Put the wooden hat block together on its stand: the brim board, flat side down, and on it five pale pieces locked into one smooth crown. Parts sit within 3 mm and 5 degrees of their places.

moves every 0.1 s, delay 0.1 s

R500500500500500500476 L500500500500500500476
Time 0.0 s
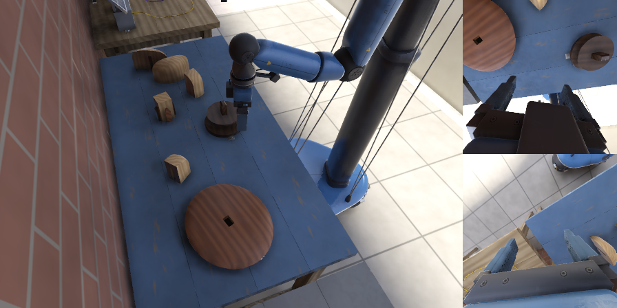C551 R493663621500600500496500400094e557613573 L506663418500600500504500600094e581627434

R498499492500503500500 L494498500500504501500
R493497480500507499500 L485496499500511502500
R488496465500513498500 L472495498501520503500
R483495452499519497500 L461493497501529503500
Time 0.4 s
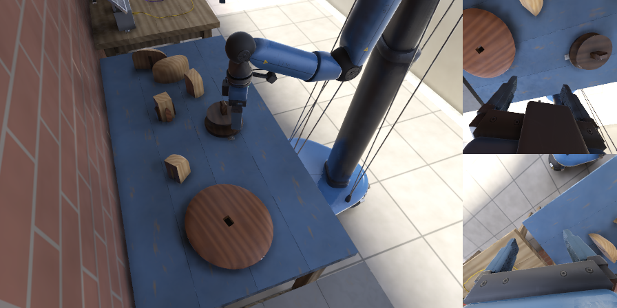C551 R491662615501600500488500401084e557614571 L502662418498600500516500599082e579627433

R479494443499522497500 L454491497501533504500
R478493439499523497500 L451490497502535505500
R479494438498523497500 L451490498503536505500
R479493439497524497500 L453489499504536504500
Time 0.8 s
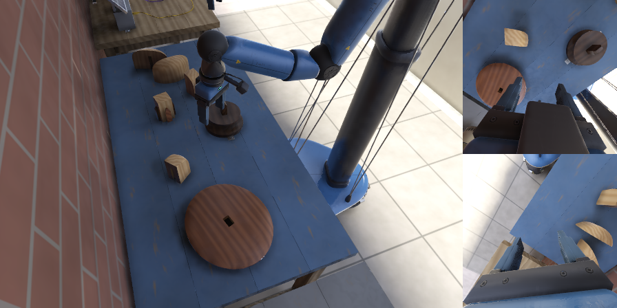C551 R482660589505600498456501410070e553614562 L481658416493600506563500578070e562622430

R479493439497524497500 L454489499504536503500
R478493439497524498500 L453489498504536503500
R478493439497523498500 L454490498504535503500
R478493440497523498500 L456490499505533502500
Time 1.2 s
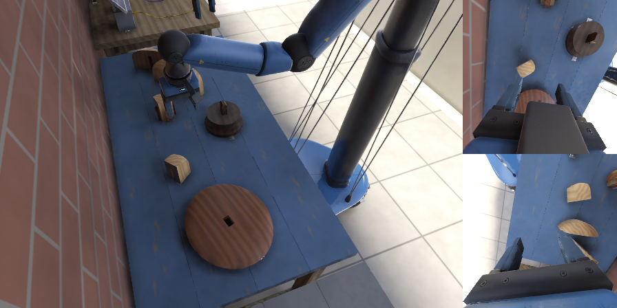C551 R472657562507599492426500432070e546612554 L460653416495599516594499533070e542612425

R478493440497523499500 L462491499504528501500
R478493439496523499500 L472493499503521501500
R477493439496524499500 L484495500502514501500
R477492439496524499500 L494497500
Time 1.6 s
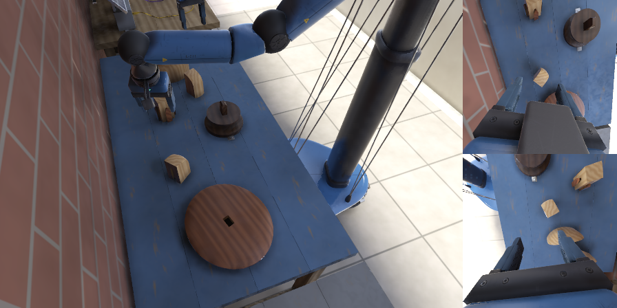C551 R462654535506599485407500462070e539607545 L445650416502597522600499494070e523594421

R478492439496523500500
R478492441496523500500
R481494449497520500500
R485495461498515501500
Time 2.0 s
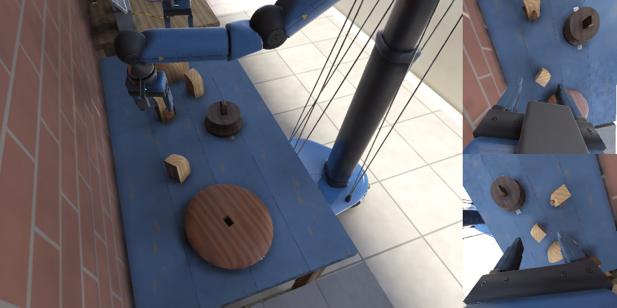C551 R452651509502598479400501496070e531599535 L444650416502597522600500492070e521591420

R490497477498510501500
R495498492
R499499499
hold
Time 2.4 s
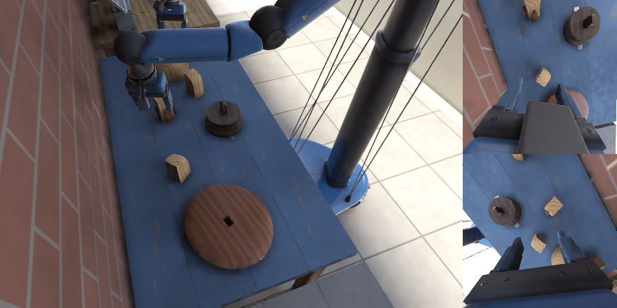C551 R448650500499598478400500508070e528595529 L444650416502597522600500492070e521592420

hold
hold
B500500501
B500502508
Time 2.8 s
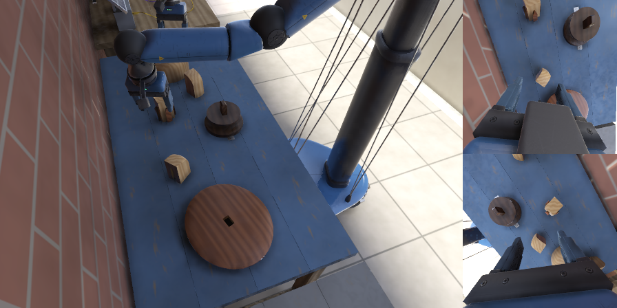C551 R448650500498597477400500508070e528595530 L444650416502597522600500492070e521592420

B499506520
B498511534
B497515547
B496518557
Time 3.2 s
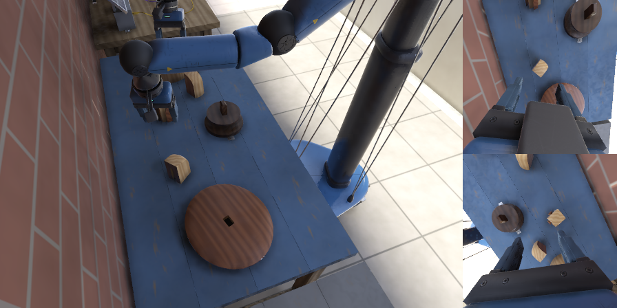C551 R448650489500597477400500502070e526595522 L449650404501598522600500498070e526592412

B495520565
B495521570
B495521572
B495521569
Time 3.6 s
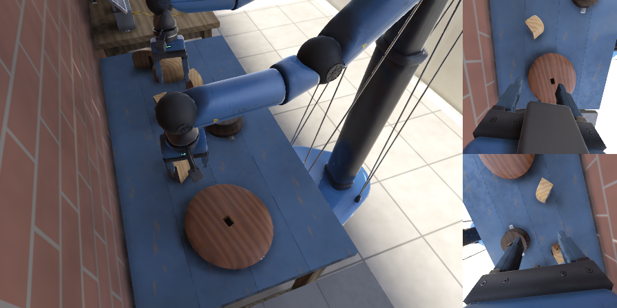C551 R455650440505597478402500480070e523595495 L475650358496597522598500520070e544592388

B495519565
B496517557
B497514547
B498511535
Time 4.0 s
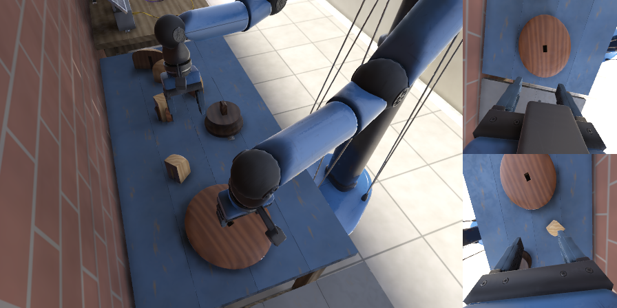C551 R469650403509597479408500462070e526595468 L504650326491597521592500539070e568592367

B499506521
hold
hold
hold
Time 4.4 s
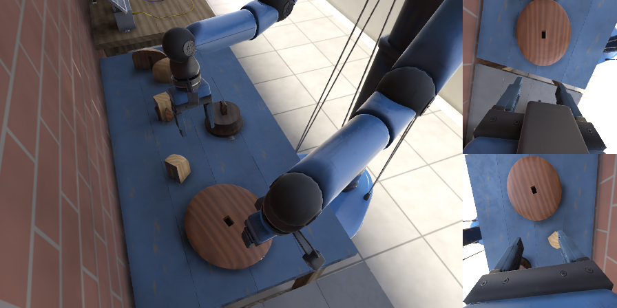C551 R475650393510598480410500457070e528595459 L513650318490597521590500543070e577592361

hold
hold
hold
R501500499
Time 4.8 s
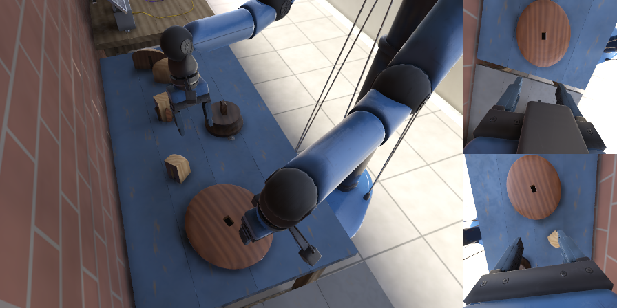C551 R474650394510597480410500457070e528595459 L512650319490597520590500543070e577592362

R500503501e500503500 L500503501e500503500
R499508502e500508500 L499508502e500508500
R499513501e500514500 L499512502e500514500
R500517500e500518500 L500516500e500518500
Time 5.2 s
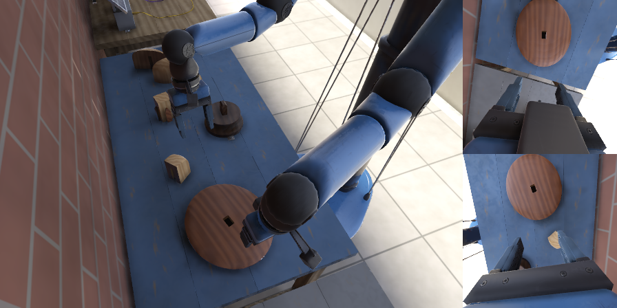C551 R474653394510597480410500457070e528597459 L513653319490597520590500543070e577593361

R501520499e500520500 L500521499e500520500
R501524499e500521500 L501526499e500520500
R500524500e500520500 L501524500e500520500
R500521500e500519500 L500520500e500520500
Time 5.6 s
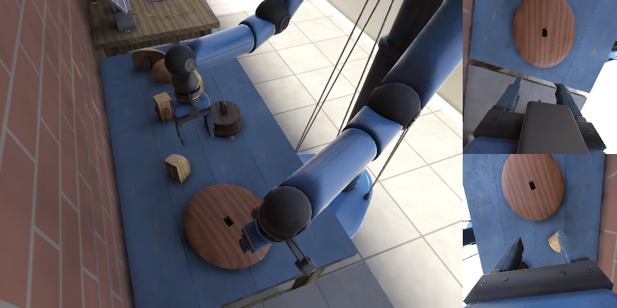C551 R474663394510597480410500457070e528605459 L513663319490597520590500543070e577602361

R500519501e500520500 L500519501e500520500
R500519501e500520500 L500519501e500520500
R500520501e500520500 L500520500e500520500
R500519500e500520500 L500519500e500520500
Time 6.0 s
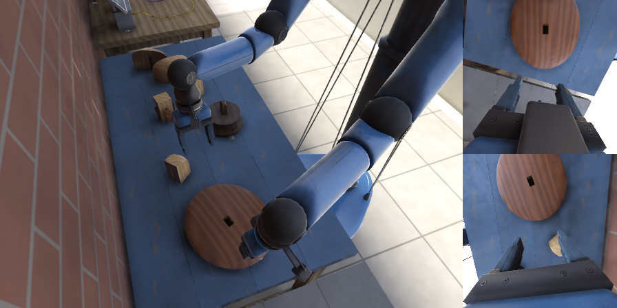C551 R474672394510597480410500457070e528614459 L513672319490597520590500543070e577610361

R501519500e500520500 L501519500e500520500
R501519500e500519500 L501519500e500519500
R500518500e500519500 L500518500e500519500
R500519500e500520500 L500519500e500520500
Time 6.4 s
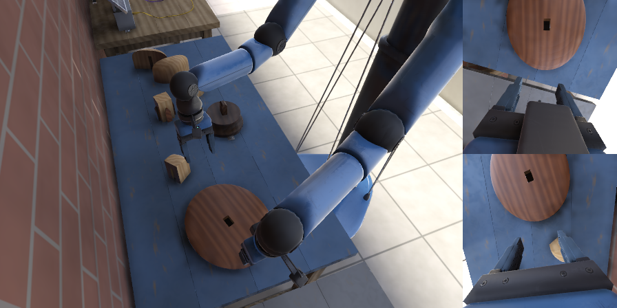C551 R474681394510597480410500457070e528623459 L513681319490597520590500543070e577619361

R500520500e500520500 L500520500e500520500
R500519500e500520500 L500519500e500520500
R500519500e500520500 L500520500e500520500
R501520500e500520500 L500520501e500520500
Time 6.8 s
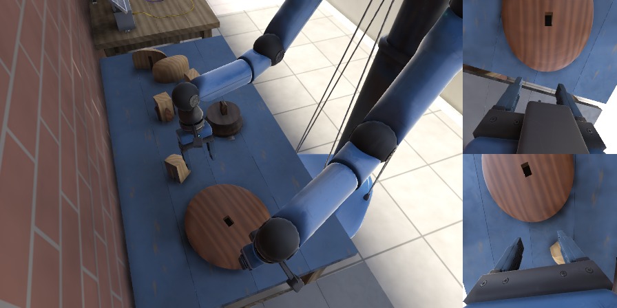C551 R474690394510597480410500457070e528632459 L513690319490597520590500543070e577628361

R501519500e500520500 L500518501e500520500
R500518500e500520500 L500518500e500520500
R500519501e500520500 L501519500e500521500
R500520501e500520500 L501520500e500520500
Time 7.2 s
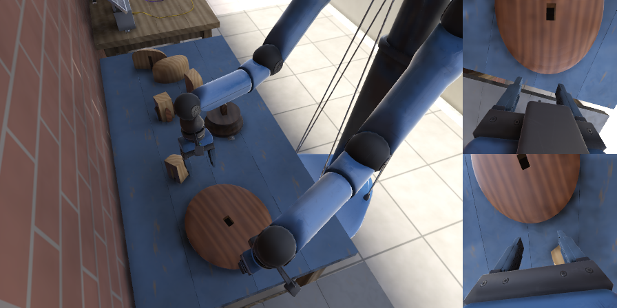C551 R474698394510597480410500457070e528641459 L513698319490597520590500543070e577637361

R500519500e500520500 L500519500e500520500
R500516500e500520500 L500516500e500520500
R500511500e500518500 L500511500e500518500
R500506500e500510500 L500506501e500511500
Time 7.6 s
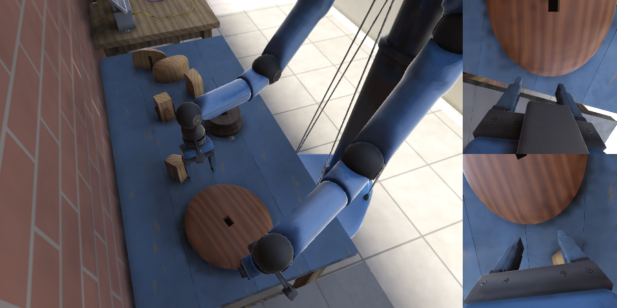C551 R474706394510597480410500457070e528650459 L513706319490597520590500543070e577646361

hold
hold
hold
hold
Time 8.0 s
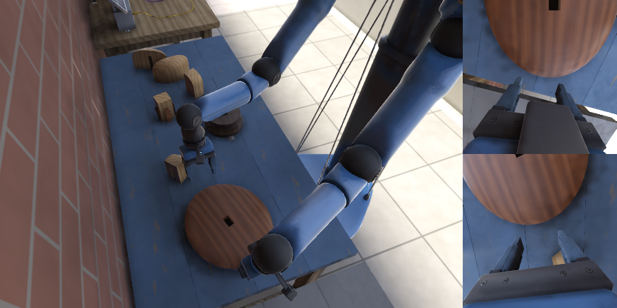C551 R474707394510597480410500457070e528652459 L513707319490597520590500543070e577649362

hold
R504510496 L503511499
R507519492500499500500 L505521498500499500500
R507525491 L503526501
R504526492 L500525504
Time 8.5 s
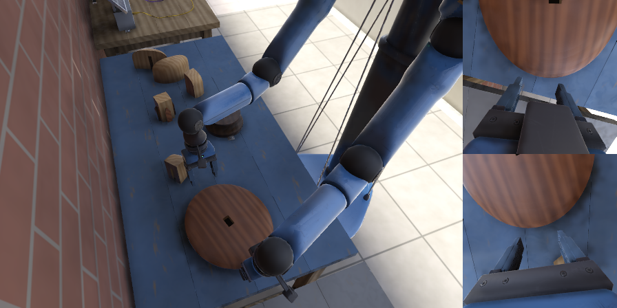C551 R475711392510597480410500456070e528652458 L514712319490597520590500544070e577649361

R503520494 L498519505
R503511495 L497511505
R503505495 L497505505
R503503495 L498502505
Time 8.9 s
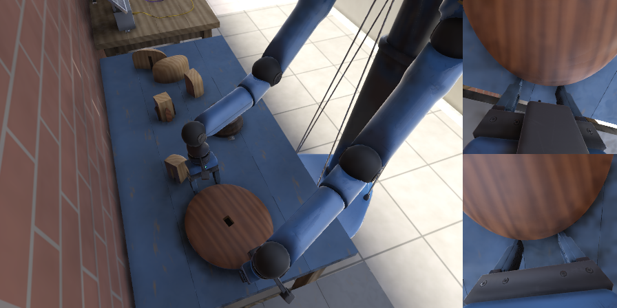C551 R477720389510597480410500456070e528649456 L513720321490597520590500544070e577649362

L499500503
hold
hold
R501498499 L499498501
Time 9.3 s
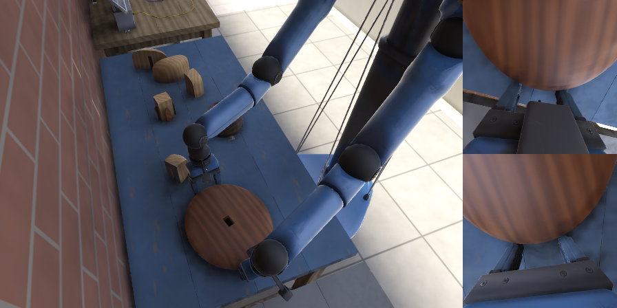C551 R477721388510597480410500456070e528648455 L513721322490597520590500544070e577650363

R501493499e500493499 L500493501e500494500
R501485499e500484499 L500485501e500485500
R501477499e500479499 L500478501e500480500
R501472499e501480500 L500473502e500480501
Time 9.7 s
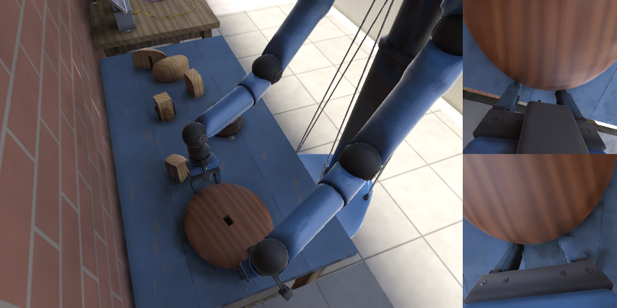C551 R477719388510598480410501456070e528645455 L513719322491597520590500544070e577647363

R501471499e501481501 L500472502e501481501
R501475499e501480500 L499475501e500480500
R501479499e500480500 L499479501e500480500
R501480499e500480500 L499480501e500480500
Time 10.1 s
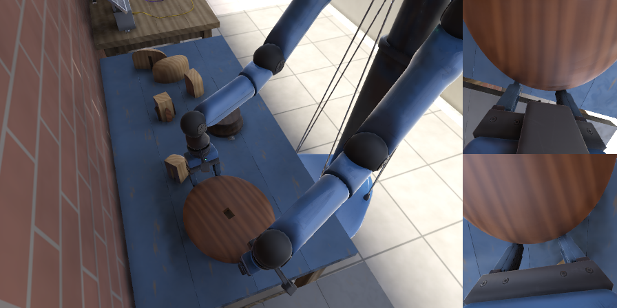C551 R478707388510598480410500456070e528636455 L513707322490598520590500544070e577638363

R501478499e500480500 L500478501e500480500
R501477499e500480500 L500477501e500480500
R501478499e500480500 L500478502e500480500
R501479499e500479500 L499480502e499479500
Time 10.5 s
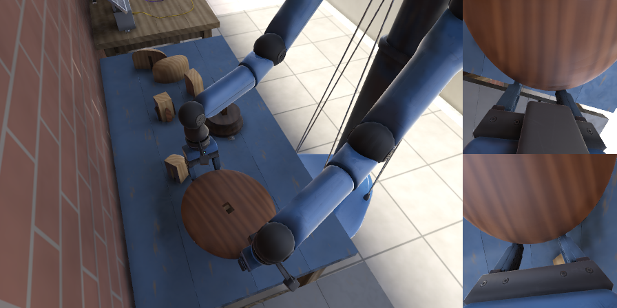C551 R477699388510598480410500456070e528627455 L513699322490598520590500544070e577629363

R501480499e500479499 L499481501e499478500
R501484499e499478499 L499484501e499478499
R501491499e499485499 L499490501e499486499
R501496499
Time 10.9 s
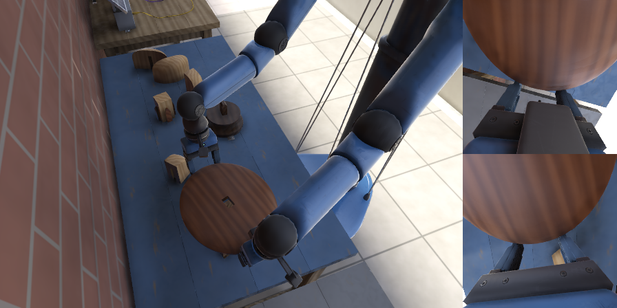C551 R478691388510598480410500456070e528618455 L513691322490598520590500544070e577620363

hold
L499498501
hold
hold
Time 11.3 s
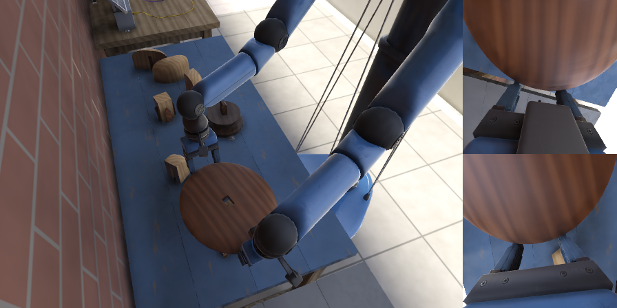C551 R478690388510598480410500456070e528617455 L513690322490598520590500544070e577618363

R501497501 L500497503
R501498510 L498497512
R501498522499501500500 L497498523500501500500
R503499537499502500500 L495499537500503500500
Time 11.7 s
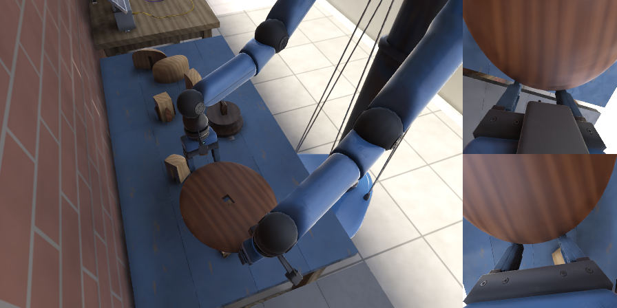C551 R477690390510598480410500456070e529619457 L512690323490597520590500544070e577620364

R503499550500503500500 L493498548500503500500
R504499557500504500500 L492498554501504500500
R504499559499504500500 L492499557501504500500
R504500560499504500500 L492500558500504501500
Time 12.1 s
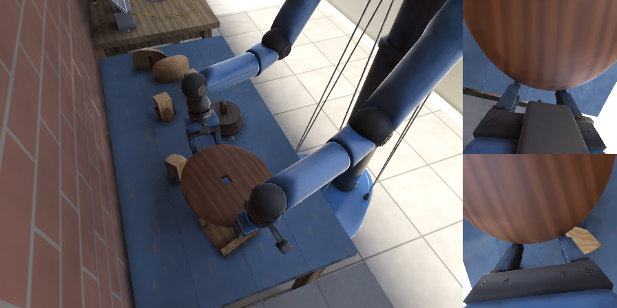C551 R478690410509598480408500461070e536635472 L510690342492598520592500539070e580630376

R504500559500503500500 L492500557501504501500
R504500559500504500500 L492499557501504500500
R504500560500504500500 L492499558501504500500
R504500560500503500500 L492499559501504500500
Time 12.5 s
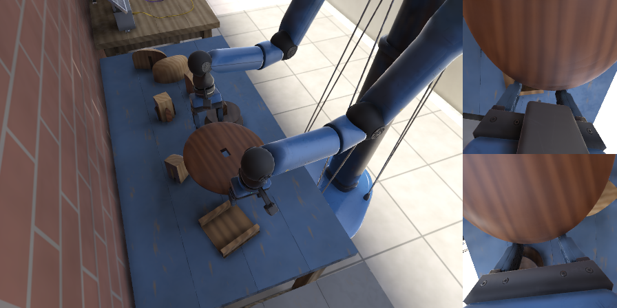C551 R480691437507597478405499468070e545645487 L507691366492598520594500533070e584637389

R504500560500504499500 L492499558501504500500
R505500560500504499500 L492499558501504500500
R504500559501503500500 L492499558501504500500
R504500559501503500500 L492499558501504500500
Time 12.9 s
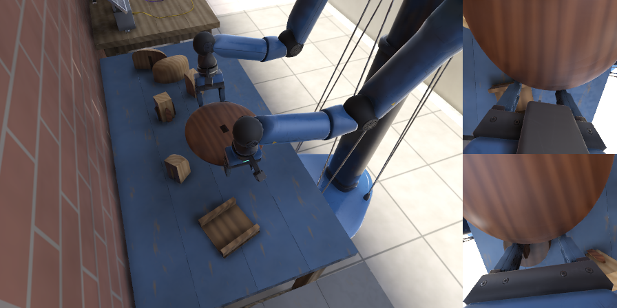C551 R481691463506597477403500474070e553649498 L504691392494598521596500527070e584640399

R505500559500504500500 L492500559500505500500
R505500558500504500500 L492500557500504501500
R504500554500503500500 L492499554501504501500
R503502544500502500500 L493501545501504500500
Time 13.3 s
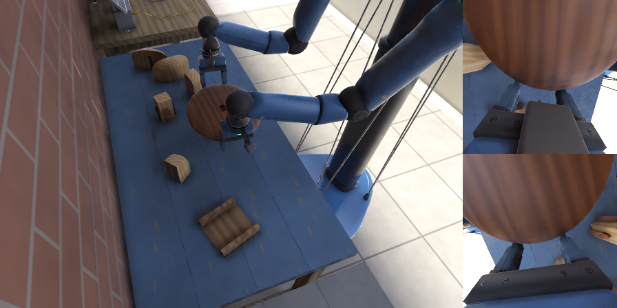C551 R483692489504597478402500480070e559651505 L500692416495598521598500521070e583640408

R503505533500502500500 L495504534
R503509521 L497508523501501501500
R503511512 L498510514501501501500
R503508505500500500500 L499507508
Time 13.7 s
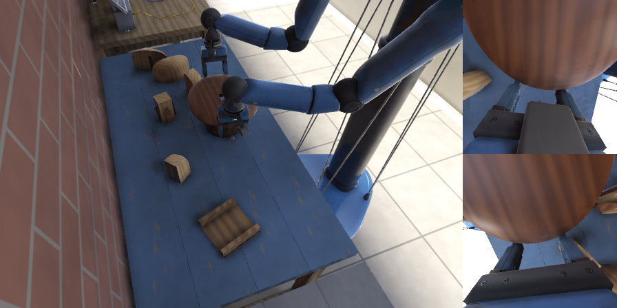C551 R483695505504597477401500484070e560651509 L498694432496598521599500517070e581639414

R502503502 L499503504
L499500503501500500500
hold
hold
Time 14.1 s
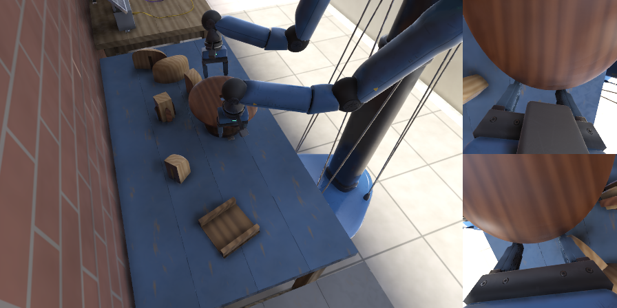C551 R484697507503597477401500484070e560651509 L498697433496598521599500516070e580638415

hold
R502504499500500501500 L499503502
R503510500 L498508502500501501500
R503511500499500500500 L498510502
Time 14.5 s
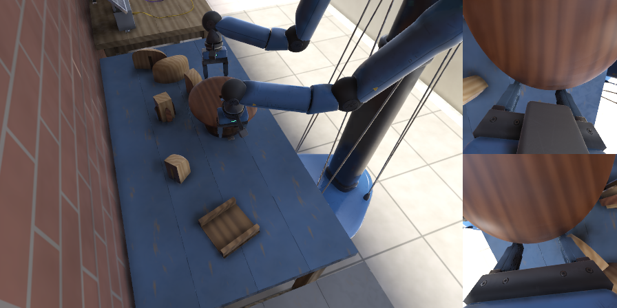C551 R484699508503597478401499485070e561651509 L498699434496598521599500516070e580638415

R501510499 L499509502
R501512499 L499511502
R501515498 L499514501
R501519498 L499518501
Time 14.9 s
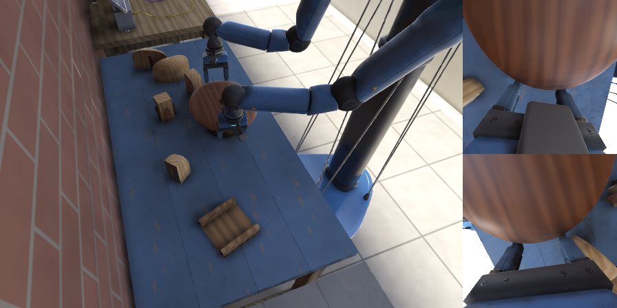C551 R484705508503597477401499485070e561652509 L498704434496598521599501515070e580638415

R501521498 L499520501
R501517498 L499516501
R501511498 L500510501
L500504501
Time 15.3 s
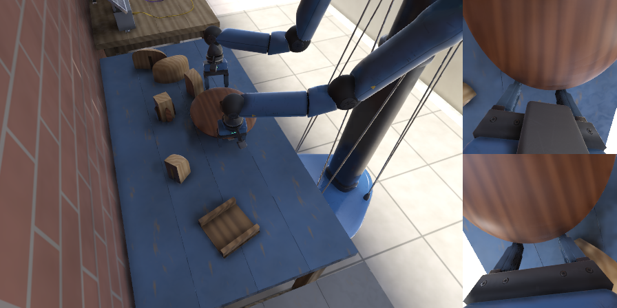C551 R484713508503597477401500485070e561652509 L498713434496598521599501515070e578637415

R502500499
R501500503 L500499497
R500500507 L500499493
R499499506 L501500493
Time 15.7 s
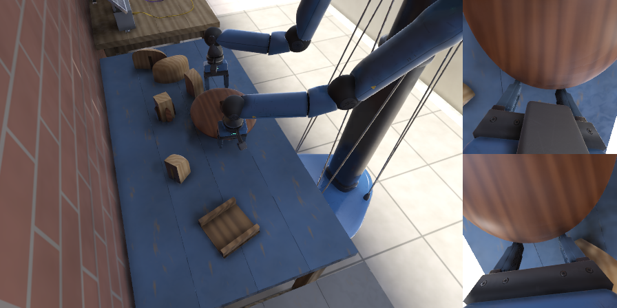C551 R484714509503597477401499485070e561652509 L498713433496598521599501515070e578637415

R500499502 L501500497
hold
hold
R500488500 L500489500
R499476500500500501515 L500478499500500500524
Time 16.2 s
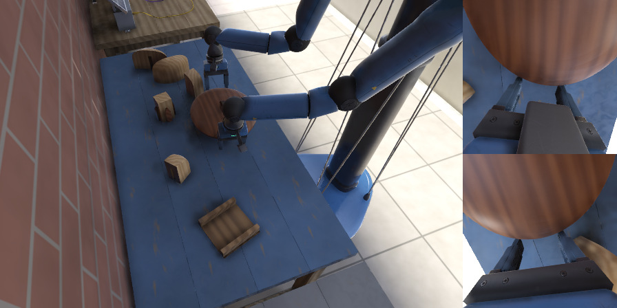C551 R484714510503597477401499485070e561651509 L498713432496598521599501515070e578637414

R495469498502499501500 L502471496
R488468494505498500500 L505467491498498500500
R472475486512494502500 L512470476496496499500
R457484479518491503500 L519476460494494499500
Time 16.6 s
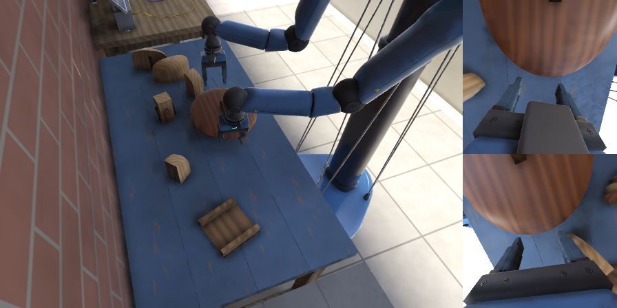C551 R481701509502598481401499483070e559651509 L499701430495598520599502517070e582639414

R449487475520490505500 L522478452492492499500
R447486474520489506500 L523478451492492498500
R447485474520489507500 L523478453493492498500
R447485475520489508500 L522479456493493498500
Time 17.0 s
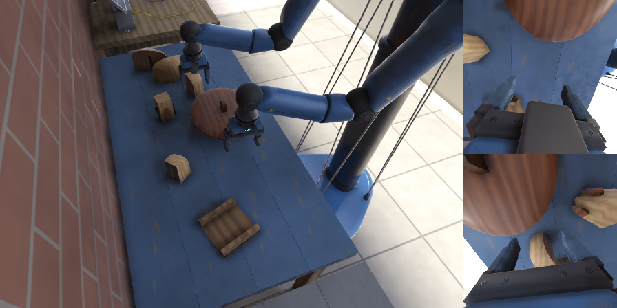C551 R460695499497599510405500468085e541645502 L508690411495599509596503527094e590644409

R448485476519489509500 L518484466494494498500
R451485477517490509500 L512489477496496498500
R461488482513492508500 L506495488
R473492487509494506500
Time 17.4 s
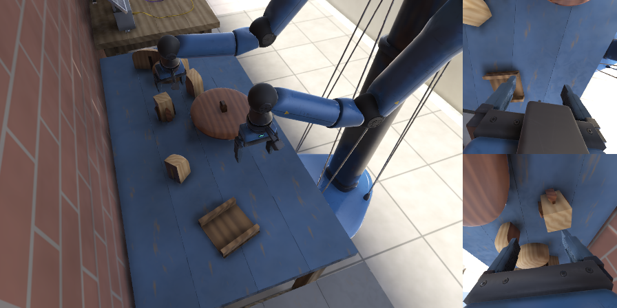C551 R437688488481591536412501453085e524633489 L515683396496600501594503535094e594646406

R486497494505497503500 L501500500499500500500
hold
hold
L500499500
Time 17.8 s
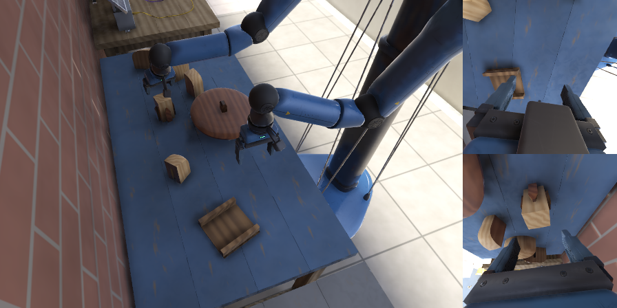C551 R429686484475587543414501449085e519627485 L516683395496600500594504535094e594646406

hold
hold
R499500501
hold
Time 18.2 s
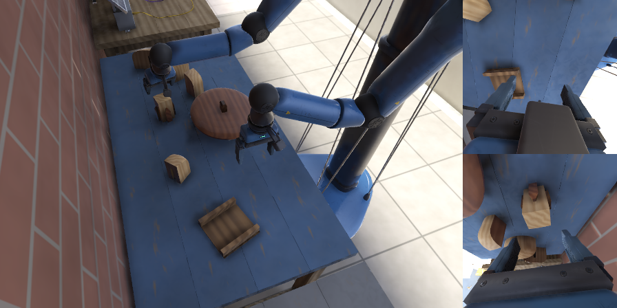C551 R430686484475587543414500449085e520628485 L516683395496600500594504535094e594646406

hold
hold
R500502500 L501502500
R500508500e501509500 L500508500e500508500
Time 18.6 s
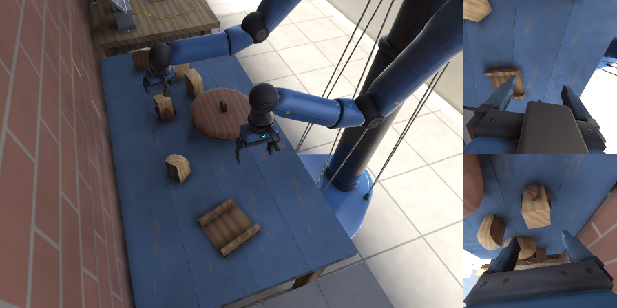C551 R429686485475587543414500449085e519627485 L516683395496600500594504535094e594646406

R500514500e501517500 L500514500e499516500
R501515500e501519500 L500515500e499517500
R500509500e501512500 L500510500e499510500
hold
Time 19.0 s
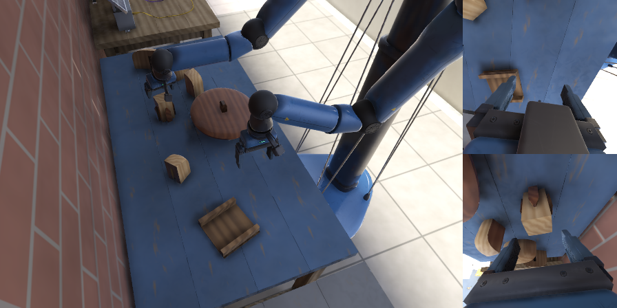C551 R429692485475587543414500449085e520633485 L516689395496600500594503535094e594651406

hold
hold
hold
L500500500
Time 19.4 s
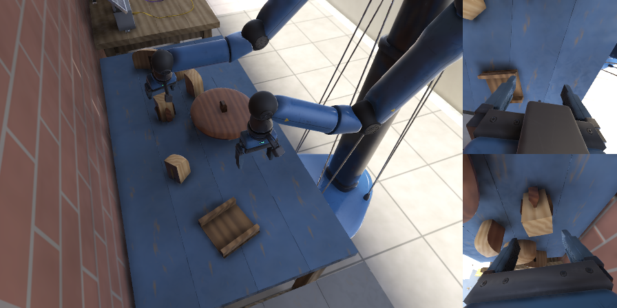C551 R429692485475587543414500449085e520634485 L516689395496600500594504535094e594652406

R499506500
R499519499
R500525499
R501523500
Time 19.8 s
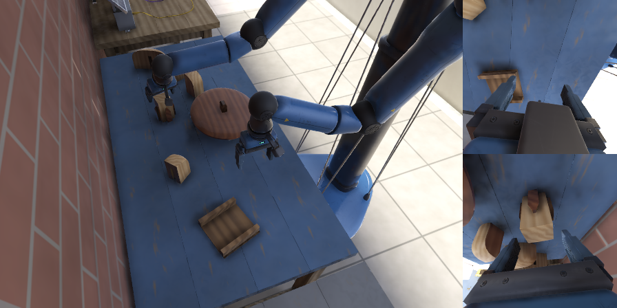C551 R429698484475587543414501449085e519633485 L516689395496600500594504535094e594652406

R501516500500500501460
R500506500500500501460
R500501500500500500460
R500499500500500500460
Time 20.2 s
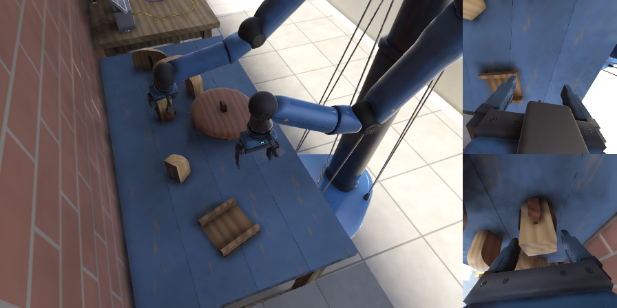C551 R429703484474586543414500449075e517631484 L516689395496600500594504535094e594652406

R501499500499500500460
R501500500499500500490
R500495500500500500490
R500484500500500500490
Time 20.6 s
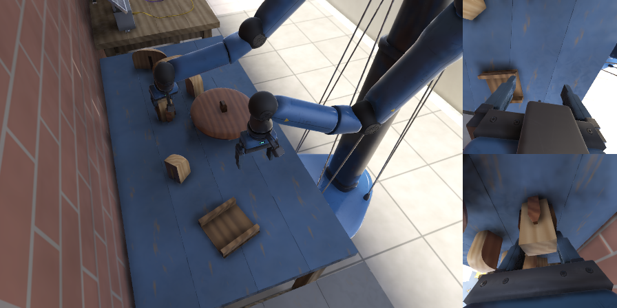C551 R429703484474587543414500449060e517632485 L516689395496600500594504535094e594652406

R501471499500498500500
R507461499501496500500
R515460497501491500500
R525469495500484500500
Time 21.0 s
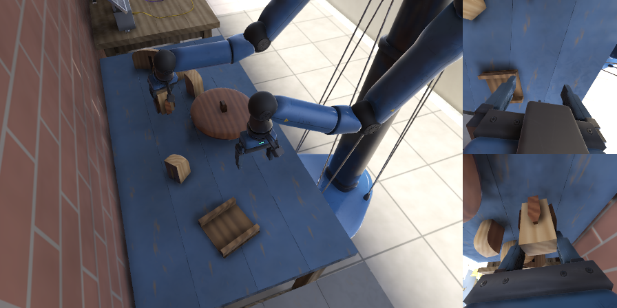C551 R431690484472587541417500444060e522636486 L516689395496600500594503535094e594652406

R532478494500479500500
R540482492501474500500
R546484489501469500500
R550486489501467500500
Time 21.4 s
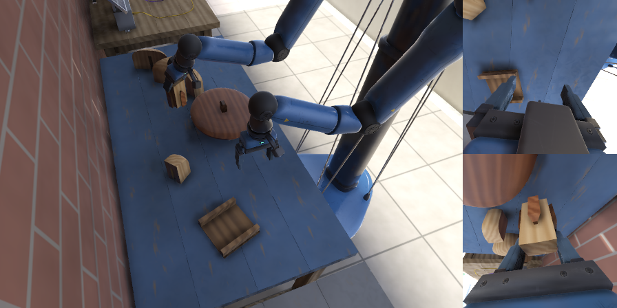C551 R444681481461587531437500422060e539649490 L516689395496600500594503535094e594652406

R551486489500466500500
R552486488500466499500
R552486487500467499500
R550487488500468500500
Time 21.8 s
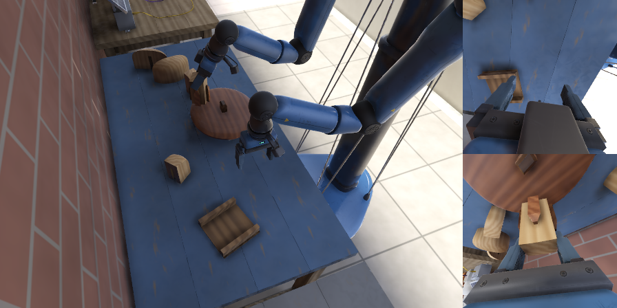C551 R467674476451587508483500401060e562658499 L516689395496600500594503535094e594652406

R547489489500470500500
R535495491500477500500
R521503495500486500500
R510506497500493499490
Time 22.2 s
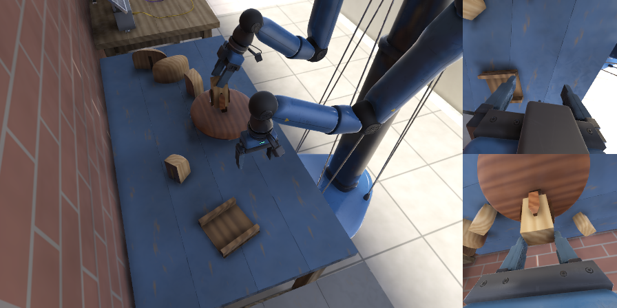C551 R487670471452586486528500404055e578660505 L516689395496600500594504535094e594652406

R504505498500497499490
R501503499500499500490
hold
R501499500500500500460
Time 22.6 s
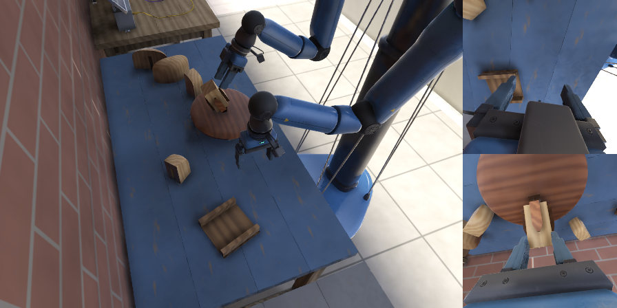C551 R489672470453587484532500405046e581660506 L516689395496600500594504535094e594652406

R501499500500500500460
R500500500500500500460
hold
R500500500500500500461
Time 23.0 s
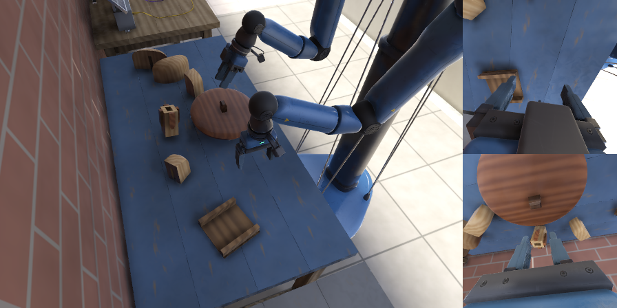C551 R489671470453587484533500405031e581660506 L516689395496600500594504535094e594652406

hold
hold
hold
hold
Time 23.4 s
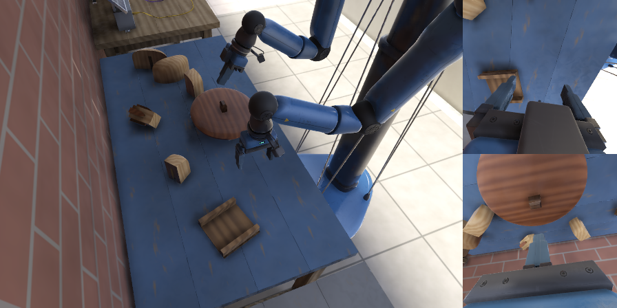C551 R489671470453587484533500405000e581660506 L516689395496600500594504535094e594652406

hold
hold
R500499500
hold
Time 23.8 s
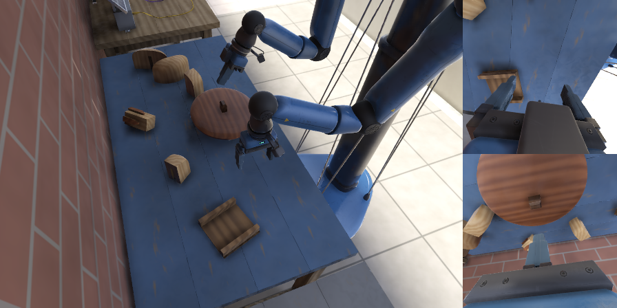C551 R489671470453587484533500405000e581660506 L516689395496600500594504535094e594652406

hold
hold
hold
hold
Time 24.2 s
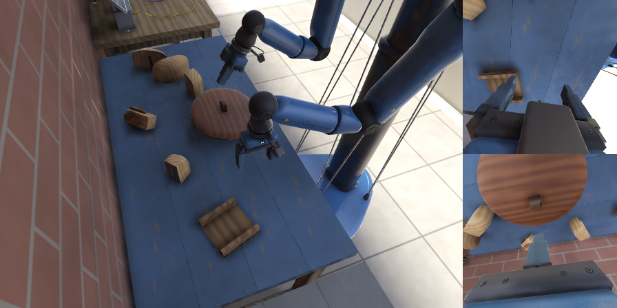C551 R489671470453587484533500405000e581660506 L516689395496600500594504535094e594652406

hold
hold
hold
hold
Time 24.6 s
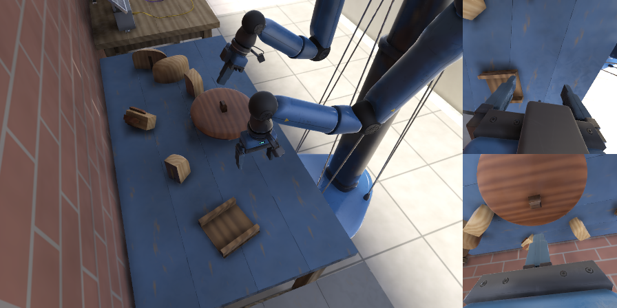C551 R489671470453587484533500405000e581660506 L516689395496600500594504535094e594652406

hold
hold
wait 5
R489499499500503501540 L499490500499500504500
R476499498500507503540 L498480500499500508500
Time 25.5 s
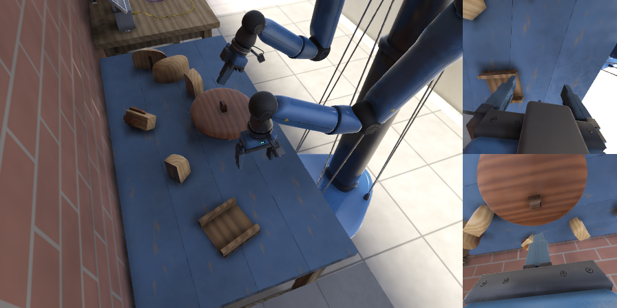C551 R488671470452587484532500405000e581660506 L516688395496600500594504535094e594652406

R462498497500511505540 L498477500499500509500
R451498496500514506540 L498479499499500508500
R444497495500516507540 L499488499
R440497495500518508540 L499496500500500501500
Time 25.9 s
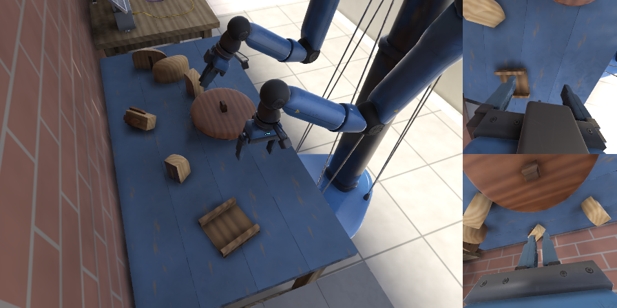C551 R470671469444583494514502401022e570659502 L515679394483599498592517535094e597653406

R440497495501518508540
R441496496502517508540 L500500500
R442495496502517508536
R442496496502518507500
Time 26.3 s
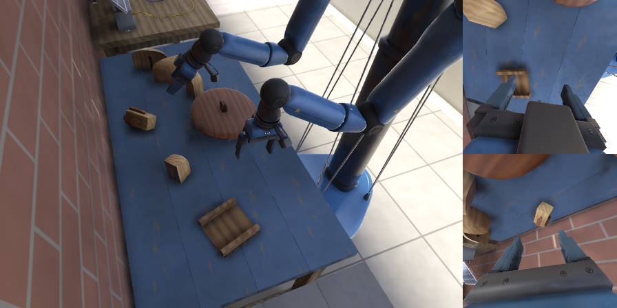C551 R443670467436576512487504401080e551654493 L515679394483598498592517535094e597654406

R444496496503517507500
R449496496503515506500
R460497497502512505500
R473498498502508504500
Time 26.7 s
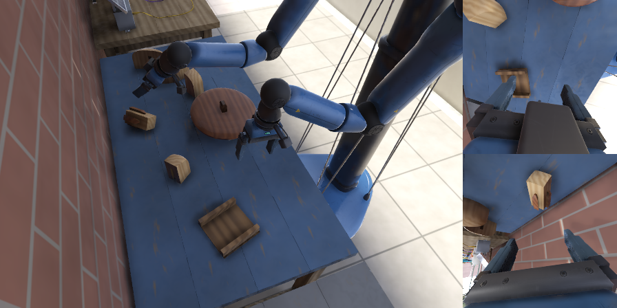C551 R422669466434570529464506407094e531642483 L515679394483598498592517535094e597654406

R487498499501504502500
hold
hold
hold
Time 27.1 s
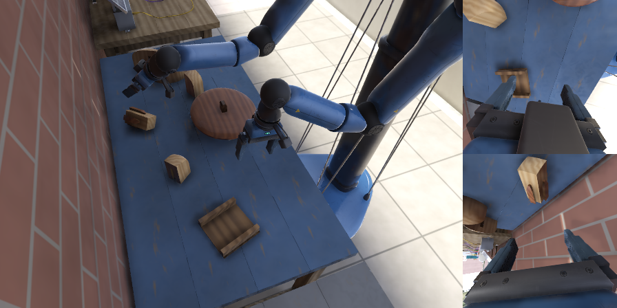C551 R414668465435567536457506410094e524636479 L515679394483598498592517535094e597654406

hold
hold
hold
hold
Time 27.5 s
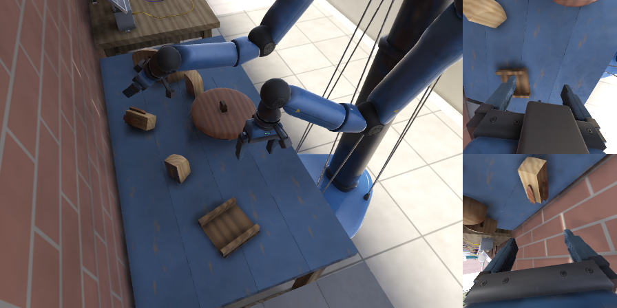C551 R414668465435567536457506410094e524636479 L515679394483599498592517535094e597654406

hold
R500501499 L500501500
R500506499e500506499 L500506500e501506500
R500512500e500513500 L500512500e500514500
R500518500e500519500 L500518500e500519500
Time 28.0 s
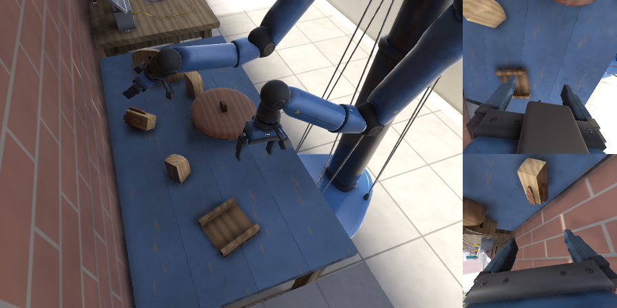C551 R414670465435567535457506410094e524636479 L515681394483598498592517535094e597654406

R500523500e500520500 L500522500e501521500
R500526500e500521500 L500526500e503521501
R501523500e500520500 L500523500e502521500
R501519500e500520500 L500519500e501520500
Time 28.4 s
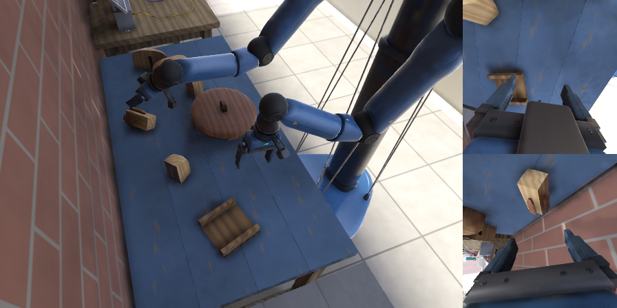C551 R414681465435567536457506410094e524645479 L515692394483599498592517535094e598663406

R500518500e500520500 L501519500e501520500
R500520500e500520500 L500520500e501520500
R500518500e500520500 L500518500e500520500
R500519500e500520500 L500519500e500520500
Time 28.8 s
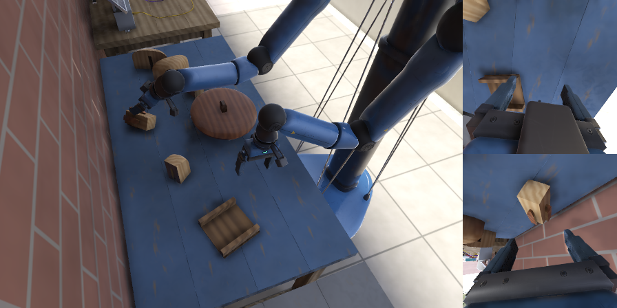C551 R414689465435567536457506410094e524654479 L515700394483598498592517535094e598672406

R500519500e500520500 L500519501e500520500
R500519500e500520500 L500519501e500520500
R500519500e500520500 L500519500e501520500
R500519500e500520500 L500519500e501520500
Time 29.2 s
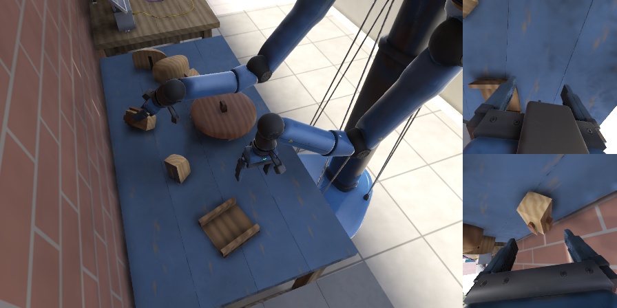C551 R414698465435567536457506410094e524663479 L515709395483598498592517535094e598681406

R500518500e500520500 L501518500e500520500
R501514500e500520500 L500514500e498520500
R501507500e500513500 L500507500e498513500
hold
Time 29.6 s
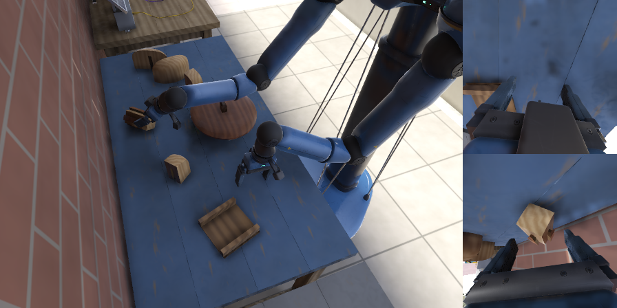C551 R414705465435567535457506410094e524672479 L515716395483598498592517535094e598690406

hold
hold
hold
hold
R492509505
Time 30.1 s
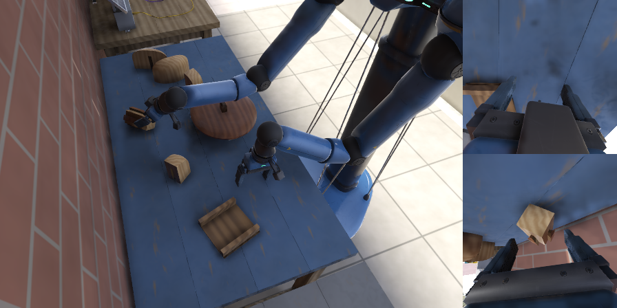C551 R414705465435567535457506410094e524673479 L515716395483598498592517535094e597691406

R484516510
R480520512
R479522512
R483518509500500500500
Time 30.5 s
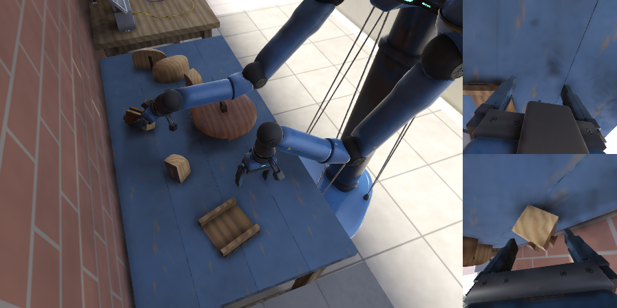C551 R408711468435567536457506410094e520670480 L515716395483598498592517535094e597691406

R488512507500500500460
R494506503500500500460
R499501501500500500460
R501500500500500500460
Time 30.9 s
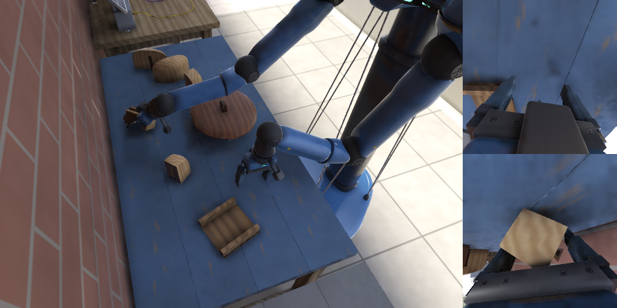C551 R403717472435567536457506410092e514663480 L515716395483598498592517535094e597691406

R500500500500500500460
R500501500500500500490
R500499500500500500490
R500488500500499501490
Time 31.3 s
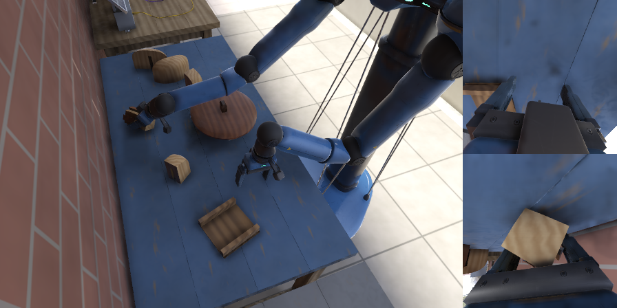C551 R403717471435567536457506410077e514664480 L515716395483598498592517535094e597691406

R501474500499499502500
R507461500496502503500
R516456501492506502500
R529465501485512500500
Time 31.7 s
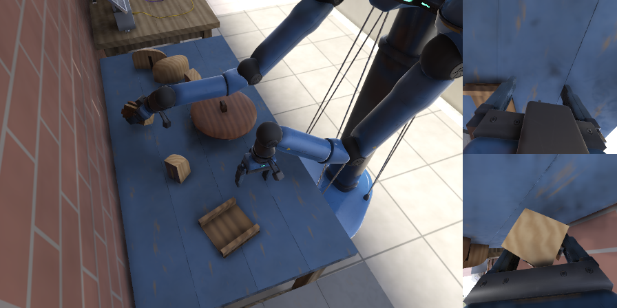C551 R404707471433566534456502410077e518668481 L515716395483599498592517535094e597691406

R540479501480516497500
R546489501477519492500
R548492501474521489500 L500500500
R548493500472521489500
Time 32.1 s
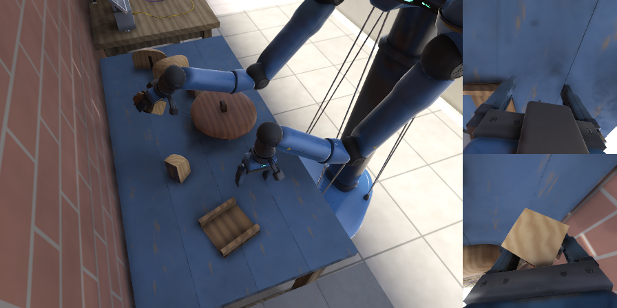C551 R420696472443578527437481424077e524675484 L515716395483599498592517535094e597691406

R548493499471521490500
R548492497470521491500
R547491497469521492500
R546490497469521494500
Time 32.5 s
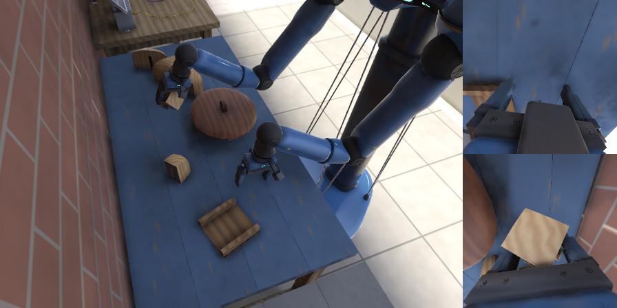C551 R441693471461592504415465461077e530680490 L515716395483599498592517535094e597691406

R545490498469521496500
R545489498468521497500
R544488498469520497500
R544488498472520494500
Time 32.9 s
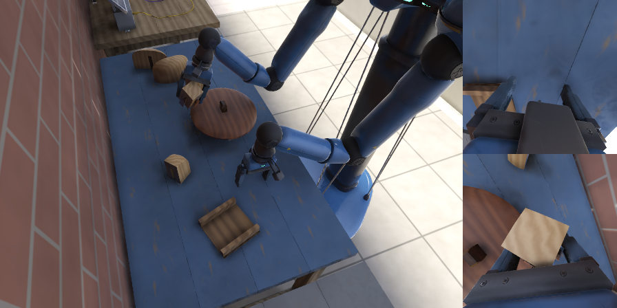C551 R461688469462588472408462507077e543689498 L515716395483599498592517535094e597691406

R545489498474519489500
R543489499476518489500
R538491500480516491500
R527498500487512492500
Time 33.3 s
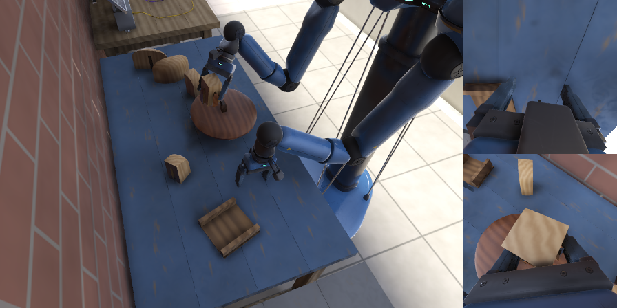C551 R481683469460577451412483545077e560695504 L515716395483599498592517535094e597691406

R516505500493507492500
R508506500497503494500
hold
R501501500499500499500
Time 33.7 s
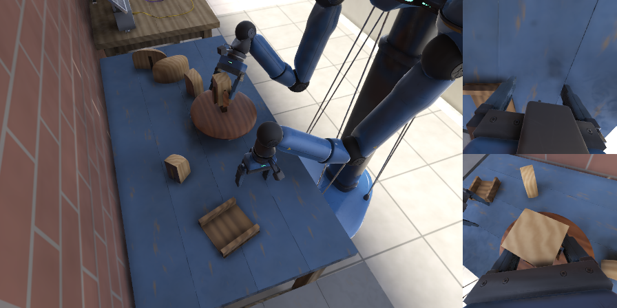C551 R489684469461574446418499557077e568697505 L515716395483598498592517535094e597691406

hold
hold
hold
R500505500501501502500
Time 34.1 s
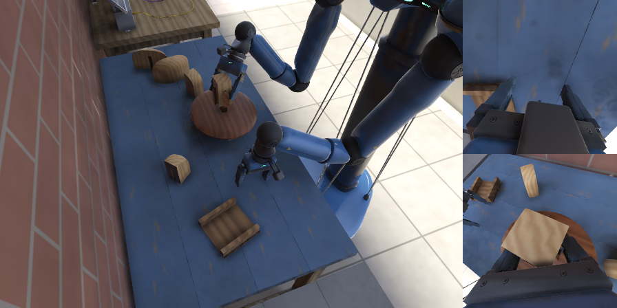C551 R490684469462574445418500557077e569697505 L515716395483598498592517535094e597691406

R500510501502502503500
R501511501502502502500
R501511501
R501514500
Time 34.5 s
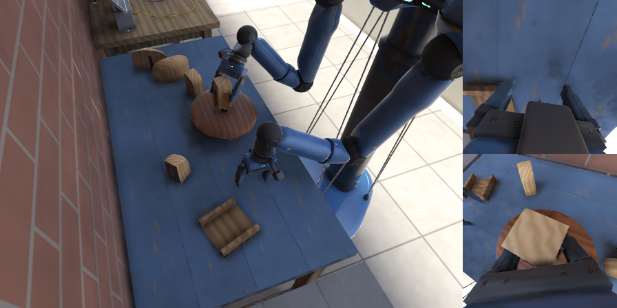C551 R490688469459575447419497559077e573697505 L515716395483599498592517535094e597691406

R500518500
R500515500
R501511500500500500517
R501505500
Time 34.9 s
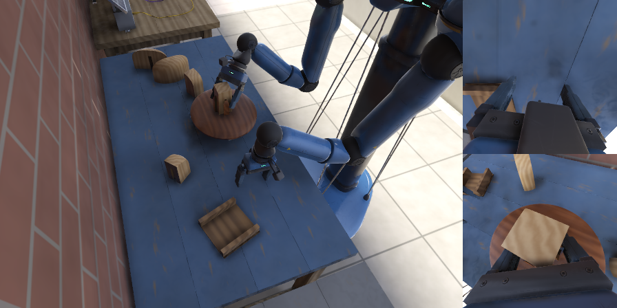C551 R490695469459575448419497559077e579697506 L515716395483599498592517535094e597691406

hold
R500501500
hold
hold
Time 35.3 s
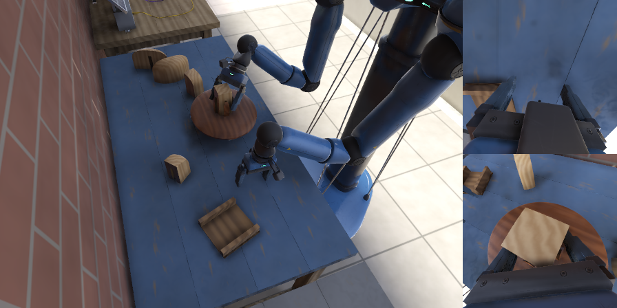C551 R490696469459575448419497559094e580697506 L515716395483598498592517535094e597691406

hold
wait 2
R500487500 L502491491499498503500
R500473500500500501500 L504481480499495507500
R500463500500500502500 L507470468498492511500
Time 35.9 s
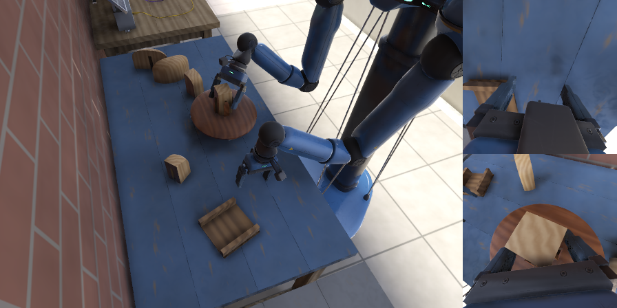C551 R490692469459574448419497559094e578697506 L515713392480598497591520537094e598691406

R499458499500500502488 L509461458497489513500
R492460496500501502500 L510458454496488514500
R482468491501500502500 L509459455495489514500
R466485482502499499500 L507467464495491511500
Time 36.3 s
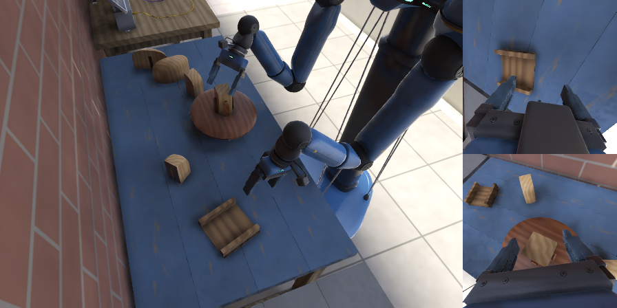C551 R487675468456573448420494559082e564696504 L519697373461591488578540549094e601692402

R452500472504499496500 L504476475497494508500
R449507464505498495500 L502488487498497504500
R452508458505498494500
R459507453506498493500 L500500500
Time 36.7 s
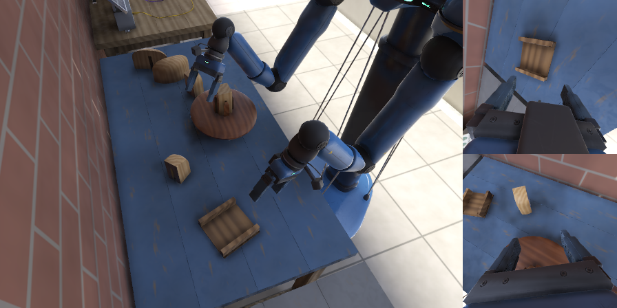C551 R467675455462579452418495557082e544689497 L521688364454586481569549553094e602692398

R466507448507497493500
R473508444507497494500
R480508440506498495500
R489507438505499496500
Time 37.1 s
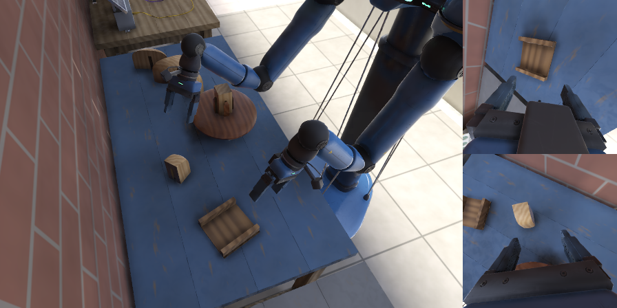C551 R454678434472586458416499553082e527677484 L521688364454586481569549553094e602692399

R496508441505499497500
R500515455504499498500
R502522470502499498500
R501526484
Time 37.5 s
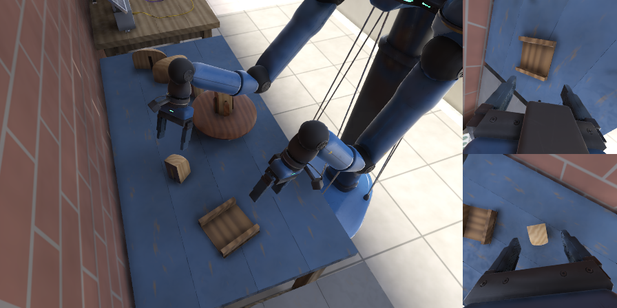C551 R450684408479591465414500552082e523667469 L521688364454586481569549553094e602692399

R500526494
R501517499
R501506500
hold
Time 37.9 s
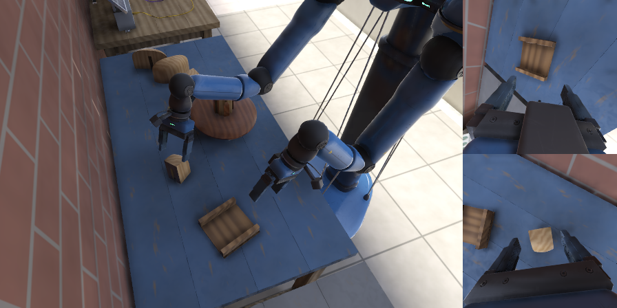C551 R451692405479591465414500551082e524668468 L521688364454587481569549553094e602692399

hold
R500511500
R500523501
R500531501
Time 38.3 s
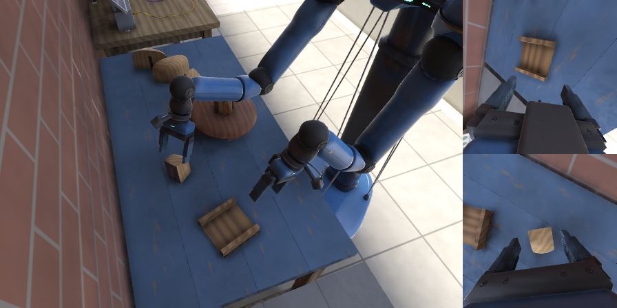C551 R451696405479591465414500551082e525668468 L521688364454586481569549553094e602692399

R500532500
R501525500
R501516500
R500508500
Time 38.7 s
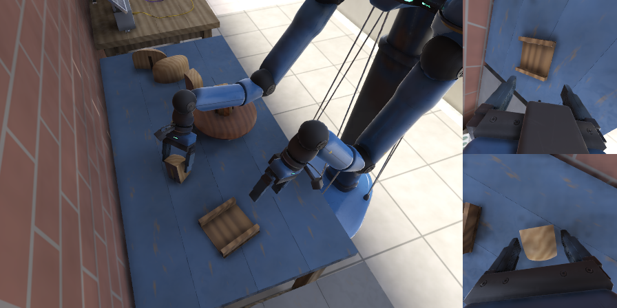C551 R451708405479591465414500551082e527671470 L521688364454587481569549553094e602692399

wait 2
R500499501500500500460
R501500500500500500460
R501500500500500500460
hold
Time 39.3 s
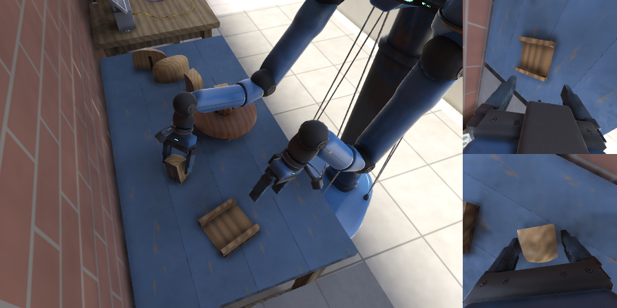C551 R451710405479591465414500551082e528672470 L521688364454586481569549553094e602692399

hold
R500499500500500500460
R500500500500500500460
R500499500500500500490
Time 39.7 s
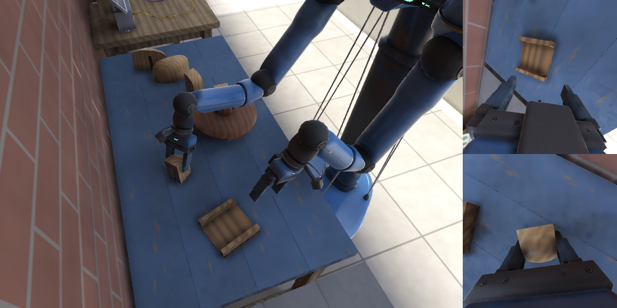C551 R451710405479591465414500551056e528672470 L521688364454586481569549553094e602692399

R500499500500500500490
R500499500500500500490
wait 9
R501497500 L500498500
R501493501e501495500 L500494500e500494500
R500488501e501488500 L501488500e501488500
R500482500e500482500 L501483500e501483500
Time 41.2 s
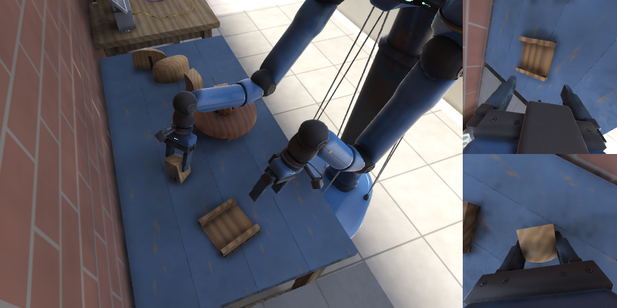C551 R451709405480591465414501551056e528671470 L521687364454587481569549553094e601691398

R501477500e500480499 L501478501e499480500
R501472500e500479499 L500474501e496478498
R500475500e500479499 L500476500e497479499
R500480500e500480500 L500480500e500480500
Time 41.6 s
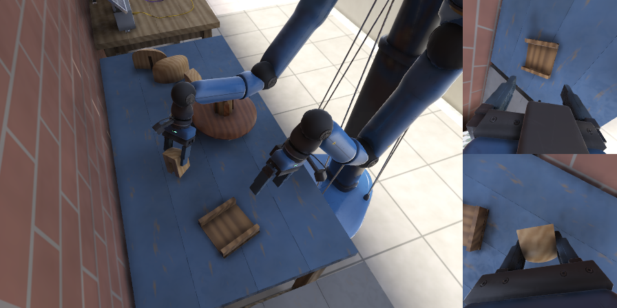C551 R451698405479591465414500551056e528662470 L521677364454586481569549553094e601682398

R500481500e500480500 L501481500e501480500
R500479501e500480500 L501480500e500480500
R500478501e500480500 L500479500e499480500
R501478500e500480500 L500479500e499480500
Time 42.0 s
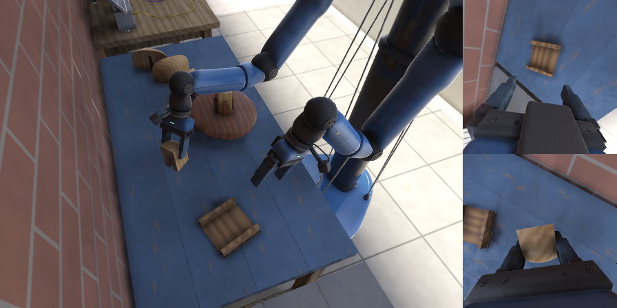C551 R451689405479591465414501551056e527653470 L521668364454587481569549553094e601673398

R501480500e501481500 L501481501e501480500
R500481500e501481500 L501481500e501480500
R500481500e500480500 L500480500e500480500
R500479500e500480500 L500479500e499480500
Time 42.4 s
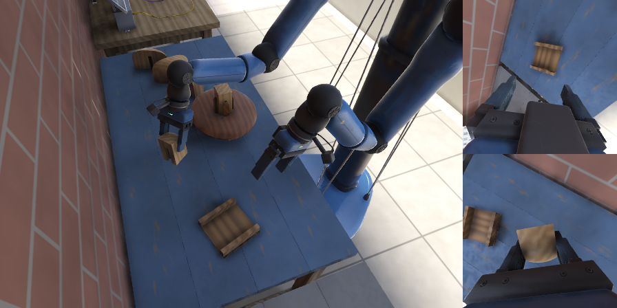C551 R451681405479591465414500551056e527645470 L521659364454587481569549553094e601664398

R500479500e500480500 L500479500e500480500
R501479501e501480500 L500480500e500480500
R501479501e501480500 L500480501e500480500
R500481500e501480500 L501482501e501481501
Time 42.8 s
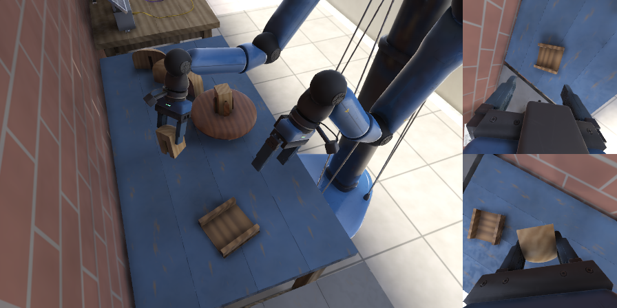C551 R451672405479591465414501551056e527636470 L521650364454586481569549553094e600655398

R500486500e501481500 L501486500e504482502
R500492500e501488500 L501492500e504488501
hold
hold
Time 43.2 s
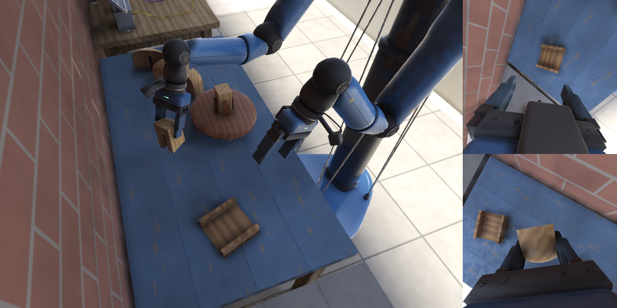C551 R451666405479591465414500551056e528628470 L521644364454587481569549553094e602648399

hold
hold
L500499500
R503494500500499501500
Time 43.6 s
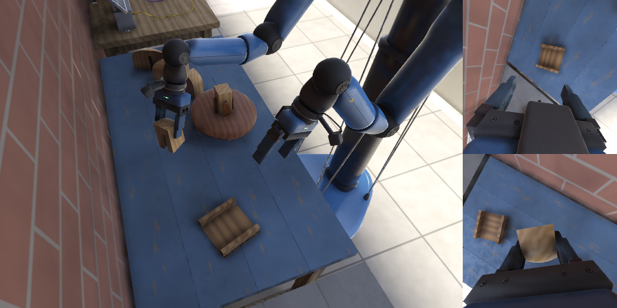C551 R451666405480591465414501551056e528628470 L521644364454587481569549553094e602648399

R507485500500498501500
R519482500500493500500
R540487499500485500500
R555493499500479501500
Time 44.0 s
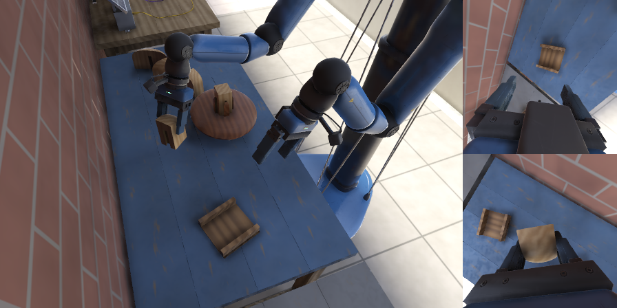C551 R455661405481591464412500547056e529630471 L521644364454587481569549553094e602648399

R562496500500476501500
R564496499500475500500
R565496499500475500500
R563496499500475500500
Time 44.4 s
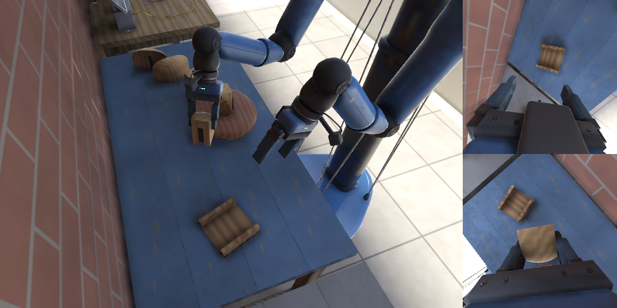C551 R481659405492591459401498514056e541639475 L521644364454586481569549553094e602648398

R561496500500475500500
R554496500500478500500
R541497500499484500500
R526498500499490499500
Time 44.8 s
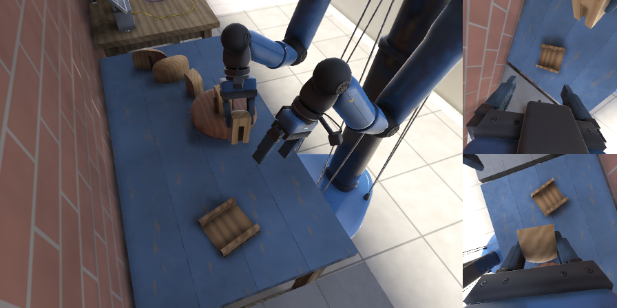C551 R507657405506591459402497479056e552644478 L521644364454587481569549553094e602648399

R512500500500495499500
R502500500
hold
hold
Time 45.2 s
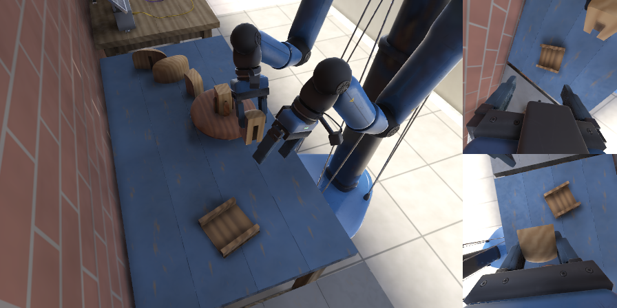C551 R513657404510591459405497470056e554645478 L521644364454586481569549553094e602648399

B500499500
B499494500
B497486500
B496477501
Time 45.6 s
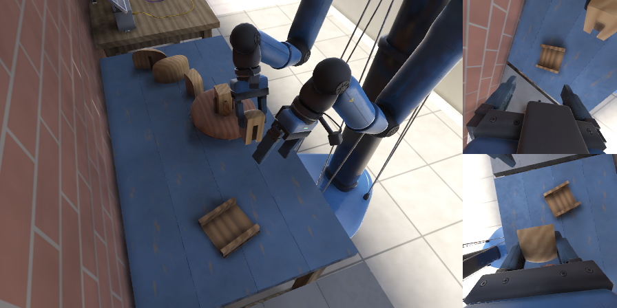C551 R513657405510591459405497470056e554645479 L521644364454586481569549553094e601648399

B495470501
B494463501
B493458501
B492453501
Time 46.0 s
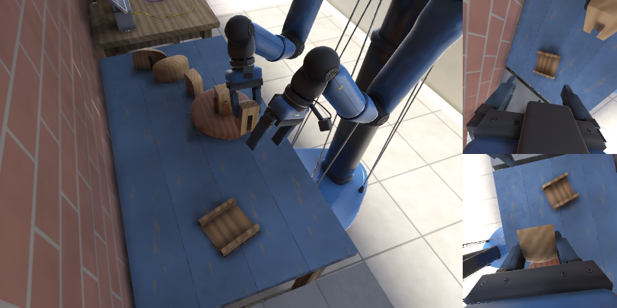C551 R509657417510591459405497470056e550645491 L517644377454587481569549553094e598648412

B492450501
B491447501
B491445501
B491444501
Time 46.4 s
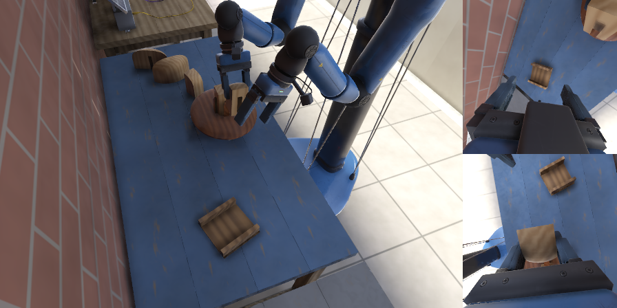C551 R502657438510591459405497469056e542645512 L510644398454586480569549553094e591648433

B491445502
B491447502
B492450501
B492453501
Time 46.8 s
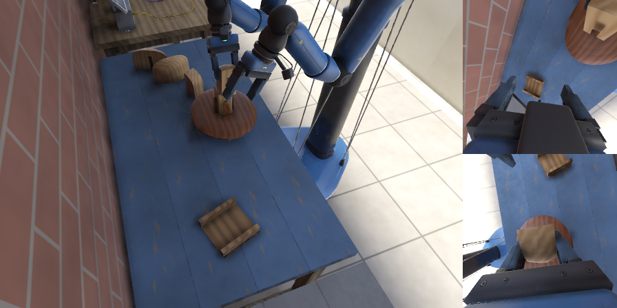C551 R494657462511590459405497469056e534645536 L502644422454586480569549553094e583648456

B493458501
B494464501
R501499499 B495471500
B496479500
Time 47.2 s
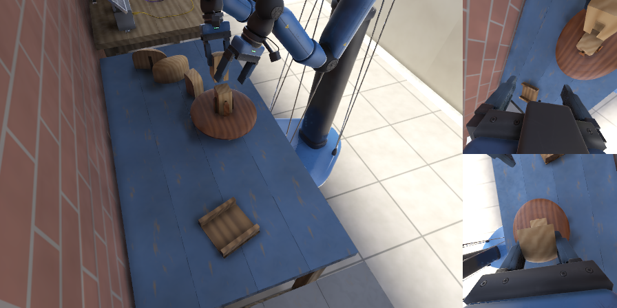C551 R488657480511590459405497469056e528645554 L496644440454586480569549554094e577648474

B498486500
B499493501
hold
hold
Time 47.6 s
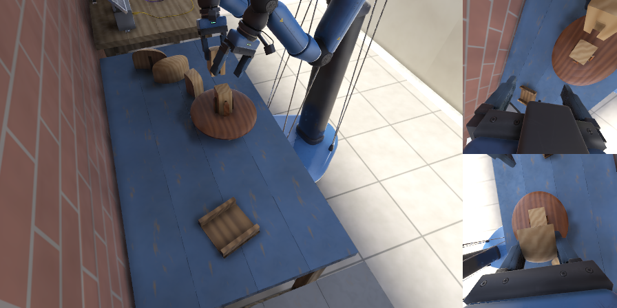C551 R486657486511590459405497469056e526645560 L494644446454586480569549554094e574648481

hold
hold
hold
R500511502501500499500
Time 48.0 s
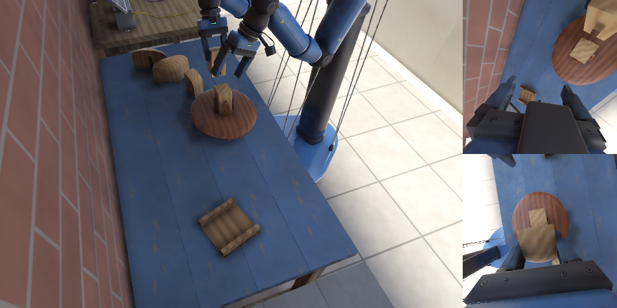C551 R486657485511591459405497468056e526645560 L494644445454586480569549554094e575648481

R500523502
R500527501501500499500
R501524501501500499500
R500514501
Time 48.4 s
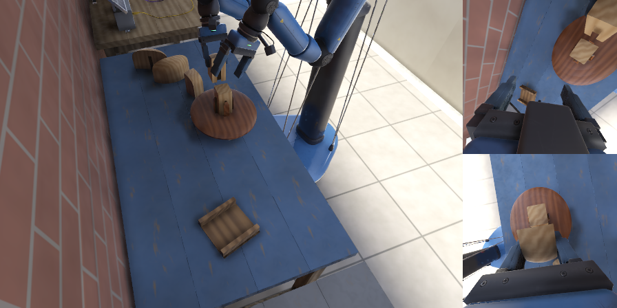C551 R486665486512591460405499468056e527647562 L494644445454587480569549554094e575648481

R500506501
hold
hold
R501499500501500500500
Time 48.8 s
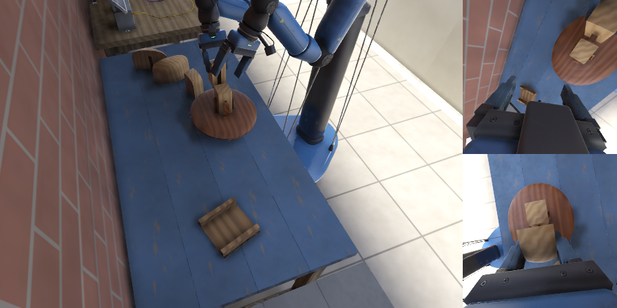C551 R486669486513591461405500468056e528647563 L494644445454586480569549554094e575648481

hold
R500499500
R500500500
R501503496499499499500
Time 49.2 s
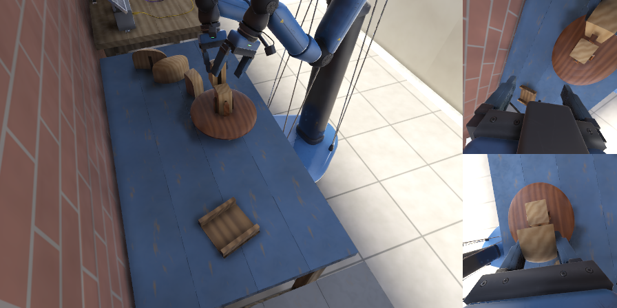C551 R486669486513591462405500468056e528647563 L494644445454586480569549554094e575648481

R503507492
R502510494
R501511497
R501511498
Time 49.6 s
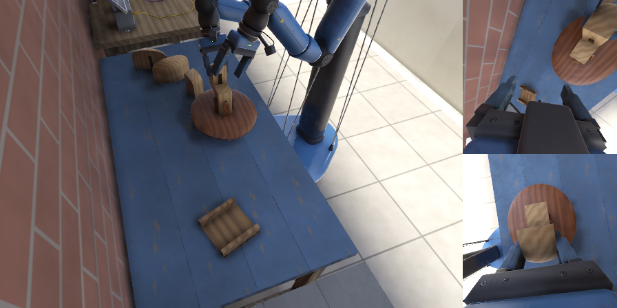C551 R487672484514591461405501468056e528647563 L494644445454586480569549554094e575648481

R501512499
R501517500
R500522501
R500525501
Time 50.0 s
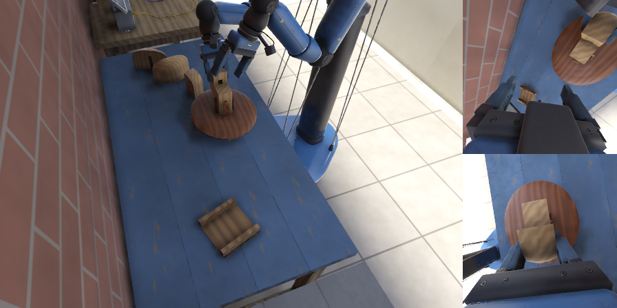C551 R487679483514591461405501468056e530648564 L494644445454586480569549554094e575648481

R500524500
R501518500
R501511500500500500518
R500505500
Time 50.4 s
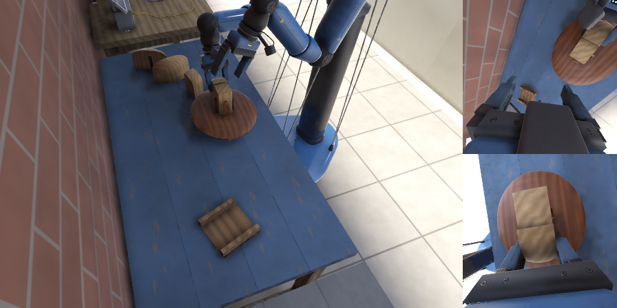C551 R487689483514591461405501468056e531648565 L494644445454587480569549554094e575648481

hold
hold
hold
hold
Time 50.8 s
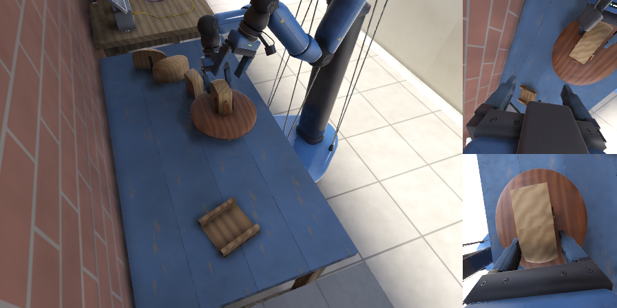C551 R487690483514591461405501467074e531648565 L494644445454586480569549554094e575648481

hold
hold
R500488501 L508510497501498497500
R500476500 L517523494503496494500
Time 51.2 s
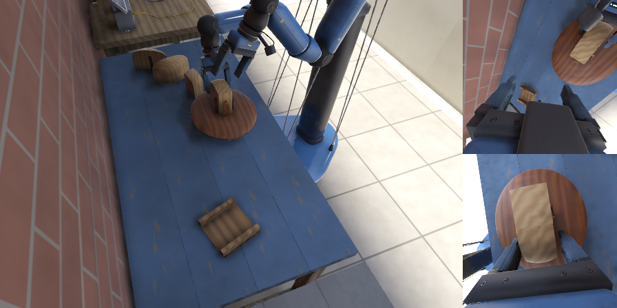C551 R487690483514591461405501468074e531648565 L494644445454586480569549554094e575648481

R500467500 L528536490505494490500
R499464502500498501497 L536545487507493487500
R491476515501490504500 L540550486508492486500
R482492529502480507500 L540552487508491486500
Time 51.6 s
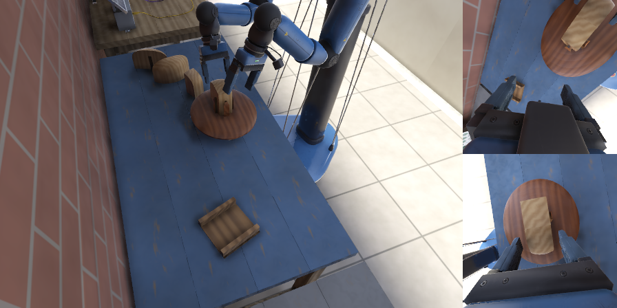C551 R487679484514591461406500467074e529648564 L503657442466592482570538561094e582650482

R474503539502474509500 L539551488508491486500
R471509543504470511500 L537547489508492487500
R470511545506469511500 L530537491507493490500
R470511545506469511500 L521526493505495493500
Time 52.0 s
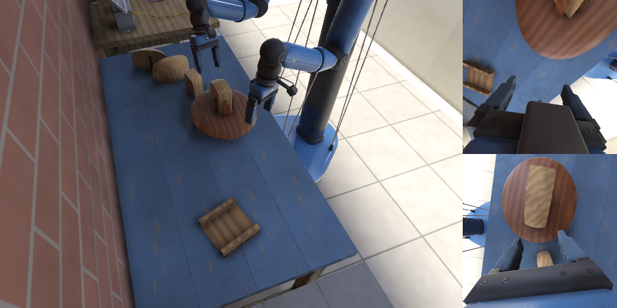C551 R477677500514594470425490434071e526647567 L523682435490599493566512575094e589652483

R470511545506468511500 L510513496
R470511546506468511500 L503503499
R470511546506468510500 L500499501500500500500
R470511546505468509500 L500499501
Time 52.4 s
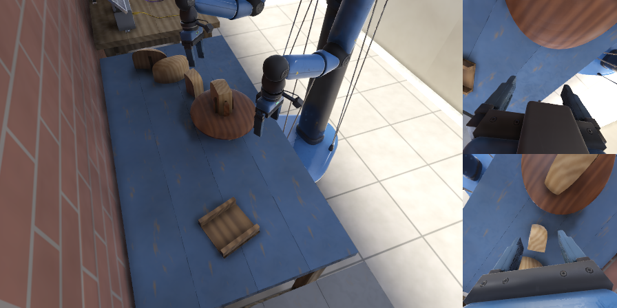C551 R463682520509598483467487406071e523647570 L529689433497600498563504578094e590652483

R470510544504468508500
R471510543504468506500
R472510541502470504500
R475510536501473503500
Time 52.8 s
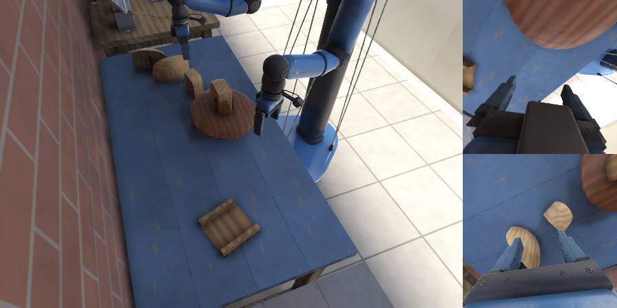C551 R450686540504600493517492402071e519647574 L529689434497600498563504578094e590652483

R482513525500481502500
R490515514500489501500
R497510506500495501500
R500503502
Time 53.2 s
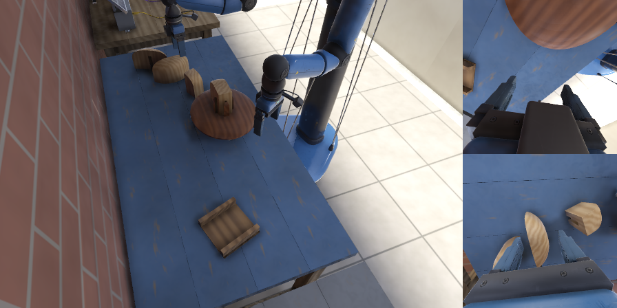C551 R442692551504600493546492411071e516646578 L529689434497600498563504578094e590652483

hold
hold
hold
hold
R500500500
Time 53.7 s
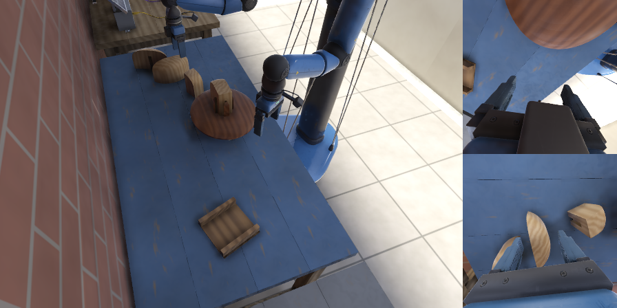C551 R442693552503600494547493412071e516646578 L529689434497600498563504578094e590652483

R499500499
hold
R500500500
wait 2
R500512500
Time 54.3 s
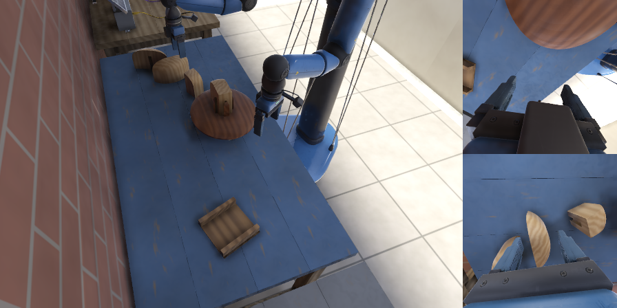C551 R442693551503600494547493412071e516646578 L529689434497600498563504578094e590652483

R501525500
R501532500
R500532500
R500526500
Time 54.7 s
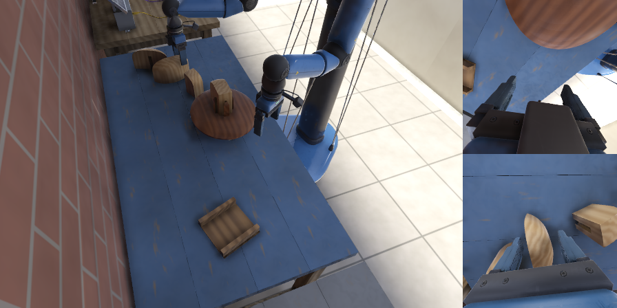C551 R442703551504600494547493412071e517646578 L529689434497600498563504578094e590652483

R500518500500500500460
R500509500500500500460
R499502500500500501460
R500499500
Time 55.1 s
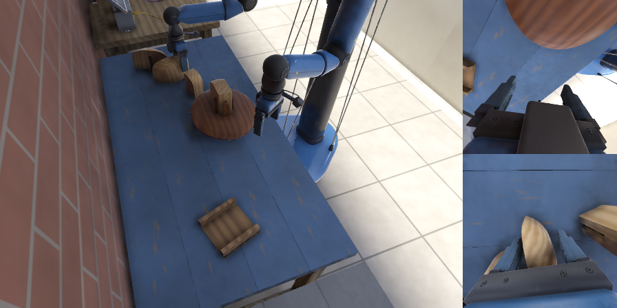C551 R442711551504600494547493412071e517646578 L529689434497600498563504578094e590652483

hold
R501500500500500500460
R500500500500500500460
R500500500500500499490
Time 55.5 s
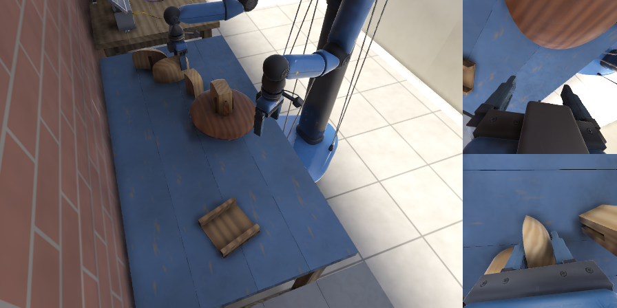C551 R442711551503600494547493412045e517646578 L529689434497600498563504578094e590652483

R500498500500500500490
R500488500500500500490
R500474500
R499459499
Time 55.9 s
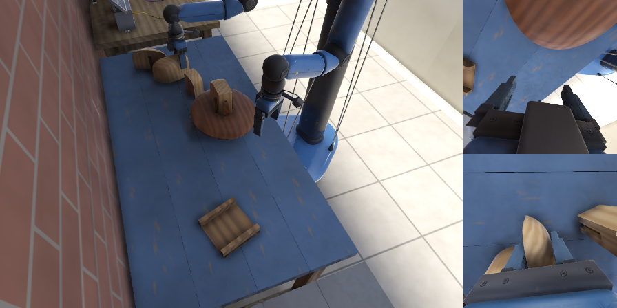C551 R442708551504600494547493412045e517646578 L529689434497600498563504578094e590652483

R500450497500501500500
R499449486500506500500
R499456473500512500500
R498470456500519500500
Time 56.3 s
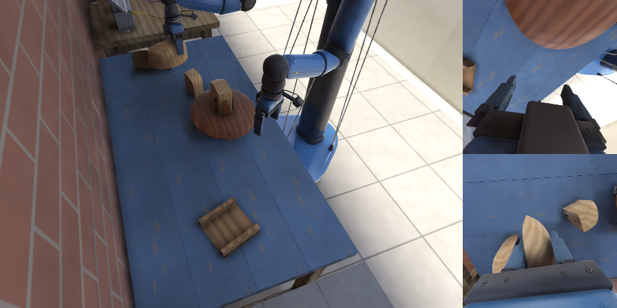C551 R442687547503600494541493409045e515645576 L529689434497600498563504578094e590652483

R498483442500524500500
R502488436500527501500
R507489436499529501500
R513489437499530501500
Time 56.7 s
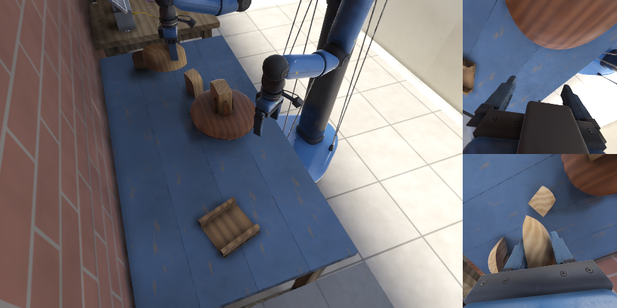C551 R442680526501600494509494401045e510640566 L529689434497600498563504578094e590652483

R516489439499530501500
R521489441499530501500
R525489443499530501500
R529489444499529500500
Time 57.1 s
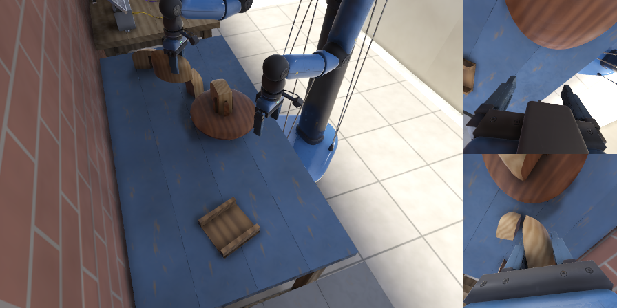C551 R450676495497600494459494409045e509635552 L529689434497600498563504578094e590652483

R533489446499529500500
R537489449500529501500
R539489452500529501500
R540490456499527500500
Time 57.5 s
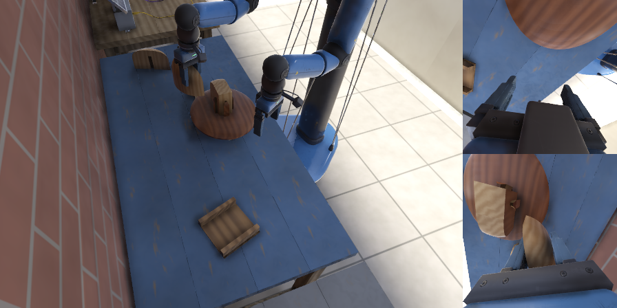C551 R465671471495600496423493436045e513629539 L529689433497600498563504578094e590652483

R538492462499524500500
R528498474500518500500
R516504485500510500500
R507504493500505500500
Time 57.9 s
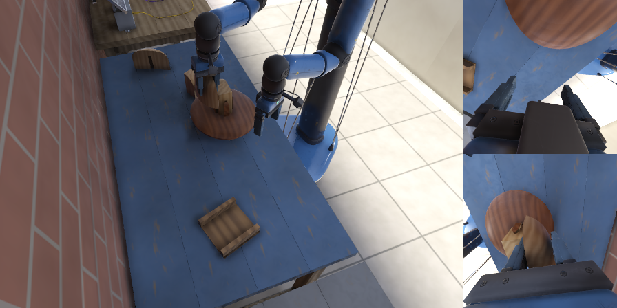C551 R479670456494600497407493464045e519623528 L529689433497600498563504578094e590652483

R503501498
hold
hold
hold
hold
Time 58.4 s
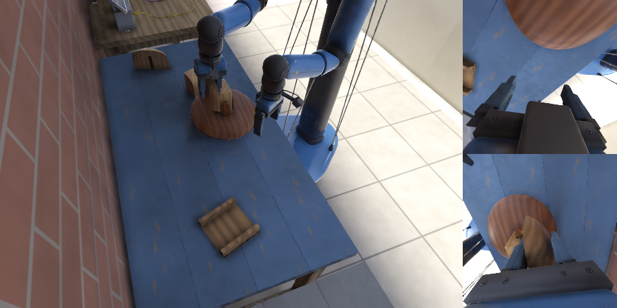C551 R480671455494600497406493466045e520623527 L529689434497600498563504578094e590652483

R505503502501500501500
R509506504
R508508504
R504510503501499500500
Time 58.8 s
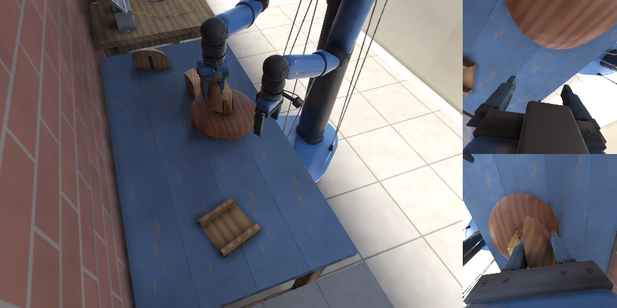C551 R483673456493600498406492466045e522624528 L529689433497600498563504578094e590652483

R502511501
R501512500
R500517500
R500521501
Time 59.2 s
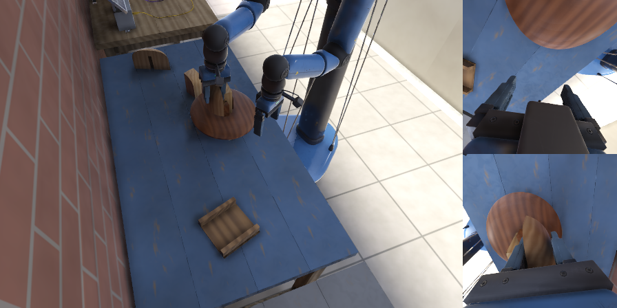C551 R483678456493600498406493466045e522625529 L529689434497600498563504578094e590652483

R500524501
R500524500
R500517500
R500510500500500500510
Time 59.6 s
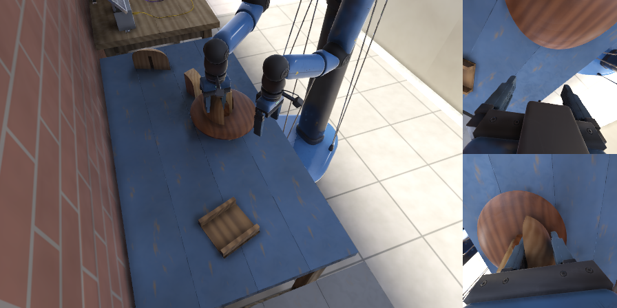C551 R483689456493600498406493466045e522625529 L529689434497600498563504578094e590652483

R501504501500500500509
R501501501
hold
hold
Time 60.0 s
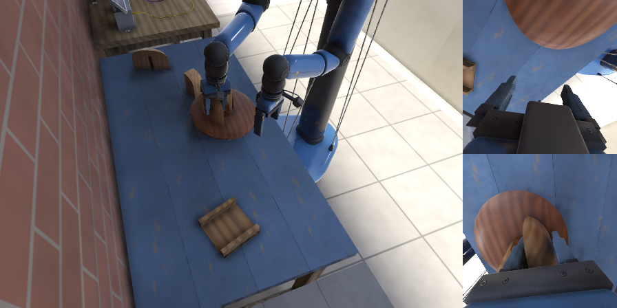C551 R483692456493600498406493466054e522625529 L529689434497600498563504578094e590652483

hold
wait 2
R500488500 L509499492500496500500
R500475500 L519499482500492500500
R500466500 L529500472500488500500
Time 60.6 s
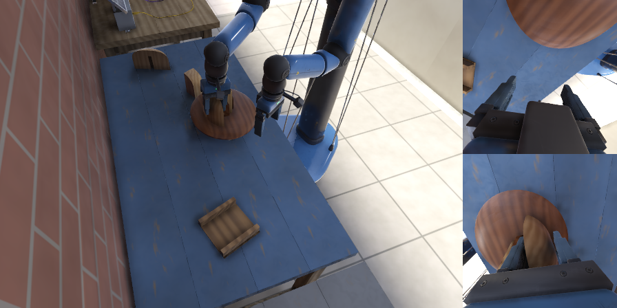C551 R483691456493600499406493466054e522625529 L529689433497600498562504578094e591652483

R498463502500499500518 L536500467500485500500
R485473512500496500500 L532500471500487499500
R470488524501492499500 L523500479500491499500
R460500534501488498500 L511499489499495500500
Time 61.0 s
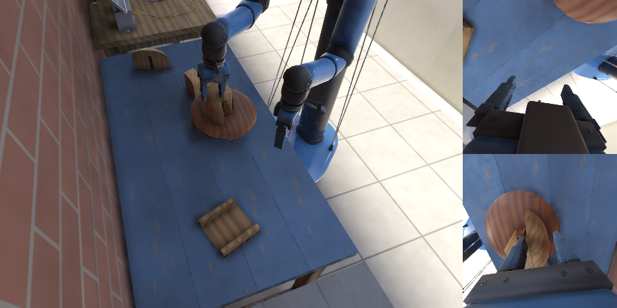C551 R481676458493600498407492463059e521626530 L544689419497600498544503590094e593652481

R455506540501486498500 L502499497
R456507543501486498500
R458507545501486499500 L500500501500500499500
R460507546502486499500 L501500500
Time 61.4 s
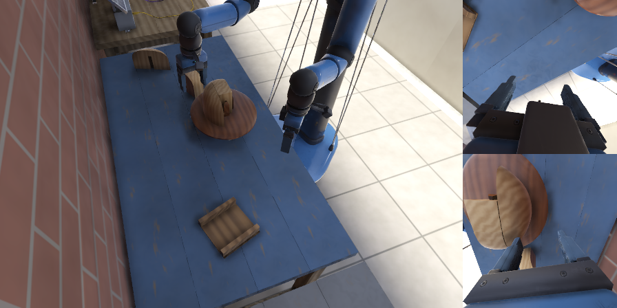C551 R462677475496600498416496445072e513629539 L546689416497600497540504591094e593652480

R462506547502486499500
R464507549502485499500
R465508550502485499500
R467507552501485499500
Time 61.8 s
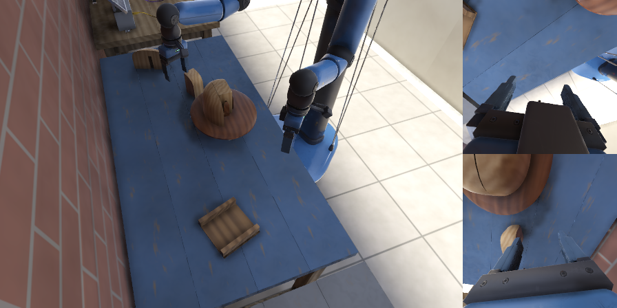C551 R445680496499600499431499428072e506631549 L547689416498600497540504591094e593652480

R469506553501485499500
R472506554502486499500
R474507555503486499500
R476507556502485499500
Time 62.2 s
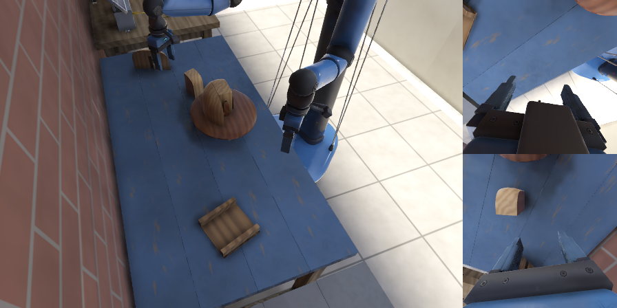C551 R431683520501600501449501414072e500632559 L547689416498600497540504591094e593652480

R478506558502485500500
R481507559502486500500
R483506559502486500500
R485505556502486500500
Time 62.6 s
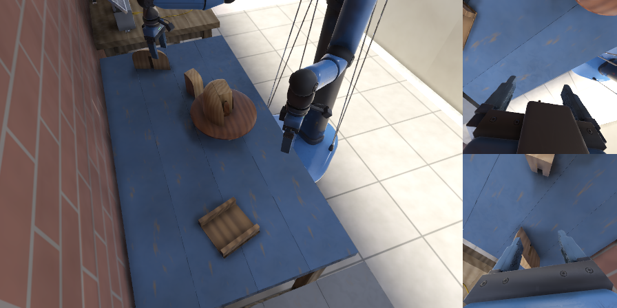C551 R422686542501600504467504406072e496633569 L547689416498600497540504591094e593652480

R488506551502488500500
R492511535502492500500
R496515519502496500500
R498509507501498500500
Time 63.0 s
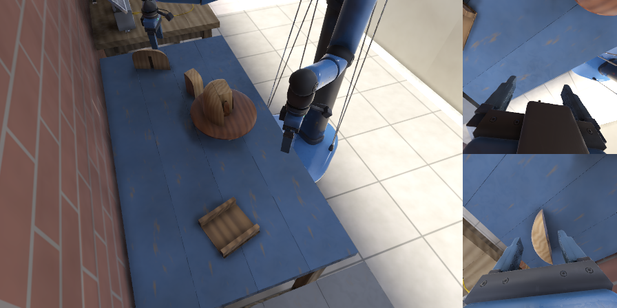C551 R416691567501600506487506401072e494633578 L547689416498600497540504591094e593652480

R500502501
hold
R501500500
R500502500
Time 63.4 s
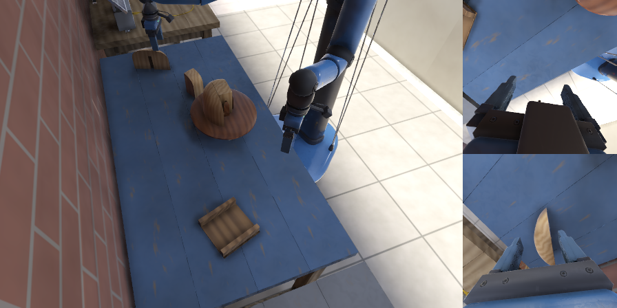C551 R416693569501600507489507401072e494633578 L547689416498600497540504591094e593652480

R500512500
R499523500
R499531500
R500533500
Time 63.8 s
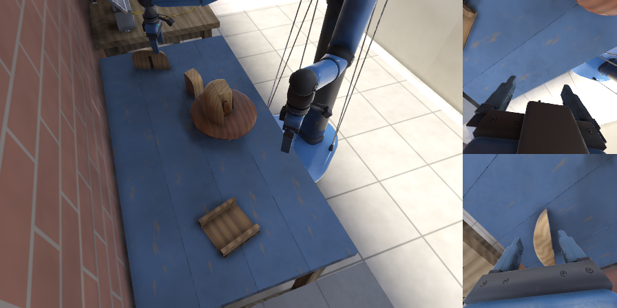C551 R416699569501600507488507401072e494632578 L547689416498600497540504591094e593652480

R501527500
R500518500
R500509500
hold
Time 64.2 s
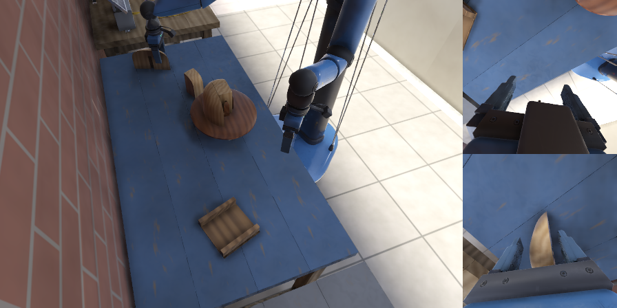C551 R416710569501600507488507401072e491630578 L547689416498600497540504591094e593652480

hold
R500499500500500500460
R500500500500500500460
R500500500500500500460
hold
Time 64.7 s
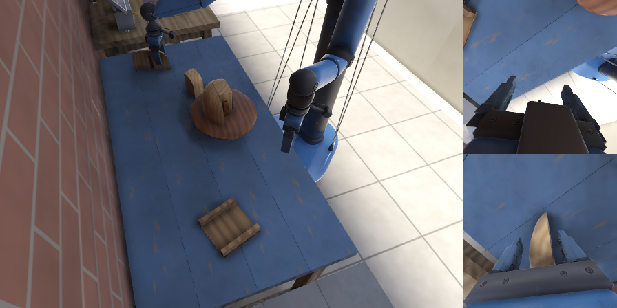C551 R416711569501600507488507401071e491630578 L547689416498600497540504591094e593652480

R500499500500500500460
R500499500500500500460
R500499500500500500490
R500499500500500500490
R500499500500500500490
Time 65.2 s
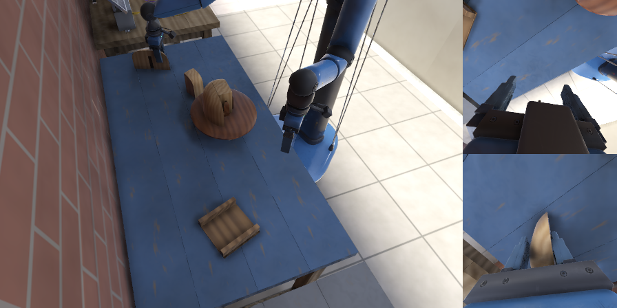C551 R416711569501600507488507401045e491630578 L547689416498600497540504591094e593652480

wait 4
R500497500 L500497500
R500491500e502493501 L500491500e500492500
R500482500e502485501 L500483500e500483500
R500475500500500501500e503482501 L501477500e500479500
R501473501e504483501 L502475501e500479499
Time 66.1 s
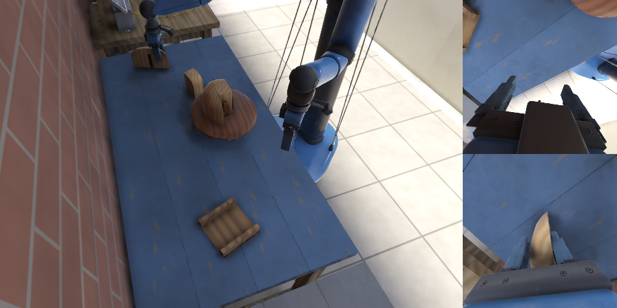C551 R416707569501600507488507401045e491627578 L546685416498600497540504591094e593649480

R501476501e502482501 L501477500e500480500
R500479500e501481500 L500480500e500480500
R500480499e500481500 L500482500e500480500
R500483500e499479500 L500484500e501480501
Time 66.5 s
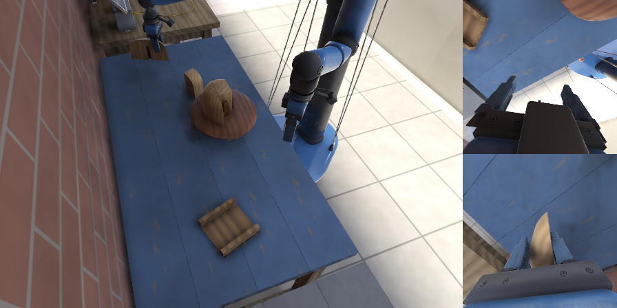C551 R416697569501600507488507401045e492618578 L547675416498600497540504591094e593639480

R500490500e498482500 L501490500e501484502
L501497500
hold
hold
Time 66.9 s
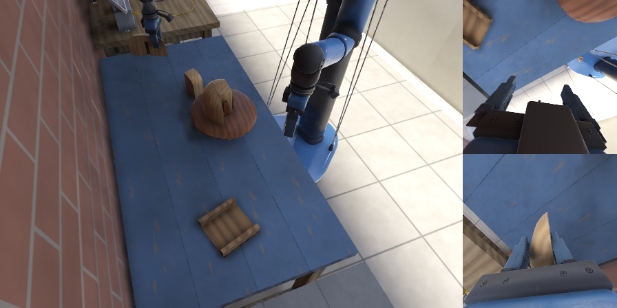C551 R416693569501600507488507401045e491611578 L547670416498600497540504591094e593633480

hold
R502498500
R513497497500502501500
R527495494500505501500
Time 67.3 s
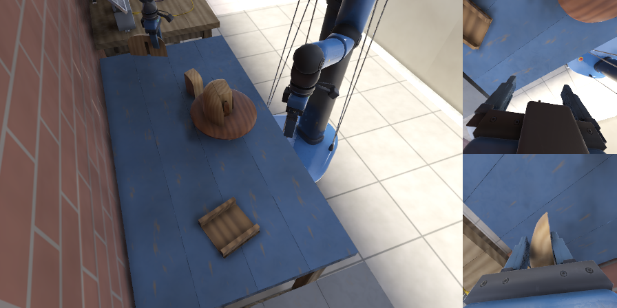C551 R416692569501600507488507401045e491612578 L546670416498600497540504591094e593633480

R542493489500509500500
R553491484500511500500
R558490480500512500500
R560489477500513500500
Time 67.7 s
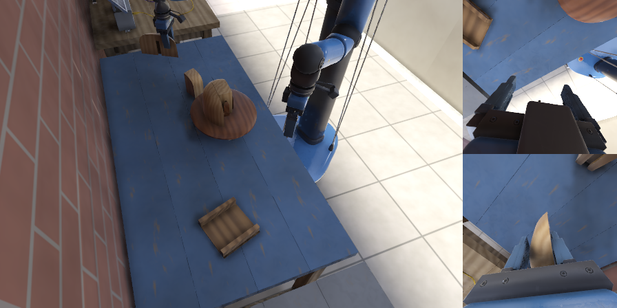C551 R433690564501600507476507403045e510624578 L546670416498600497540504591094e593633480

R559489473500514500500
R557490470500515499500
R554489466499515499500
R553489462499515500500
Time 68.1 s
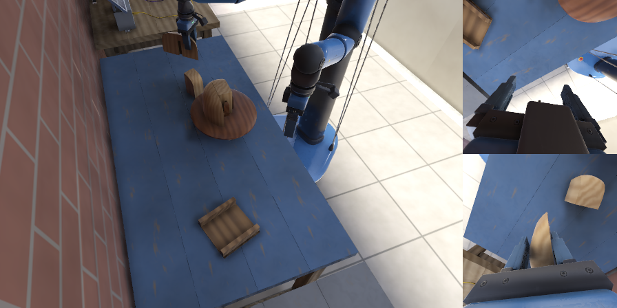C551 R459685553502600507456507410045e531632579 L547670416498600497540504591094e593633480

R550489459500515500500
R547489456500515499500
R544488451499515499500
R540488448499515500500
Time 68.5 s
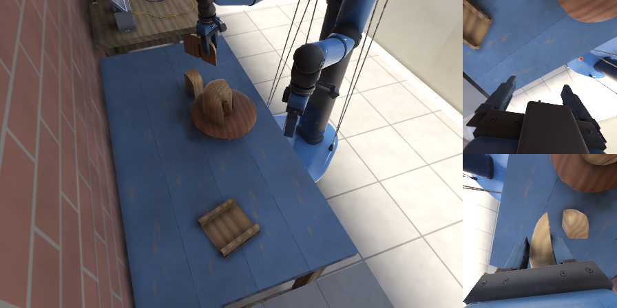C551 R481680535504600506437507423045e541634580 L547670416498600497540504591094e593633480

R535488445500515500500
R532489443500514500500
R529489440499514500500
R525488439499514500500
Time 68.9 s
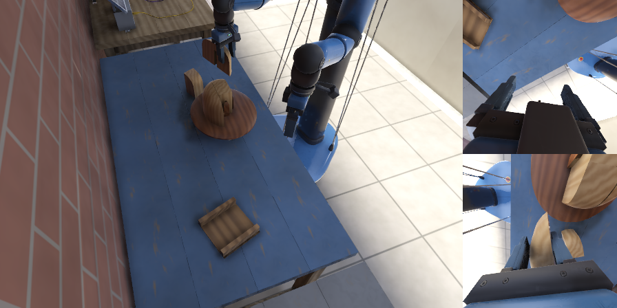C551 R497676511505600505421507439045e540633572 L547670416498600497540504591094e593633480

R521488437499514500500
R518489436500514500500
R514489439500513500500
R510490444499511500500
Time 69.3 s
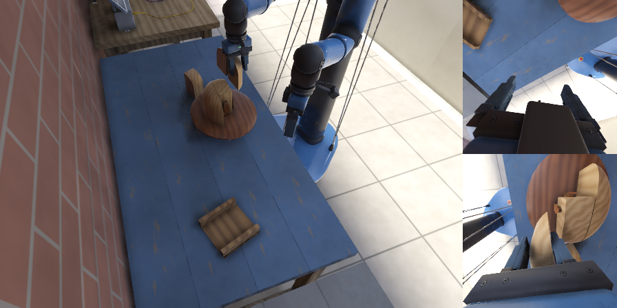C551 R506671484506600504410507457045e536627554 L547670416498600497540504591094e593633480

R506497459499508500500
R503504475500505500500
R501504488
R500500495
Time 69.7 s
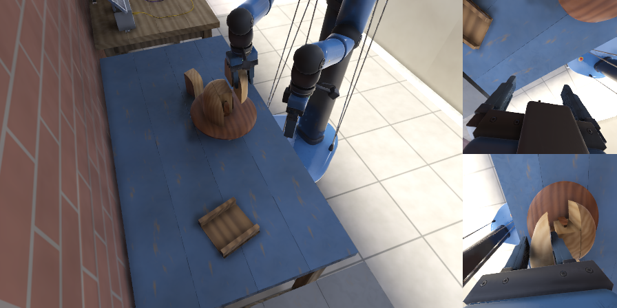C551 R509671466507600503405507469045e533619540 L547670416498600497540504591094e593633480

R500499499
hold
hold
R496502498
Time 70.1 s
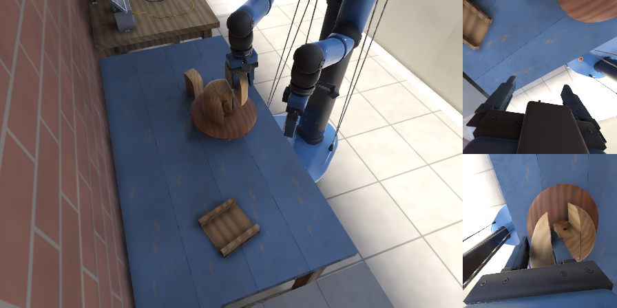C551 R509671465507600502405507470045e533618538 L547670416498600497540504591094e593633480

R492506497
R493509498
R496510499
R498511500500500500500
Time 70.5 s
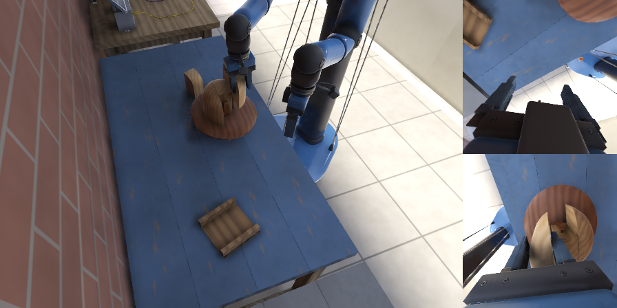C551 R507674464507600502405507469045e532617537 L547670416498600497540504591094e593633480

R500512500
R500516500
R500521500
R501524501
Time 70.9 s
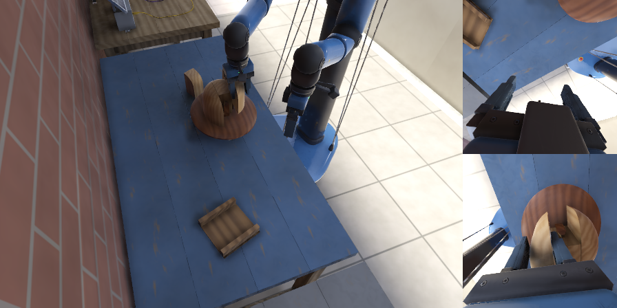C551 R507681464507600502405507469045e531616537 L547670416498600497540504591094e593633480

R501524500
R500517500
R500510500500500500510
R501504501500500500509
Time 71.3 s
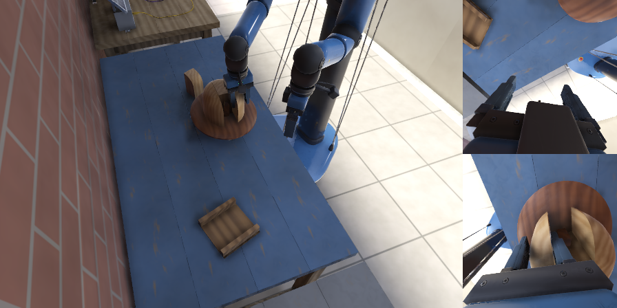C551 R507691464507600502405507469045e531615535 L547670416498600497540504591094e593633480

R501501501
hold
hold
hold
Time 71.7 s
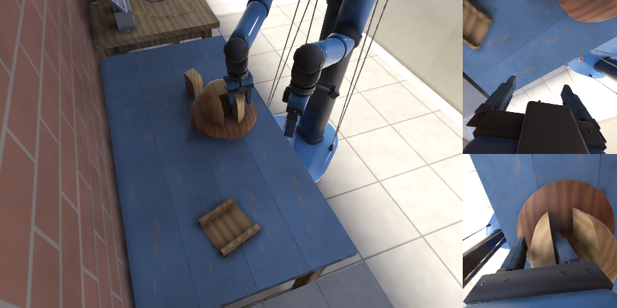C551 R507692464507600502405507469054e531615535 L547670416498600497540504591094e593633480

hold
hold
R500487500
R500473500
R500464501
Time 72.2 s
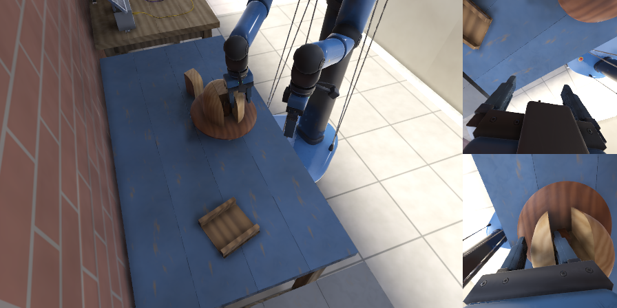C551 R507690464507600502405507469054e531615536 L547670416498600497540504591094e593633480

R497462504500500500524
R484472518500497500500
R471487534500493501500
R462497544500490501500
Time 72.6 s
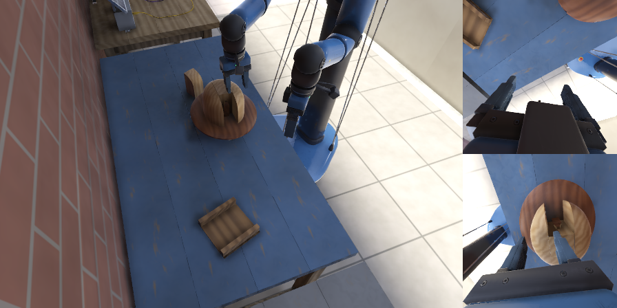C551 R502675469506600502406507466056e531618540 L547670416498600497540504591094e593633480

R458500549500489501500
R457501550500489502500
R458501549500490502500
R458501549500490502500
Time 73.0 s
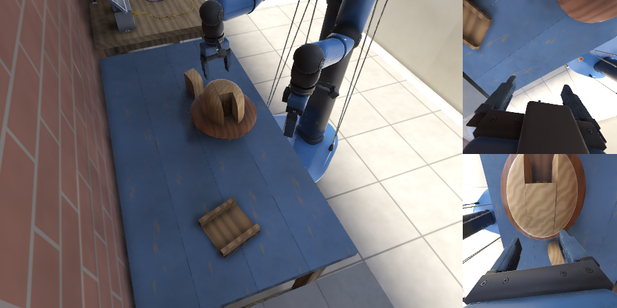C551 R484674491504600502413504451078e528624553 L546670416498600497540504591094e593633480

R458501549499489502500
R459502548499489502500
R461504545500490502500
R468511536500493501500
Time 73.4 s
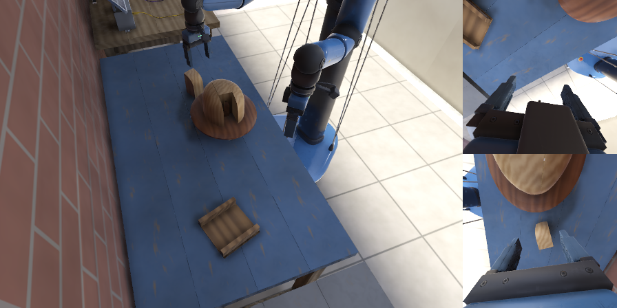C551 R466675512501600500422501438078e525627563 L547670416498600497540504591094e593633480

R477519525500495501500
R487527515500497501500
R494531508500498501500
R498530503
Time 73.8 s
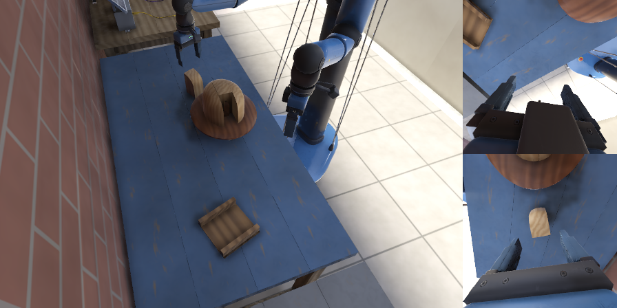C551 R457685522501600500427500432078e522628568 L547670416498600497540504591094e593633480

R499525500
R500514500
R500504500
hold
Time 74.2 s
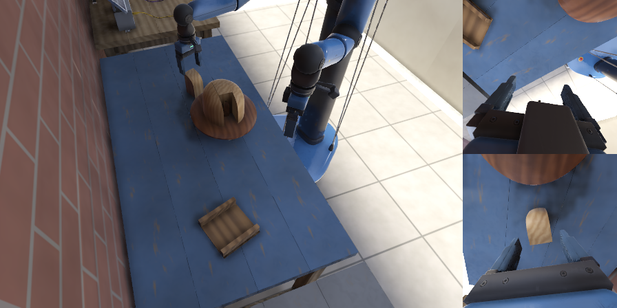C551 R457694523500600500427500432078e522628568 L547670416498600497540504591094e593633480

hold
R501507500
R501514500
R500513500
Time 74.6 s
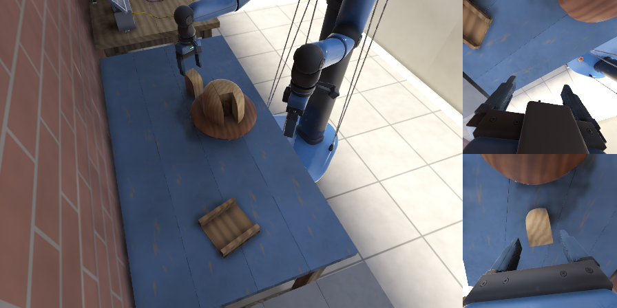C551 R457696523500600500427500432078e522628568 L547670416498600497540504591094e593633480

R499510500500500500460
R500506500500500500460
R500501500500500500460
hold
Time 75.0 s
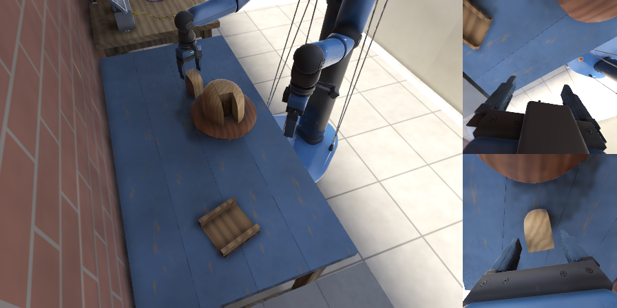C551 R457700522500600500427500432078e521627567 L547670416498600497540504591094e593633480

R501499500500500500460
R501500500500500500460
R500498500500500500490
R500487500500500500490
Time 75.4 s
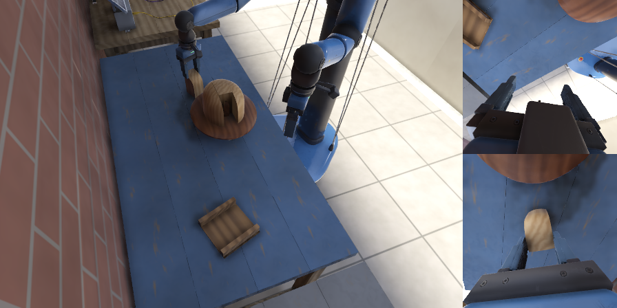C551 R457700522500600500427500432052e522627567 L547670416498600497540504591094e593633480

R500474500500500500490
R500460500499500501500
R499450500499500502500
R499446500498500504500
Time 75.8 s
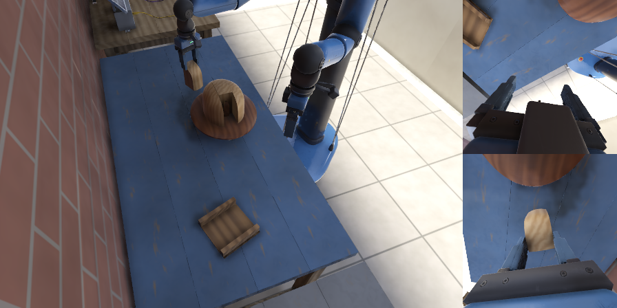C551 R457686522499600499427498432052e523628568 L547670416498600497540504591094e593633480

R500446498496500505500
R502447495496501505500
R506450488496502504500
R516461473496505503500
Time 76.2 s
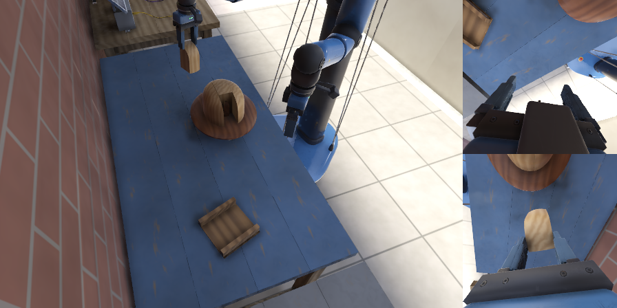C551 R457663521491599494427489433052e524629569 L547670416498600497540504591094e593633480

R527473458496508501500
R533485449496509500500
R536491446496510499500
R537493446498510499500
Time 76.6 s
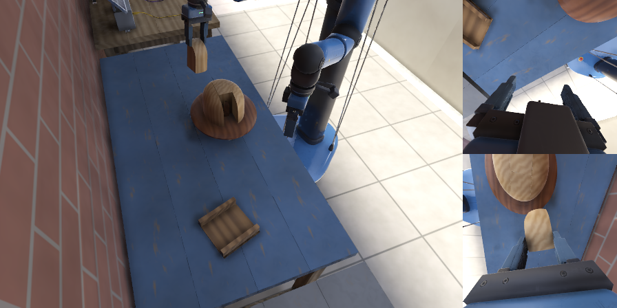C551 R467653505488599490421485441052e526627562 L547670416498600497540504591094e593633480

R536493447499510498500
R536494447500510498500
R536494447502510498500
R535493450503510499500
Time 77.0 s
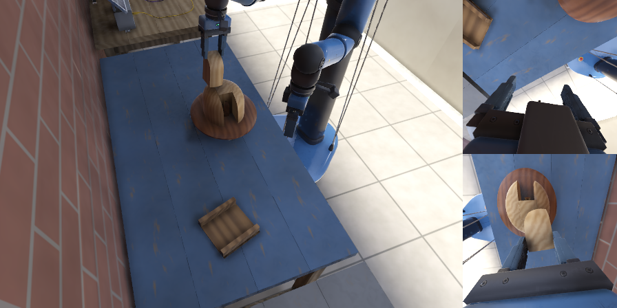C551 R483650481489599491412486455052e528623549 L547670416498600497540504591094e593633480

R532494455502509500500
R523501468501506500500
R513506482500503500500
R505505492499502500500
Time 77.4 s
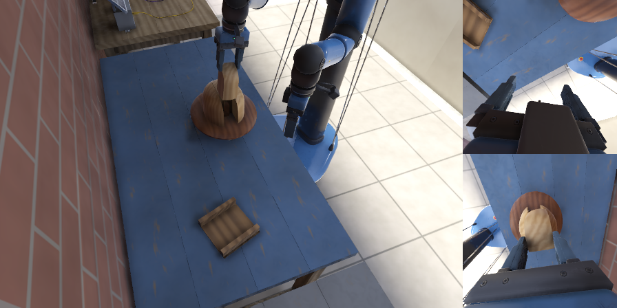C551 R497650460489599497406488467052e530615535 L547670416498600497540504591094e593633480

R501502498
R500500500
hold
hold
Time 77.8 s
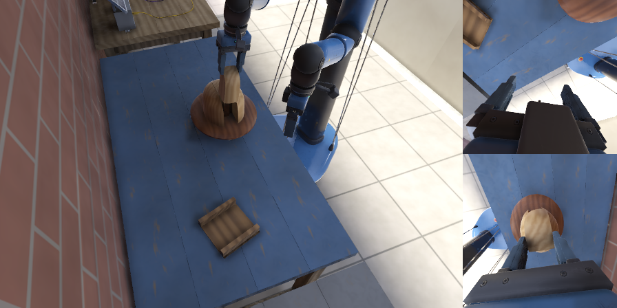C551 R498651459489599496406488468052e531614534 L547670416498600497540504591094e593633480

hold
hold
R500505501
R500510502500500501500
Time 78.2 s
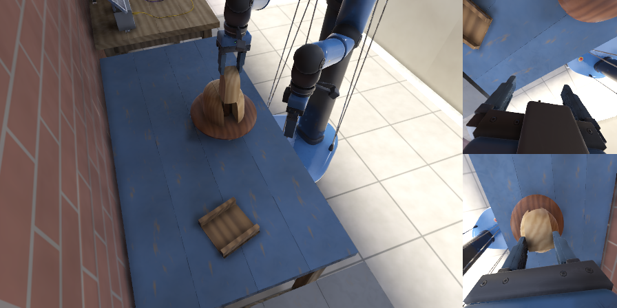C551 R498651459489599496406488468052e531614534 L547670416498600497540504591094e593633480

R500509502
R501505501
R502503501
R503502501
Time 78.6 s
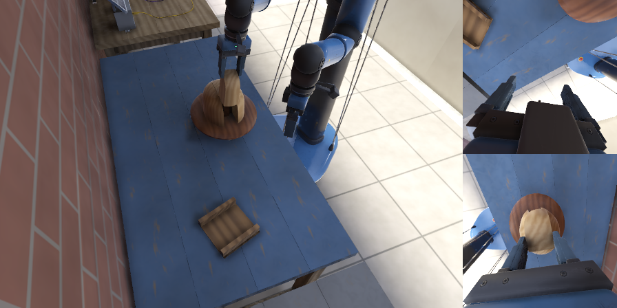C551 R498655460488599496406487468052e532615535 L547670416498600497540504591094e593633480

R501502500501500498500
R498504500501500496500
R496507499502500494500
R494508498502500494500
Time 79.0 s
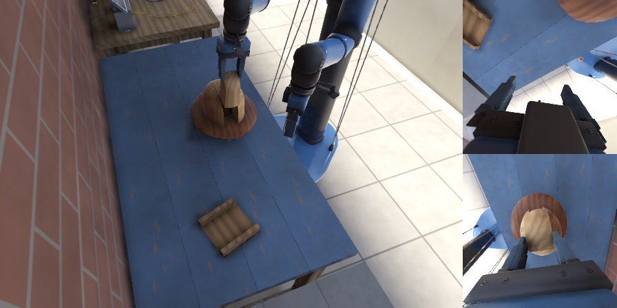C551 R498657460491600497406491468052e531615534 L547670416498600497540504591094e593633480

R494509499502500495500
R496512501501500496500
R498513501
R499515501500500499500
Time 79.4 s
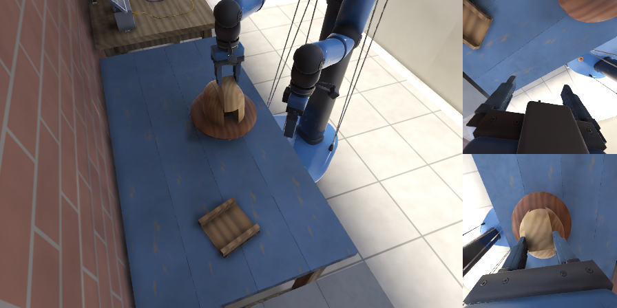C551 R496661459499600500405499467052e527612532 L547670416498600497540504591094e593633480

R500517501
R500519501
R500523501
R500524500
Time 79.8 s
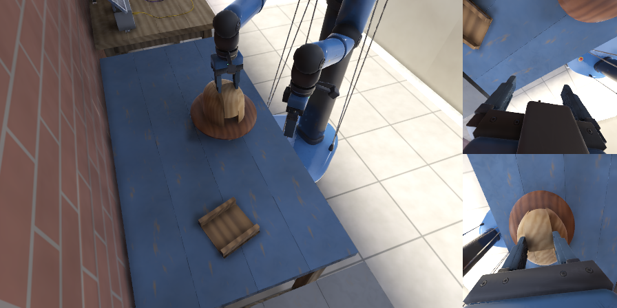C551 R495670460500600500405500467052e527612533 L547670416498600497540504591094e593633480

R500519500
R500512500500500500518
R500506500
hold
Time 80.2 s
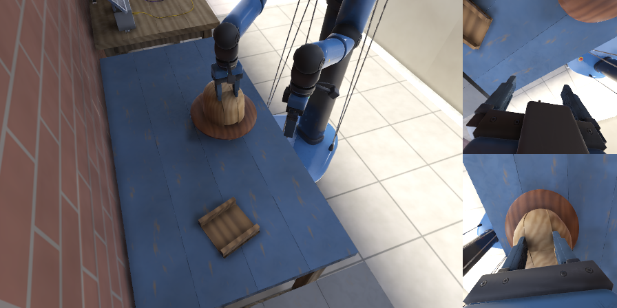C551 R495678459500600501405500467052e527612532 L547670416498600497540504591094e593633480

hold
hold
hold
hold
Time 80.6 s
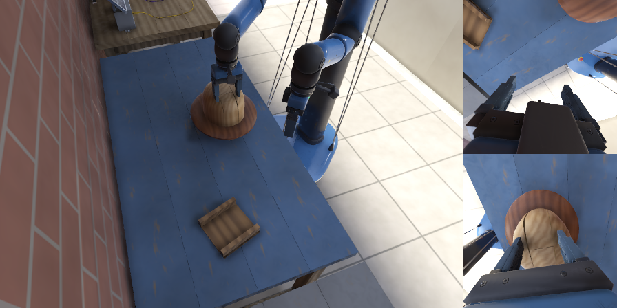C551 R495678459500600500405500467070e527611532 L547670416498600497540504591094e593633480

hold
R501490506499500500524
R501481514498500501500
R501479527497500502500
R501480539496500502500
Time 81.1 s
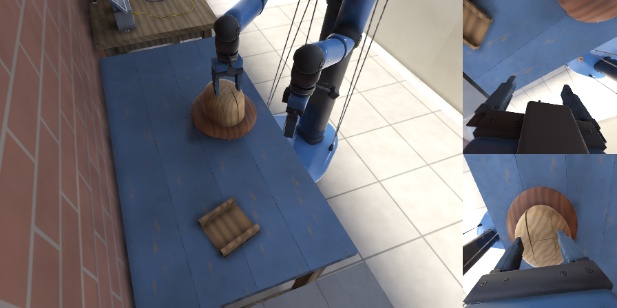C551 R495674462499600499405499468070e528615536 L547670416498600497540503591094e593633480

R501479547496500502500
R501477552495500503500
R502479548496500503500
R502484537497500502500
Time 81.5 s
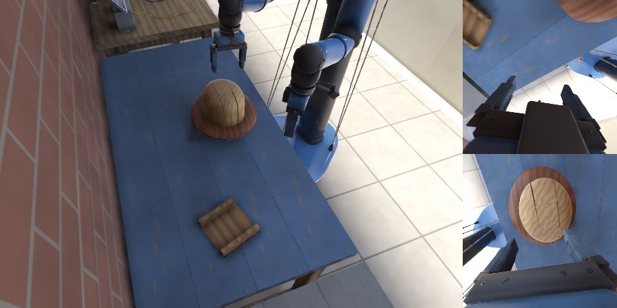C551 R496663484494599490406491468094e534627555 L547670416498600497540504591094e593633480

R501490522
R500496509500500500500
hold
hold
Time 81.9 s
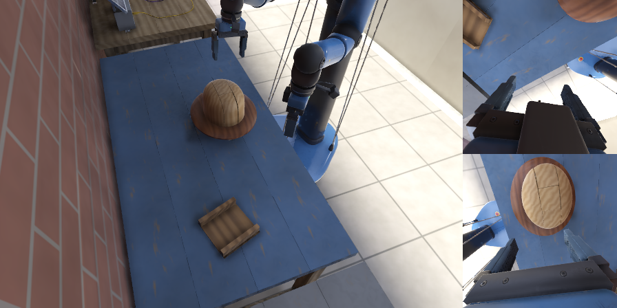C551 R497660493493599488406489468094e538631564 L547670416498600497540504591094e593633480

hold
R500500500
hold
hold
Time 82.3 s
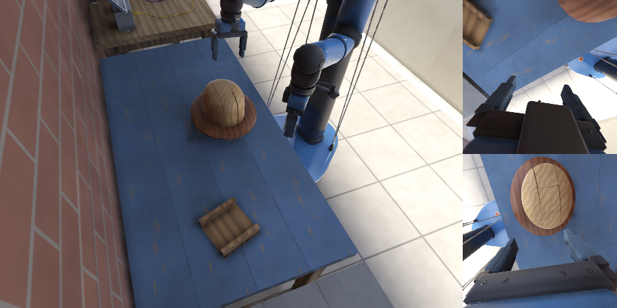C551 R496660492493599488406490468094e537631564 L547670416498600497540504591094e593633480

hold
hold
hold
hold
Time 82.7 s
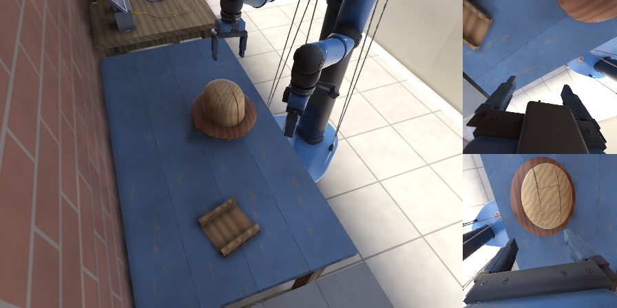C551 R496660492493599488406490468094e537630564 L547670416498600497540504591094e593633480

hold
hold
hold
hold
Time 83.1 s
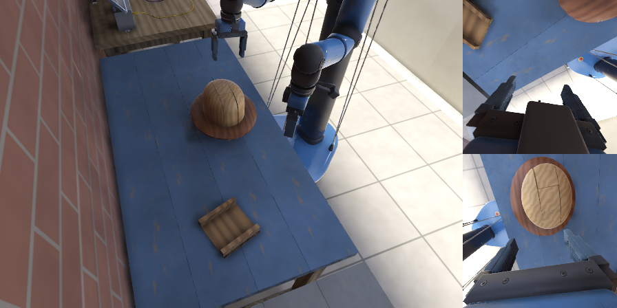C551 R496660492493599488406490468094e537630564 L547670416498600497540504591094e593633480

done
